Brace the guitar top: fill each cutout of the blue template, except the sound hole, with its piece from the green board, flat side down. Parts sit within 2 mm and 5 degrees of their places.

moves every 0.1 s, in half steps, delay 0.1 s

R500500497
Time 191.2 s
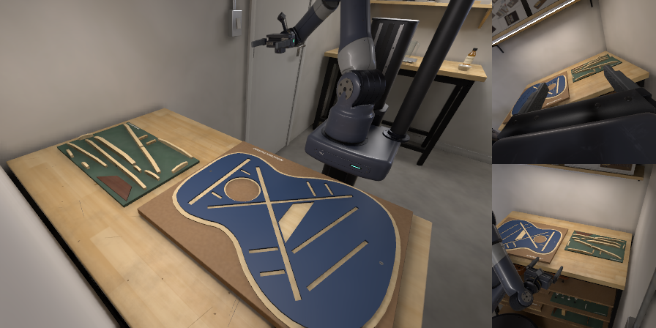C536 R520534493432507427428509568110e580475475

hold
R497504495503498500500
R492510488507492501500
R487516481511488499500
R483524473516484500500
R480532468520478501500
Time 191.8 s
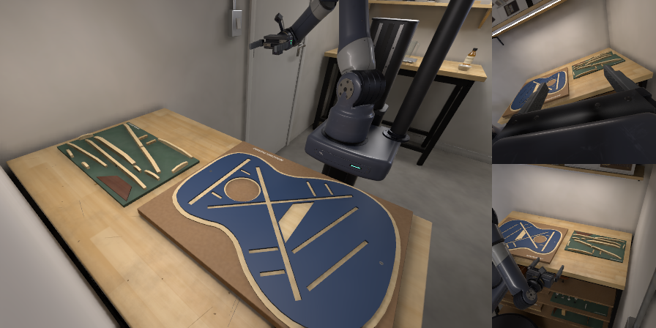C536 R517538489438512422422504562110e577475475

R477538462524474502500
R476542457529468503500
R476548451533462504500
R476556448535456508500
R477560447538450511500
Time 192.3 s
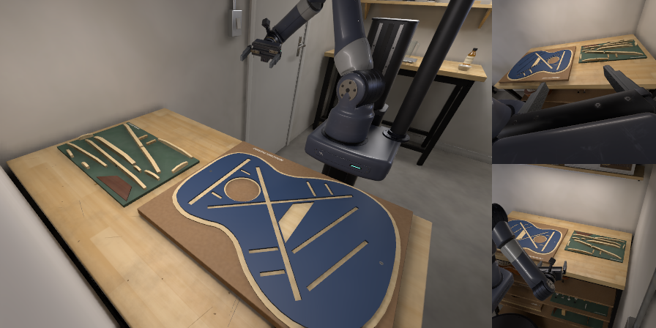C536 R511550477465533413406487533110e567477474

R477562447538444514500
R478564448538438517500
R480566449539432519500
R477564452539426522500
R474562457538422524500
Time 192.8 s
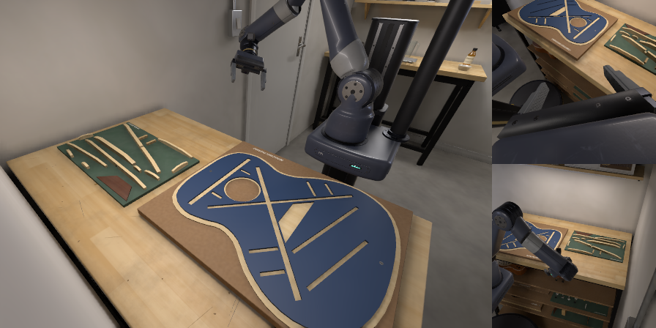C536 R504568464509563423411470466110e552481467

R471560460533416525500
R467556462531410526500
R457550461529404527500
R450542460528400526500
R439536457525398523500
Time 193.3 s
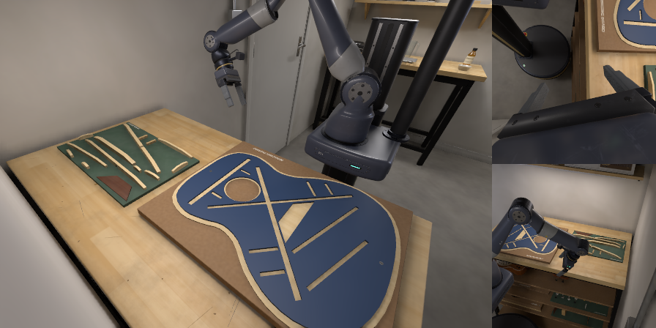C536 R493583453540586469480476405110e537485450

R433528452522398521500
R425522443523394519500
R422512434523396516500
R419504422522398514500
R420498412522400511500
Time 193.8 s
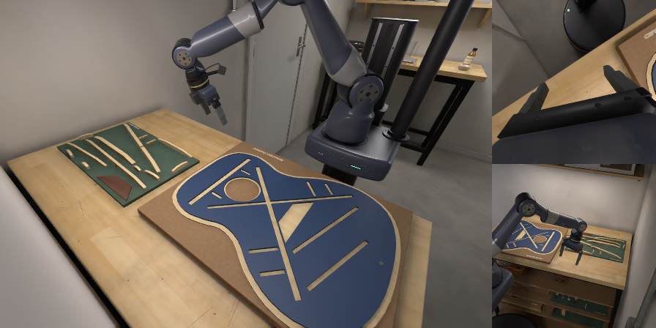C536 R472588437528593526571498430110e529491427

R423492399522400508500
R429486391523408506500
R437480385523414506500
R446478381523418506500
R457476380525424505500
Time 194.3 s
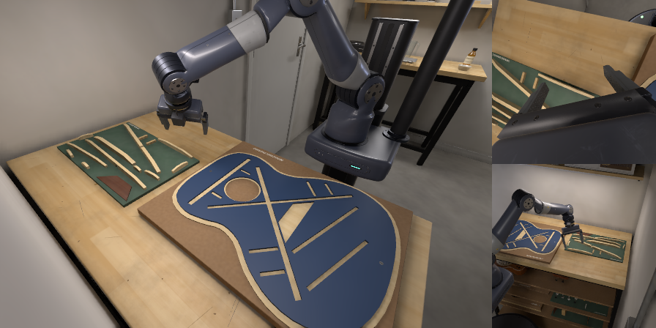C536 R453584406486584553599510511110e530496404

R466476382523432504500
R475476387522438505500
R484476395520446507500
R490478406519454505500
R496480418516460503500
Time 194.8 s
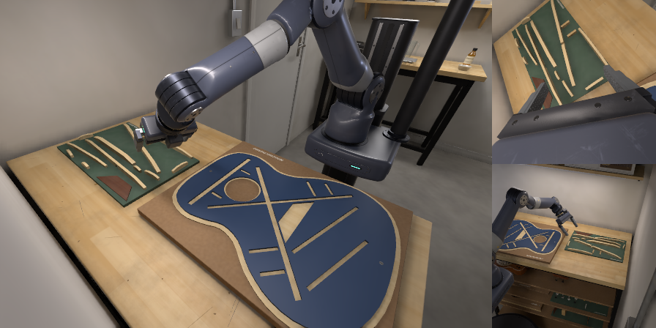C536 R446578376453571552577505564110e536499389

R498484433513468503500
R500486450510476503500
R501492467506484502500
R502496486
R501498496502498501500
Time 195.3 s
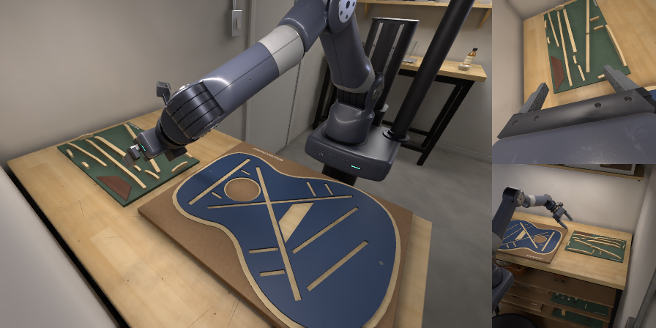C536 R446576364442566547563500578110e539500385

R502498501
hold
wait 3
R502498504
hold
hold
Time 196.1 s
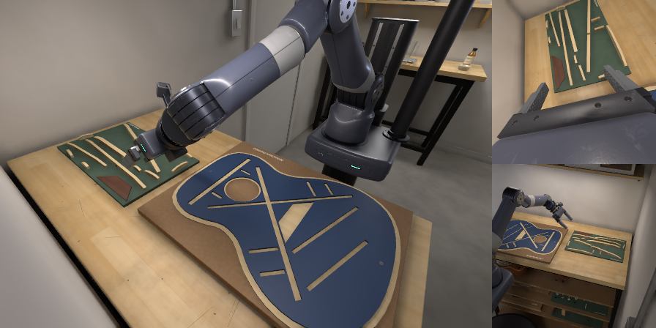C536 R446575364441565548563500578110e539500385

hold
R494504508500500500460
R486512514498500499460
R476522522498500499460
R470528527
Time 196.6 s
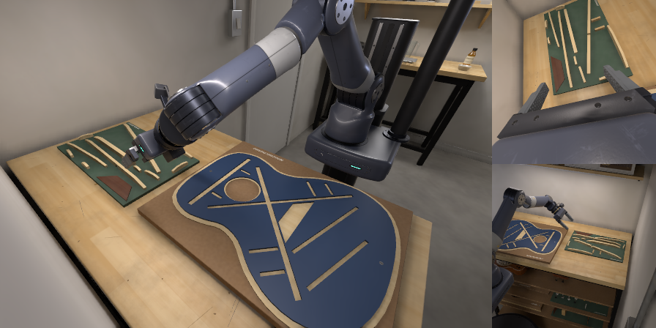C536 R443578366442566548563500578110e537502385

R470530527
R471526525
R478520520499500502460
R483518517499500502460
R487510512500500500460
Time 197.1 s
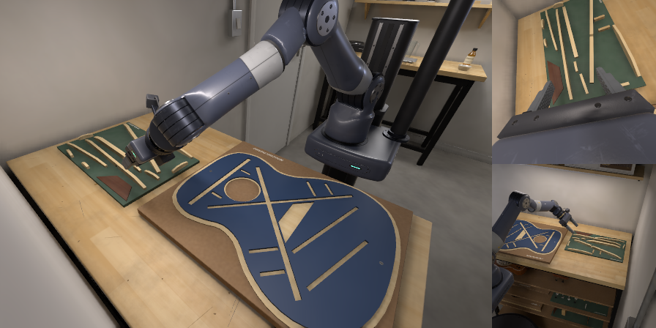C536 R436586372441566547563500578075e531506387

R491508508500500500460
R495506506500500500460
R496504507500500500460
R498502506500500500468
hold
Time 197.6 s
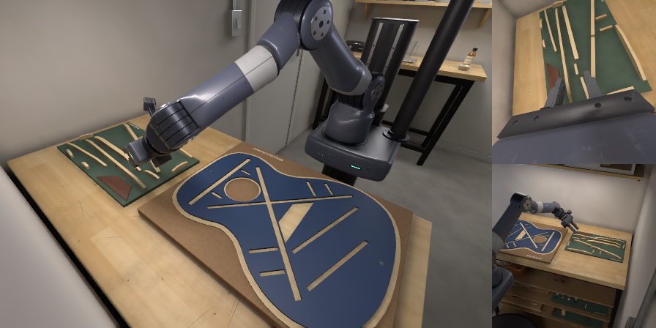C536 R434587374442566547563500578030e530508388

hold
R500498503
hold
hold
hold
R496508505
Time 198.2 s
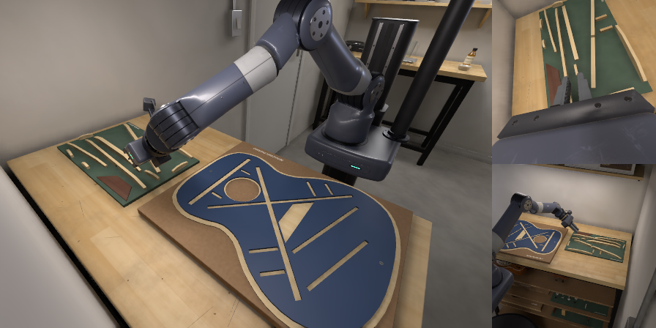C536 R433587374442566547563500578016e530508388

R492518509
R491520511
R494518510500502503500
R496516507
R498514506
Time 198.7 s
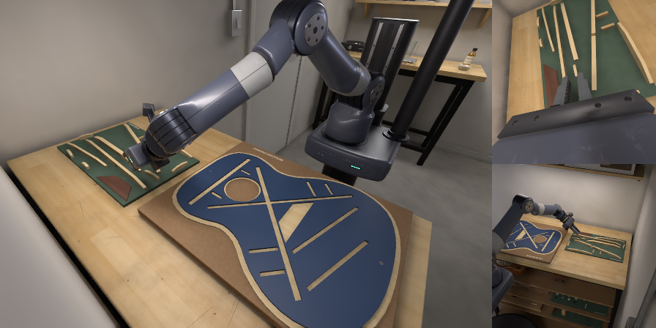C536 R431592376442565548564500577016e527512388

R496510507
R495506506
R496504505
R499502504
R499500504
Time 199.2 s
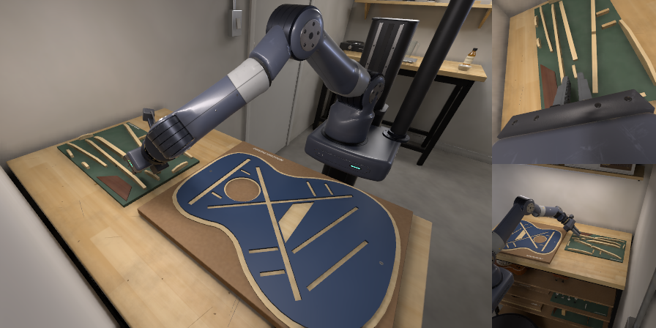C536 R430595377442565548564500577016e526513388

hold
hold
hold
R500500503
R496504505
R494506508
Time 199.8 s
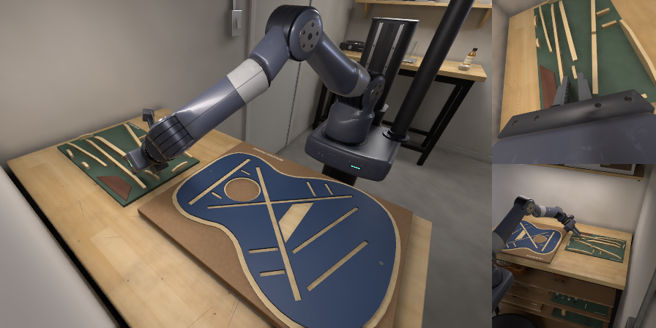C536 R429595378441565548564500577016e526514388

R494506508501500498500
R496504507
R495506506
R495506506
R494506508
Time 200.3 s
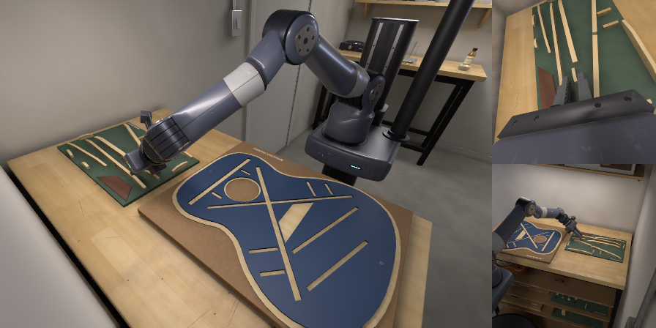C536 R428598380442565549564499577016e524516389

R494504508
R495504506
R495504506
R495504509
R495506509
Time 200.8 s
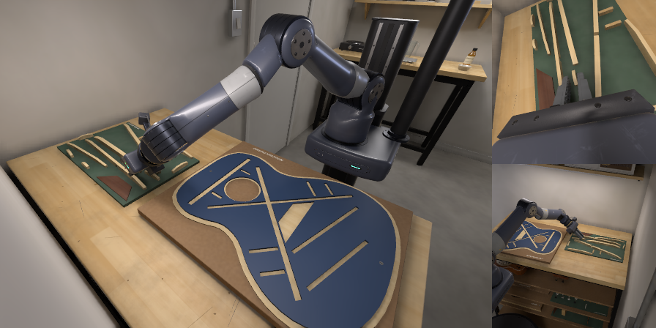C536 R426599381442565549564499577016e523518389

R495506506
R496504505
R498502506
hold
hold
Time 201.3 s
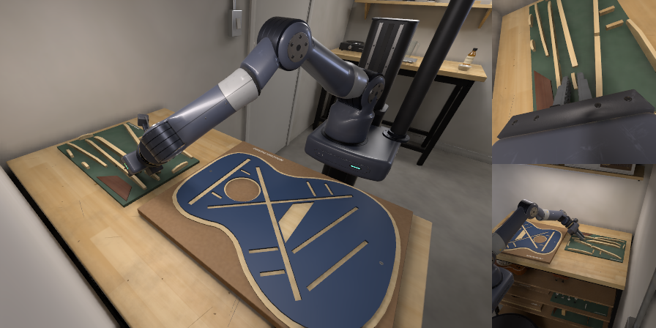C536 R424601382442565549564499577016e522519390

R501498498498500499484
hold
R502498501
hold
hold
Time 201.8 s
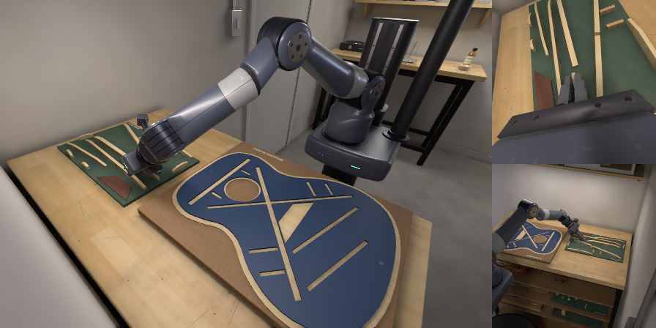C536 R424600382442566548564499577006e522519390

hold
R502484501
R503470500
R513454497
R526446491
R552440476498500499500
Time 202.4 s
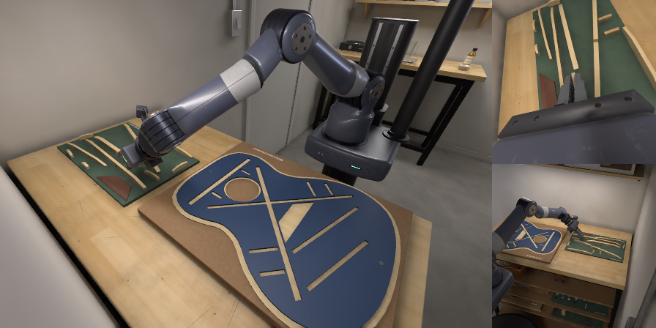C536 R427592381442566548564500577006e525512390

R575446466498500496500
R589450460498500496500
R590460461498498496500
R594470459495498496500
R596480458495500496500
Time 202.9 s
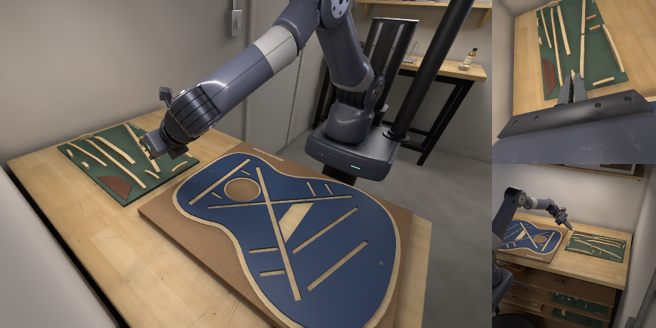C536 R449580370443569545562500578006e540496388

R598490455497500495500
R596500458
R589508462498500496500
R579516465497498495500
R567518470
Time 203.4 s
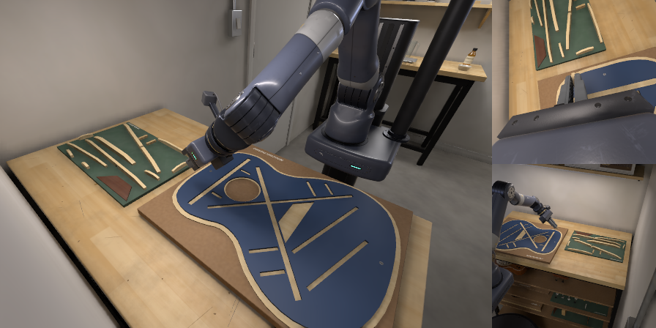C536 R474580358445572543562500579006e552489384

R553518477
R541518482498500499500
R530518489
R517518496498500499500
R506518500
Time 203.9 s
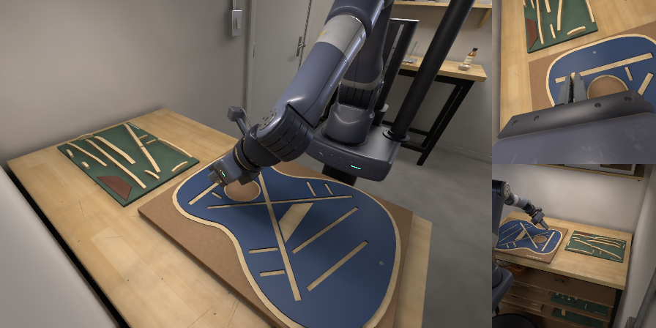C536 R484586353446573542561500579006e556489381

R502516501
R499514502
R500514503
R500512503
R502508501
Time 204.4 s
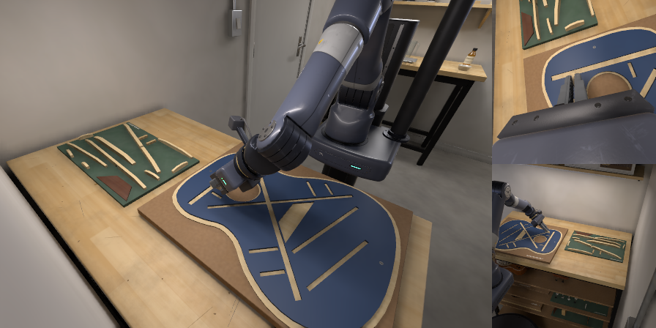C536 R484590353446573542561500579006e555491379

R502506501
hold
hold
hold
R500504503
R500510503
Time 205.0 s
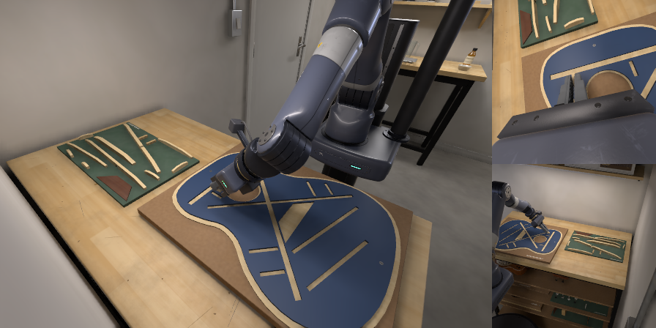C536 R484591353446573542561500579006e554492379

R500510503
R502508501
R502508501
R502506501
R502504501
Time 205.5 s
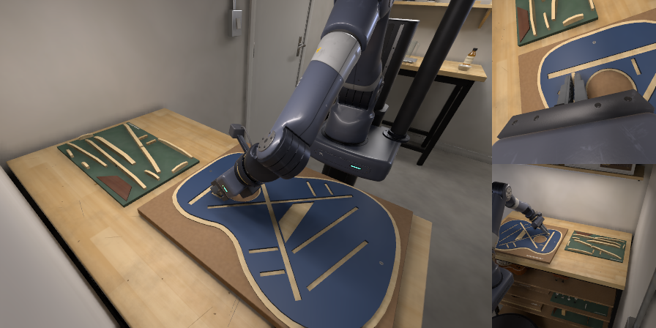C536 R484594353446573542561500579006e554493378

R500504503
hold
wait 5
R500496500
hold
hold
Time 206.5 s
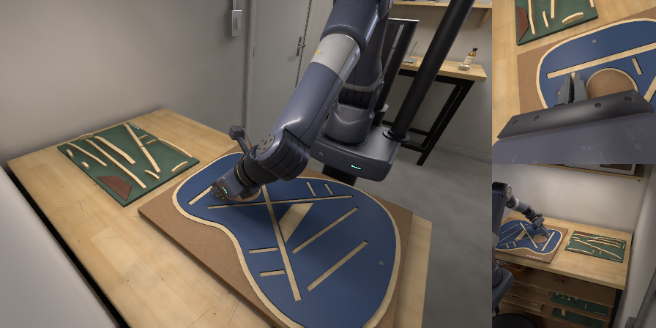C536 R484594353446573542561500579006e554494378

R502502501
R502504501
R500504503
R500504503
hold
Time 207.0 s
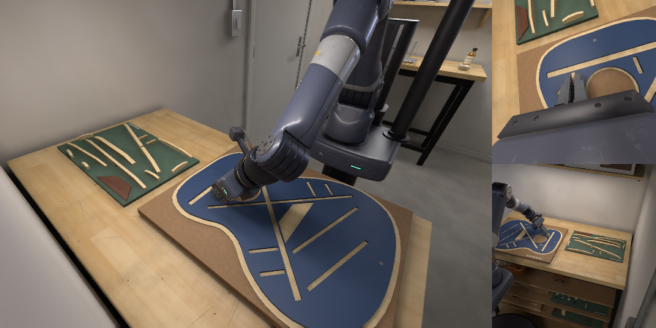C536 R484595353446573542561500579006e553494377

R499502504502500501500
R499500504503500503500
R500500503503500505500
R502500501505500507500
R502502501505500507500
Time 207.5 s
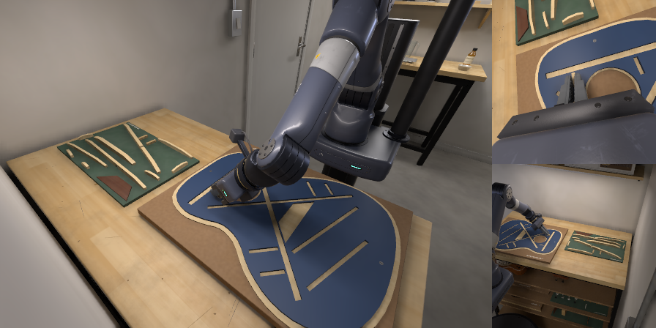C536 R484596354444570544561500579006e553496376

R502502501505500507500
R502500501503500505500
hold
R502500501
hold
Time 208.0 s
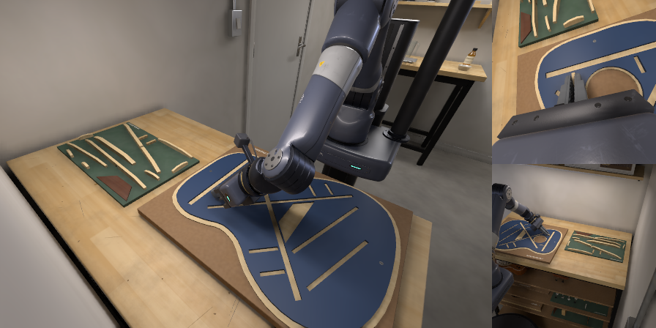C536 R484597353441567546561500579006e554497374

hold
R502500501500500500500
hold
hold
R500500503500500500510
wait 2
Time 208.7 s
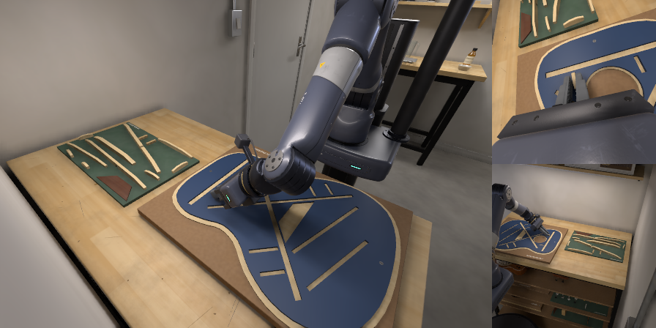C536 R484597353441566546561500579016e554497374

hold
R503490500
R504478498
R506468500500496500500
R503462505500490500500
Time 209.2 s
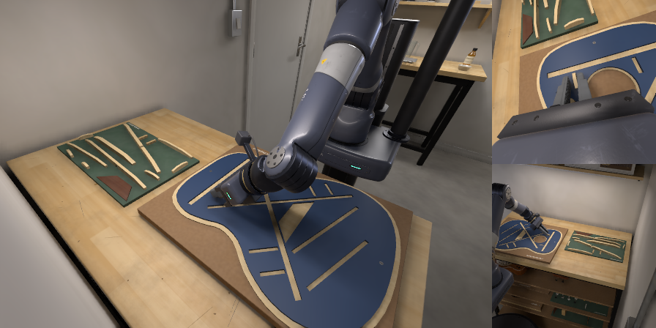C536 R485593353440566546560500580016e555495375

R496466515498482499500
R485476524497472497500
R480486533498466496500
R479490534498466496500
R480490533497466495500
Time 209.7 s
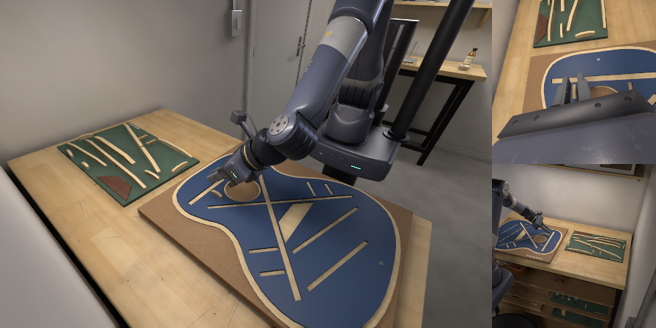C536 R481587359433568528538500592016e557485386

R480492533497464495500
R480494533498464496500
R480496533500464494500
R480496533500464494500
R480496533498464496500
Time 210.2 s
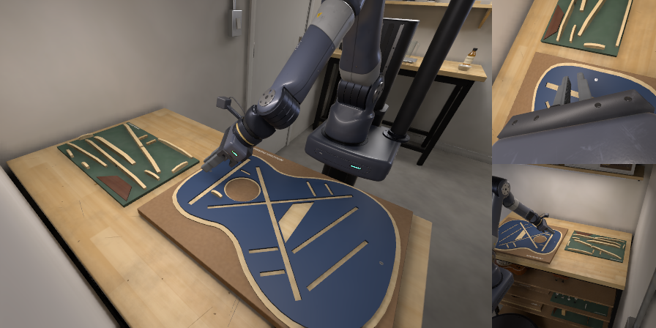C536 R475586368431572504505500600016e557478400

R481498531498464496500
R481500531500464497500
R481502531500466497500
R482502534500464497500
R480502533500464500500
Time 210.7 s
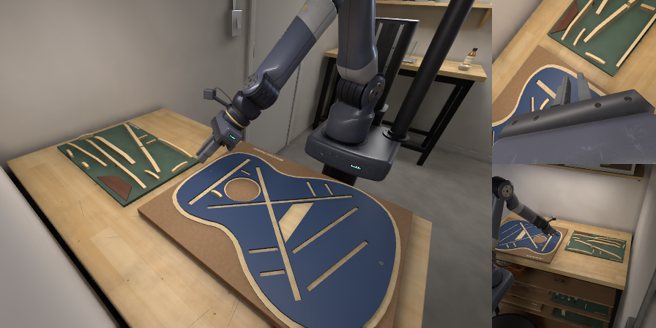C536 R470586376436574480471500596016e553475411

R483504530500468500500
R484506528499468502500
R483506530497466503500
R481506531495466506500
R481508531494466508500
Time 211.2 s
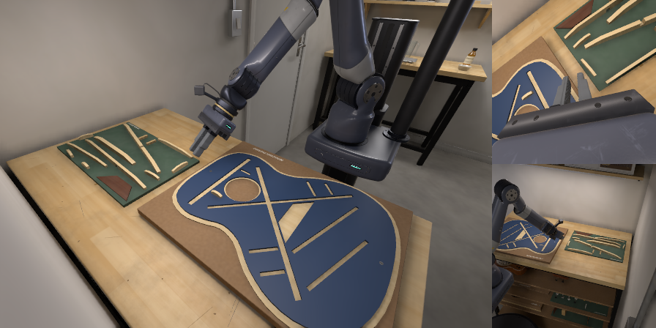C536 R465588384444572460442500582016e547477420

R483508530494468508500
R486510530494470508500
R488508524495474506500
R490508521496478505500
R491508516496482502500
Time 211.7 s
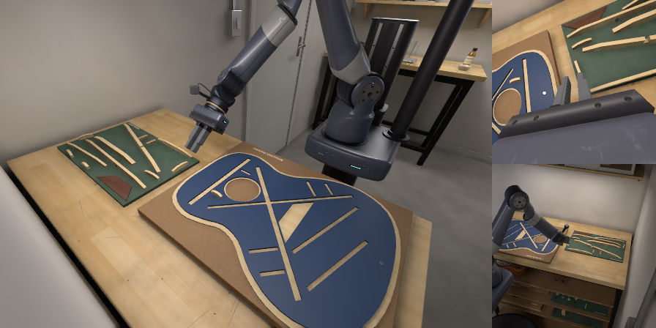C536 R461591391453567443423500564016e538482428

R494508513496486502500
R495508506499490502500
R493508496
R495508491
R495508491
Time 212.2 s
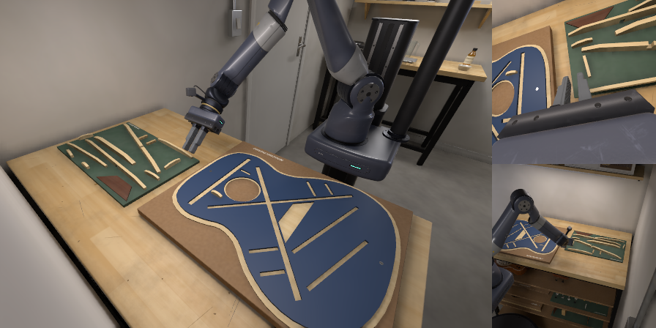C536 R459594392457566438418500558016e534486430

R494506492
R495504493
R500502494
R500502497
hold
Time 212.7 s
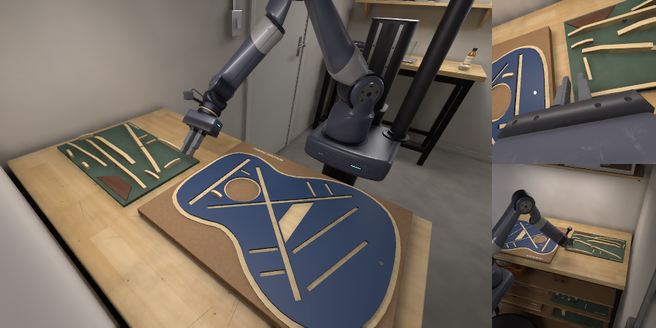C536 R458595390457566438418500558016e532487429

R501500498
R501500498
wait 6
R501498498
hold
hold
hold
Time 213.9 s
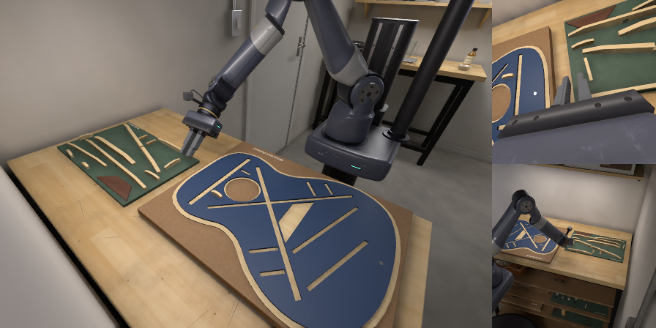C536 R458595390457566438418500558016e532487429

R489500507
R480500512
R476500513
R475500511
R478504505
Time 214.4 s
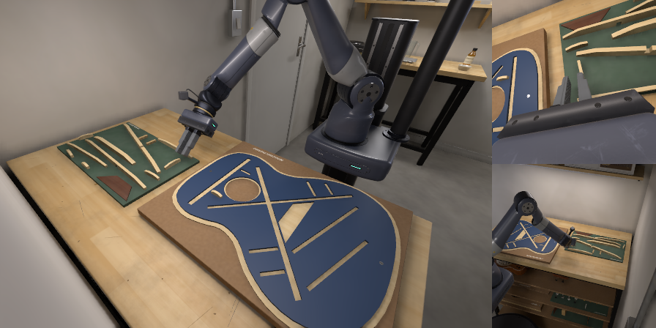C536 R453595392457566438418500558016e530490430

R481510497
R483512489
R484514484
R489514485
R492510488
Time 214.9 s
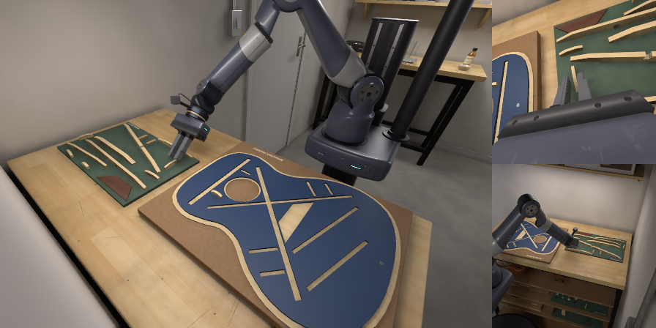C536 R448599390457566438418500558016e526494428

R496506492
R498502496
R500500497
hold
hold
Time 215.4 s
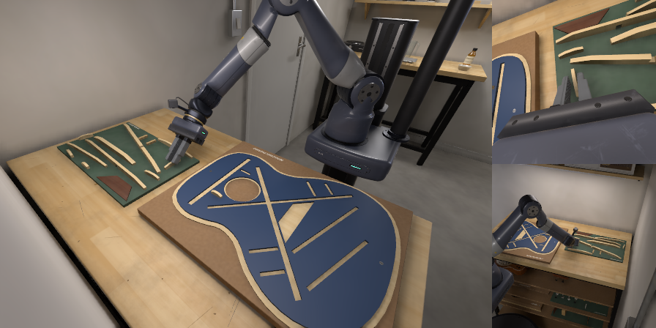C536 R447600388457566438418500558016e525495427

R502498501502500501484
hold
R502498501500500500500
hold
hold
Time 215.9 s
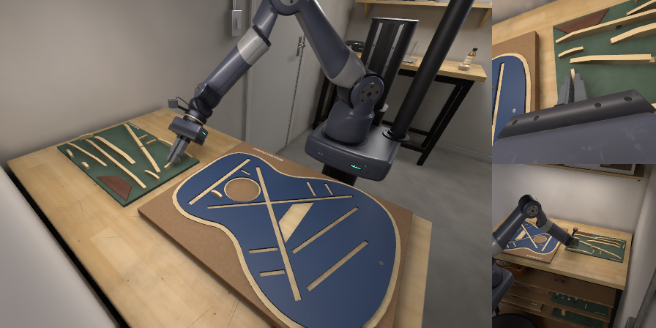C536 R447600388456566439418500558006e525495427

hold
R503486500
R504470498
R511456491500504500500
R520452480501508498500
R538452458501514498500
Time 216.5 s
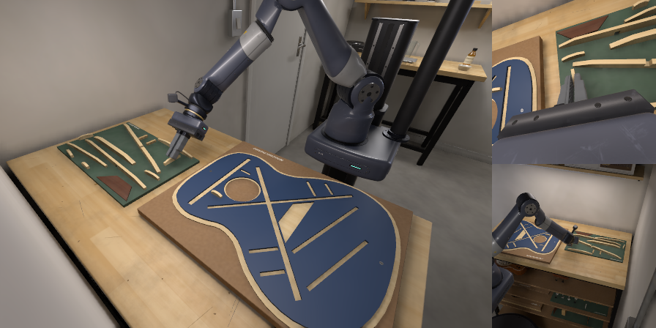C536 R448593387455566440420500559006e531489426

R556458437503518500500
R563464428504522498500
R563468428503524497500
R563474428503524497500
R565478426503524497500
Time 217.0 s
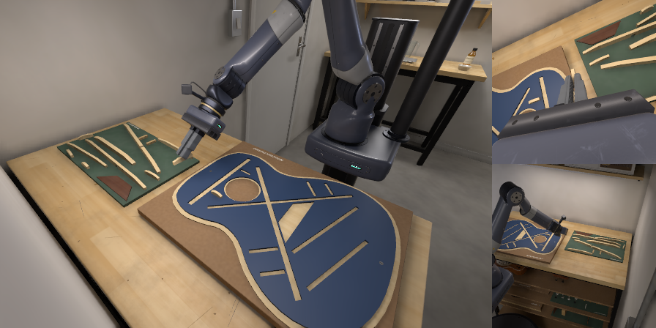C536 R463583369446568451433500574006e548477414

R565482426503524497500
R565486426501524498500
R564490431501522498500
R562494432500522497500
R562500429500522497500
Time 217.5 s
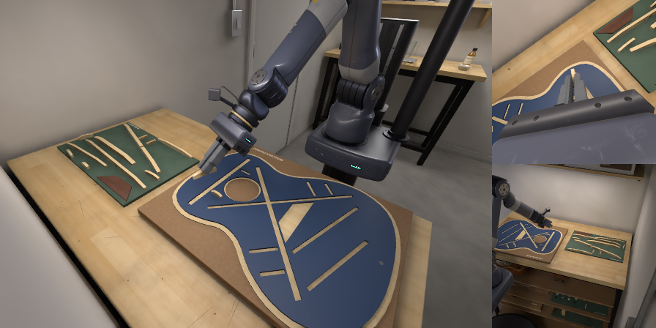C536 R480579349438570465451500587006e561474403

R563504428503524497500
R566508425501524498500
R566512425500524497500
R561516431500522497500
R555518441501520498500
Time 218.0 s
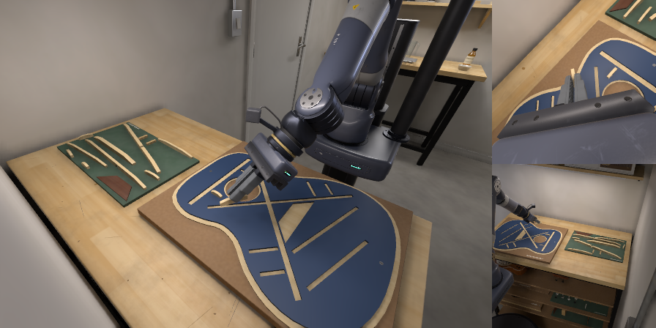C536 R498581328433572481472500596006e569479388

R545516449500518500500
R539516457498514499500
R530514468500510497500
R522512477501508498500
R513514488500506500500
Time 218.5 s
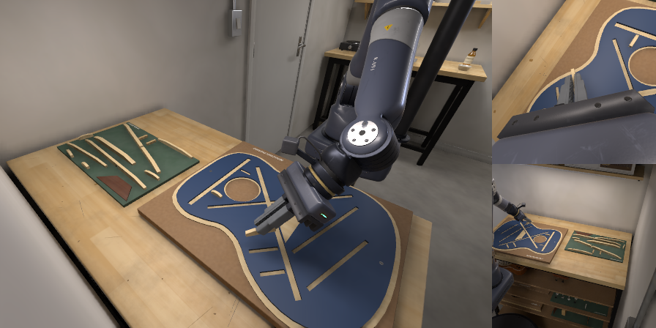C536 R509586316432573490486500599006e573485377

R504516495
R499516502
R500516503
R500514503
R500512503
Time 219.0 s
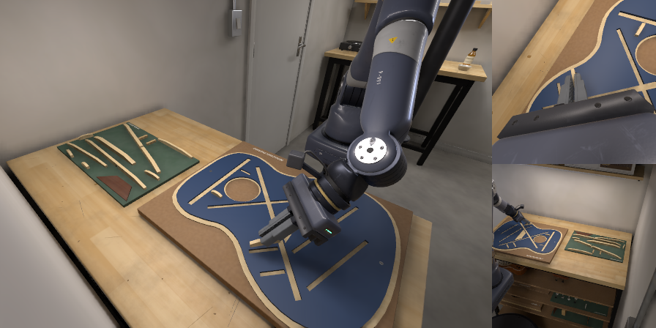C536 R510591315432573492488500599006e572487374

R500508503
R500506503
hold
hold
hold
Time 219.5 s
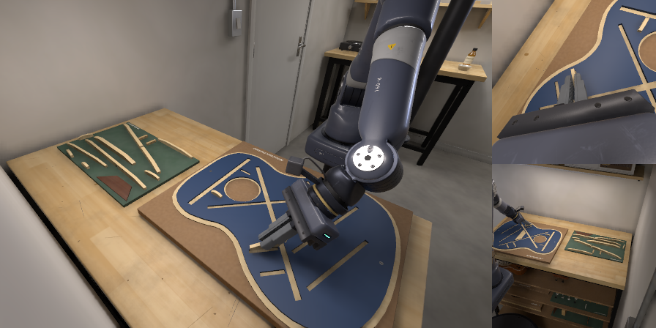C536 R510593315432573492487500599005e572488374

hold
hold
R497498503
hold
hold
R500498503
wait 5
R500500503
R502504501
R502508501
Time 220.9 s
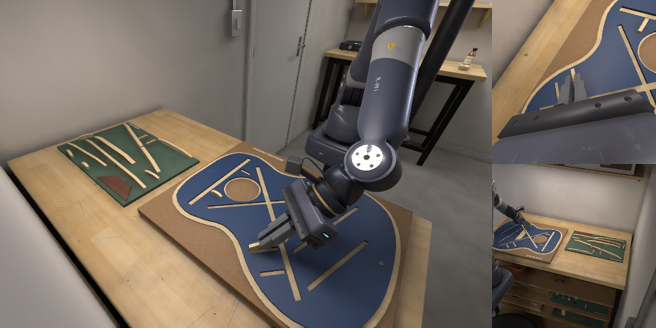C536 R510593315432573492488500599005e572488373

R500508503
R500506503
R500504503
R500504503
R499504502
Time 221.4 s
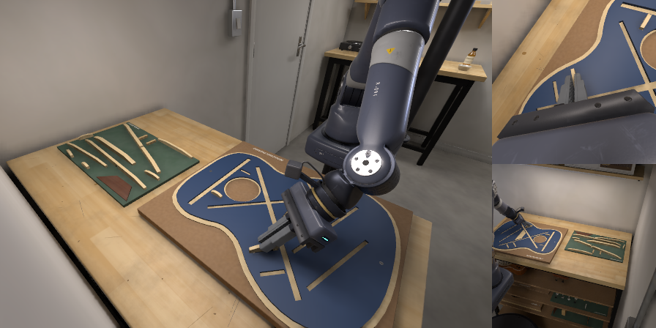C536 R510595315432573492487500599005e571489373

R499502502499500502500
R499500502499500504500
R499500502499500507500
R499502502498500509500
R499502502498500509500
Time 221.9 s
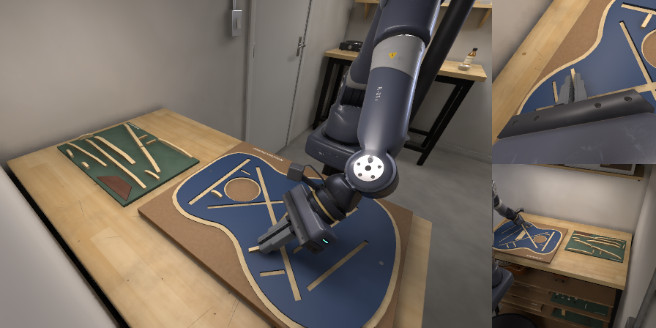C536 R510596315429569491487500599005e572490371

R500502503499500507500
R500502503499500507500
hold
R500502503
hold
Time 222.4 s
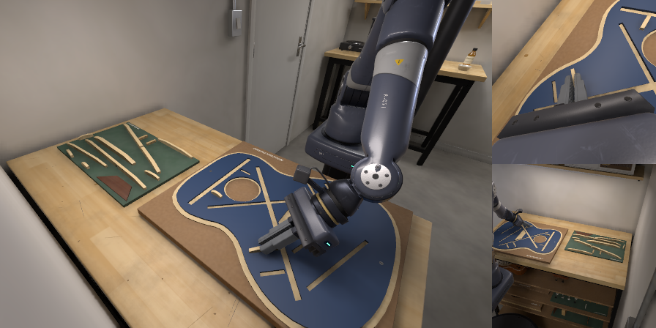C536 R510596315425566491488500599005e572491370

hold
hold
R500502503500500500510
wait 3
R502492504
R505480504
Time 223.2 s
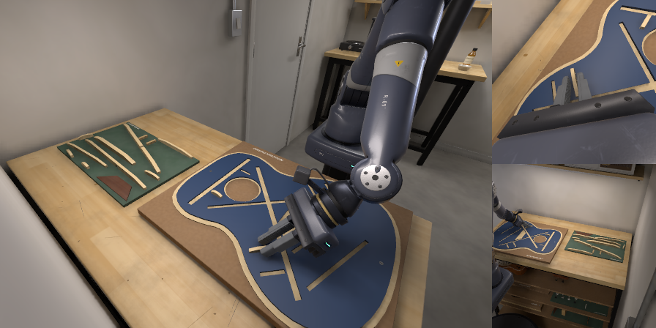C536 R510597315425566491488500599015e572491370

R502468507500502500500
R490460518500506500500
R469462534500512500500
R441470552498520499500
R421480567500526497500
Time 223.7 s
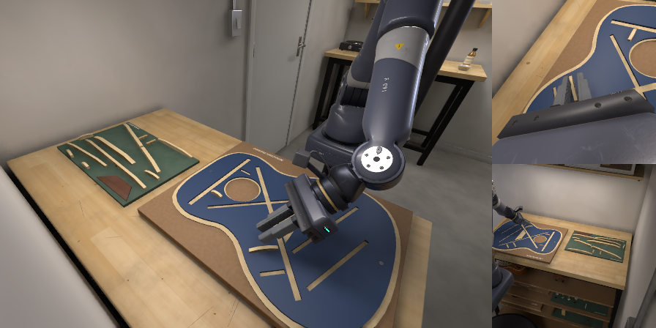C536 R506588320425566495494500600015e571486376

R414486571501526498500
R413490573500526500500
R413494573500528500500
R413496573500528500500
R414502571500528500500
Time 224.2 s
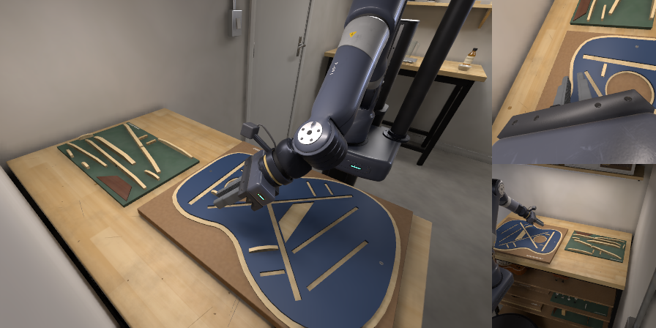C536 R483586339427567514519500598015e559488381

R415506570500528500500
R415508570498528499500
R419510568498526499500
R427512562500522500500
R438514552500520500500
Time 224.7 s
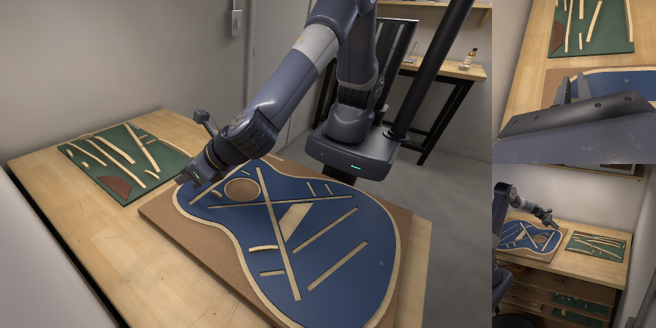C536 R460588358434568532543500590015e544495385

R447512547500518500500
R458510538500514500500
R467510530500510500500
R476510522500506500500
R483510514
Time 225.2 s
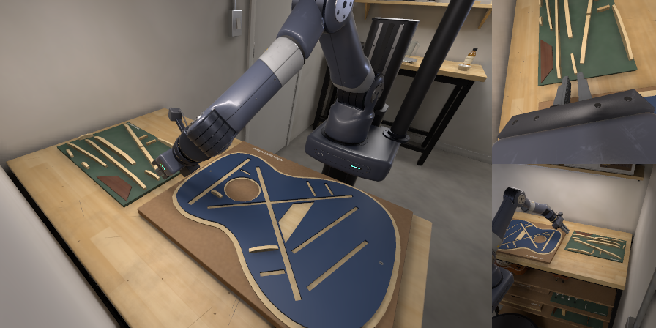C536 R447592368439568541555500583015e536501386

R487508510
R491508508
R494506508
R495504506
R496502505
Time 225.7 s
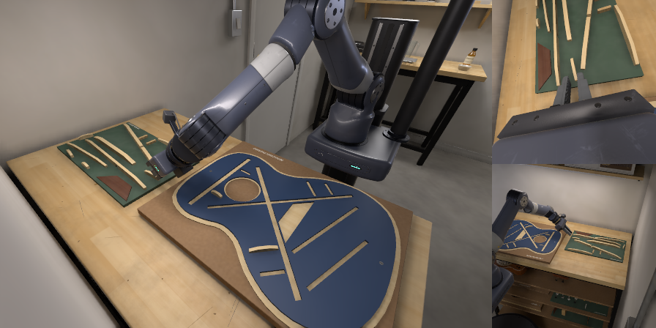C536 R444594371440568541556500583015e534503387

R497502503
hold
R500498503
R500498503
hold
hold
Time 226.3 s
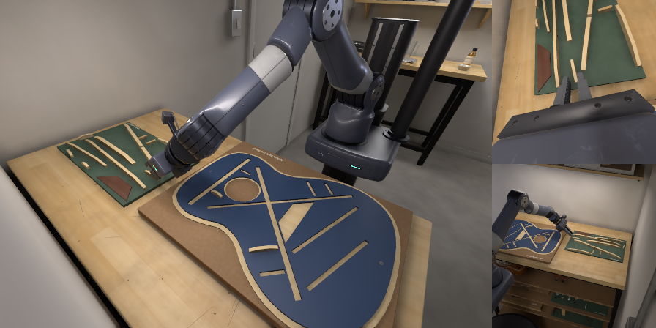C536 R443595371439568541556500583015e534504387

hold
hold
R503498500
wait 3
R495506509500502500500
R487512512
R483516514
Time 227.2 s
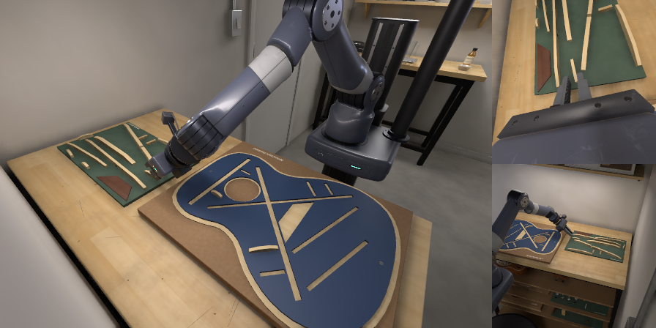C536 R443596372440568541556500583015e532505387

R484516516
R487512512
R489510509
R494506508
R496504505
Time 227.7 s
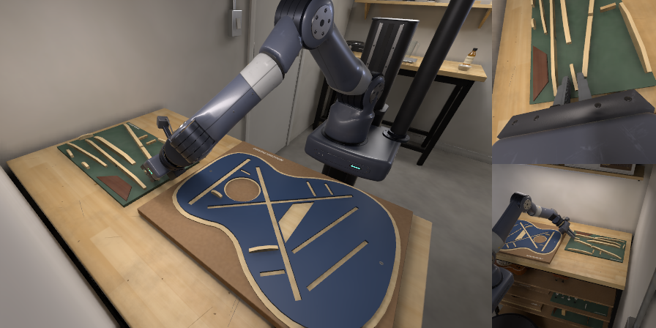C536 R439600375440568541556499583015e530508388

hold
R500500503
hold
R502498501500500500484
hold
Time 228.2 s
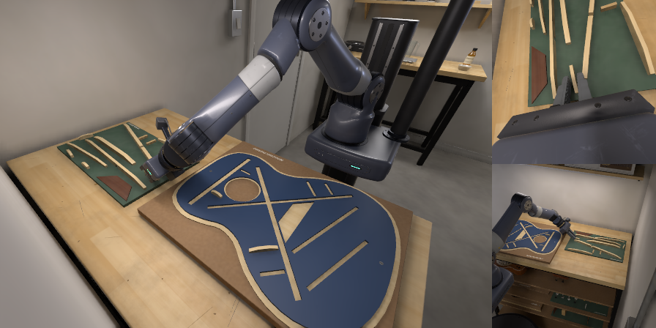C536 R438600375440568541556500583015e529508388

R502498501
hold
hold
hold
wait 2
R502484501
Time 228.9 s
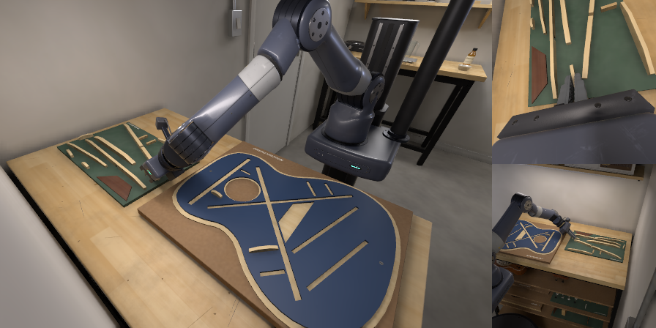C536 R438600375440568541556499583006e529508388

R504468501
R518454500500504500500
R535452498500508500500
R565452492498514499500
R593462489498522499500
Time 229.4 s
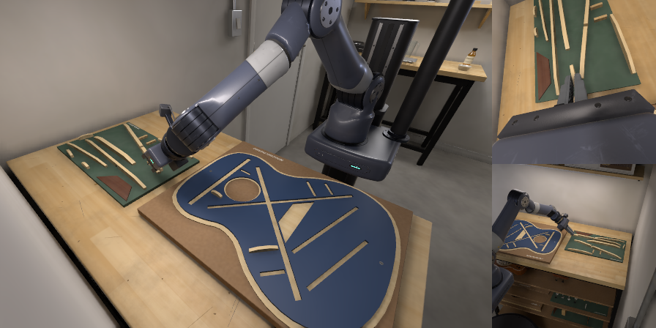C536 R446590374443569544561500579006e536500388

R607466488498524499500
R611470489498526496500
R611474489498526496500
R612478487497526497500
R611482489498526499500
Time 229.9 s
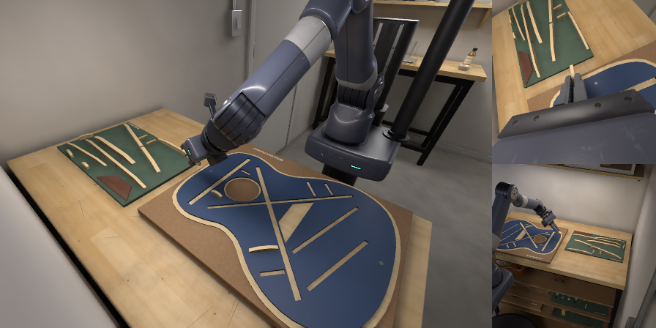C536 R475582370455571554577500563006e550490386

R611486489498526496500
R615490487498526496500
R615496487497526497500
R614500489497528497500
R612504487497528497500
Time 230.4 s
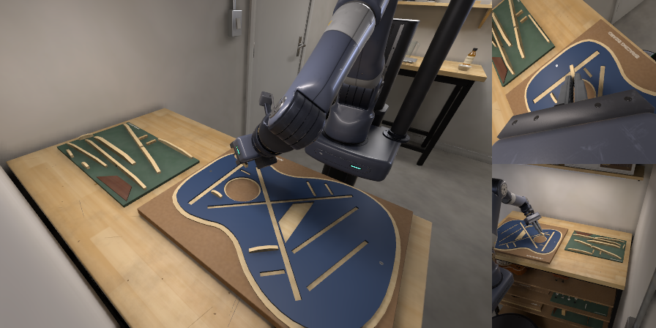C536 R506580366470573562590500543006e561484384

R614508486497526497500
R612512487497526497500
R604516488497524497500
R594518490498522499500
R577516492498520499500
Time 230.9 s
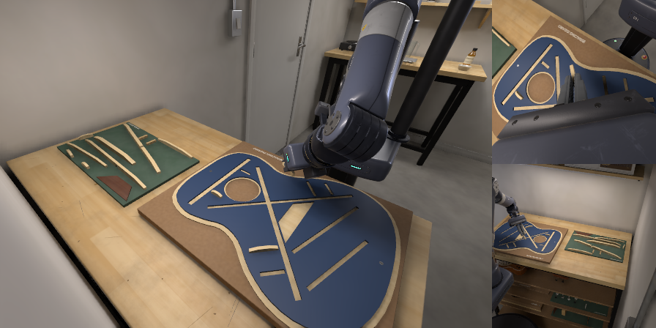C536 R535583362485574565597500523006e571483380

R563516493498516499500
R549516494498512499500
R537514497498508499500
R521514500
R507516501498502499500
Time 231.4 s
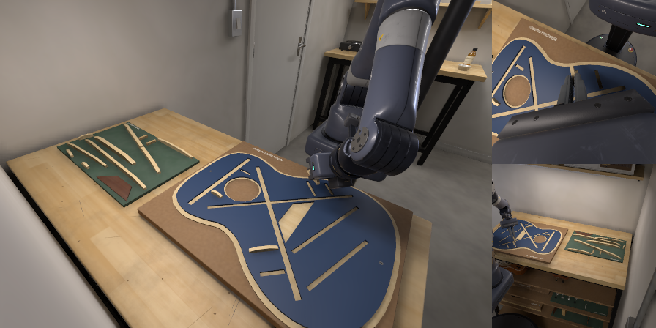C536 R547587360491575566599500513006e574484378

R500518503
R499516502
R500514503
R500512503
R500508503
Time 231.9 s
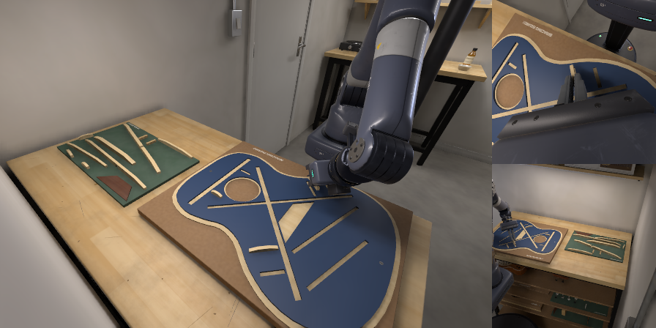C536 R547592360492575565599500513006e573486376

R499504502
R499502502
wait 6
R499500502
hold
hold
hold
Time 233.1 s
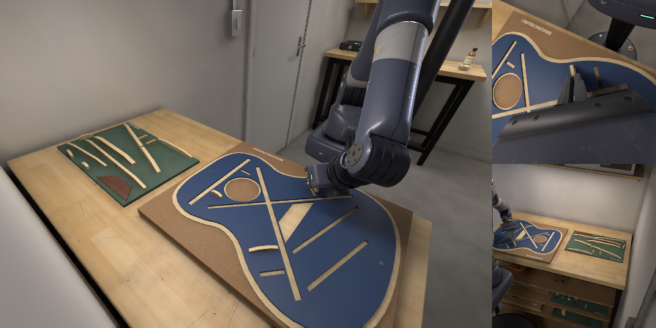C536 R547593360492575565599500513006e573487375

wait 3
R500500503
R502504504
R502508504
R500508503
R499506502
R499504502
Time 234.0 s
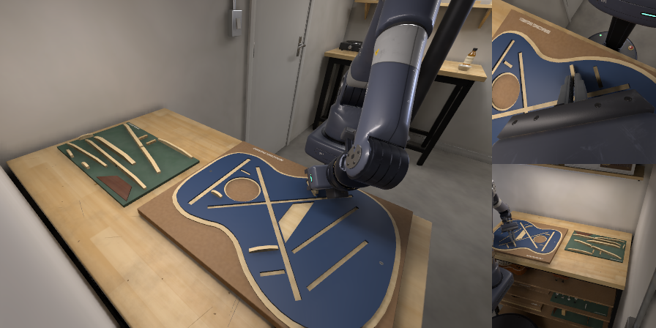C536 R547595360492575565599500513006e572487374

R500504503
R499502504
R499502504502500501500
R499502504504502501500
R500502503507502501500
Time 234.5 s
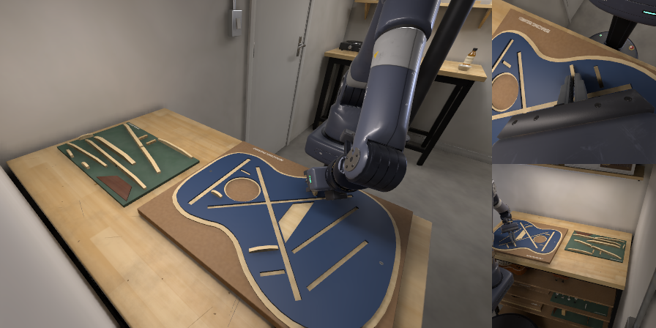C536 R547596360492574567599500512006e572488373

R500502503509500502500
R500502503509500502500
R500502503507500501500
R500502503506500500500
R500502503504500501500
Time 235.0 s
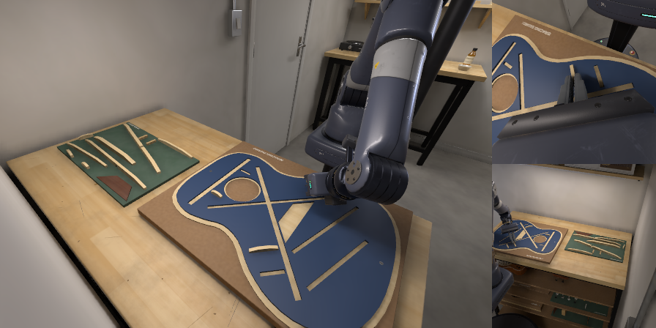C536 R547596360491569572599500512006e572492370

hold
hold
R499500502
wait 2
R500500503500500500510
hold
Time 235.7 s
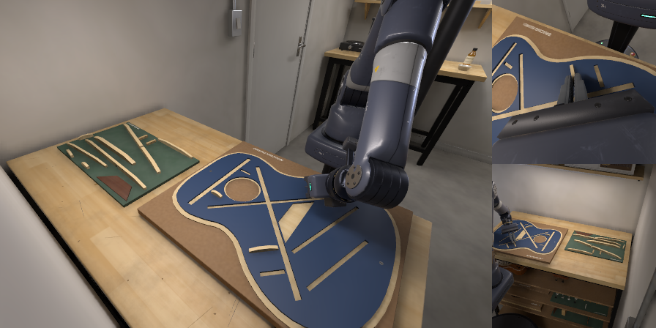C536 R547597360491568573599500512010e572492369

hold
hold
R500492500
R501480496
R493468496500498500500
R476462506500494500500
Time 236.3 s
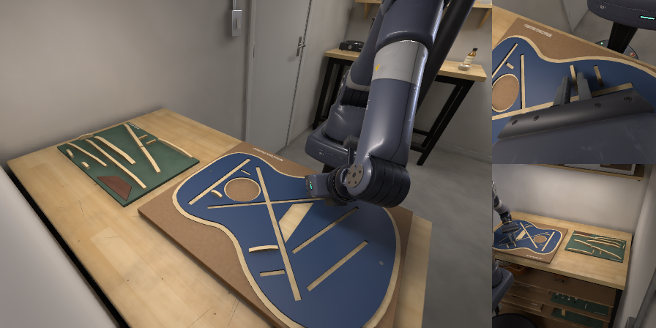C536 R547594359491568573599500512016e572491371

R452466520500488500500
R424476538500482500500
R408486548501480498500
R402488551502478501500
R402492548502476501500
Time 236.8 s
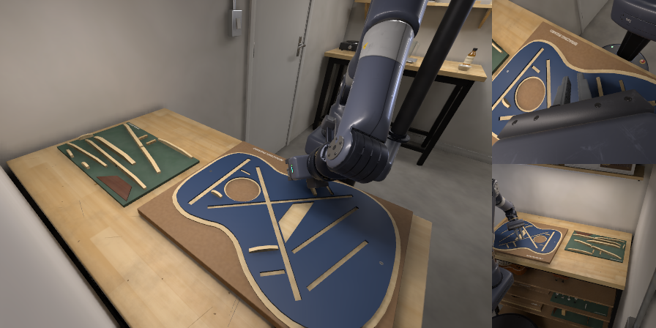C536 R529587368481568571597499526016e566486379

R402494548502476501500
R401496550502476501500
R404496550502476501500
R402498551502476501500
R402502548499476502500
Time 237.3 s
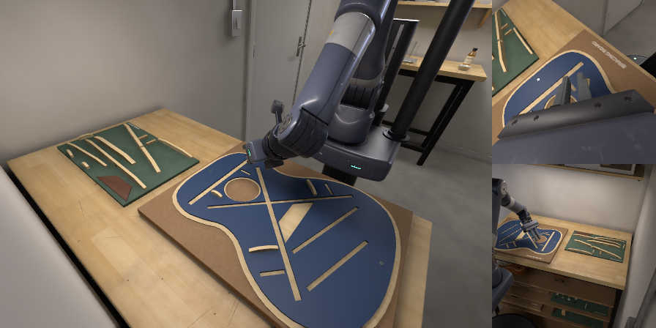C536 R502586381466567566589499546016e557484387

R402504548499476502500
R405504548500476503500
R405508548502476501500
R403510547502476501500
R407512545500478503500
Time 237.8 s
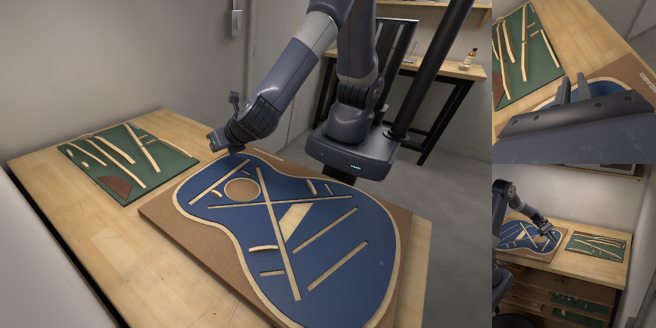C536 R476588394453566558577499564016e546486396

R416510541500480503500
R429510535499482502500
R440510531499484502500
R451510524500488500500
R463508519500490500500
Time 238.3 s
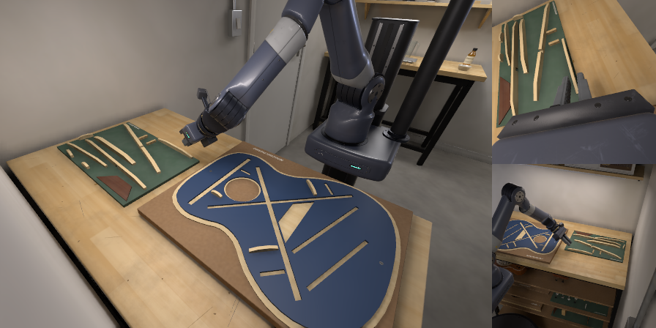C536 R455591404443566549565500576016e538489402

R474508512
R484508513
R489508509
R491508508
R494506508
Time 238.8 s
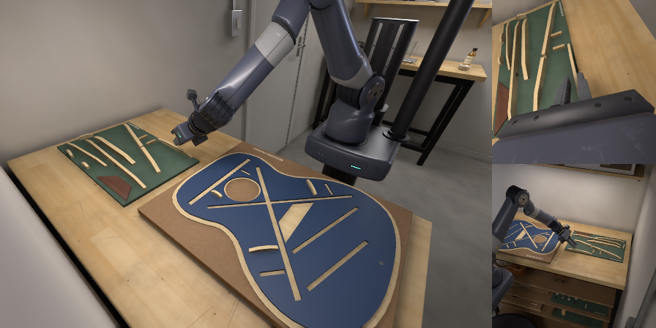C536 R449593408442566547563500578016e534492404

R495504506
R496502505
R497502503
hold
R502500501
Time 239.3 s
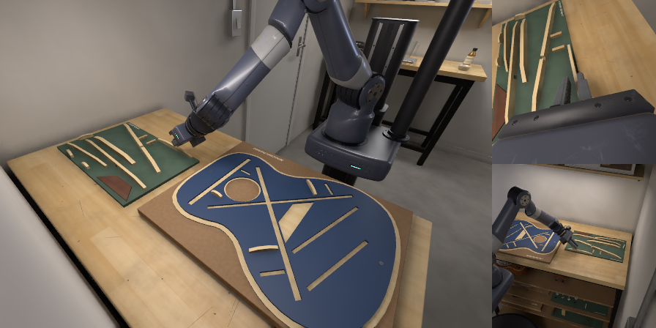C536 R448595409442566547563500578016e533493404

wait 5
R503498500
hold
hold
hold
R495506506502498501500
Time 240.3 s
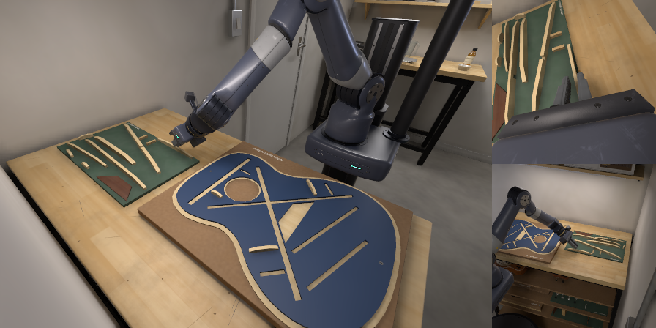C536 R448595409442566547563500578016e534492404

R487512512
R484516516
R484516516
R487512512
R488510511
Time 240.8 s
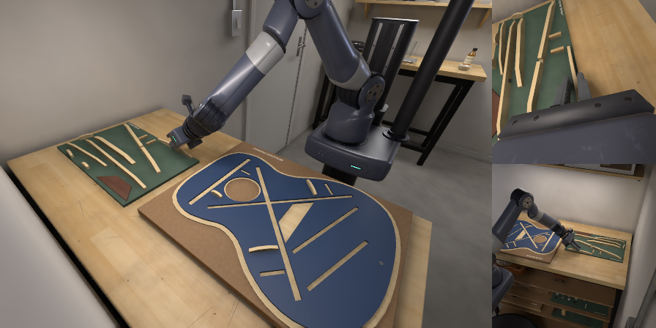C536 R444599412441565547562499578016e530496405

R494506508
R496502505
hold
hold
R502500501500500500484
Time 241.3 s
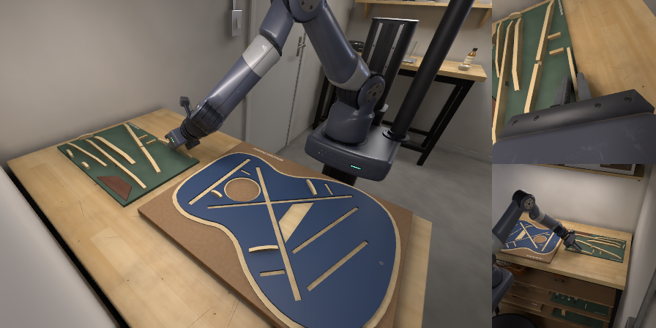C536 R443600413441565547562499578016e529497405

hold
hold
hold
hold
hold
R502484501
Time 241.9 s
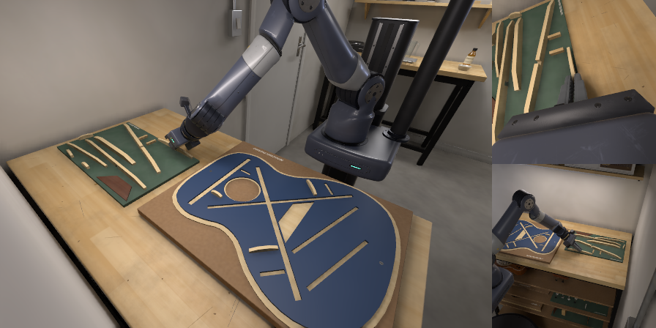C536 R443600413441565547562499578006e529497405

R504468498
R513458490499496502500
R526454475500490500500
R548458452500484500500
R568468434500478500500
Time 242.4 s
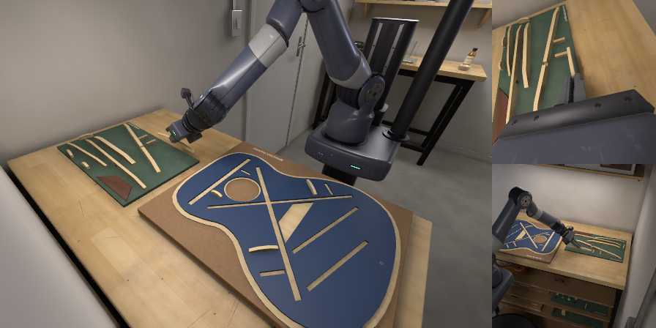C536 R447591409438565544558500581005e537489405

R577474427500474500500
R579476425498474499500
R578480422498474499500
R577482424500474497500
R578482422500472497500
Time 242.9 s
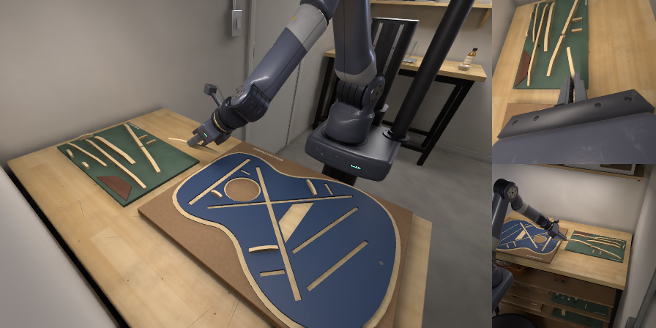C536 R467584388430565528537500593005e553479401

R580484423498472499500
R580488423498472499500
R578490422498472499500
R580492421500472497500
R578494422500472497500
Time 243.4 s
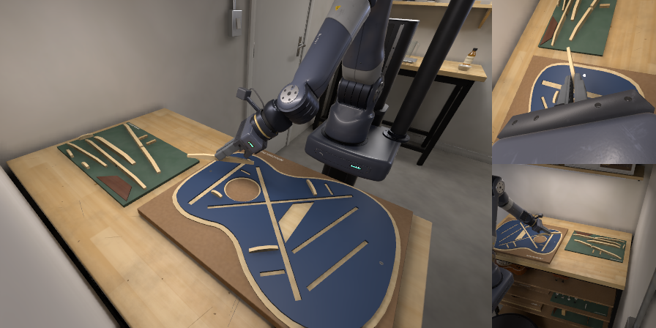C536 R489581366426566509511500599005e567474399

R580496421498472499500
R580498421498472499500
R580500421501472498500
R580504421501472498500
R580506421498472499500
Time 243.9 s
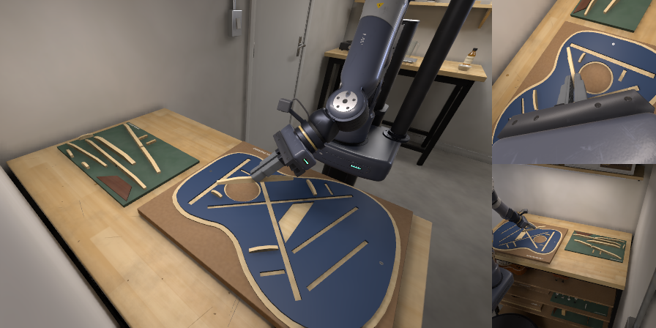C536 R510580344427567490485499599005e577473394

R580508421498472499500
R578508422500472497500
R577510424500472497500
R573512428498474499500
R565512435500478500500
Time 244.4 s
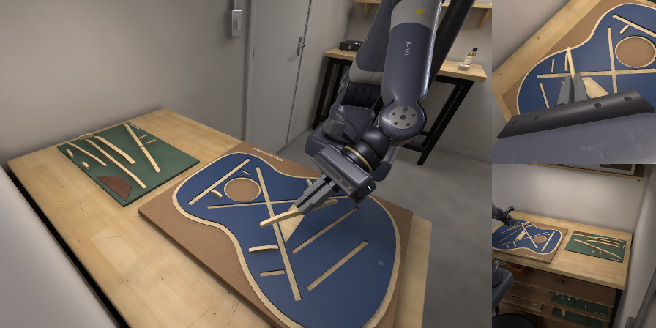C536 R532583322433568471460500592005e585475387

R553512446500482500500
R546512455498484499500
R535510467500486497500
R525508477501490498500
R513512488
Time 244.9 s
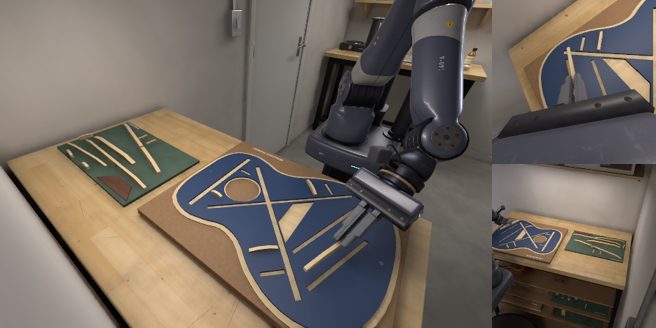C536 R545586309438568461447500585005e589478382

R504516498498498499500
R500516503
R499516504
R497514503
R499510502
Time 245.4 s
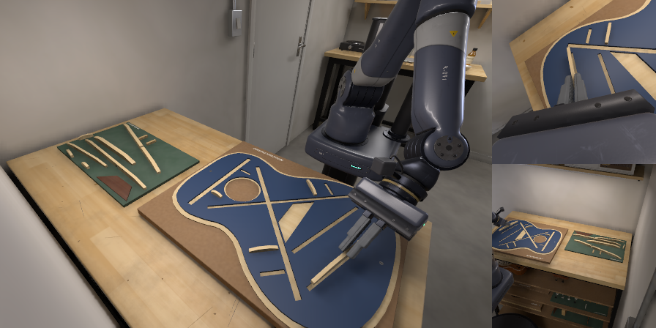C536 R546591308439569460445500584005e588481378

R499508502
hold
R500502503
R500500503
hold
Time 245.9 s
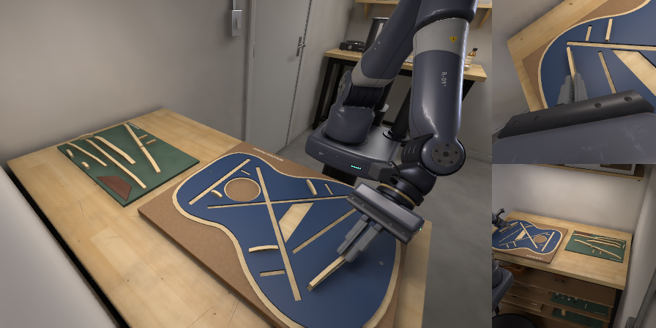C536 R546593308439569460445500584005e588482377

hold
hold
hold
R497498503
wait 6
R499502502
R497504503
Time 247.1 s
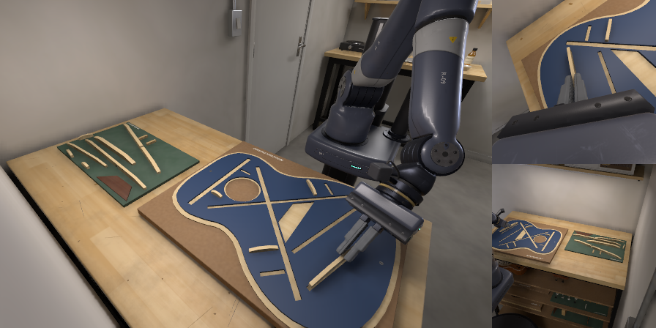C536 R546593308439569460445500584005e588482377

R497506503
R500506503
R500506503
R499504502
R499504502
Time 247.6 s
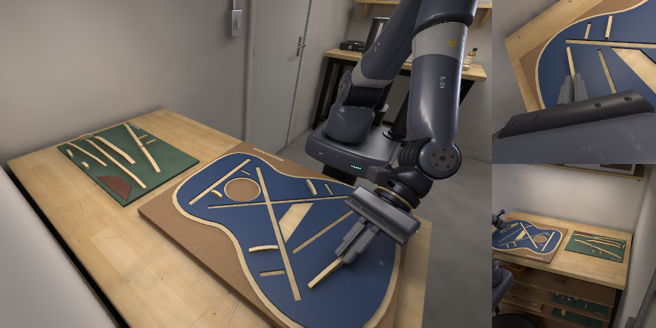C536 R546595308439569460445500584005e588483376

R497504500
R497502500500500503500
R497502500
R497502500497500503500
R499502502497500503500
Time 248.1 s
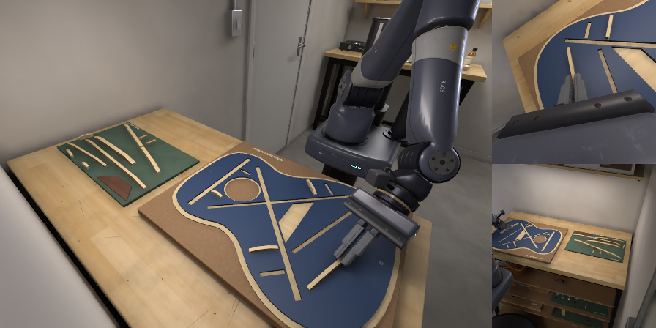C536 R546596308438567460446500584005e588484375

R499502502497500503500
R499502502
R499502502499500502500
R500502503
hold
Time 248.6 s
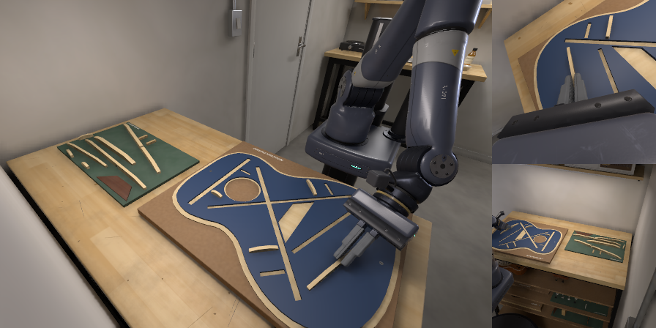C536 R546596308436565459446500584005e588484374

R500500503500500500500
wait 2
R499502502500500500510
hold
R499498502
hold
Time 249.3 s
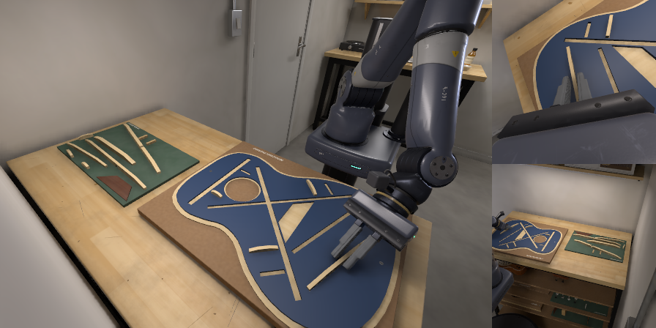C536 R546597308436565459446499584015e588485373

R500492503
R503482505
R506470508
R506458508
R505458507
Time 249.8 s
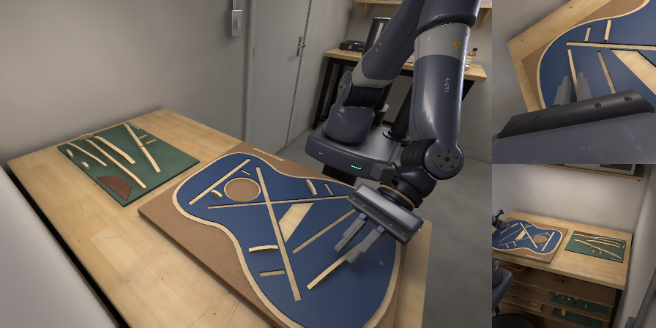C536 R547591309436565459446500584015e589481378

R503466505
R503476503
R503482503
R502488504
hold
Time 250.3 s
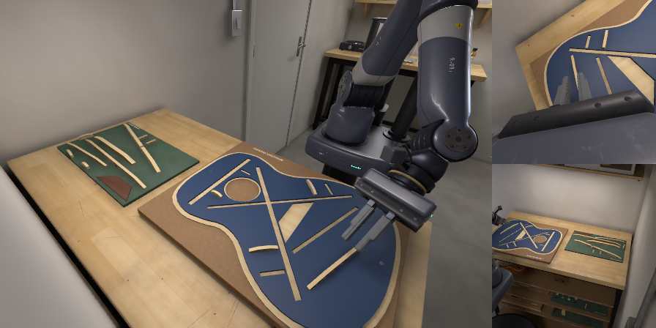C536 R548585309436565459446499584015e590478383

hold
R499498502
hold
B500497500
B500489500
B500477500
B501464500
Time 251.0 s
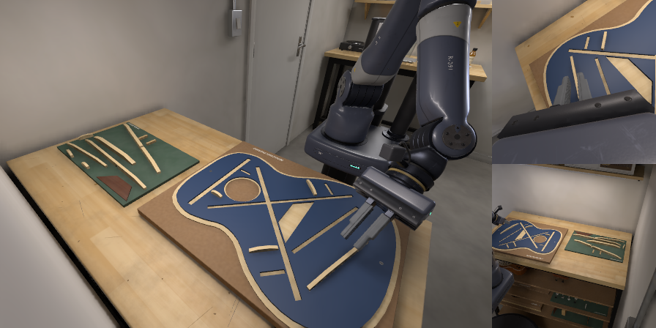C536 R546584311436565459446499584015e586477386

B501453500
B501446500
B500441499
B500438499
B501436500
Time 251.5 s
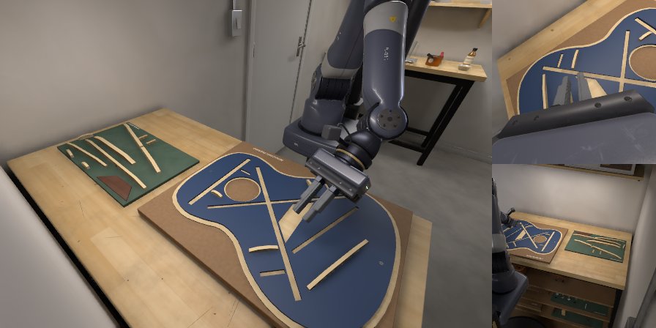C536 R523584328436565459446499584015e562477404

B501439500
B501442500
B501450499
B501459499
B500470500
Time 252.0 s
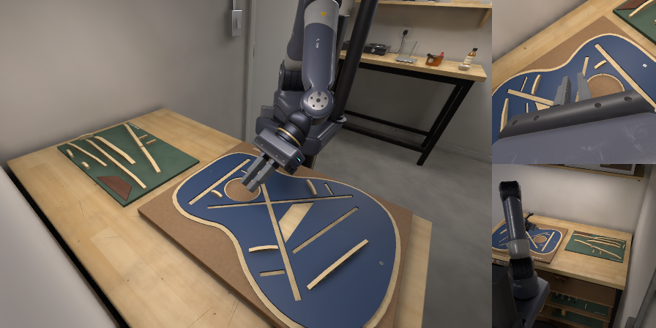C536 R498584347436565459446500584015e539477422

B500482500
hold
hold
hold
hold
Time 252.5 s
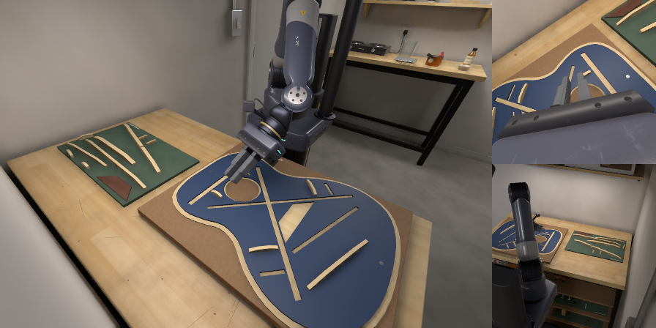C536 R493584351436565459446499584015e535477424

hold
R489494504500504500500
R477490509500508500500
R457492514500514500500
R436496517500522500500
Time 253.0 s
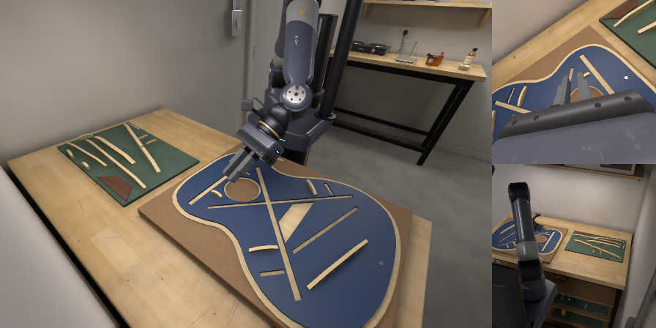C536 R489583352434565462449499586015e534477425

R413500524500530500500
R398502529500536497500
R395502529500538497500
R393502531500538500500
R393504531500538500500
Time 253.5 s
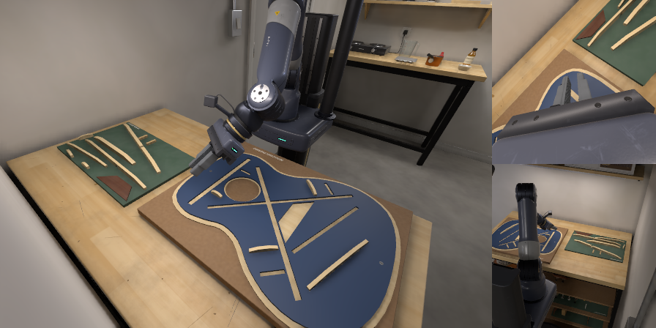C536 R464584359427567484478500598015e523482421

R395504529500538500500
R393506531500538500500
R395508532500538500500
R393508531500538500500
R395510529500538500500
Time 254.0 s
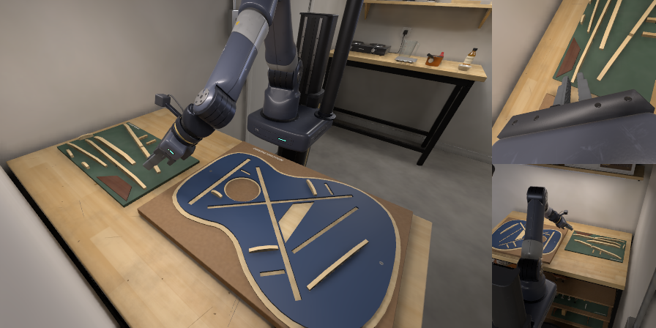C536 R435586367427567511514500599015e507492416

R395510529500538500500
R398512529500536500500
R404512527500534500500
R416510526499530502500
R430508522499524502500
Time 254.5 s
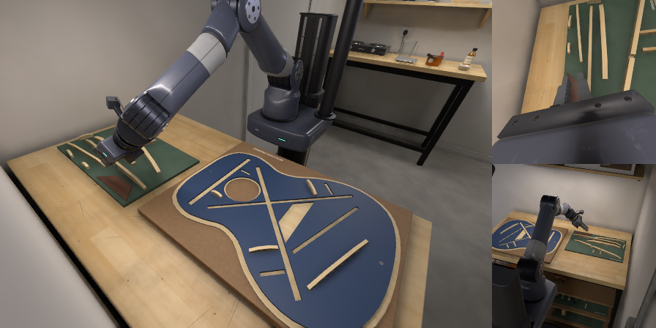C536 R408590374436568535547499588015e490510411

R441508518500520500500
R454508514500516500500
R467506512499512502500
R478506510499506502500
R487508510
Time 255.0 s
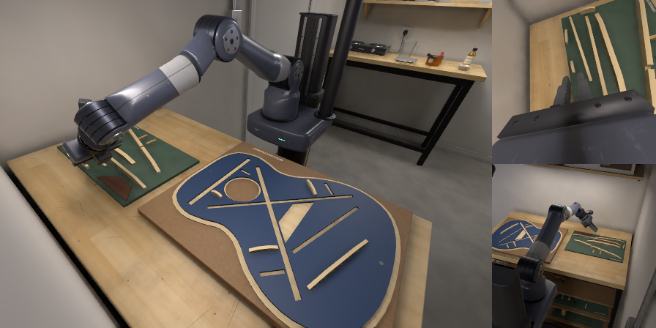C536 R394592378442568544560500580015e482522411

R491508508500500500500
R491508508
R494506508
R495502506
R496500505
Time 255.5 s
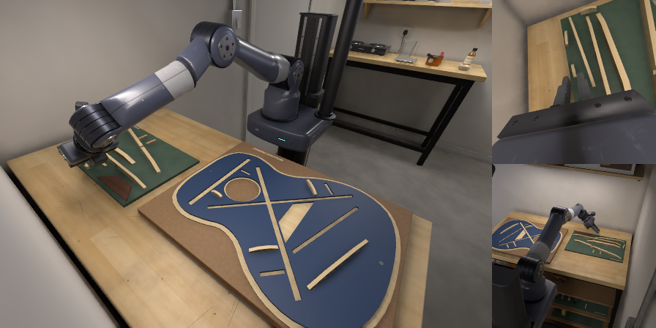C536 R392594380442568545561499580015e481524411

R497500503
hold
R502500501
hold
hold
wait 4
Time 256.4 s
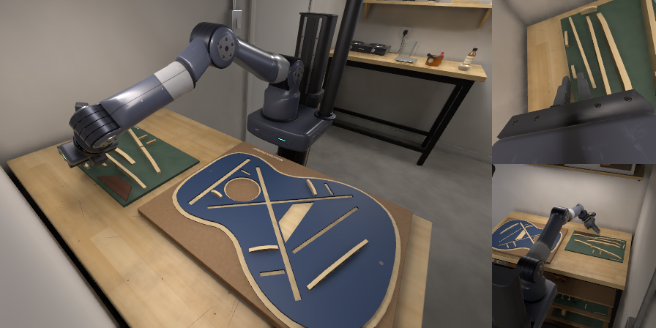C536 R391595380442568544560500580015e481524411

hold
R495504506
R487512513499498502500
R483516514
R484516516
R487514513
R488510511
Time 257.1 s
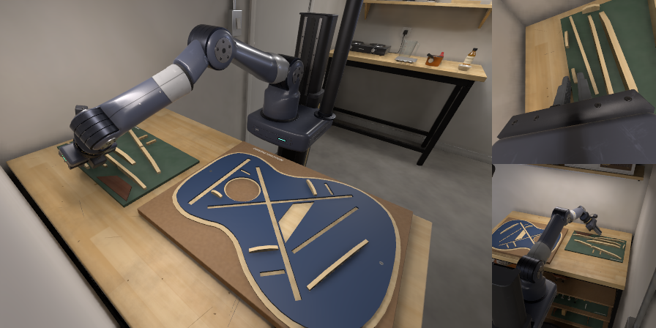C536 R388599383441568544560500580015e478527412

R491504508
R496502505
hold
R500500503
R500498503500500500484
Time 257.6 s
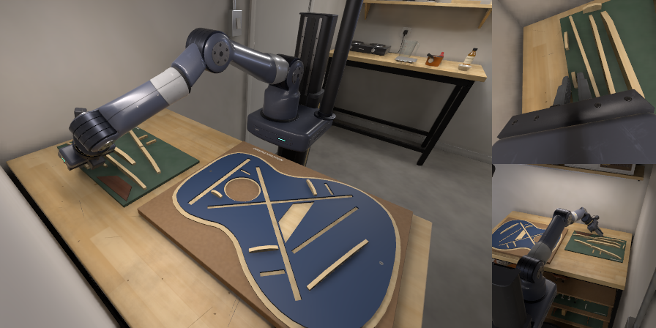C536 R386600384441568544560500580015e477528413

hold
hold
hold
hold
hold
R502486501
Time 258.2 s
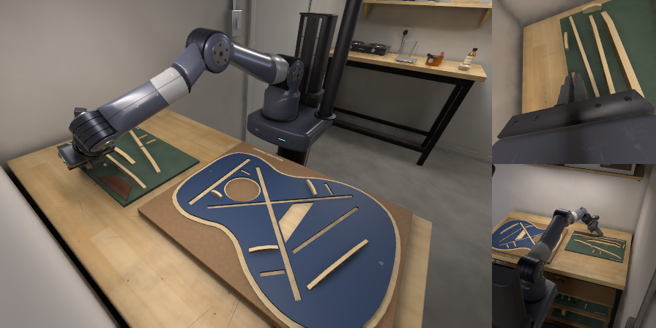C536 R386600384441568544560500580006e477528413

R504470501
R517456501
R534450500
R564454498498500499500
R591460497
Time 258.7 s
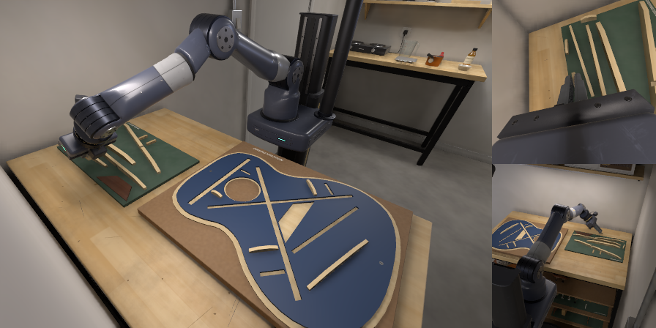C536 R394590384441568543560501580006e483515414

R605464496498502496500
R608470496
R608474496
R606478495500502497500
R608480496498502496500
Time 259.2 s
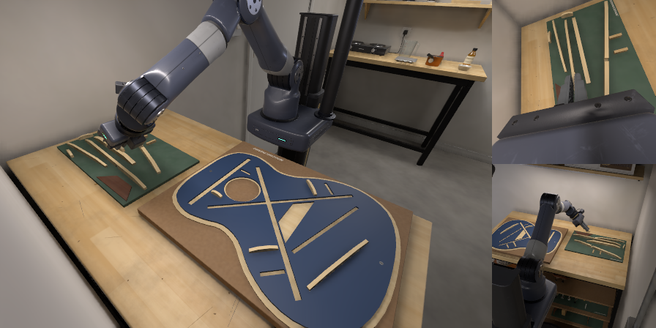C536 R422582382443570543560500580006e499497416

R609484497
R610488496498500496500
R610492496498502496500
R609496497498502496500
R610500496
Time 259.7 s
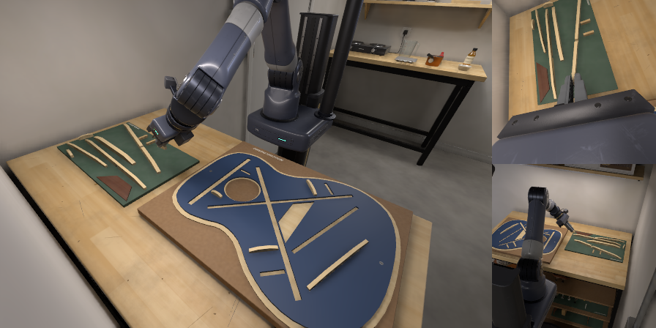C536 R452579380444572542560500580006e514487418

R610504496
R606506495498502496500
R609512494
R606514495498502496500
R599516497
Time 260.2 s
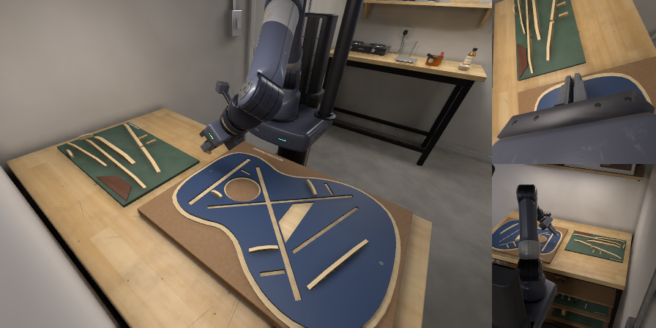C536 R481581378446573541561500579006e528484417

R589516496
R572516498498500499500
R561514499497500497500
R547514500
R533512501
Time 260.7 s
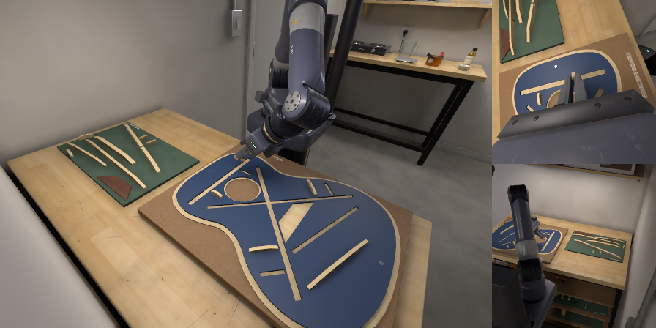C536 R500586377447575540561501579006e536484415

R517514501
R504516501
R500518500
R499516502
R499514502
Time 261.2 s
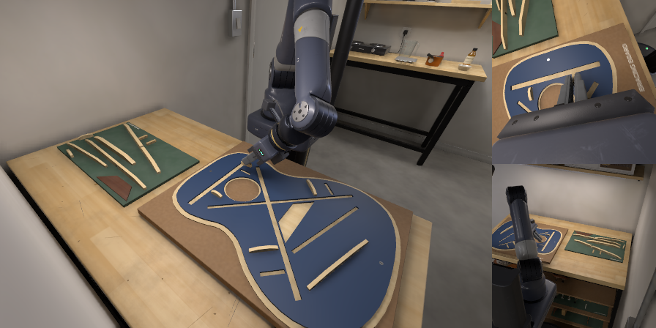C536 R503590377447575540561500579006e537486413

R500512503
R500508503
R497504503
R497502503
hold
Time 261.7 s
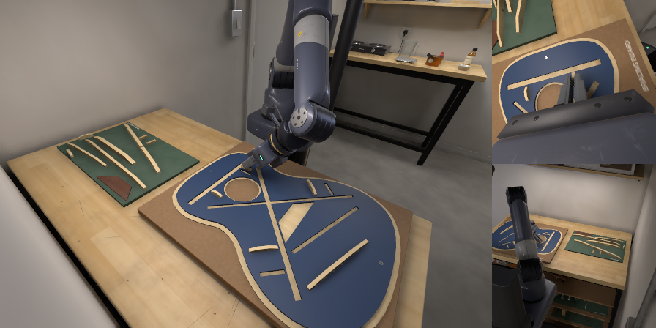C536 R503593377447575540561500579006e537487412

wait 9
R497500503
R496502502
R497504500
R499504502
R499506502
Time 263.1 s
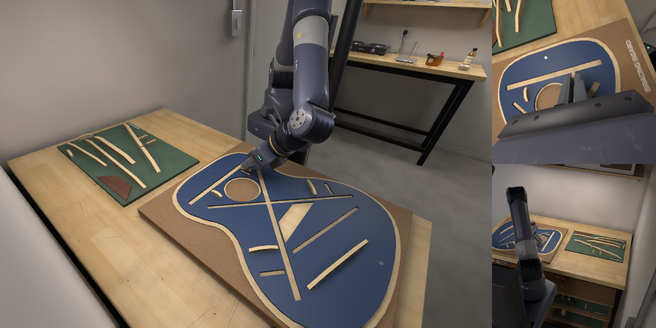C536 R502593377447575540561500579006e537488411

R499506502
R499506502
R500504503
R499504504
hold
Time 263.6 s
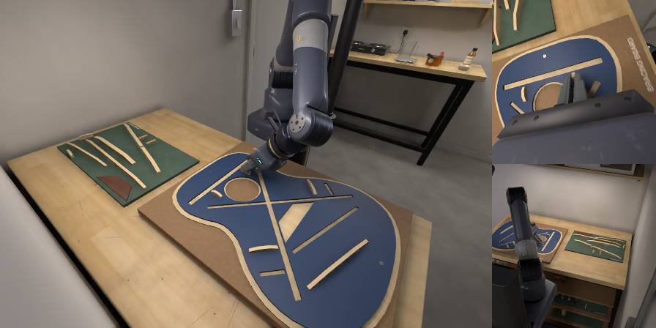C536 R502595377447575540561500579006e537489410

R497502503502500501500
R497502503503502503500
R497502503505502504500
R497500503505500507500
R497500503506500508500
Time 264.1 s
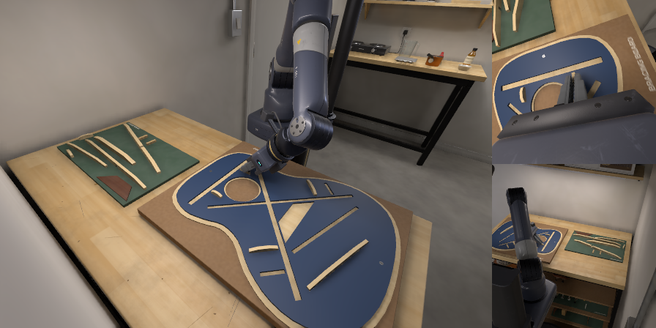C536 R502596377446573543562500579006e537491408

R499500502505500507500
R499502502503500505500
R500502503
R500502503502500501500
hold
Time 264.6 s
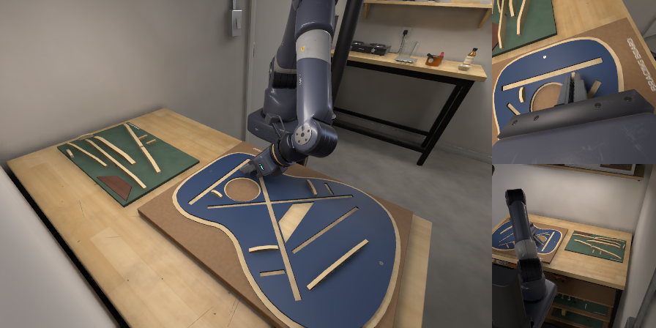C536 R502596376442568545561500579006e538493406

hold
hold
R499498502500500500500
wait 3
R499500502500500500510
hold
hold
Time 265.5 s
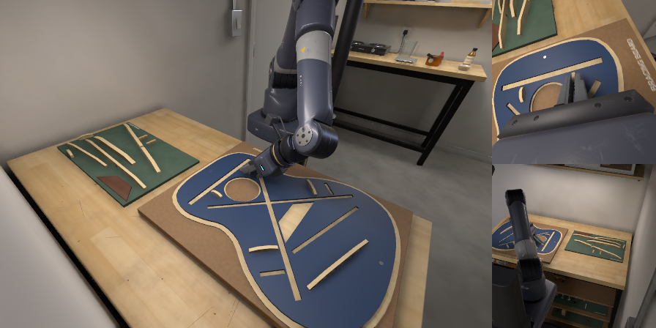C536 R502596376442568546562499579015e538493406

hold
R500494503
R504482501
R499470502498498499500
R484464507498492499500
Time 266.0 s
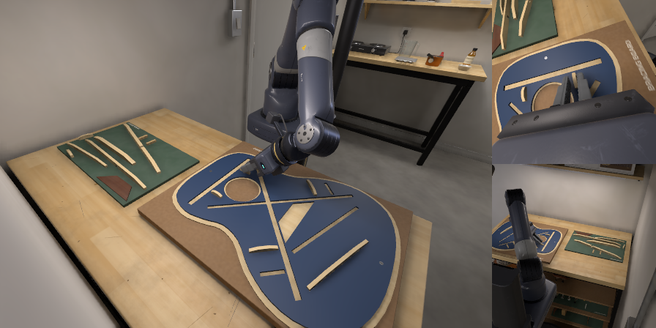C536 R503593376442568545561500579016e539491408

R459464518501486498500
R429474529504478498500
R407484540504472498500
R398488545503470497500
R398490545503468497500
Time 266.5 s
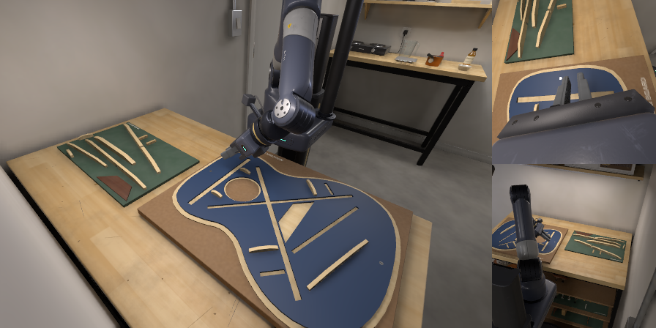C536 R483587384436569534543496590016e531482418

R399492543504468498500
R402492543504470498500
R399492543504470498500
R399494543504468498500
R402496543504468498500
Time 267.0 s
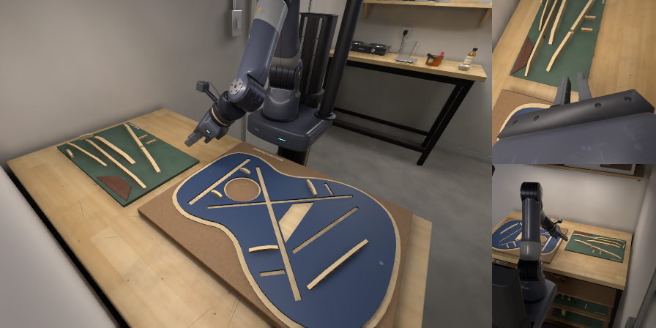C536 R455585396430569517515491599016e519476431

R402498543504470498500
R399498543503470500500
R400500542503468500500
R399502543504468501500
R402504543504470501500
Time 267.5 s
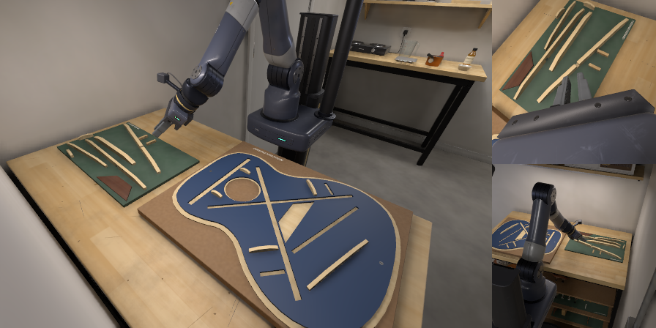C536 R428585408428570499486487598016e506476442

R403504541504470501500
R400504542504470501500
R400506542504468501500
R400506542503468503500
R400506542502470504500
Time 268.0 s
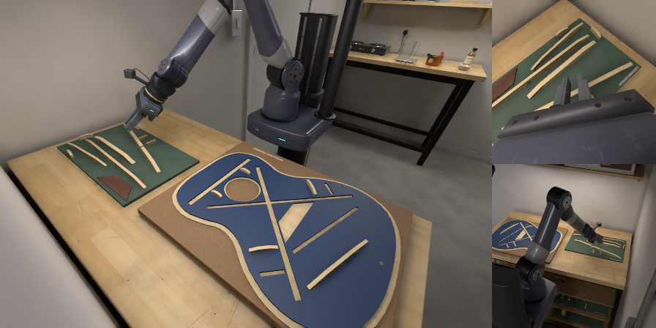C536 R401587419431570481459483589016e491481451

R409508541502472504500
R422506534501476506500
R433504527498478509500
R440504525498480509500
R444504524496482507500
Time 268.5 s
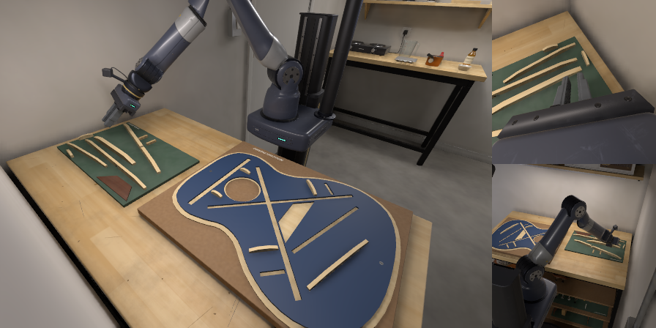C536 R380590428434567466440480578016e477490460

R455504520498486506500
R466504516499488504500
R476504506
R486508498
R489508491
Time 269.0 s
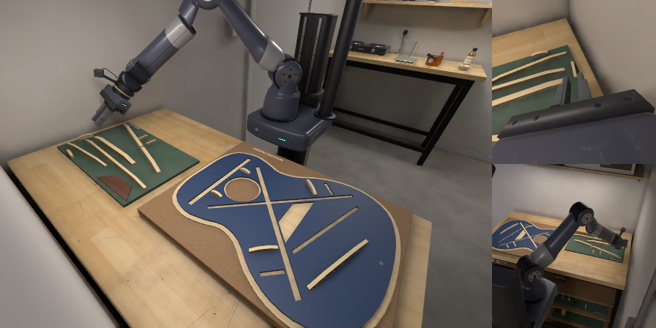C536 R371592431435564460434479572016e471496463

R489510491
R490508494
R493506496
R495504496
R497502497
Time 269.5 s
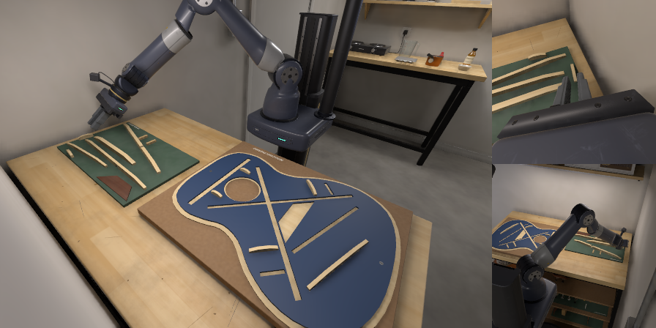C536 R369594429435564460434479572016e468499462

hold
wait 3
R503498500
R504498498
hold
hold
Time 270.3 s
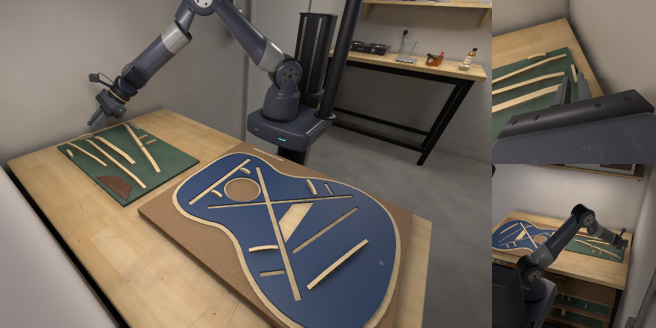C536 R369595429435564460434479573016e468499462

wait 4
R494506495500498500500
R485514490
R482516487499498502500
R483514489
R485512490
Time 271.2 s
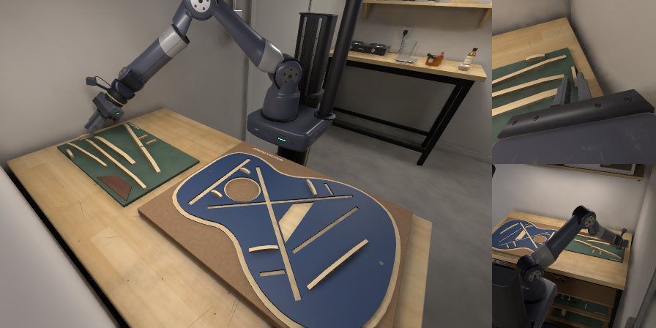C536 R365598427435564459434479572016e465504461

R489510491
R494506495
R497502497
R498500499
hold
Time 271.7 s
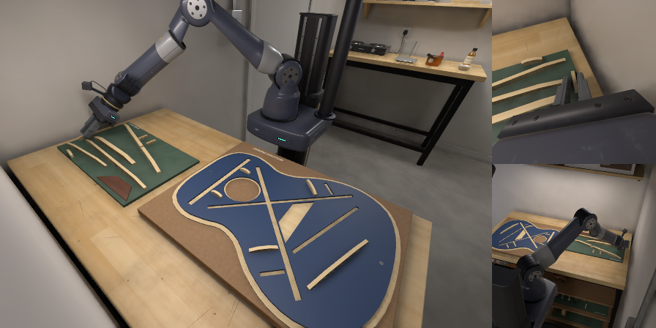C536 R363600425435564459434479572016e463506460

R502498501
R502498501500500500484
hold
hold
hold
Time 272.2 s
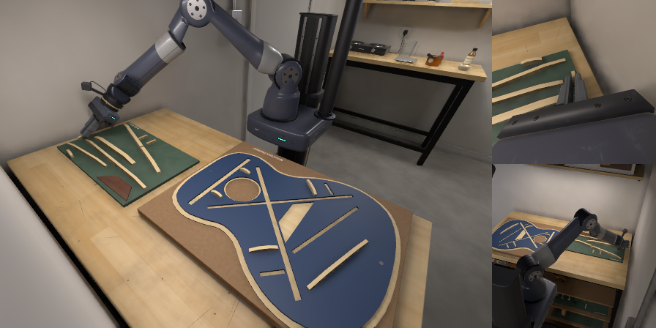C536 R363600425435564459434479572006e463506460

hold
hold
R502484501
R504468498
R516458490500502500500
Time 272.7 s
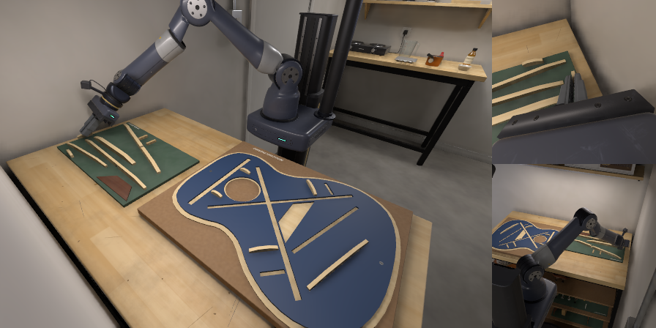C536 R363597425435564459434479572006e465504460

R531456479500504500500
R555462460498506499500
R576470441498508496500
R588476432498510496500
R588478432498510499500
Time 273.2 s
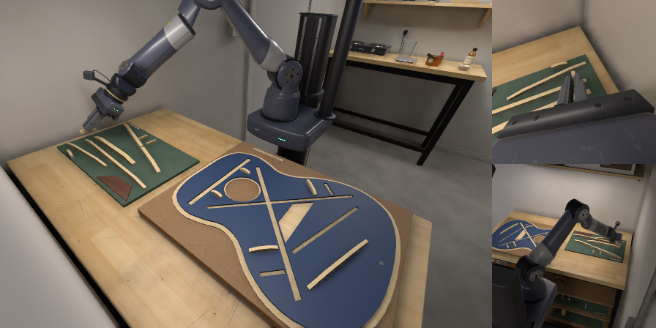C536 R378588412434565462438481576006e476492453

R586482434498510499500
R586484434498510496500
R586486434498510496500
R588486435498510496500
R586488434498510496500
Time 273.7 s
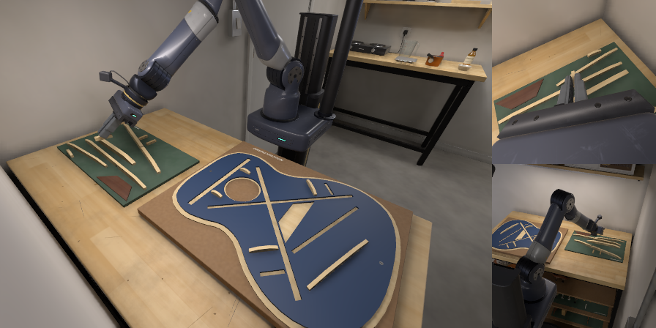C536 R402583393432566468445484582006e491483443

R586490434498510496500
R586490434498510496500
R586490434497510497500
R586492434497510497500
R588492432498510496500
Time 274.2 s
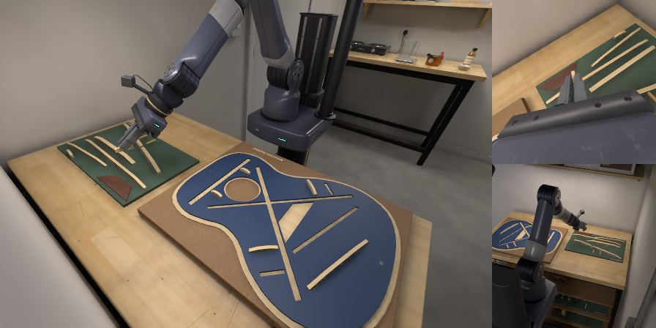C536 R425581374431567473453487588006e505480434

R585494433498510496500
R585496433498510496500
R588498432497510497500
R586498434497510497500
R584498434497510497500
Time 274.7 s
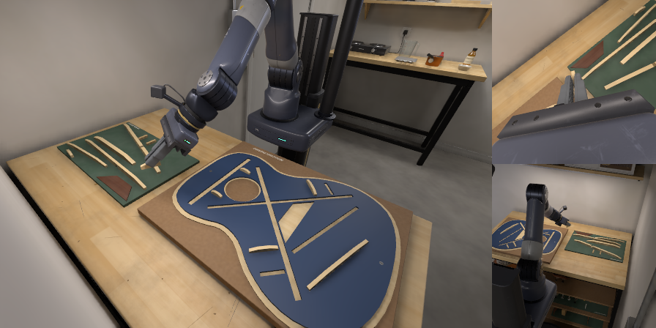C536 R449580355430569479462490592006e516482424

R585500433498510496500
R585502433497510495500
R584504434497510497500
R586504434497510497500
R588504432497510497500
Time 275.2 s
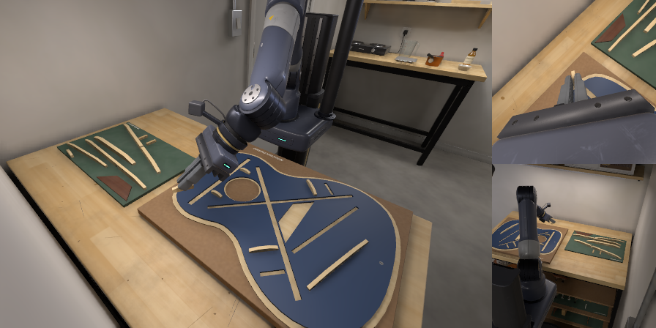C536 R472581336431570484471494596006e527488412

R584506434497510497500
R584508434495510496500
R584510434495510496500
R585510436497510497500
R580510439497508497500
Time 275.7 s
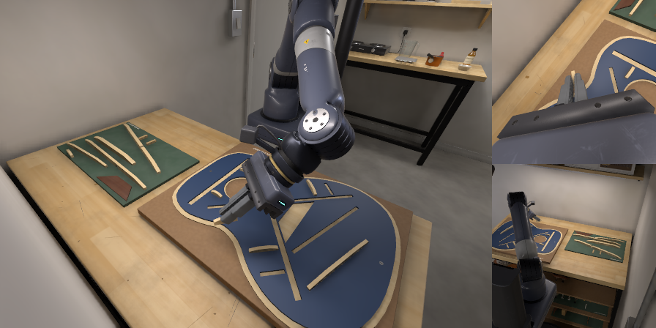C536 R496584317431572489481497598006e539502399

R568510447497508497500
R558510455497506497500
R549508463497504500500
R536506473497504500500
R527508481498504499500
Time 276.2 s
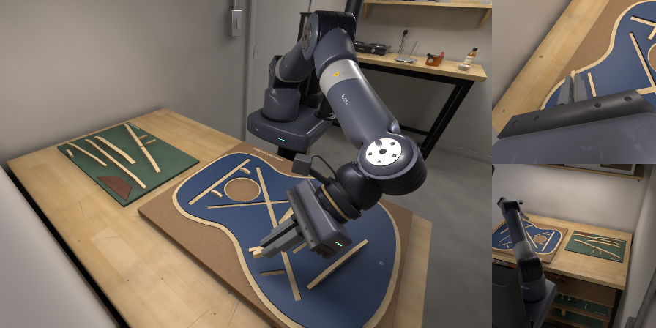C536 R511587305432573492487499599006e546518391

R515510489
R505514497
R500516503
R500514503
R499512502
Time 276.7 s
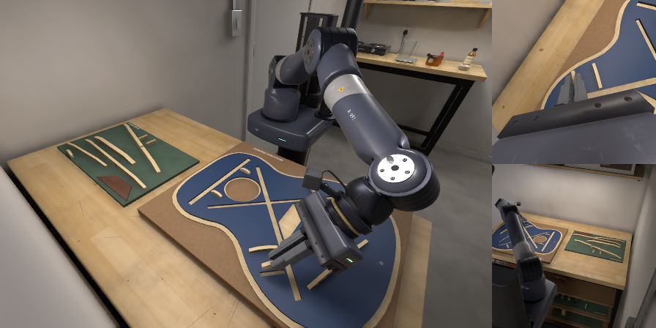C536 R513591303432573492488499599006e547522389

R499510502
R499508504
R500504503
R500500503
hold
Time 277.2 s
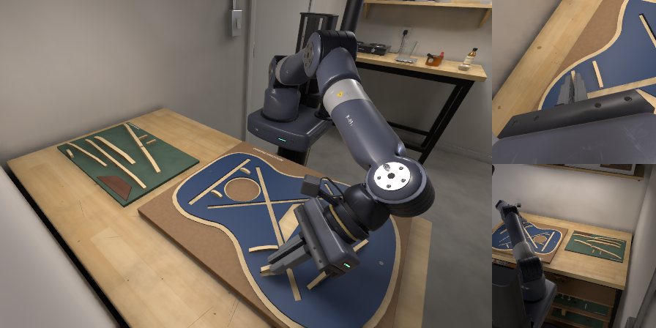C536 R513593303432573492488499599006e547524388

hold
hold
hold
R497498503
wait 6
R499500504
R500504503
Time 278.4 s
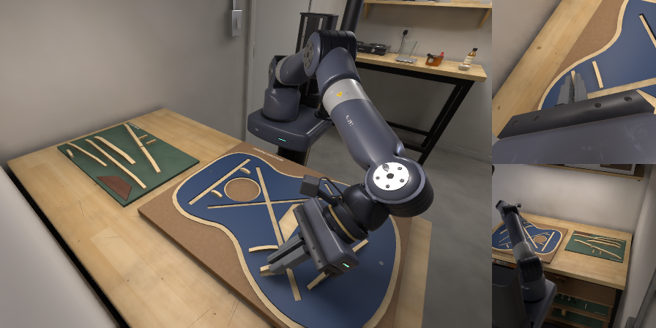C536 R513593303432573492488499599006e547523388

R500506503
R500506503
R500504503
R500504503
R500502503
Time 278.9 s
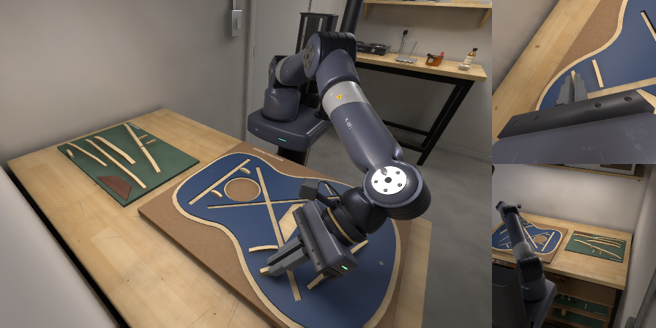C536 R513595303432573492488499599006e547524388

R497502503499500502500
hold
R497500503499500504500
R497500503499500507500
R497500503498500509500
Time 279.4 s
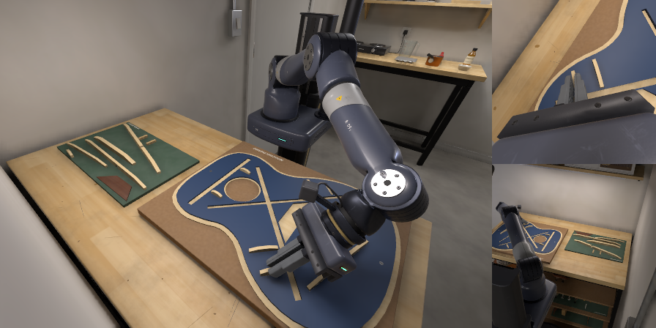C536 R513596303430571491487500599006e548525388

R497500503498500509500
R500502503498500509500
hold
R500502503499500504500
hold
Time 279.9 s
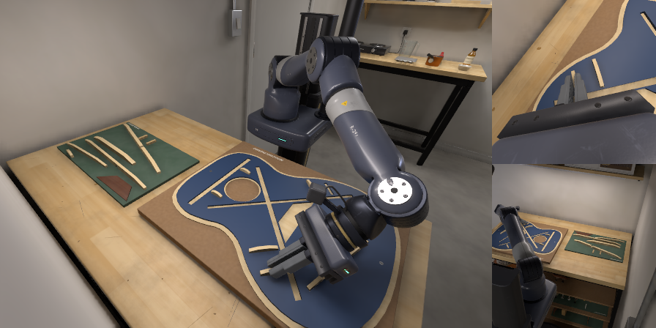C536 R513596303426566491487500599006e550526388

hold
hold
hold
R500498503500500500510
hold
hold
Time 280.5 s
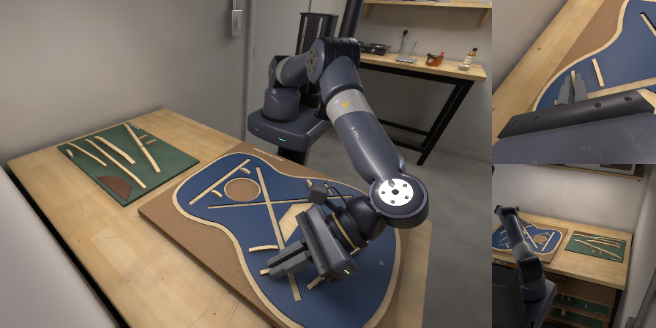C536 R513597303425565491487500599015e550526387

hold
R500490503
R505478504
R499466510
R487462518498504499500
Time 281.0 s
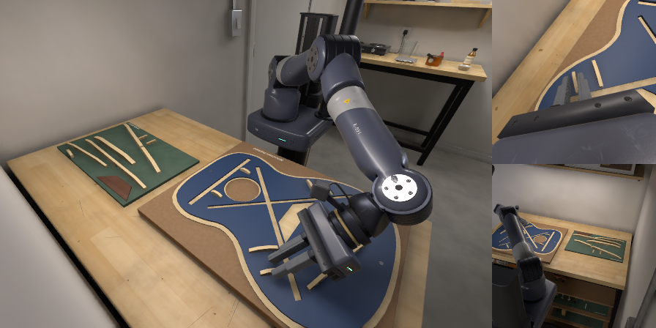C536 R514593304425565490487500599016e550523389

R460466532497510497497
R431478549498514496500
R410486561497516495500
R408488561495516496500
R408488561495516496500
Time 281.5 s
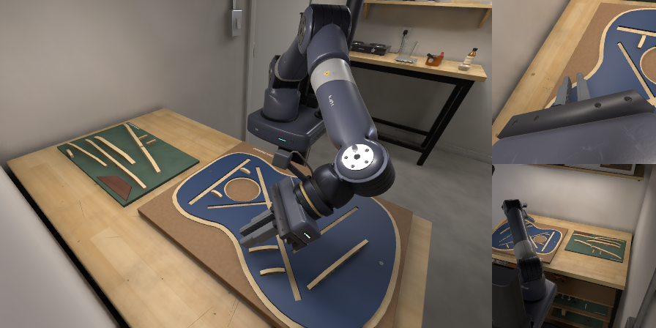C536 R495587316426568497500504600013e540510394

R410490561495516496500
R408492561495518496500
R408492561494518498500
R409494562494516498500
R409494562495516496500
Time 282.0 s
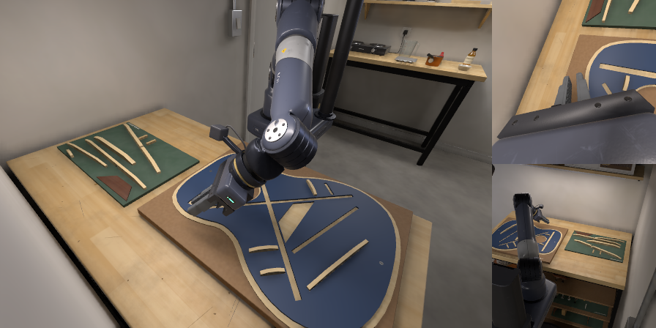C536 R470586333429570505515508598013e526501401

R409496559495518496500
R408496561494518498500
R410496561494516498500
R410496561494516498500
R408500561494516498500
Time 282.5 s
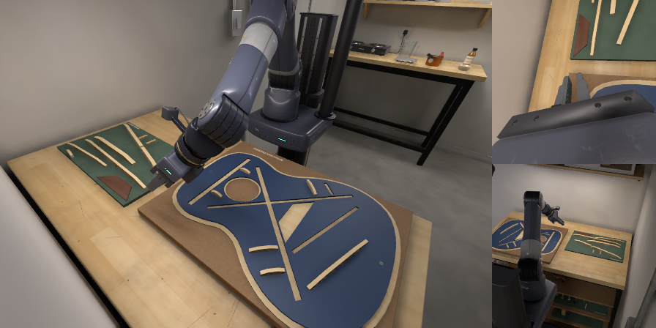C536 R445585349432573513531513594013e513497408

R410500561494516498500
R408500561493516499500
R408502561493516499500
R412504559493516499500
R410504561494516501500
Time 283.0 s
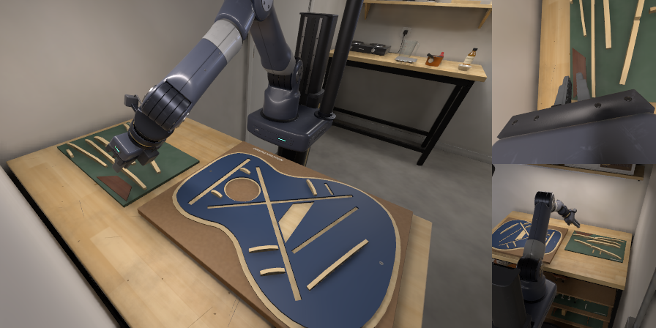C536 R420586365436575518546518587013e499498414

R412504559494516501500
R410504561494516498500
R410506561493516499500
R409506559494516501500
R413508558494514501500
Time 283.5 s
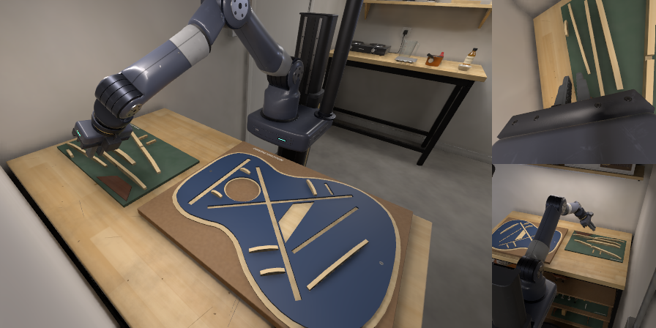C536 R395588381440576524559522578013e485505420

R422508552494512501500
R433506546496512502500
R444506536496510502500
R454506530496508502500
R465504526497506500500
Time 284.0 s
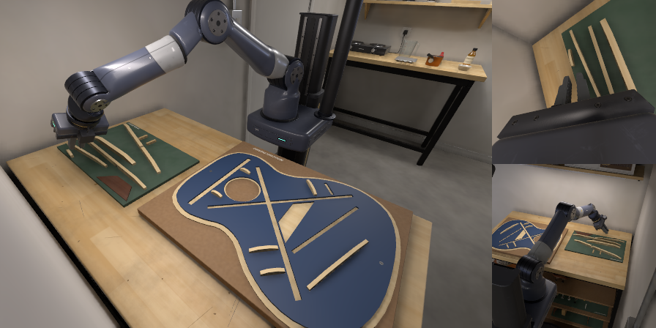C536 R378591393442577526566525571013e475514424

R475504518499504502500
R484508510
R488510508
R491510508
R491510508
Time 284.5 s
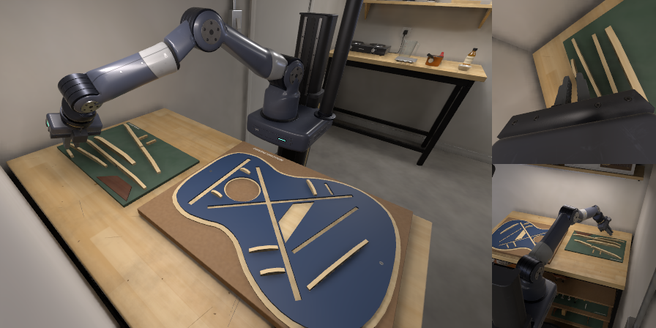C536 R373593396442577527567526569013e472518425

R492508506
R493504505
R496502505
R499502504
hold
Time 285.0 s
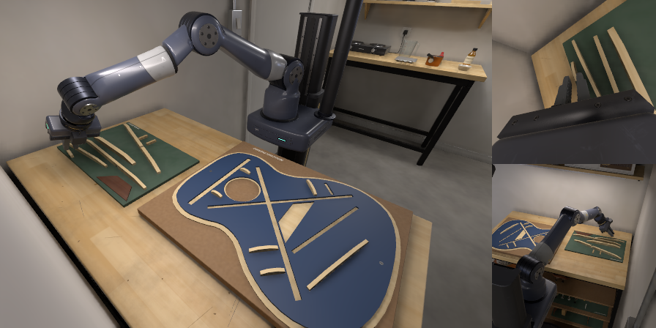C536 R371595397442577527567526569013e471520426

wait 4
R503498500
hold
R503498500
hold
hold
hold
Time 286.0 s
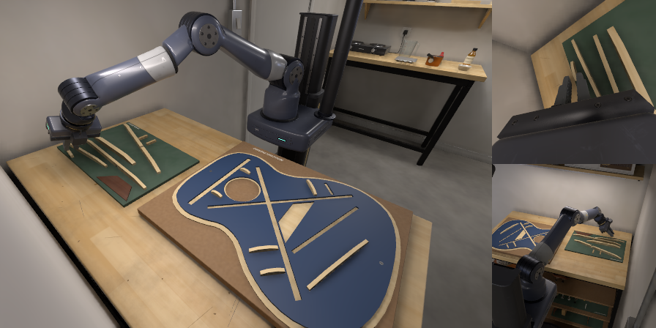C536 R371595397442577527567526569013e471520425

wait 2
R496506505
R488514508
R485518511
R487514510
R488512508
R489510507
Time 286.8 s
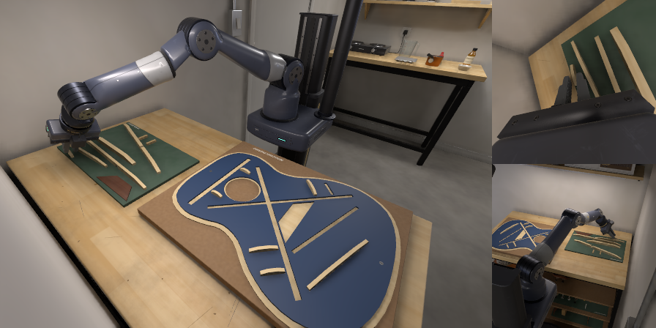C536 R368599399442577527567526569013e468525426

R493506505
R497502503
hold
hold
R502498501500500500487
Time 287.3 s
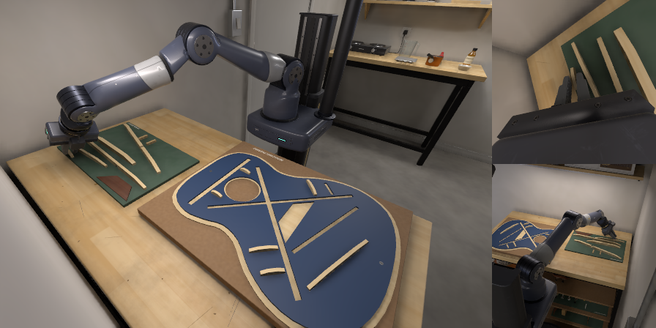C536 R366601399442577527567526569013e467526426

hold
hold
hold
hold
hold
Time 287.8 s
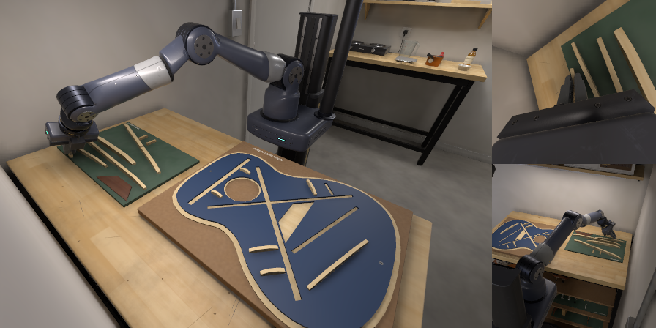C536 R366600399442577527567526569006e467526426

R502484501
R504470501
R517458498
R538456495501502498500
R569460490501508496500
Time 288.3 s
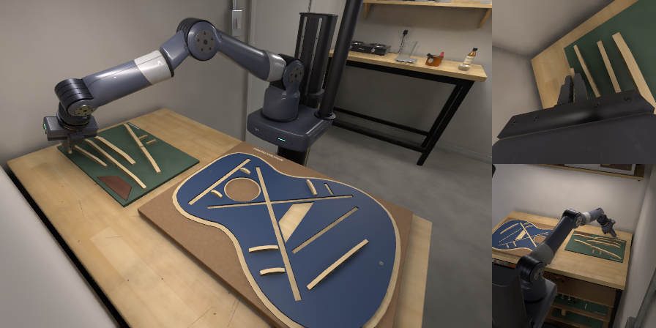C536 R369594399442577527567526569006e470519427

R595470483501510496500
R608476480502510494500
R612478481502512494500
R611480483502512494500
R609480482502512494500
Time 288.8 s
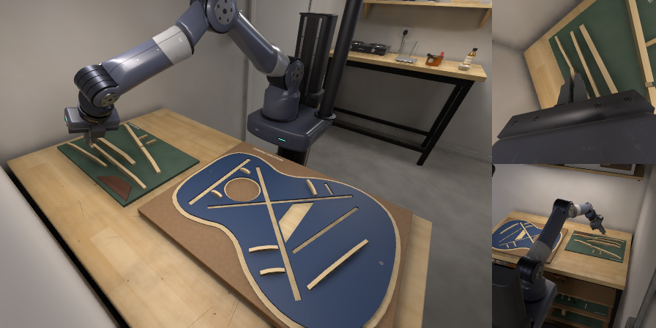C536 R395587394448579533574522563006e485502424

R609482482501512496500
R610484480501512496500
R610486480502512494500
R610488480502512494500
R612488481502512494500
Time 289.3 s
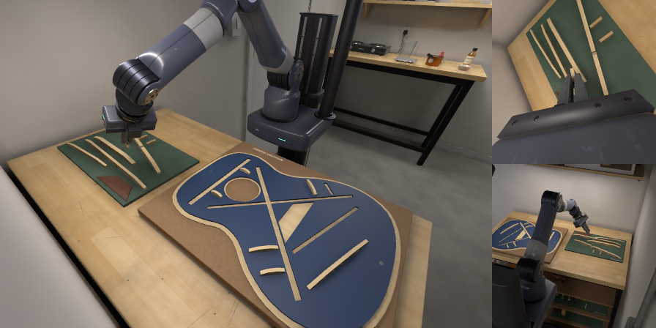C536 R424582388455580539581518556006e499492421

R609490482499512494500
R613492480499512494500
R610492480502512494500
R610494480502510494500
R610496480499510494500
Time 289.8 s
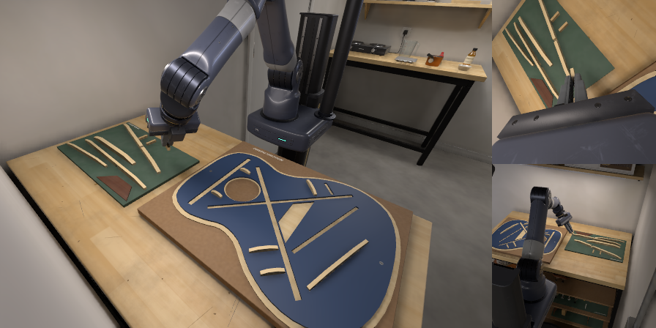C536 R455580381463581544587514547006e512487418

R610496480499512494500
R610498480499512494500
R610500480499512494500
R613502480501512493500
R610502480501512493500
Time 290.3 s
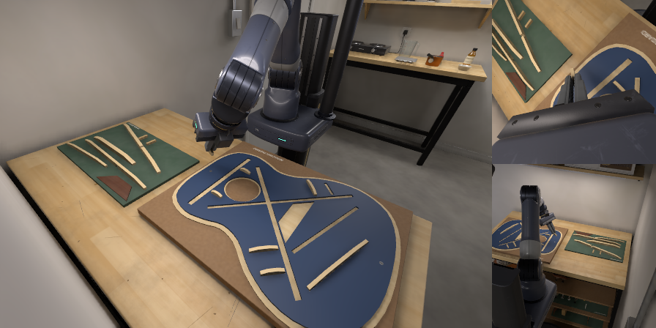C536 R485580375471583548592511538006e524486415

R610504480499512494500
R610506480499512494500
R610508480499512494500
R610508480499512494500
R610510480499512494500
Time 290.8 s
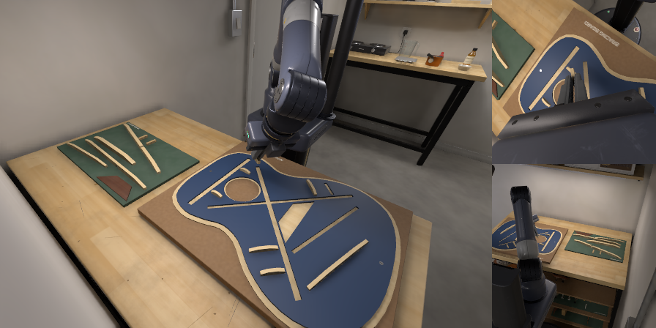C536 R515581369480584550596507528006e536488411

R610512480499512494500
R606512479499512494500
R599512481499510494500
R589512483498510493500
R576512487498508496500
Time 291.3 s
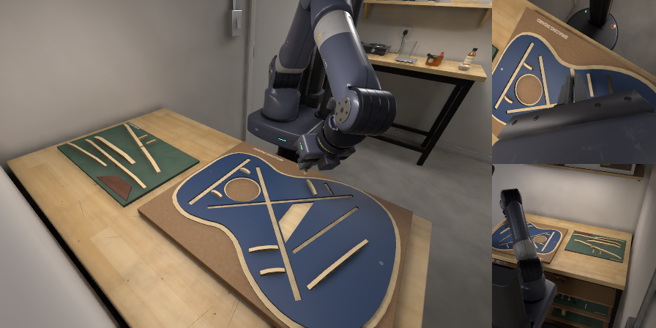C536 R544585364488585552598503518006e546493406

R563512490500506497500
R548510493500506497500
R536508494
R519512495498502499500
R506516499
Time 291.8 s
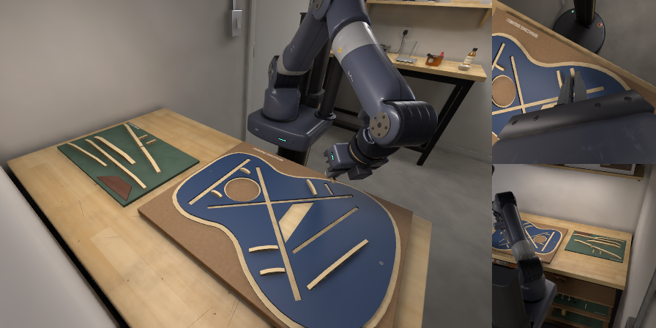C536 R558588361492585552599501514006e552497403

R499516502
R499516504
R499514504
R499512502
R499508502
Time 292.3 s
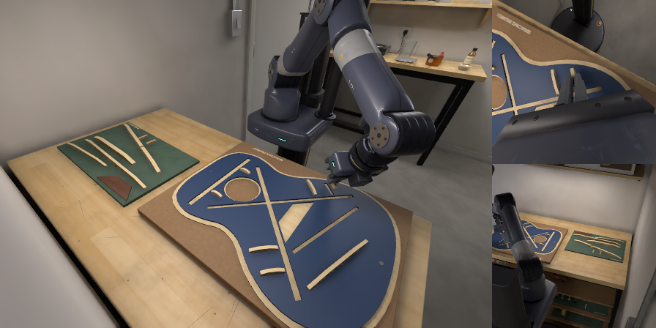C536 R558592361493585552599500513006e552499402

R499504502
hold
hold
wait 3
R497500503
hold
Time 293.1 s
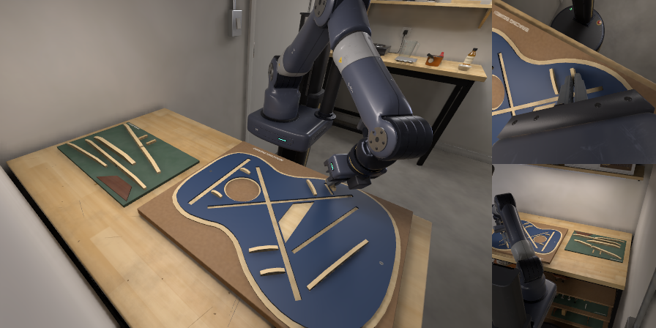C536 R558593361493585552599500513006e552499402

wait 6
R502500501
hold
R500502503
R500504503
R499506502
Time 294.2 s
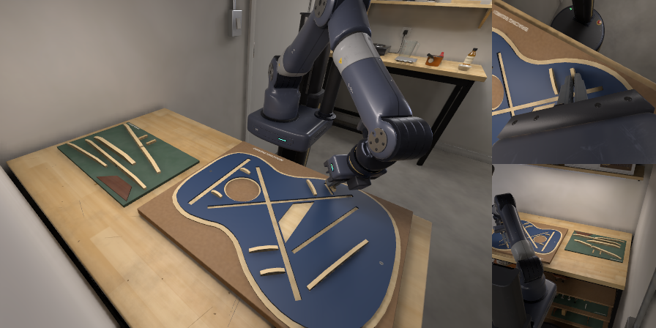C536 R558594361493585552599500513006e552500402

R499506502
R499504502
R500504503
R499502504
R498502506501502498500
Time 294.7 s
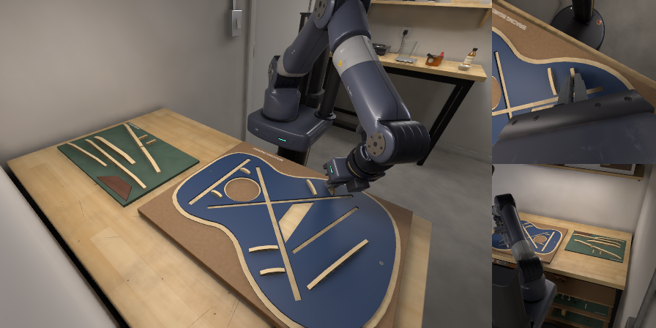C536 R558596361493585552599500513006e552500401

R499500504504502498500
R499500502507500501500
R499500502509500502500
R499502502507500501500
R499502502507500501500
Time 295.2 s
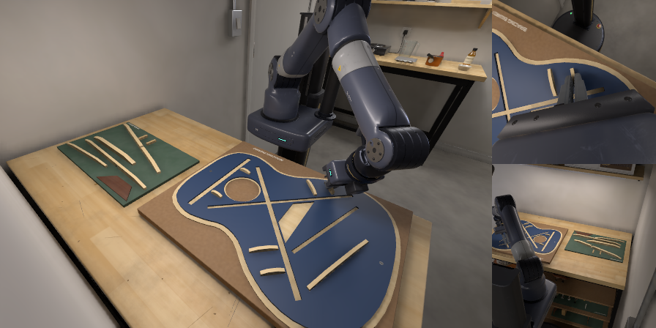C536 R558596361493582557599500512006e552504399

R500500500506500499500
R502500501504500501500
R500500503
hold
R499500502
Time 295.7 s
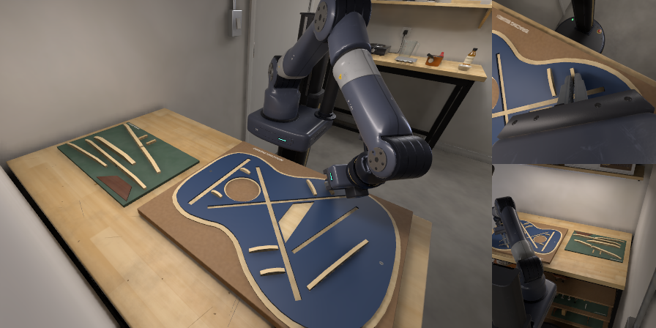C536 R558597360493580560599500512006e552506397

hold
hold
R499500502498500499510
hold
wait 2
R500490500
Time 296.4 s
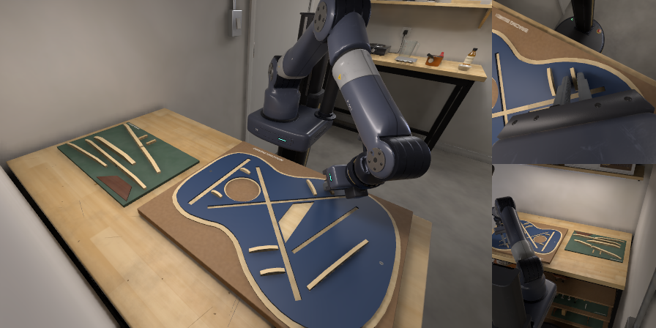C536 R558597360493580560599499512016e552506397

R500478497
R491470495
R474466494502496501500
R445470494504490501527
R416484498504484501500
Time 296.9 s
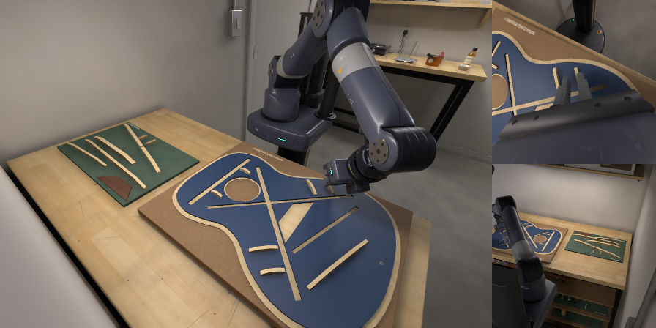C536 R554590359491579560599500515016e549504398

R395494501504482501500
R389496501504482501500
R389496501504480501500
R391498500503480503500
R392498501505480504500
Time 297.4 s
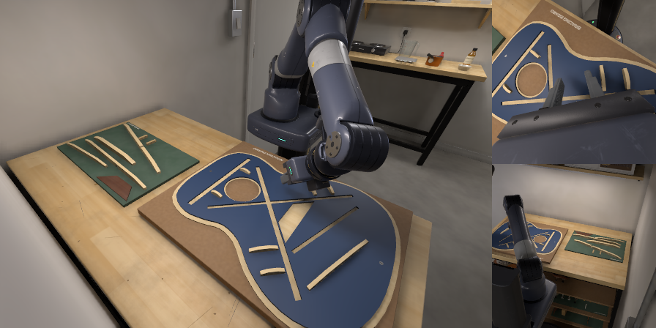C536 R526589358481577561595499531043e538504398

R392498501505480504500
R392498501505480504500
R392498501503480503500
R391500500503480503500
R391500500505480504500
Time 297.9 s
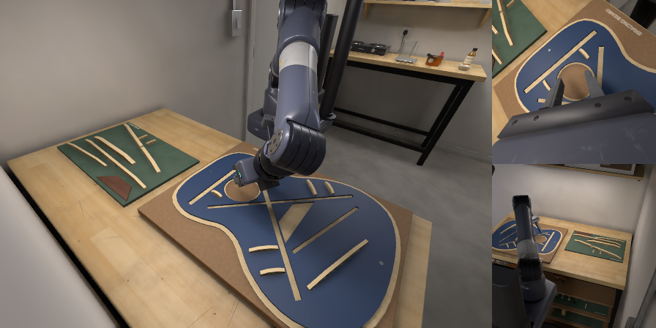C536 R496589358468574560588499547043e526506397

R391500500505480504500
R389500501505480504500
R391500500502480504500
R391502500502480504500
R391502500503480505500
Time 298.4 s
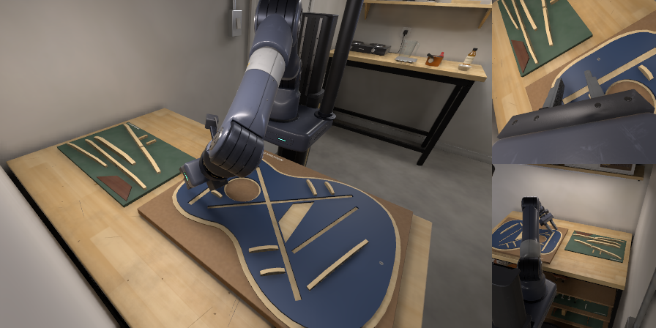C536 R466589358456570556578499562043e515511398

R391502500503480505500
R398502501502480504500
R406502500502482504500
R418502499502486504500
R430504499502488504500
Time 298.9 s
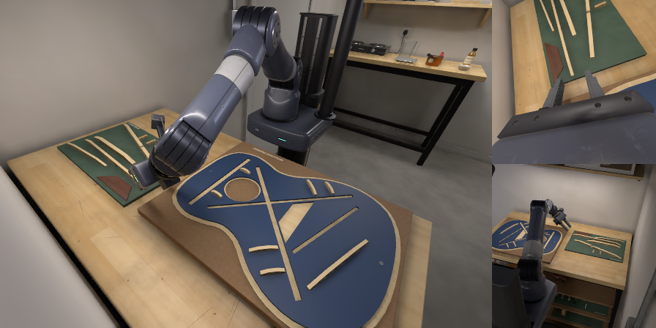C536 R439590358445567550567499575043e504517399

R445502501500488503500
R457502501500490503500
R471502504
R482508506
R488510508
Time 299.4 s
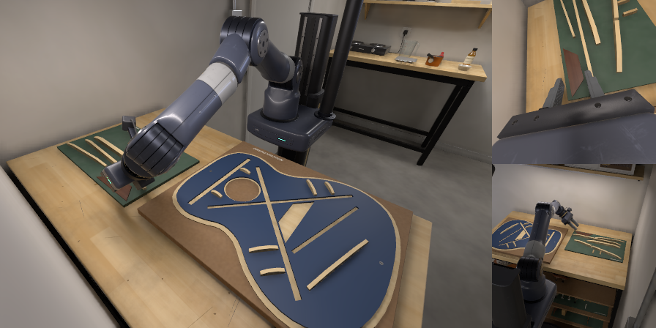C536 R426591358440565546561500579043e499520399

R489510509
R491510511
R492508509
R495504506
R496502505
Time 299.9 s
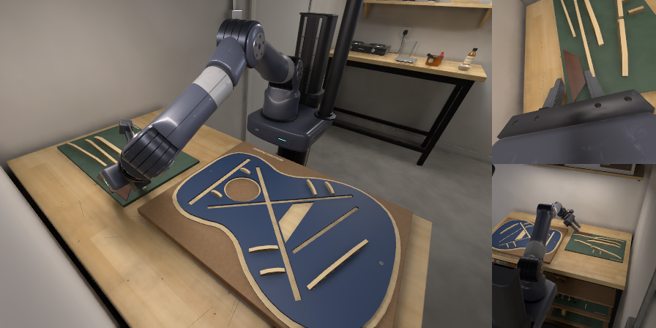C536 R423595360440565546561500579043e498521400

R497502503
hold
R500498503
hold
R500498503
hold
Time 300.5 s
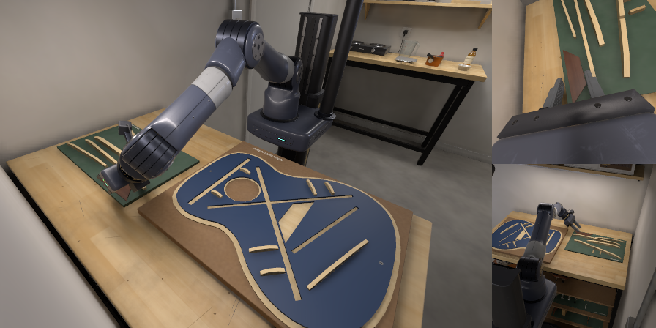C536 R423595360440565546561500579043e498521400

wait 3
R494508508
R486516514498498499500
R483520517
R484518516
R487516513
R488512511
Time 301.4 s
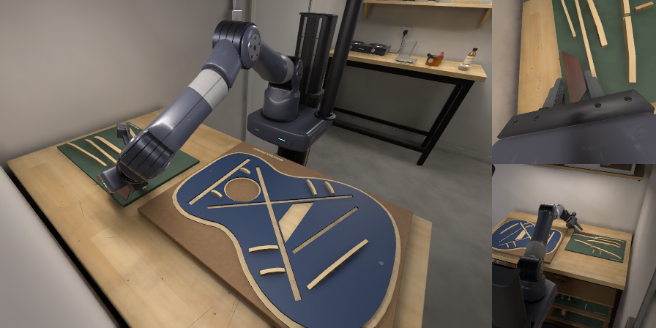C536 R419600363440566545560500580043e495523401

R492508509
R495504506
R497502503
hold
hold
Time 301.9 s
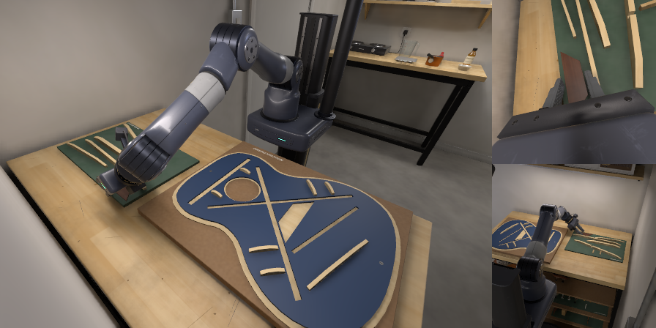C536 R418602365440566545560500580043e494524401

R500498503500500500460
R500498503500500500460
R500498503500500500461
hold
hold
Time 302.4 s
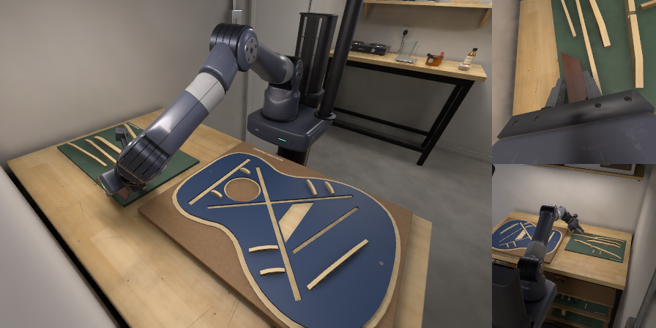C536 R418602365440566545560500580036e494524401

hold
R502484501
R503468500
R514456499500496500500
R529452496500488500500
R559454489498476499500
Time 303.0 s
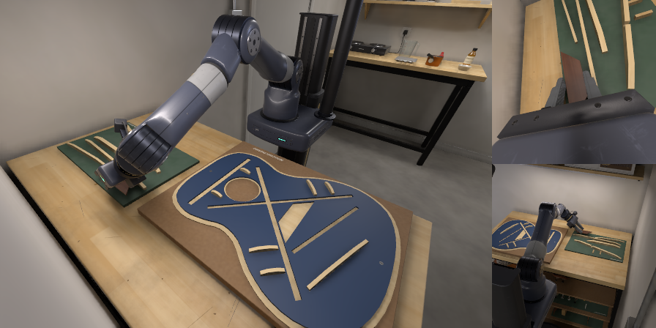C536 R421593364438566543557500582036e497516403

R582462483500468497500
R592468480500464497500
R592472480498464499500
R592474480498464499500
R592478480500464497500
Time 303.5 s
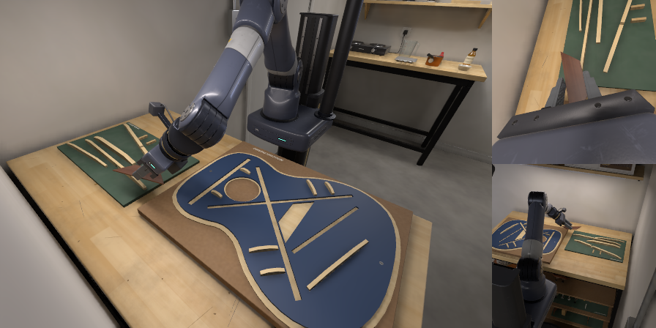C536 R445585358428567520527500596036e513495409

R592480480500464497500
R592484480500464497500
R592486480500462497500
R592488480500462497500
R591492482500464497500
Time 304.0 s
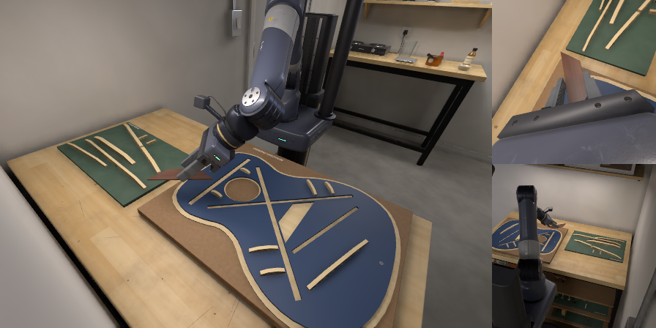C536 R470581352427568494491500600036e527484417

R592496480500464497500
R593498479501464498500
R592500480501464498500
R592502480500462497500
R592506480500462497500
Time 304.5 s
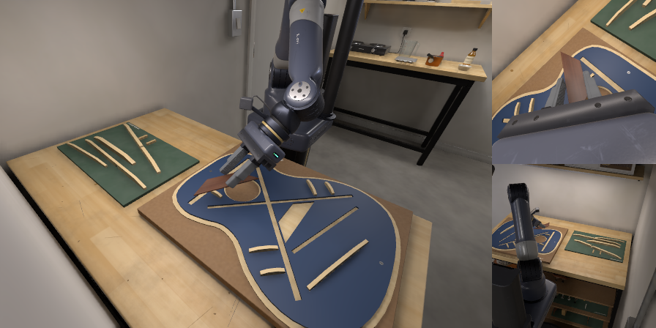C536 R496581345435569470458500591036e538479422

R592510480501464498500
R592512480501464498500
R585512482500464497500
R575512485500468497500
R563512487501474498500
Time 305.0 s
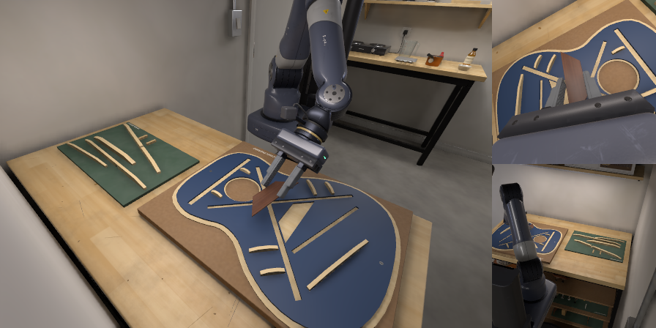C536 R519584339449570451431500572036e545478423

R553514490501478498500
R542512493501482498500
R529510496501488498500
R515512497500494500500
R506516499
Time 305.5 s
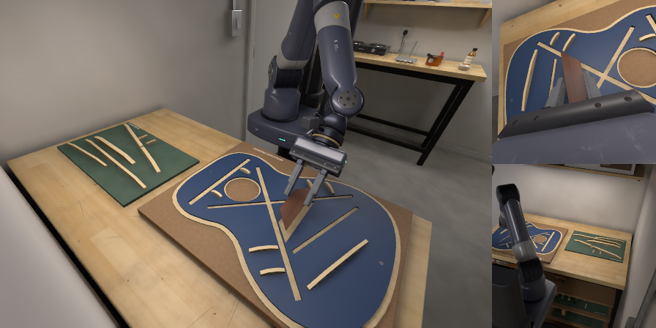C536 R530588337456571445421499561036e548480421

R500516500
R499516502
R499512502
R500512503
R499508502
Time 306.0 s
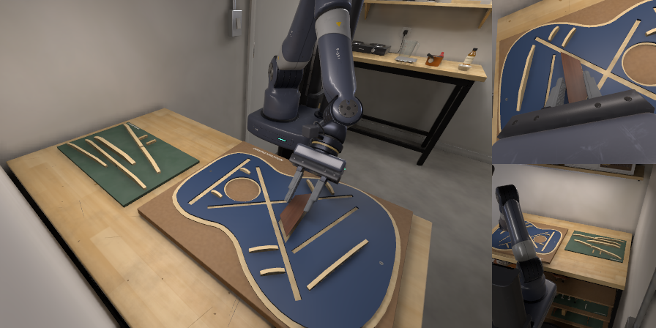C536 R530592337456571445421499561036e549482419

R499504502
hold
R500500503
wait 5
R497500503
hold
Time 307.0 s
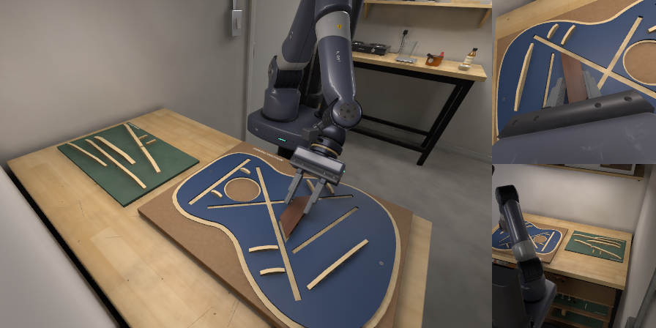C536 R530593337456571445421499561036e549482418

R499502504
R499504504
R499506502
R499506502
R499506502
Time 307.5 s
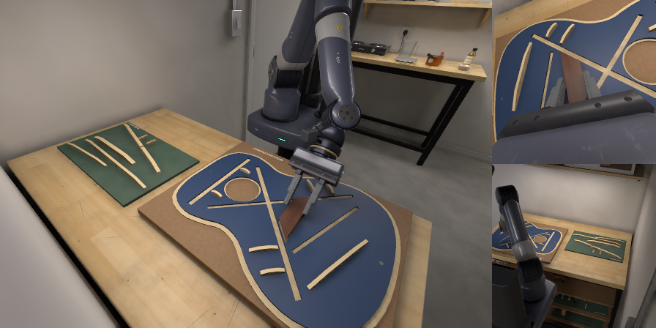C536 R530595337456571445421499561036e549483417

R500506503
R499504502
R499504502
R497502500498500499500
hold
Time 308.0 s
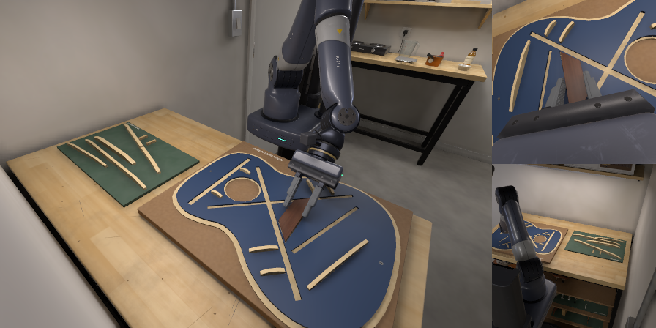C536 R530596337456571445421499561037e549484416

R498500499497498500500
R498502499496498502500
R499502502495500503500
R499500502
R499500502497500503500
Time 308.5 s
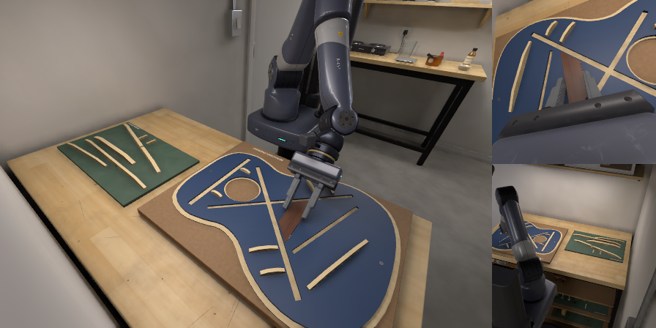C536 R530597337456568442421500561036e549485415

hold
hold
hold
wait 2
R499500502500502500510
hold
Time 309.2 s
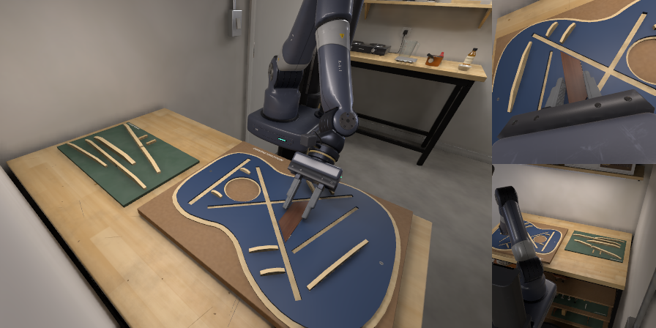C536 R530597336455568442421500561040e550485415

R499500504500500500500
hold
R500494503
R502486504
R503470505
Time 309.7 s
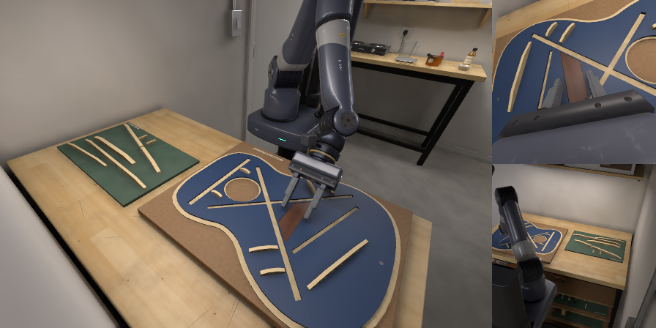C536 R530596337455568442421500561046e550484416

R504458508
R504458508
R503468505
R502488504
R502508504
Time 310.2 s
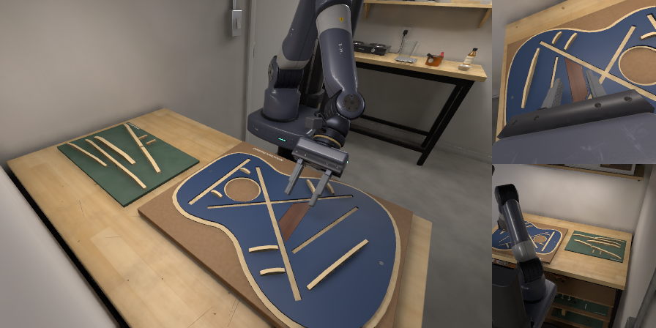C536 R531588338455568442421500561046e549479422

R501514506
R501508506
R501500506
hold
hold
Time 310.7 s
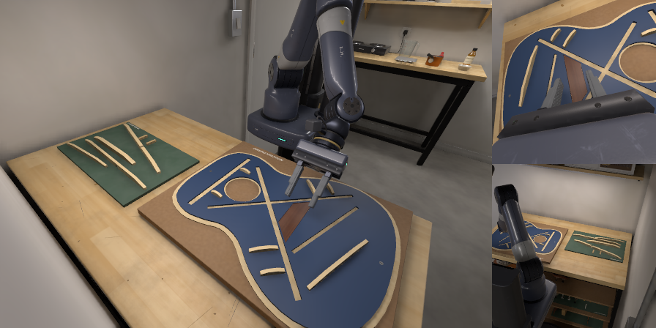C536 R531590339455568442421500561046e550480421

hold
R491492505500502500469
R477488509500506500500
R453488518498514499500
R434492526500520500500
R413492532500526500500
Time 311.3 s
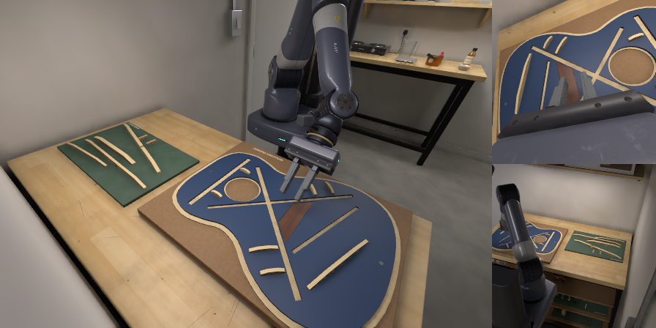C536 R522588342450568446427500568018e546479423

R398492538499530502500
R389494543499532502500
R390494541500532500500
R387494541500532500500
R391496540499532502500
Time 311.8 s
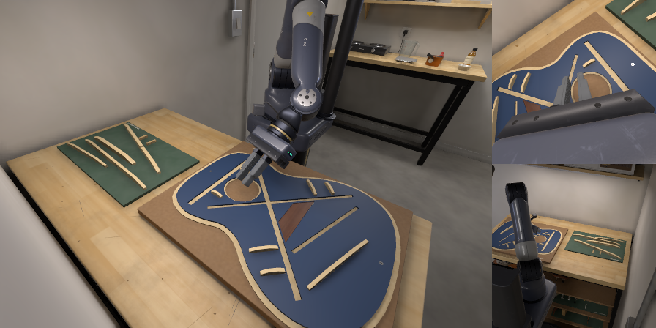C536 R493586353437568463450501586015e535478424

R393496541500532503500
R392498542502532501500
R393498541500532500500
R393500541499532502500
R392500542499532502500
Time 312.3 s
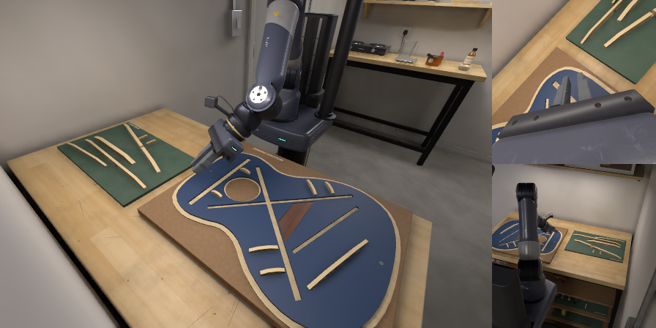C536 R464586364428567483477500597015e523480423

R394502542500532503500
R394502542500532503500
R394502539500532500500
R396502541500532500500
R396504541500530503500
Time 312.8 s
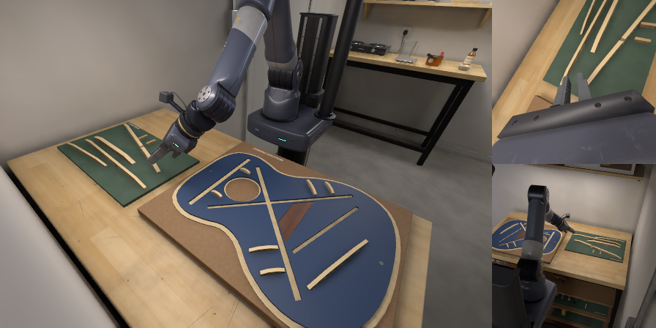C536 R435587375426567506508500600015e509486422

R396506541500530503500
R397506539500532500500
R396506541500532500500
R399508540500530503500
R407508537500528503500
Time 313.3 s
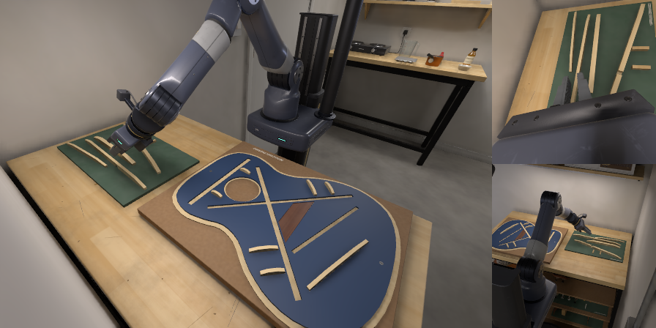C536 R406589386430566527537500593015e492498420

R419506531502524501500
R430504528502520501500
R441506524499516502500
R455504517499514502500
R464504515500510503500
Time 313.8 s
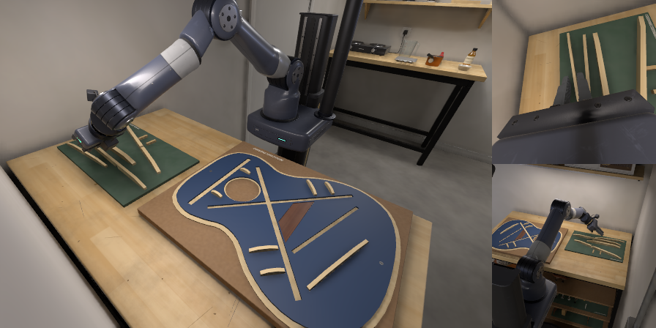C536 R388592393437566540553500585015e481512419

R477506512
R487508510500502500500
R491506508
R491508508
R492506506
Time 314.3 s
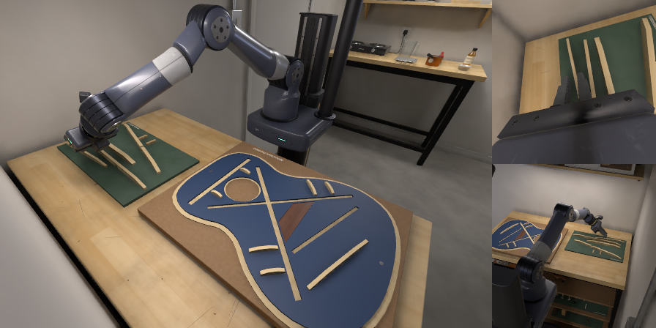C536 R383594396438566542556500583015e477516419

R496504505
R497500503
R499500502
R499500502
R500500503
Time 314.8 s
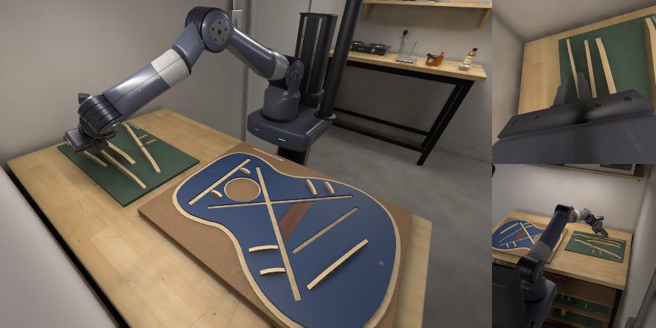C536 R382595396437566542556500583015e477517420

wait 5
R504498501
hold
hold
hold
R493506505
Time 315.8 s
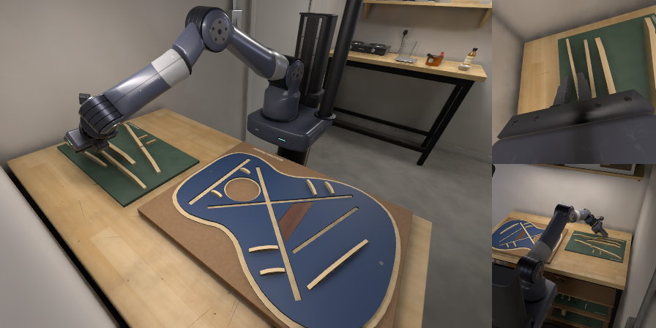C536 R383595396437566542555500583015e477516420

R487512510
R483516514
R484516516
R484512513
R488510508
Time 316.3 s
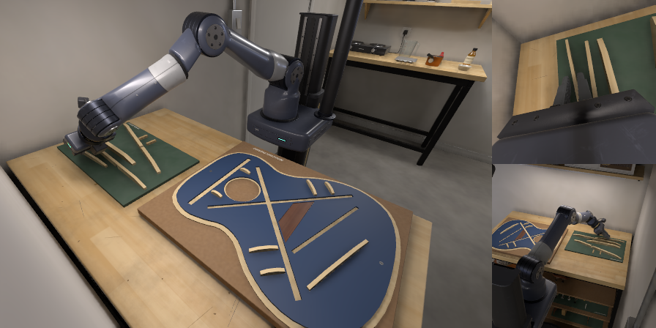C536 R378599399437566542556500583015e474520421

R492506506
R496502505
hold
hold
R502498501499500502484
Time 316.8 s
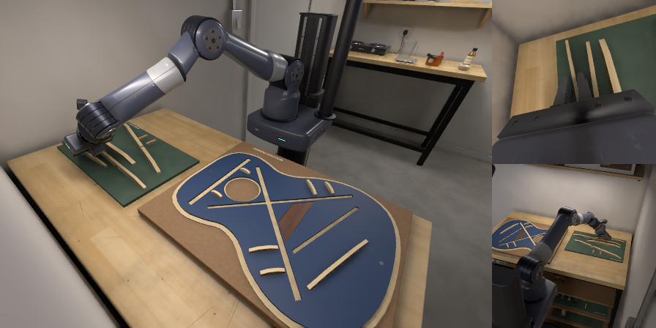C536 R377600400437566542555500583015e473522421

hold
hold
hold
hold
hold
R500484503
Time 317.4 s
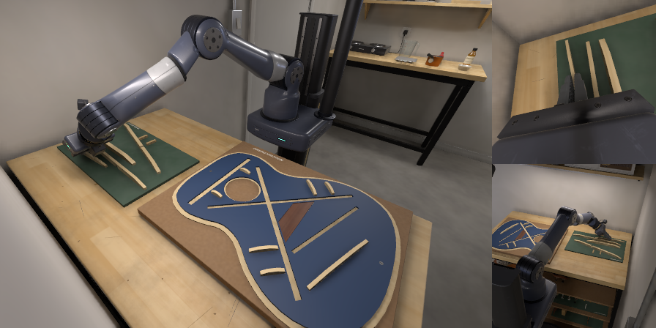C536 R377600400437566542555500583005e473521421

R503470503
R517458496500496500500
R536456485500492500500
R565462476500488500500
R591470466501484498500
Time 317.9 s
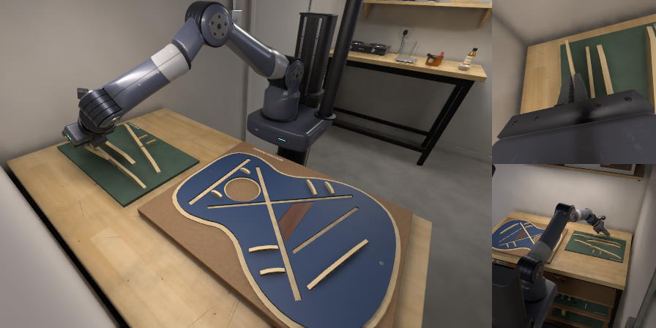C536 R385591397434565538550500586005e480510422

R600476461500482497500
R603478458498480499500
R603480461498480499500
R603482461501480498500
R604484459501480498500
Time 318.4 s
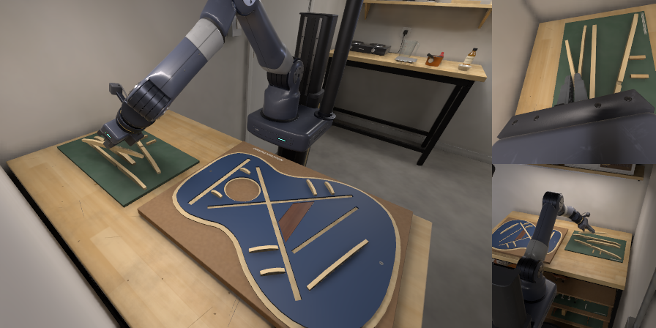C536 R412585385429566525533500594005e497493421

R601486460498480499500
R600486461498480499500
R601486460501480498500
R604488459501480498500
R603490461498480499500
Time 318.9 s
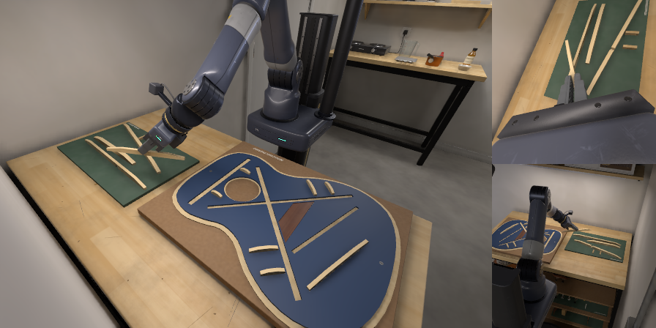C536 R440581373426566511515500599005e513484421

R603492458498480499500
R604492459501480498500
R604494459501480498500
R601496460498480499500
R604498459498478499500
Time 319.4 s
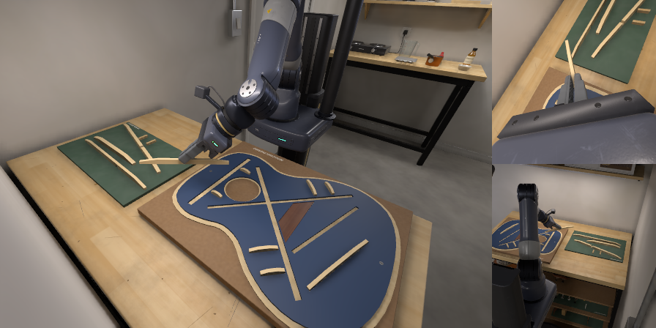C536 R469580361425566497495500600005e527481421

R604500459500478497500
R603500458501480498500
R601502460500480500500
R601504460498480499500
R604504459498478499500
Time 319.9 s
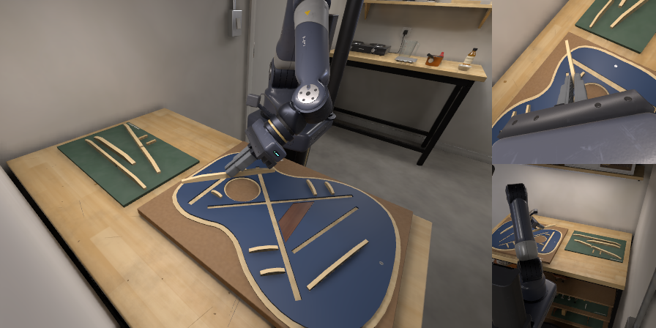C536 R497580349428567482476500597005e540481419

R604506459501478498500
R604508459501480498500
R603510458498480499500
R601510460498478499500
R593512463501480498500
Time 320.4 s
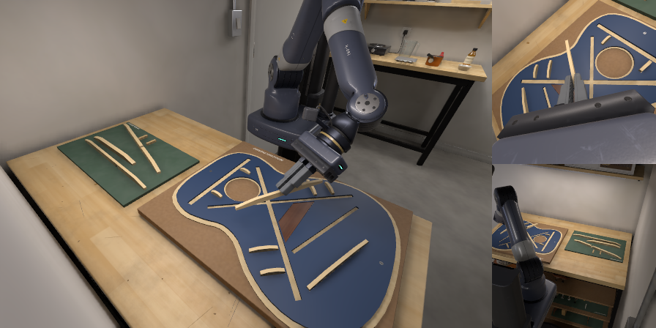C536 R526583337433567468457500590005e553485416

R585510467501482498500
R570510472498486499500
R559508476498488499500
R547508482500490500500
R534508487500492500500
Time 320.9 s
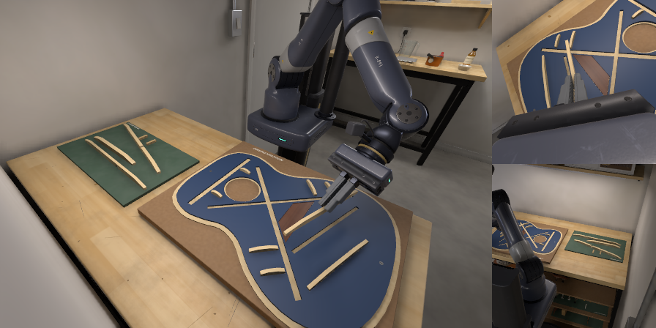C536 R545586329438568461446500584005e561490413

R518512494
R506514499498498499500
R499518502
R497516503
R499514502
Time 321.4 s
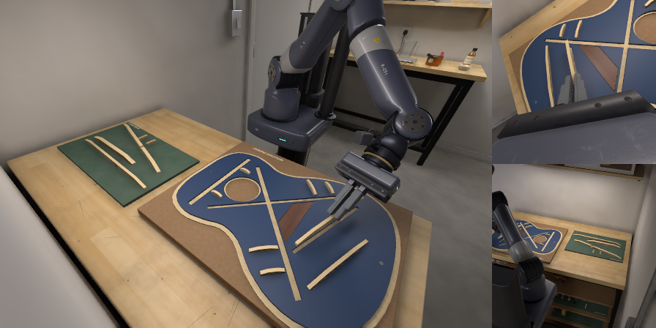C536 R547590328439568459444500583005e563492411

R499510502
R499508502
R500506503
hold
hold
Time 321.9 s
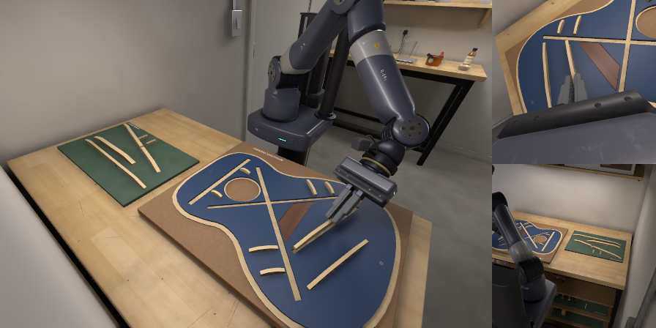C536 R547593328439568459444500583005e563493410

hold
hold
hold
R496498502
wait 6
R499500502
R499504502
R499508502
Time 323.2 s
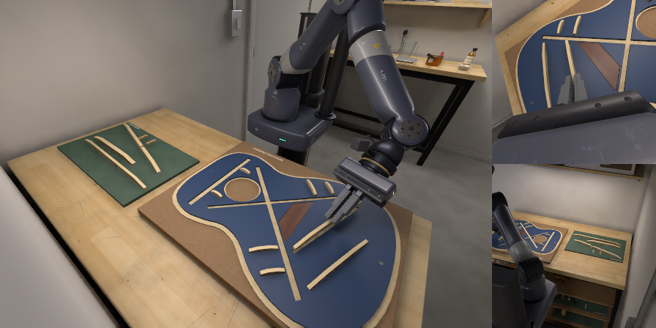C536 R547593328439568459444500583005e563494410

R499508502
R500504503
R500502503
R499504502
R497504500
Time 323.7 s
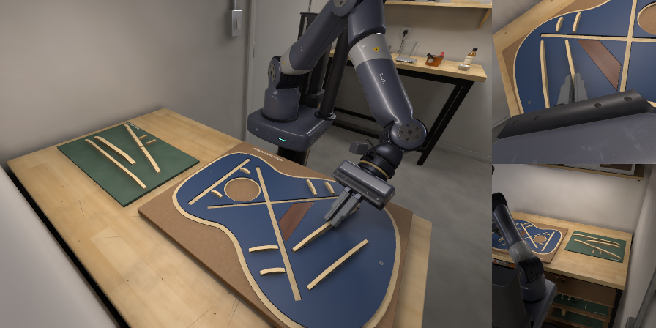C536 R547595328439568459444500583005e563495409

R497502500
R497500500500500503500
R497500500
R499502502499500502500
R499502502497500503500
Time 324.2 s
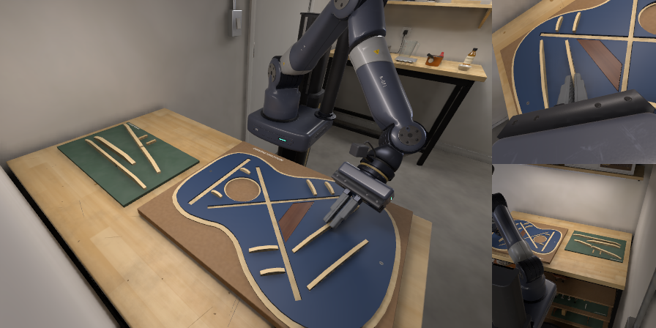C536 R547596328438567459444500583005e564495408

R499502502
R499502502
hold
R500500503
R500500503500500500500
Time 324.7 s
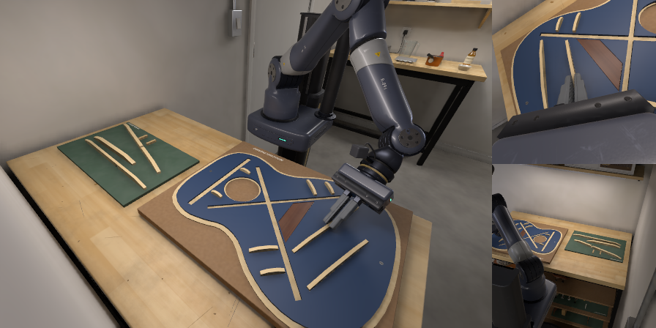C536 R547596328437566458444499583005e564496408

hold
R499500502
hold
hold
R499500502500500500510
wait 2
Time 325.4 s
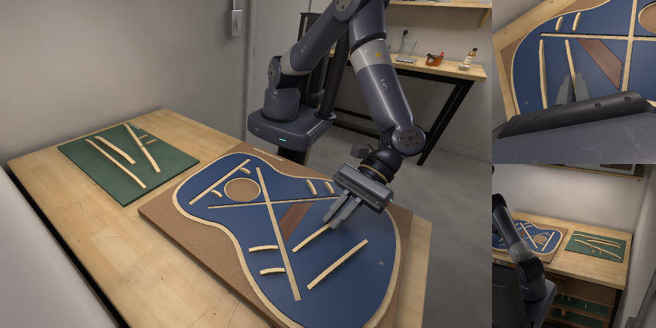C536 R547597328437565458444499583015e565496407

hold
R500492503
R503480505
R498468512498502499500
R485462518498506499500
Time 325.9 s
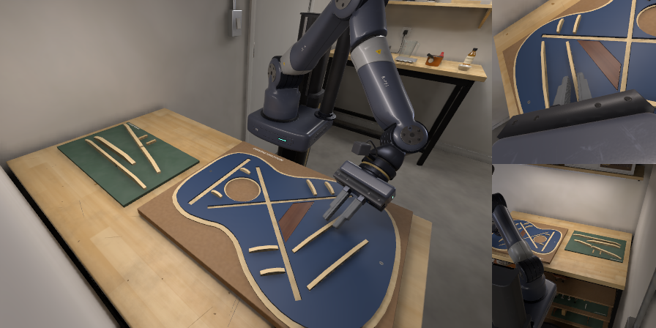C536 R547593329437566459445500583015e564494410

R457466529500512500504
R425480539501518498500
R408490545501522498500
R401492547501524498500
R403494547501524498500
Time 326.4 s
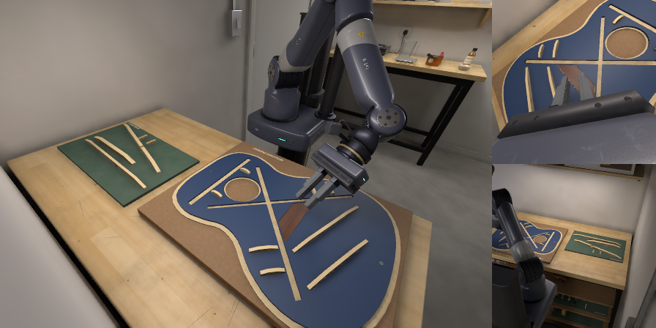C536 R528588339432567470459500591019e555487414

R402494549500526500500
R405494548500524500500
R405496548501524498500
R402496549501524498500
R402496549500524500500
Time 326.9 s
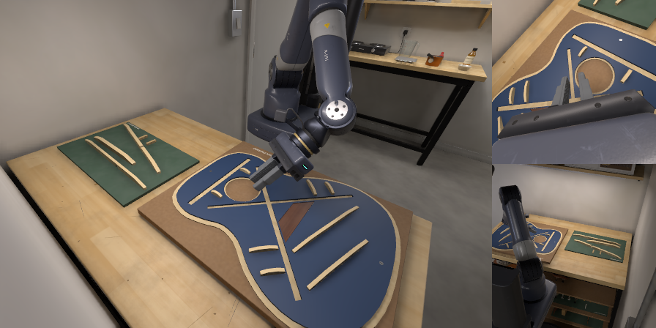C536 R501587352428568487481500598019e542483416

R405496548500524500500
R405498548500524500500
R403498547500524500500
R403498547498524499500
R404500550498524499500
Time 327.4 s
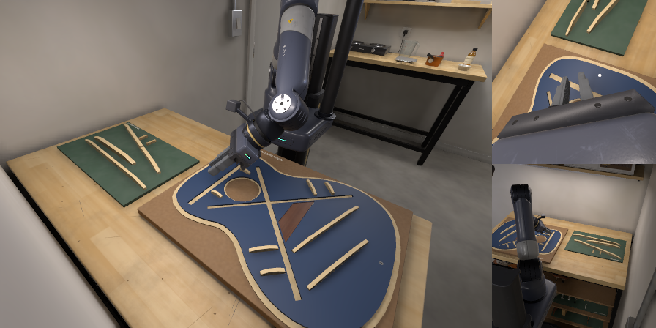C536 R475587365427568503504500600019e529483418

R405502548500524500500
R406502547501524498500
R406502547501524498500
R408502548500524500500
R408504545499522502500
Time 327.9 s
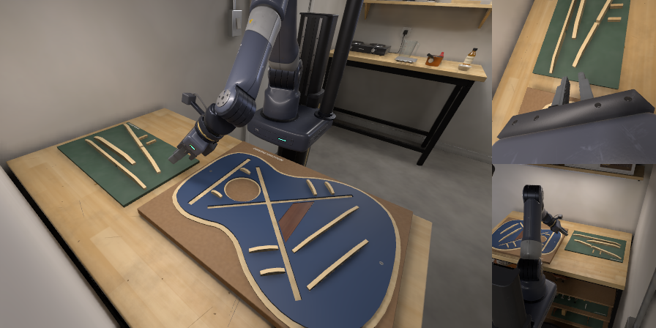C536 R449588378431569520527499596019e515485419

R406504547498522499500
R408504548498522499500
R408506548500524500500
R406506547500524500500
R412506543500522500500
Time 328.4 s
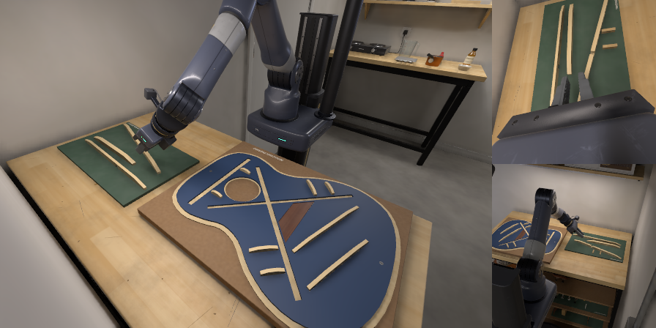C536 R423590391437570534547500588019e499492421

R421506541500520500500
R431506536500518500500
R440504531499514502500
R454504524499510502500
R466504519500508500500
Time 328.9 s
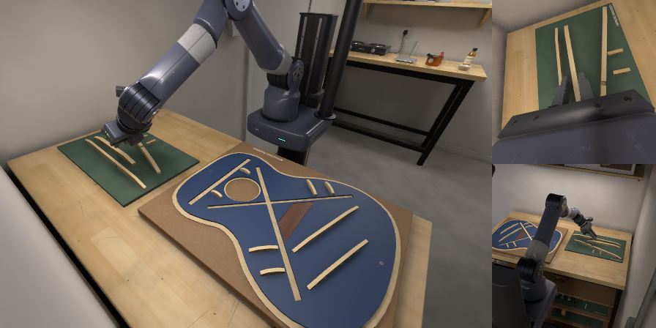C536 R405591400443571543560500580019e488500422

R474506515500506500500
R483508512
R488506511
R492506509
R494506508
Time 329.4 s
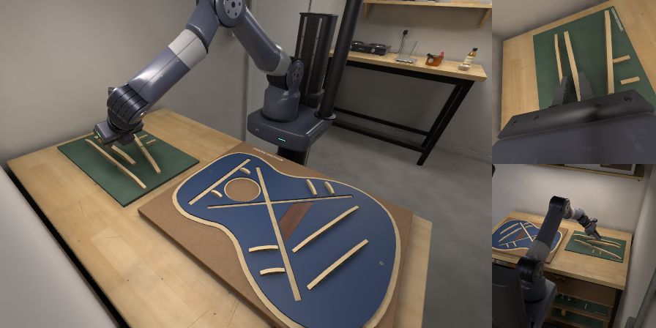C536 R400594403445571544562500578019e484503423

R495506506
R496504505
hold
R500500503
hold
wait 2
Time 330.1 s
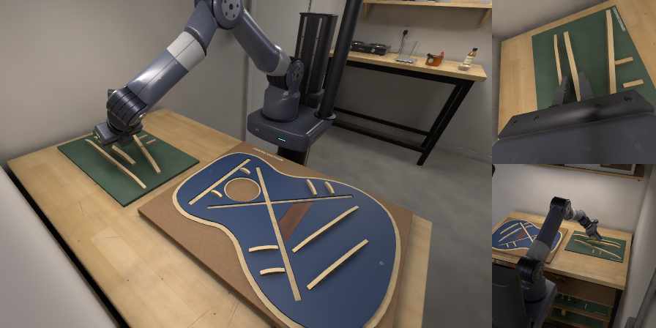C536 R399595403445571544562500578019e484504423

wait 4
R496506507
R488512514
R484516516
R484516516497502500500
R488514514
R490508512500500500500
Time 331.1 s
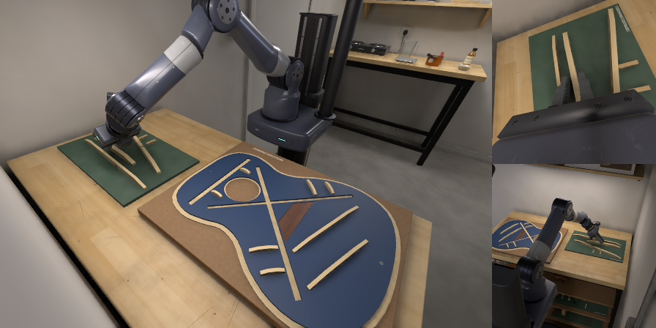C536 R396599407445571544563500578019e480506424

R494504508
R496502505
R497502503
hold
hold
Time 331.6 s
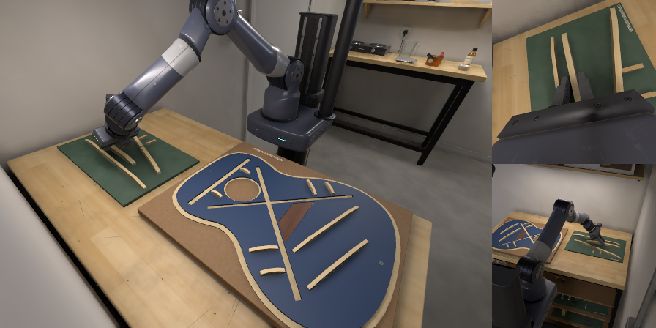C536 R394600408445571544563500578019e479507424

R502498501500500500480
hold
hold
R502498501
hold
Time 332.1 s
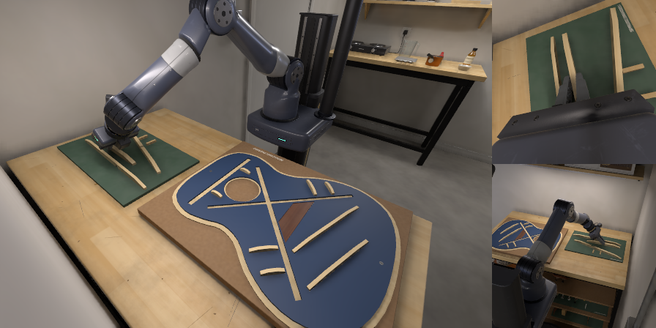C536 R394600408445571544563500578011e479507424

hold
R502484501
R503468500
R514456496500494500500
R526452491500486500500
R549456481500476500500
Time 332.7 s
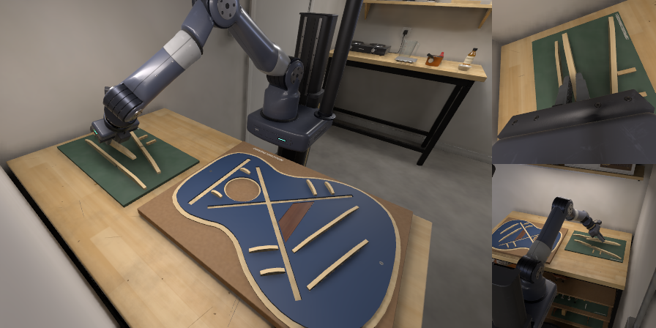C536 R397592407443571541559500581011e484501426

R569464474500466500500
R578472469498462499500
R577476468498462499500
R577478468498462499500
R578480469498464499500
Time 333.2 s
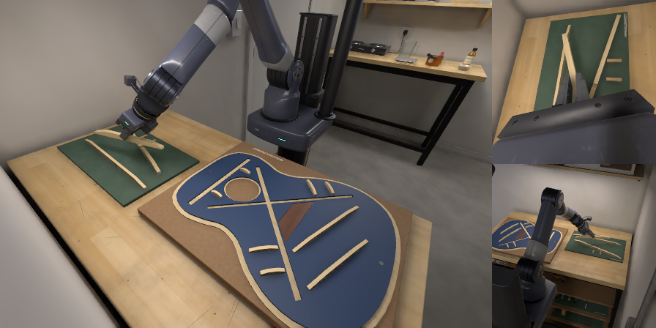C536 R417585398432571519528500596011e499485431

R578482469501462498500
R575486469501462498500
R575488469498462499500
R578490469498462499500
R578494469500462500500
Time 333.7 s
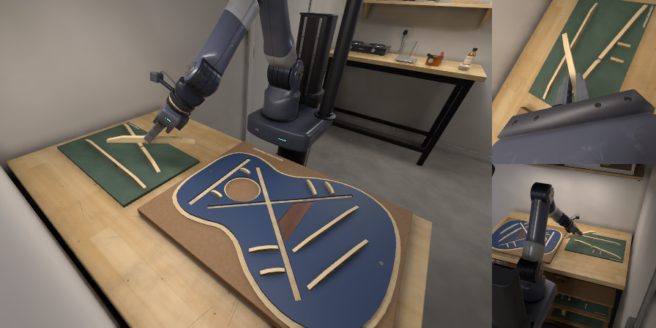C536 R438581389430571494492500600010e512475437

R578496469501462498500
R575498469500462497500
R577502470498462499500
R578506469498462499500
R578506469501462498500
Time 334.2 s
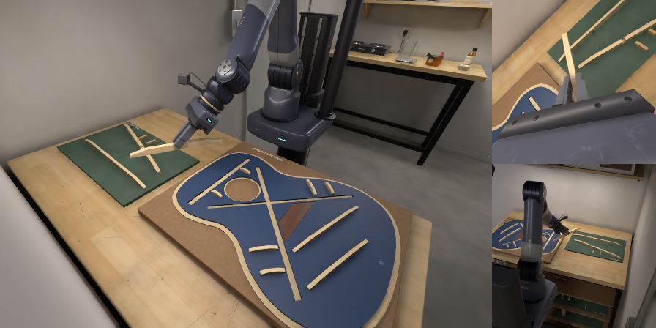C536 R459581379437572470457500590010e521471441

R577510470501462498500
R575512469498464499500
R570512472498466499500
R565512476501468498500
R554514480501472498500
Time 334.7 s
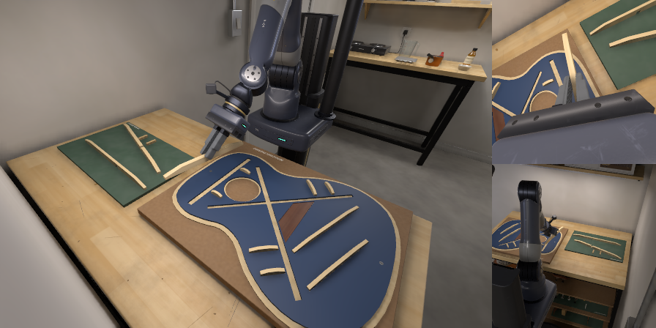C536 R479584371450572452430500571010e526470441

R544514482500478500500
R530512489498484499500
R519510495498490499500
R508510499
R501512498
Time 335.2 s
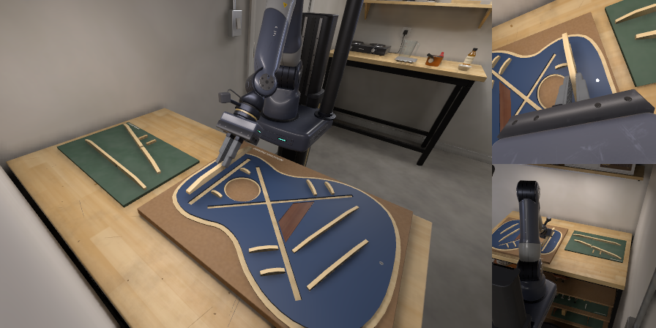C536 R486588368458572445421500562010e526471438

R499514502
R499514502500500500500
R499512502
R499512502
R499508502
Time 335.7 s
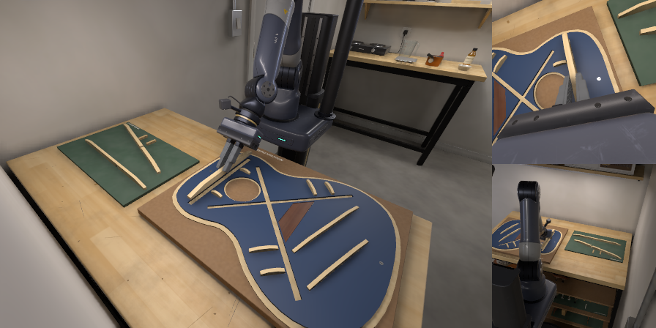C536 R486592367458572445421500562010e525473434

R499506502
hold
hold
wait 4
R502500501
R502504501
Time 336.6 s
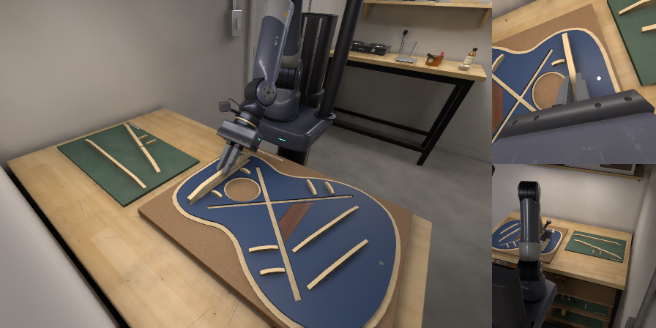C536 R486593367458572445421500562010e524474433

R502508501
R500508503
R499506502
R499504502
R499504502
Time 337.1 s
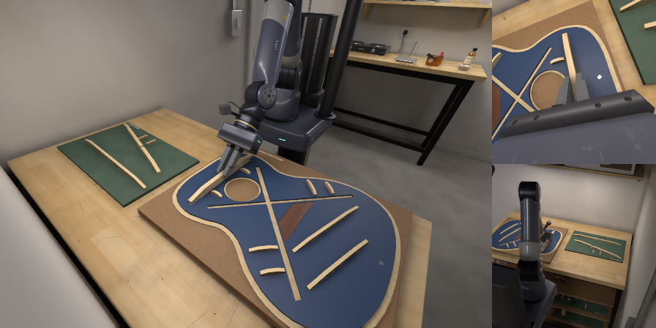C536 R486595367458572445421500562010e524475431

R499504502
R497502500
R498502499499500502500
hold
R499502502499500502500
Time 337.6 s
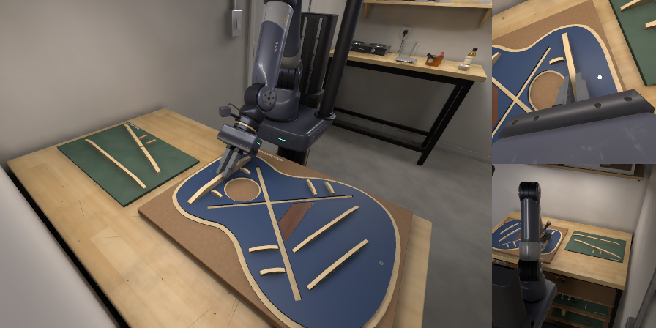C536 R486596367457572445421500562010e523476430

R499502502499500502500
R499502502499500502500
R500502503
R500502503
R500502503500500500500
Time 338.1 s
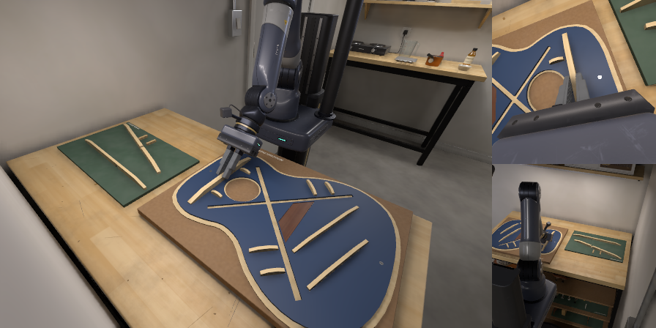C536 R486596367456571444421500561010e523476429

hold
hold
hold
R500502503500500500510
hold
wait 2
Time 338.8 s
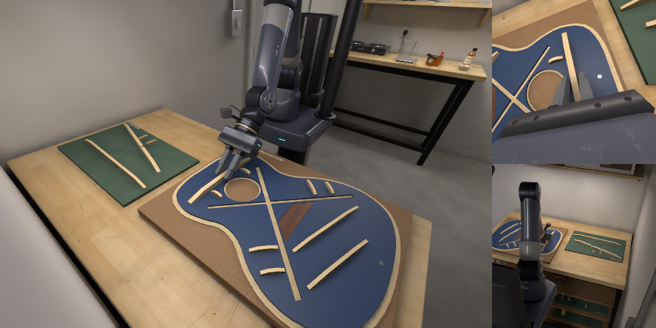C536 R486597367456571444421500561020e523476429

R500492503
R503478505
R501468511500502500500
R494462516500508500500
R479468519500518500500
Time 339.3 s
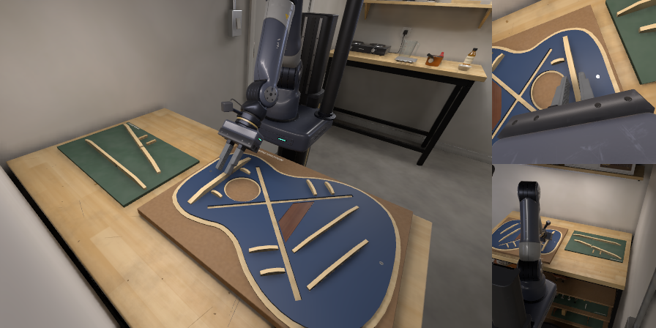C536 R486591369455571446423500564020e525473435

R462480523500528500500
R451490527499536502500
R450492529499538502500
R449494530500538500500
R447494529500538500500
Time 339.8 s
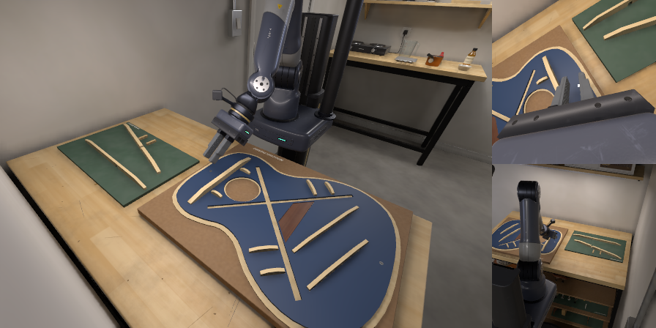C536 R474587376440570462446500584020e525472436

R449496530499538502500
R450496529499536502500
R450496529500536500500
R450496529502538501500
R450498529500538503500
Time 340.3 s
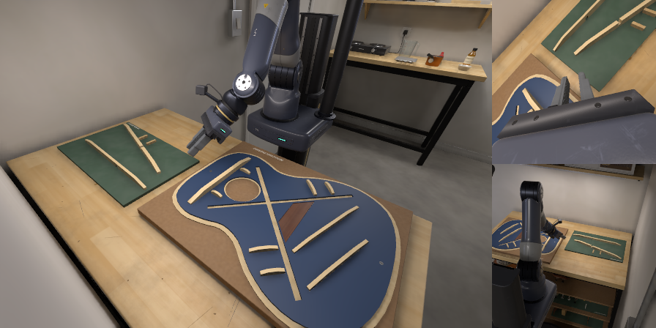C536 R460587384430570485479500598020e521474434

R452500530499538502500
R452500530500538500500
R450500531502536501500
R450500529500536503500
R450502529499538502500
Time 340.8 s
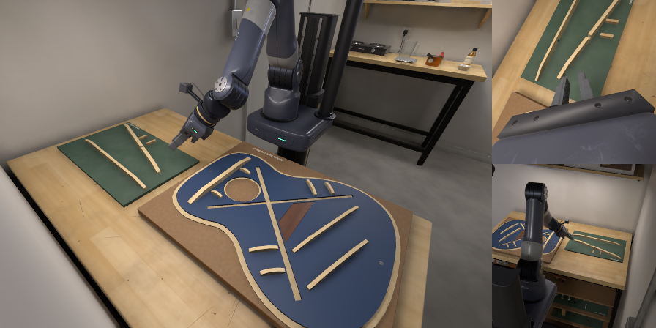C536 R447587392429569510514500599020e515478430

R452502530500538500500
R452502530502536501500
R453504528502536501500
R453506528500538503500
R452506530499538502500
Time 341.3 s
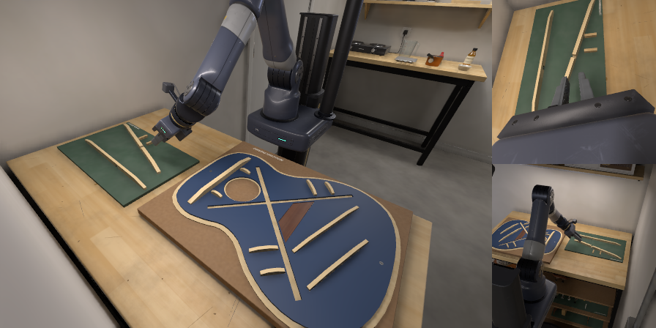C536 R434588400436569535548500588020e505485425

R452506530500536500500
R454506530502534501500
R458508525502532501500
R464508522500528500500
R471506520500524500500
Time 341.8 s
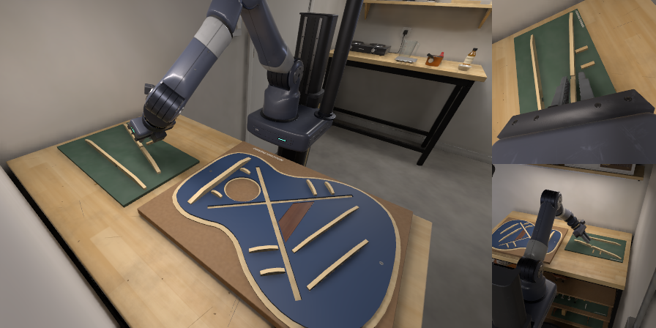C536 R422591407450569553573499569020e494494422

R476504516500520503500
R483504512500514503500
R487504513500508500500
R490508512500504500500
R493508512
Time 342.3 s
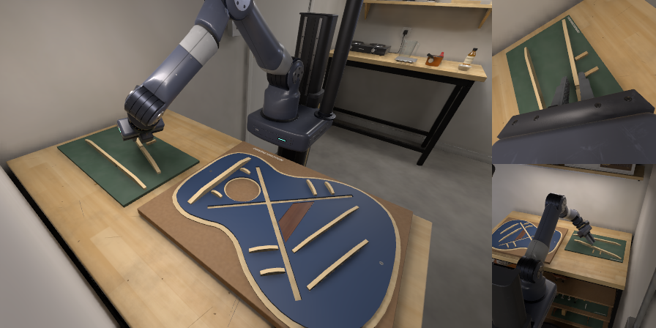C536 R417593410457568559580500559020e489499422

R493508512
R494506510
R495504509
R499502507
R501502506
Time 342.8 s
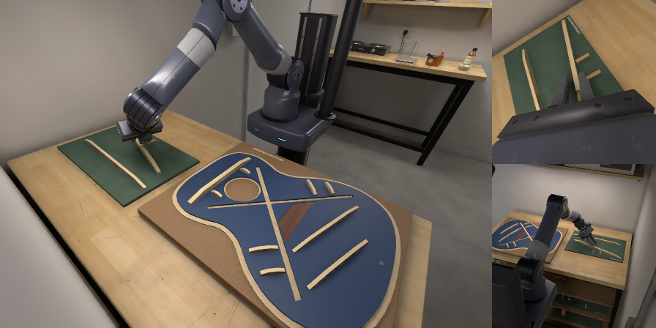C536 R415595412457568559580500559020e488500422

hold
R499500502
hold
hold
hold
R497506510
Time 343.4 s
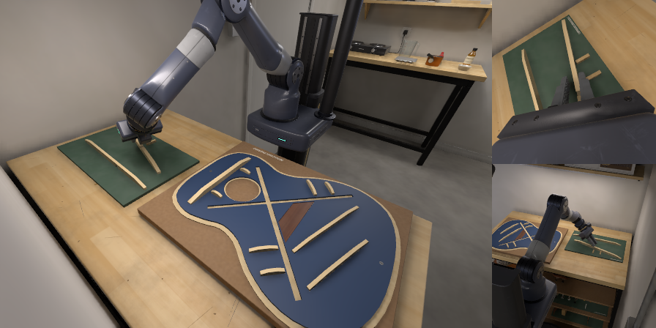C536 R415595412456568559580500559020e487500422

R490514518
R488518521
R489516519
R490512518
R491508514
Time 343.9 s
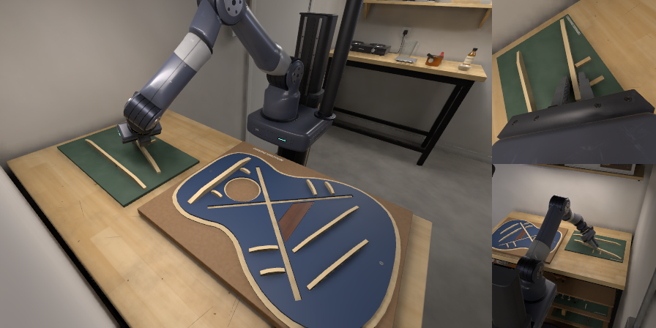C536 R412599417457568559580500559020e485502424

R495506509
R498504506
hold
hold
R500498503500500500479
hold
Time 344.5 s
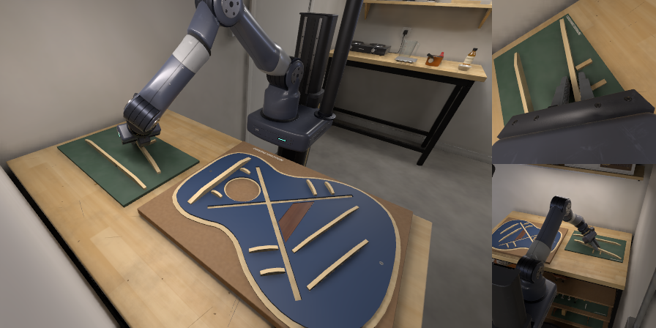C536 R411600418456568559580500559020e484502424

hold
hold
hold
hold
R502484501
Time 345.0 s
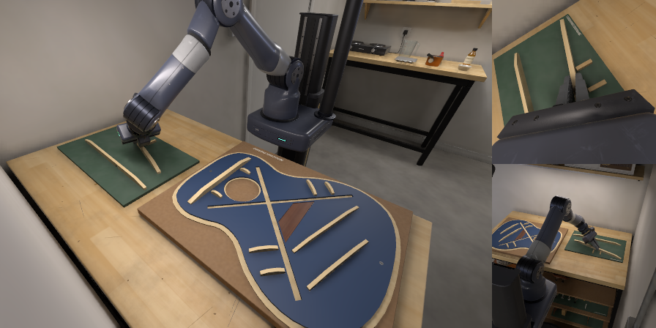C536 R411600418456568559580500559009e484502424

R503470500
R509458495498494499500
R519454487500488500500
R535462474500476500500
R548472464498466499500
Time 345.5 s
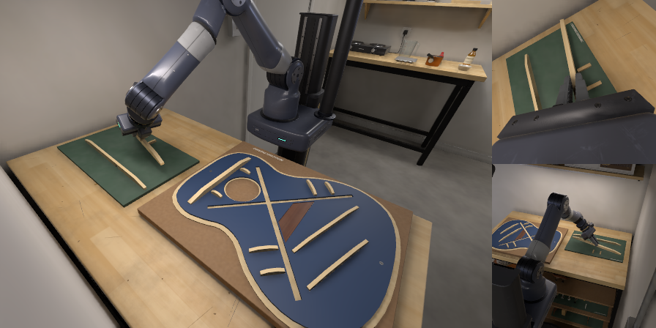C536 R415591415451568554574500567009e490494426

R553476461498462499500
R555478460498462499500
R554480457498462499500
R553482458498462499500
R553484461498462499500
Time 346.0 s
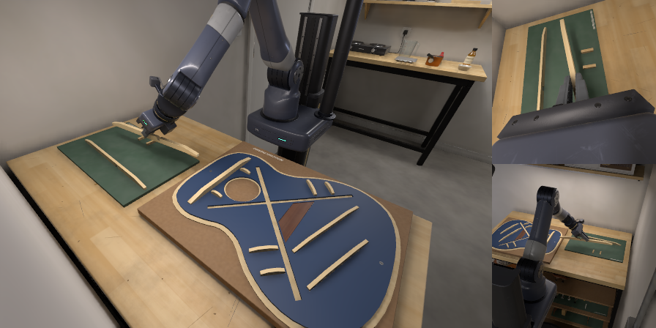C536 R429585403436569533545500589009e504483429

R553484461500462497500
R553486458500462497500
R554486457498462499500
R553488458498462499500
R553488461500462497500
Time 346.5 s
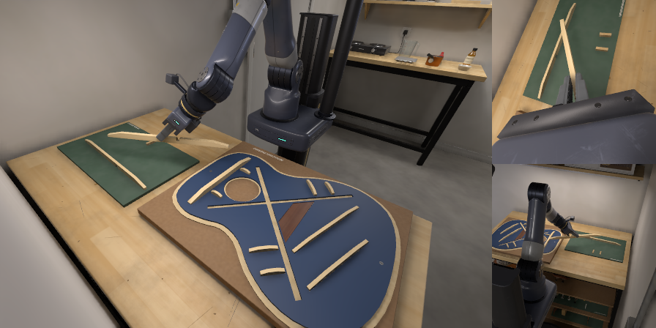C536 R444582391429570507511500599009e515476433

R555490460500462497500
R553492458500462497500
R553492458500460497500
R553492458498460499500
R555494460500462500500
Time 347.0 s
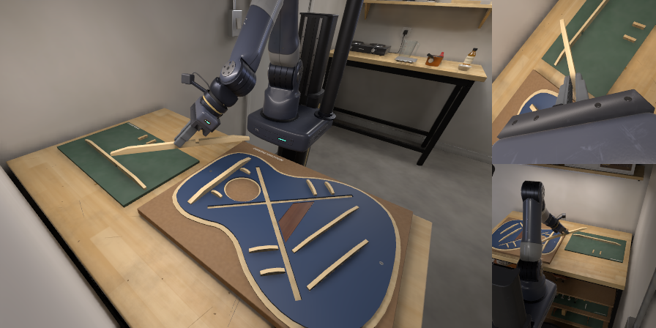C536 R458579379432571482474500597009e522472438

R555496460501462498500
R556498458500462497500
R555500460500462497500
R555500460500462497500
R555500460498462499500
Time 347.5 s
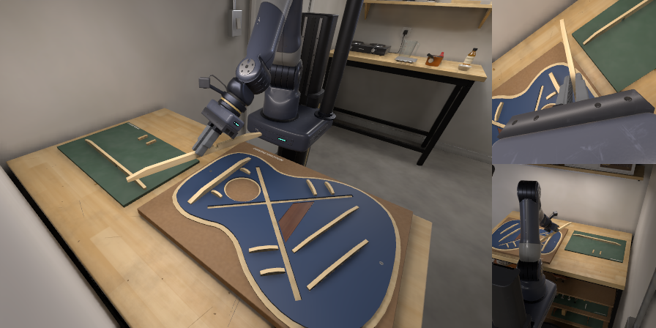C536 R474579367444572460442500581009e526470440

R555500460500460500500
R555502460501460498500
R555504460501462498500
R555506460498462499500
R555506460498460499500
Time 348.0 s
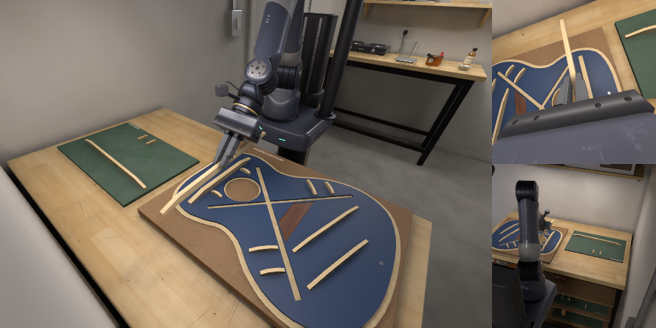C536 R489580355462573443416500555009e528471438

R556506461501462498500
R556508461500462500500
R553508461500462500500
R553508461498462499500
R553508461496462499500
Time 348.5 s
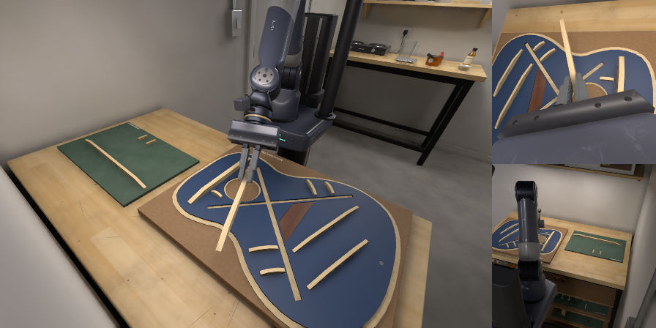C536 R504583344485573433402500521009e528473433

R551508464493464499500
R544508469493468499500
R537510474494474501500
R531510479497478500500
R524510486498484499500
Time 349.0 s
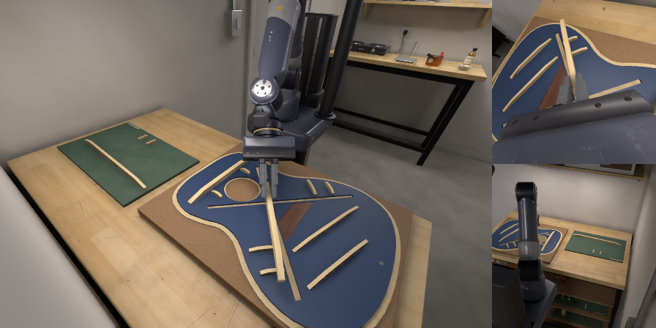C536 R516586335505570429400500493009e527477426

R516508490498488499500
R508510496
R502512501
R500512503
R499514502
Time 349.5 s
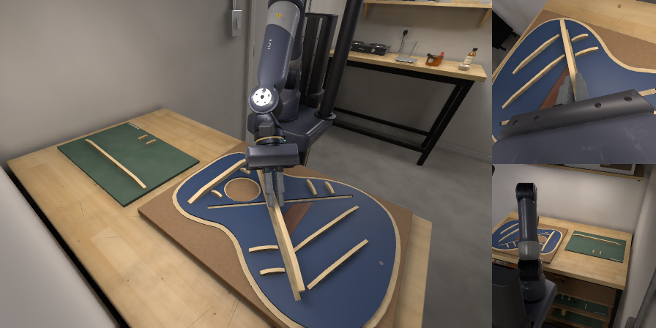C536 R518590334509570429401500488009e526480423

R499514502
R499512502
R500508503
R500504503
R500502503
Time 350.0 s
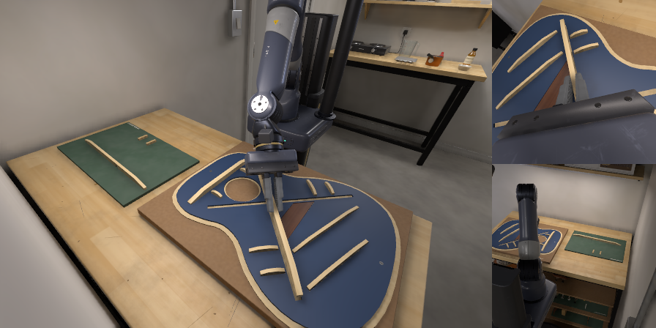C536 R518593333509570429401500488009e526481421

hold
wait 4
R497498503
hold
hold
hold
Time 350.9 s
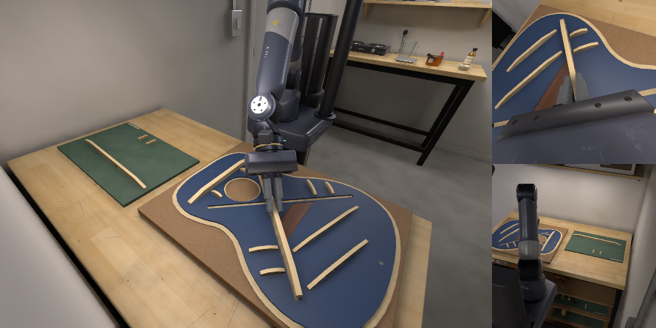C536 R518593334509570429401500488009e525481420

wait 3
R500500503
R502502501
R502504501
R499506502
R499506502
R499504502
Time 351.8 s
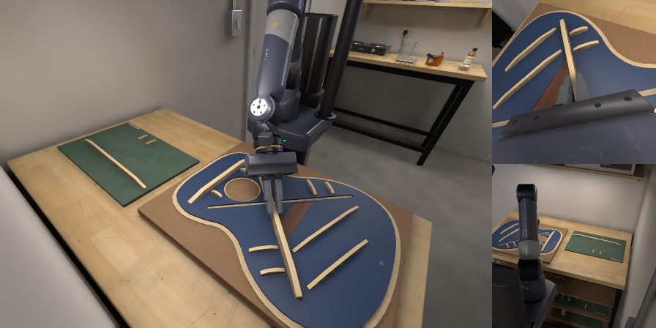C536 R518595334509570429401500488009e525482419

R500502503
R500502500
R500502500497500500500
R500502500
R500502500
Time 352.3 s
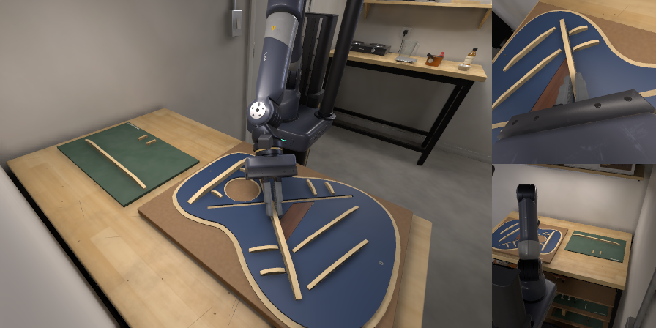C536 R518596333509569428401500488009e525483418

R499502502497500500500
R499502502
R499502502
R499502502
R500502503498500499500
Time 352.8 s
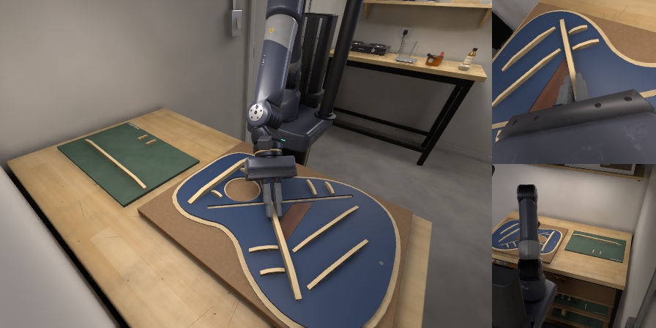C536 R518597333509568428401500487009e525484418

hold
hold
R499500502
hold
hold
R499498502
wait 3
R500498503500500500510
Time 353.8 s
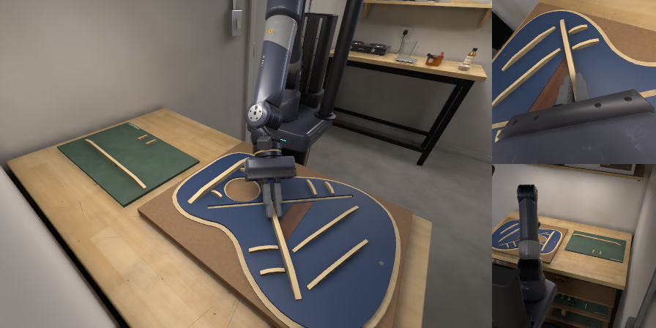C536 R518597333509568427401500487009e524484417

R500498503500500500506
hold
hold
R499494502
R498484506
R493472512499498502500
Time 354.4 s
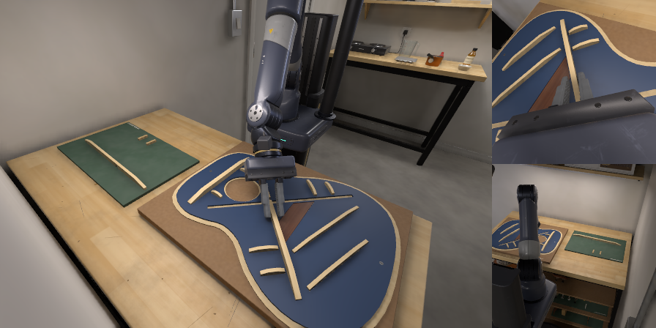C536 R518596333509568427401500487015e525483419

R482462522500496503500
R463462529502494504500
R437472538503490505500
R416482547503486505500
R409486549504484508500
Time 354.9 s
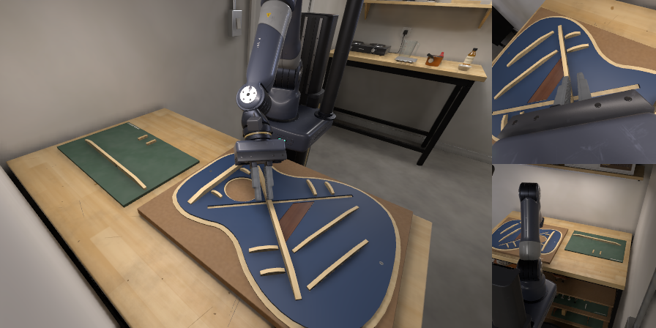C536 R507588341511569429402496481015e519478428

R409488549502484510500
R409490547502484510500
R409490547502484510500
R411492548502484510500
R408494548502484510500
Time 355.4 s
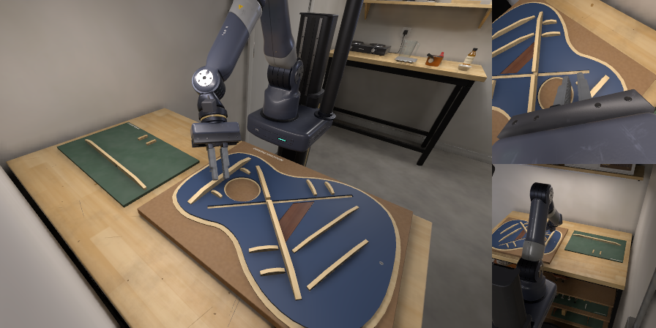C536 R482585354516572432407489466015e507478436

R408496548502484510500
R408498548502486510500
R409498547501486508500
R408500548499484510500
R409500549499484510500
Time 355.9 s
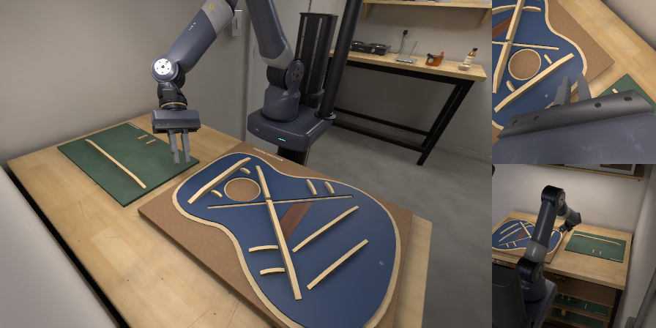C536 R457584367519575436414481453015e494483441

R409502549499486510500
R409504547499486510500
R409506547499486510500
R409508549499486510500
R409510549499486510500
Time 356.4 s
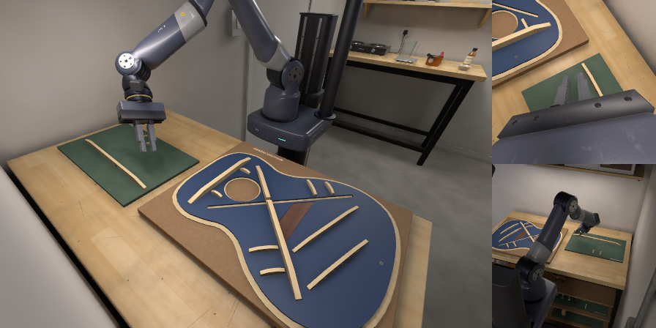C536 R432586380521576439424474441015e480492446

R408510548499486510500
R412512546498486509500
R421512541498488509500
R430510538498488509500
R443508531496490507500
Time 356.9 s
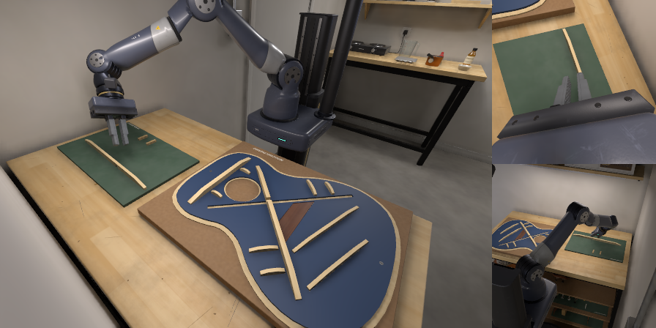C536 R408589393523578441434467432015e466506450

R453510526498494506500
R463508519499496504500
R476508514
R493508502499498502500
R504508493
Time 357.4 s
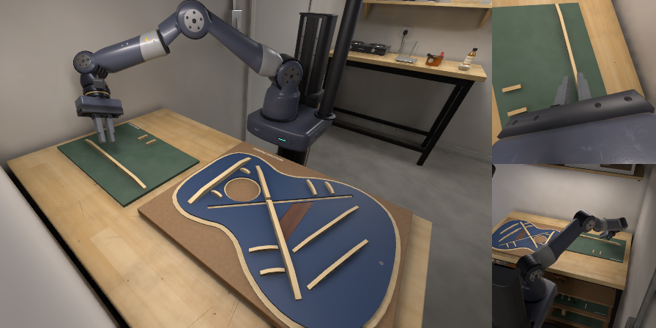C536 R398592398523578441439464429015e460515452

R507510488
R509510489
R508508491
R506506492
R505504497
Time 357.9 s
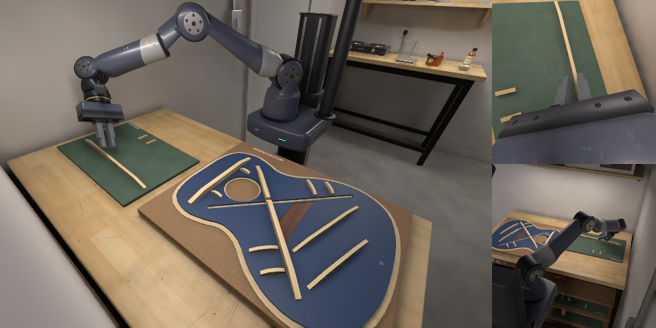C536 R399595395523577441440464429015e461515451

R504502498
hold
hold
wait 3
R504498501
hold
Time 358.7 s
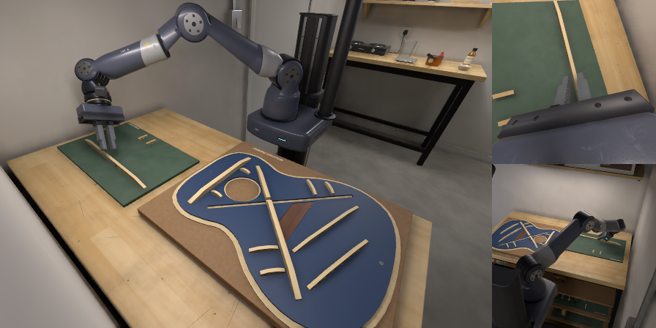C536 R399595395523577441440464429015e461515450

R503498500
R503498500
hold
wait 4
R505506494
R510512488
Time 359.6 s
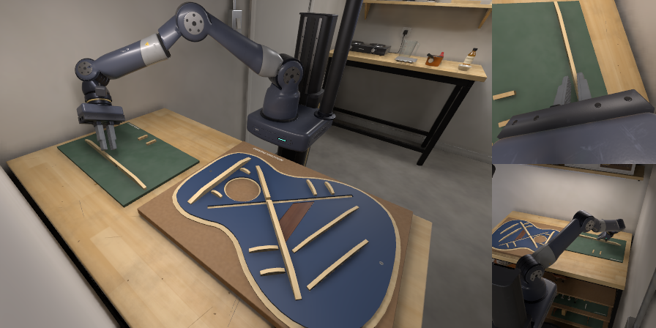C536 R400596394523577441440464429015e461515450

R513516485
R510514485
R509512486
R508510491
R505506494
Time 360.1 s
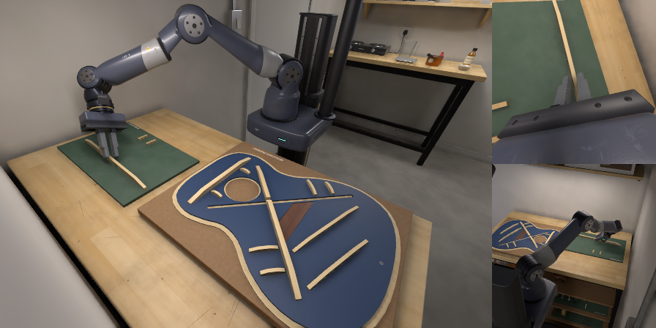C536 R402600390523577441440464429015e461516448

R503502497
R503500500
R503498500500500500485
hold
R502498501
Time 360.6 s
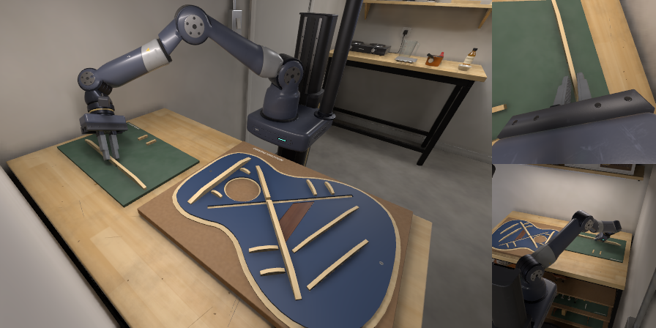C536 R403600389523577441440464429008e461517447

hold
hold
hold
R502484501
R504470501
R514456499500504500500
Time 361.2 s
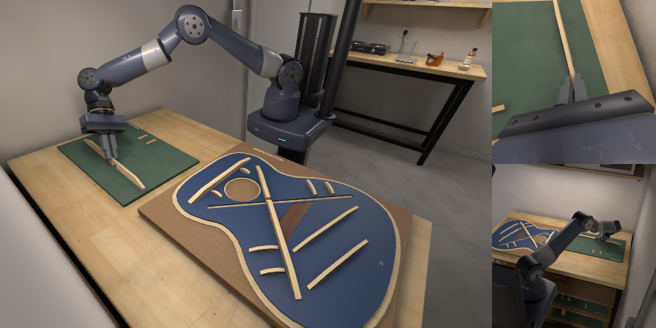C536 R402599389523577441440464429007e462515447

R528452492501512498500
R548454483501524496500
R566464477501532493500
R574470473499536492500
R573472475496536492500
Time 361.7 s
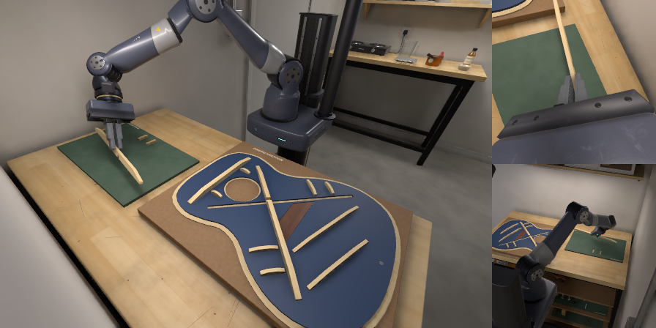C536 R414588385514577438425466442007e475496447

R575474476496538492500
R575476476496538492500
R573478475496536492500
R572480476496536492500
R572482476495536493500
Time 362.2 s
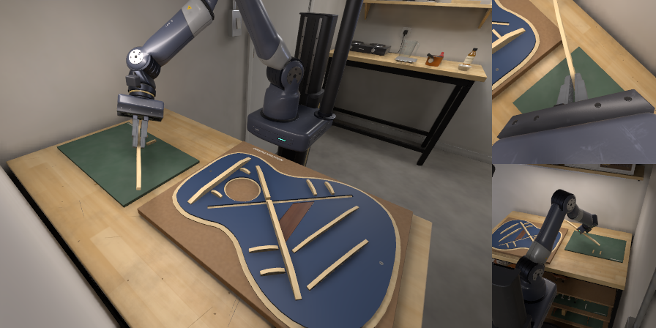C536 R434582378496574433408472474007e493480447

R572482476495536493500
R572484476495536493500
R573488475495538493500
R570490478495538496500
R570490478495536496500
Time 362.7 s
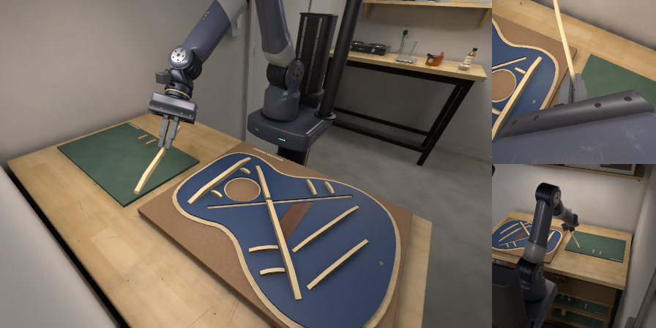C536 R453578371477572434403477509007e511472446

R570492478497536495500
R568496478498538493500
R565496479498536496500
R564498480499534494500
R565500481501536493500
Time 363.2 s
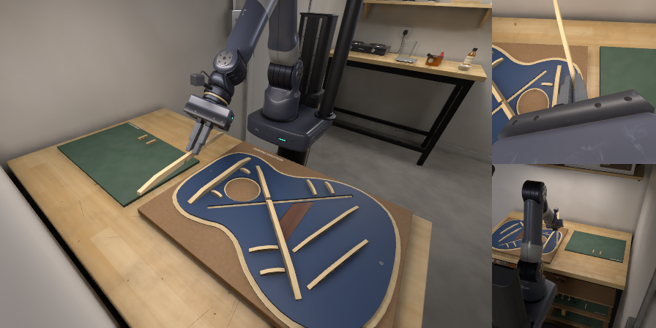C536 R472576364458571444412482543007e524469444

R565502481502536494500
R568504478501538493500
R565504479501538493500
R564506480502536491500
R566508480501536490500
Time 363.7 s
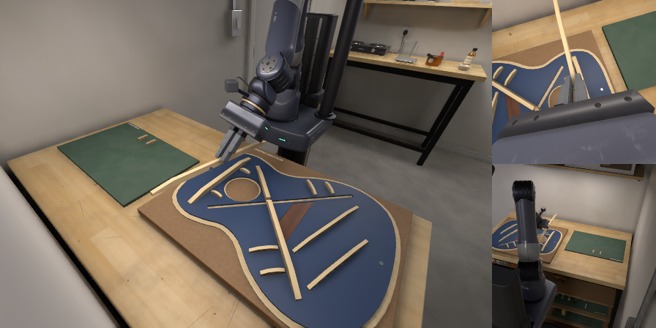C536 R490577358446575462431487571007e534471436

R565510481501538490500
R564510483501538490500
R565512481501536490500
R565512481499536492500
R561514483498534490500
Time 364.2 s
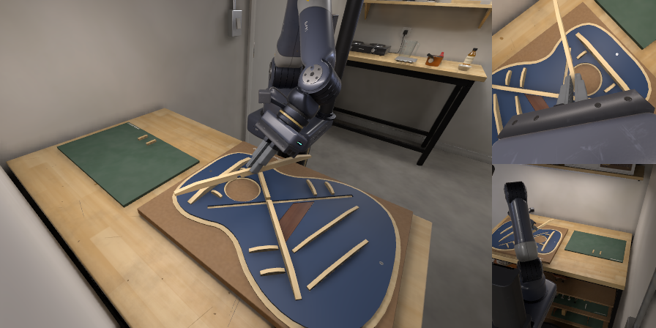C536 R508581353443580482459491591007e542477425

R554514485496530492500
R547512487497526495500
R539510491498522496500
R529508493498516496500
R522510495498512496500
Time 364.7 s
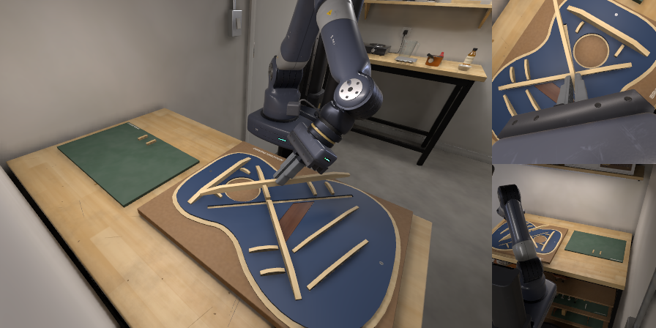C536 R522584349445583494483495598007e547483417

R510512498498506499500
R503516500
R500516500
R500516503
R499514504
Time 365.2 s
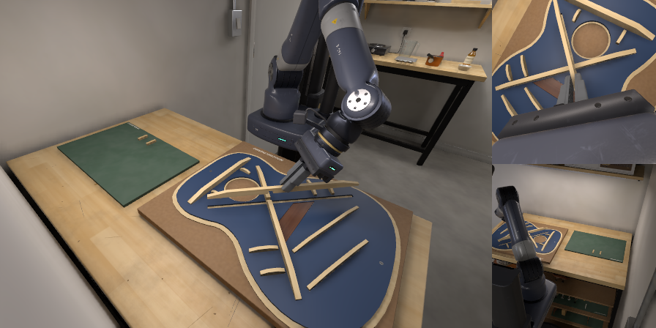C536 R524588348445584496487496599007e548485415

R499512502500502500500
R499508502
R499504502
hold
R499500502
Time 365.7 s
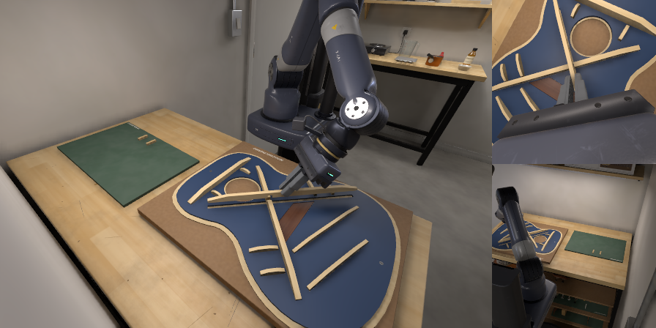C536 R524591348445584497488496599007e548486413

hold
hold
R500498503
hold
R499498504
hold
R497498503
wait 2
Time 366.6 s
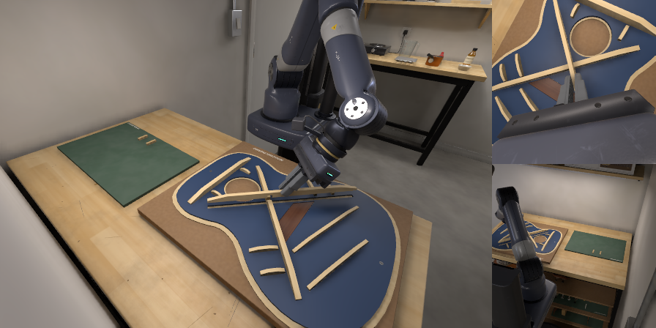C536 R524591348445584497488496599007e548486413

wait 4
R499500502
R496502502
R496504502
R499504502
R499506502
R499508502
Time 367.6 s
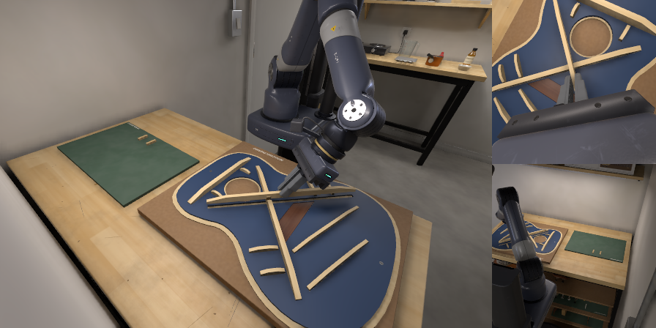C536 R524592348445584497488496599007e548487413

R499508502
R500504503
R500502503
hold
hold
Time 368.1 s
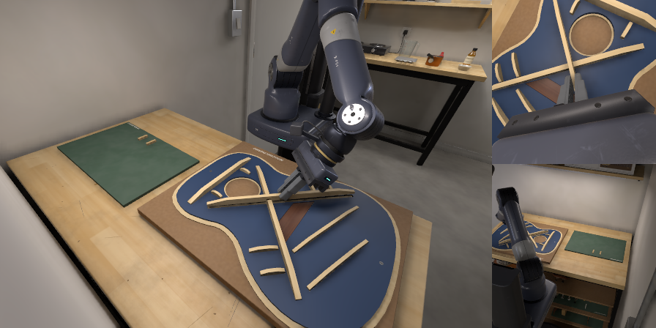C536 R524594348445584497488496599007e548487412

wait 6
R497500503500498500500
hold
R499502502
hold
R502502501
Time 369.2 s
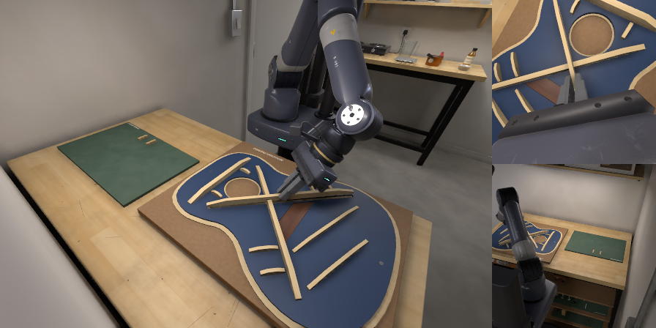C536 R523595348445584496487496599007e548488412

R500502503
R500504503
R500506503
R500508503
R499498502500500500500
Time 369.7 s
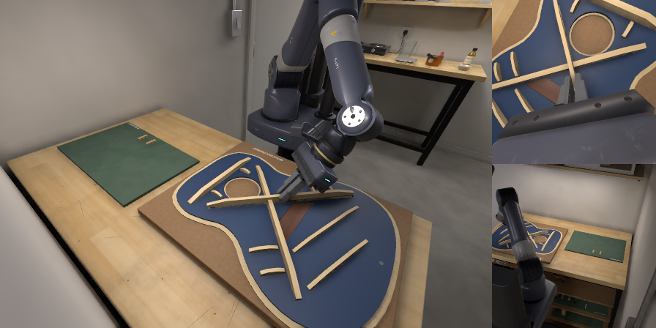C536 R524595348444583496487496599007e549488411

R500500503
R500500503500500497500
hold
hold
hold
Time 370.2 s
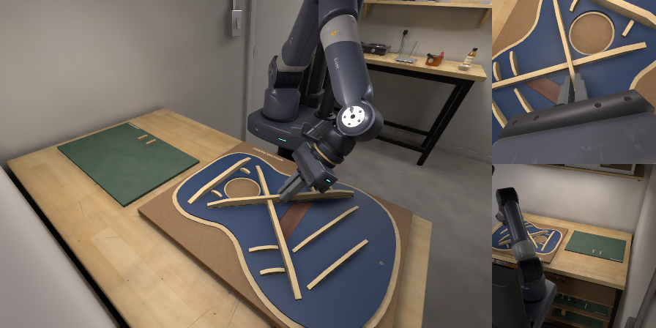C536 R524595348445583496487496599006e549488412

R502500501
R502496501
R500492503
R500486503
R499484502
R499486502501502498500
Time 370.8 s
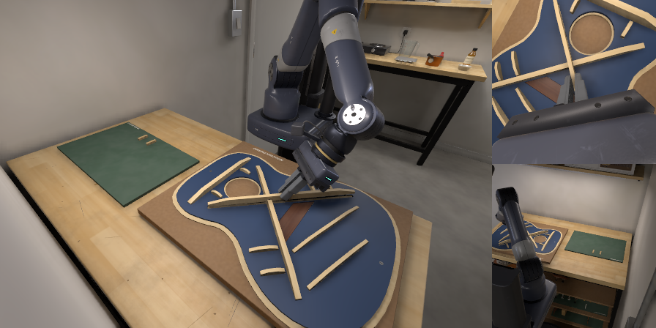C536 R524593348445583496487496599006e549487413

R499490502
hold
R500496503
hold
hold
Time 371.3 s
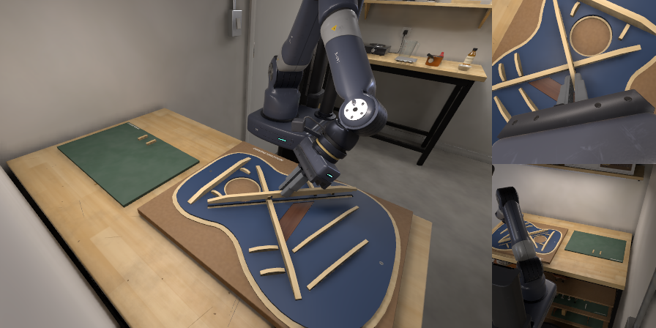C536 R524591348445584497488496599006e548486413

hold
hold
hold
R499498502
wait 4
R497500503
R495500503
R495500503
R497502503
R499506502
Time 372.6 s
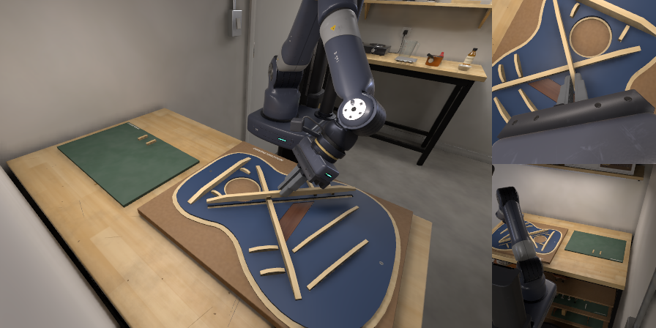C536 R523592348446584497488496599006e548486413

R499508502
R499506502
R500506503
hold
hold
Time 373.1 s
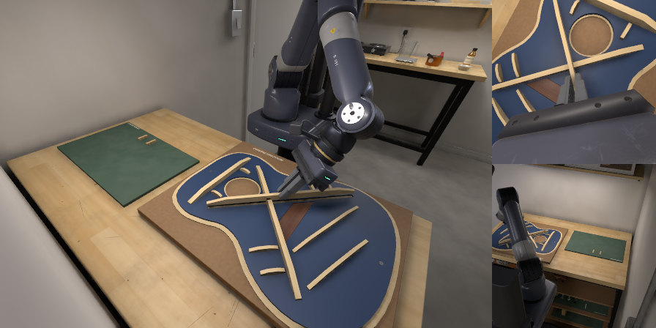C536 R524594348446584497488496599006e548487412

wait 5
R499500502
R499502502
hold
R500502503
R500502503
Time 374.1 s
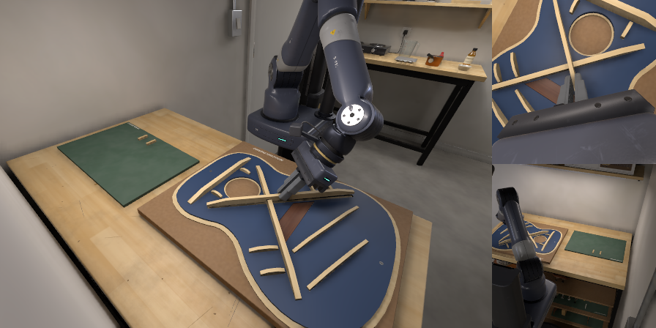C536 R523594348445584497488496599006e548488412

hold
hold
R500502503
R500504503
R499506502
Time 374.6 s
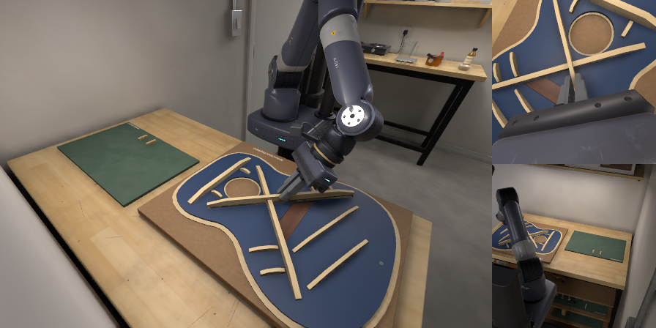C536 R524595348445583497488496599006e549488412

hold
R499498502500500500500
R497500500
hold
R497500503
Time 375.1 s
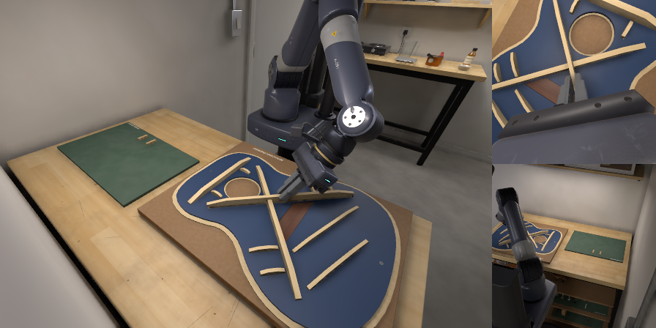C536 R523595348444583497488496599006e549488411

hold
hold
R497500503500500497500
hold
R499498502
R500498503
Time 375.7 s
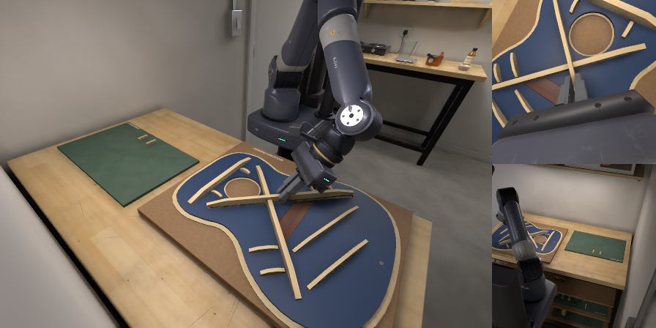C536 R523595348445584496487496599006e548488412

hold
hold
R500500503
hold
R500502503
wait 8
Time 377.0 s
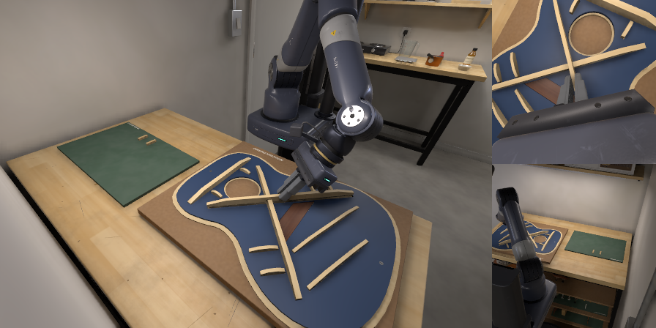C536 R523595348445583496487496599006e548488412

R500500503
hold
R500498503
hold
hold
hold
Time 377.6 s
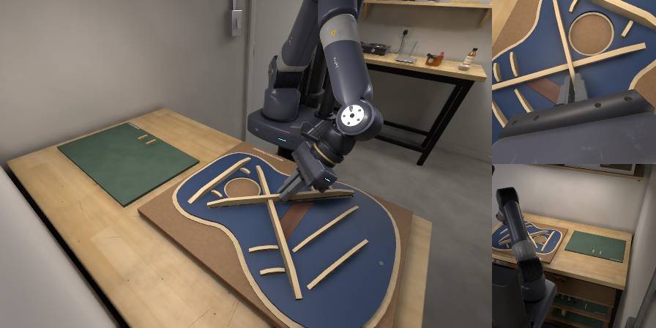C536 R524595348445584496487496599006e548488412

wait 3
R500498503
hold
R502498504
hold
hold
R500500503
R500502503
hold
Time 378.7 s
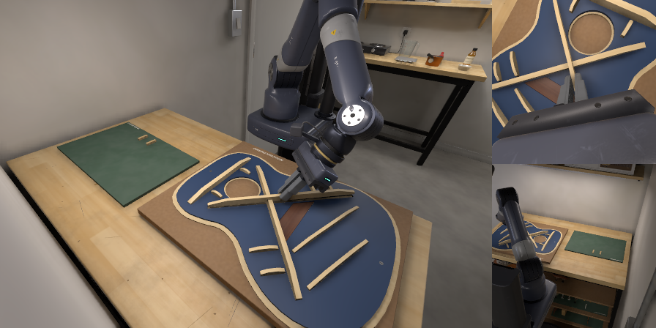C536 R524595348445584496487496599006e549488412

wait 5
R497500503
R497502503
R497502503502500501500
R500502503502500501500
R499504504
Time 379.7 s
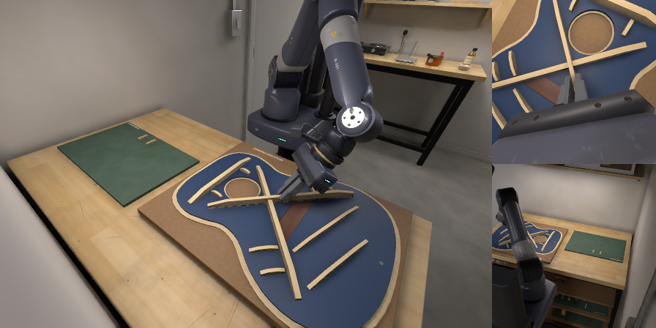C536 R524596348445583497487496599006e549488411

R497504503499500502500
hold
R500504503
R500506503500502503500
hold
R499498502500500500500
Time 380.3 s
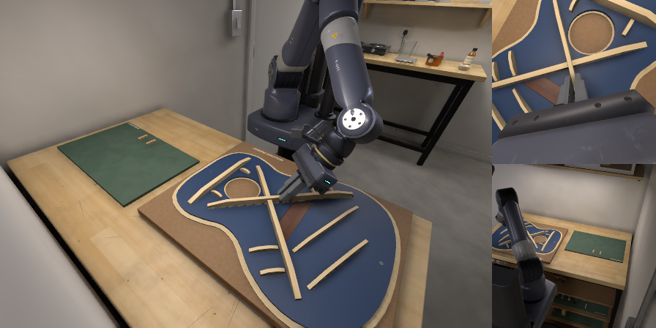C536 R524596348443582496487496599007e549489411

hold
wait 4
R497500503
hold
R497498503499502502500
R499498502
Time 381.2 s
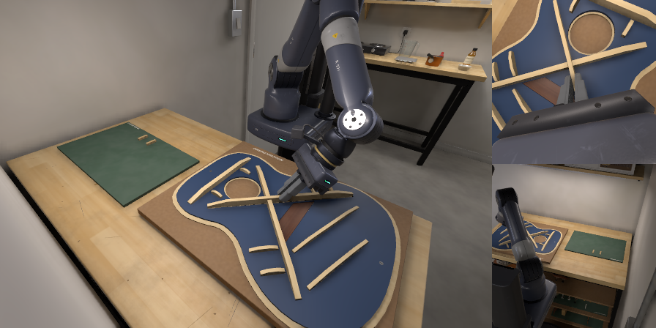C536 R524596348443582496488496599007e549488411

R499500502
hold
R499502502
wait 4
R499500502
hold
hold
hold
R500502500
hold
R499504502
R499504502
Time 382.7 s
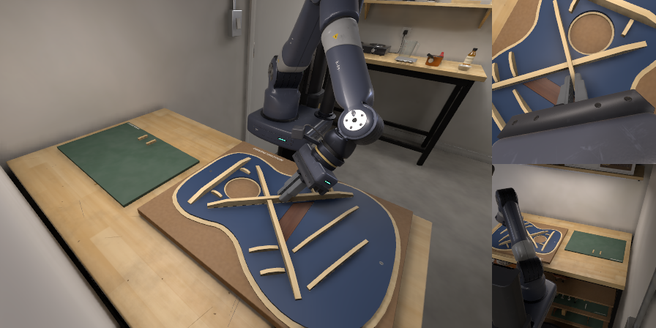C536 R524596348443582496488496599007e549489410

R499502504
R499504504501500498500
hold
hold
R497502503
hold
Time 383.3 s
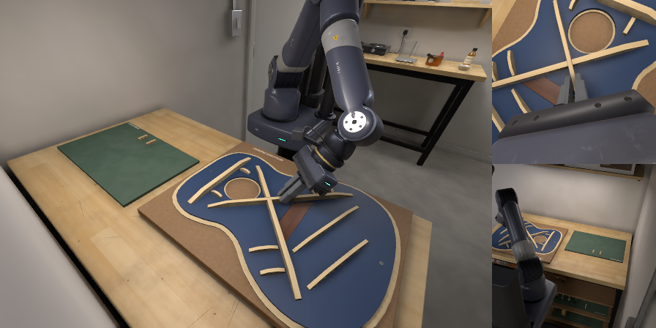C536 R524597348443582496488496599006e549489410

hold
hold
R497502503
R497502503501500498500
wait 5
R499498502500500500500
hold
hold
hold
R499498502500500500510
R499498502500500500509
hold
R500500503
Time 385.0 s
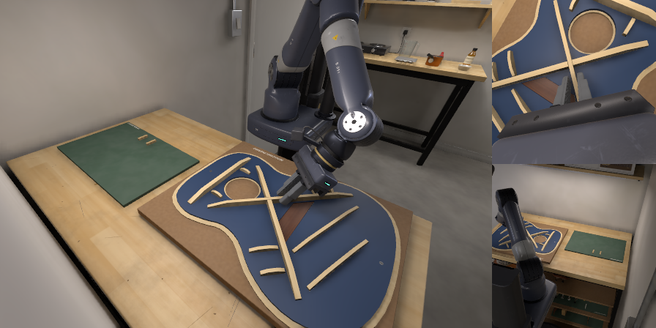C536 R524597348443582497488496599015e549489410

R500496503
R502488504498500499500
R509476505
R519460505
R532448506500500500540
R552442510500500500540
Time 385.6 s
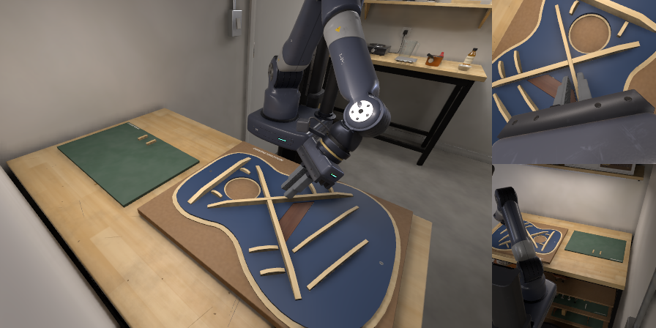C536 R528589349444583496488496599019e551485415

R566442511500500500540
R566446511500502500532
R559452510
R548460508
R539466506
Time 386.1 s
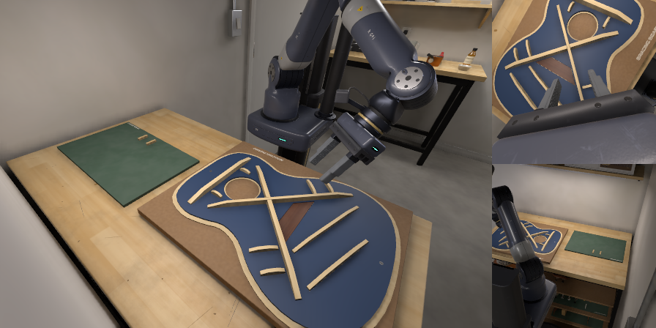C536 R545575351443582496488496599060e557481421

R532474506
R525480505
R515484504
R510488503
hold
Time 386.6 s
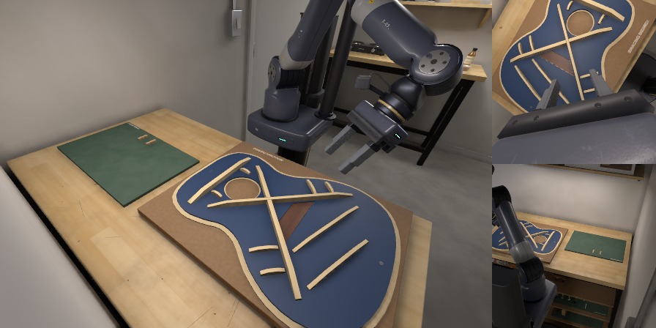C536 R551570352444582496488496599060e559480423

hold
hold
hold
R499498502
hold
R497498500
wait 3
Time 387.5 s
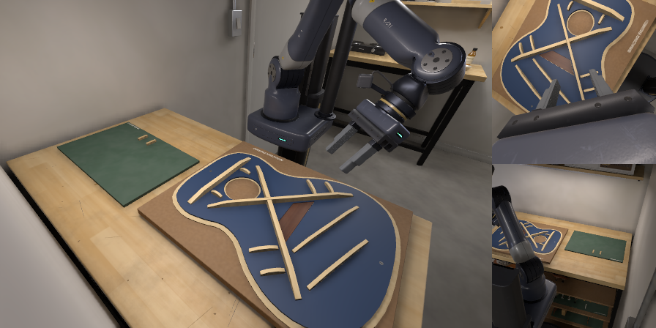C536 R551570351444582497488496599060e559480423

hold
hold
hold
hold
hold
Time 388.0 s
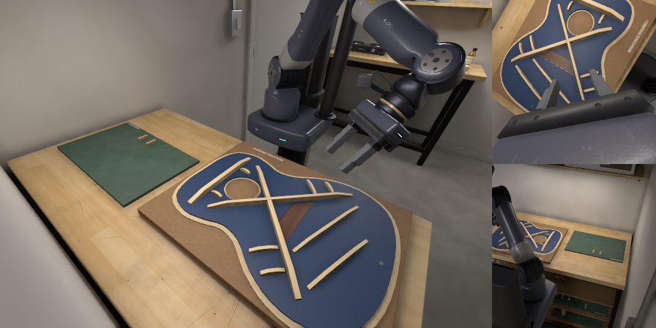C536 R551570351444582497488496599060e559480423

hold
hold
hold
hold
hold
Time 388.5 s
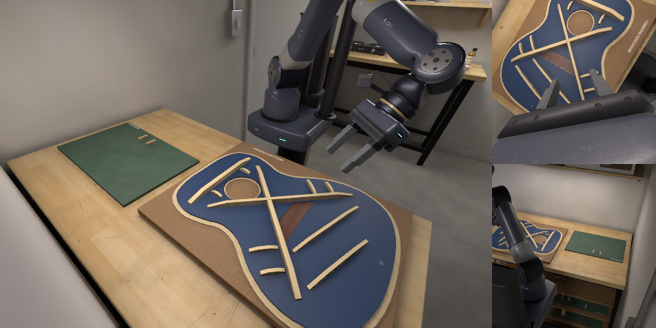C536 R551570351444582497488496599060e559480423

done
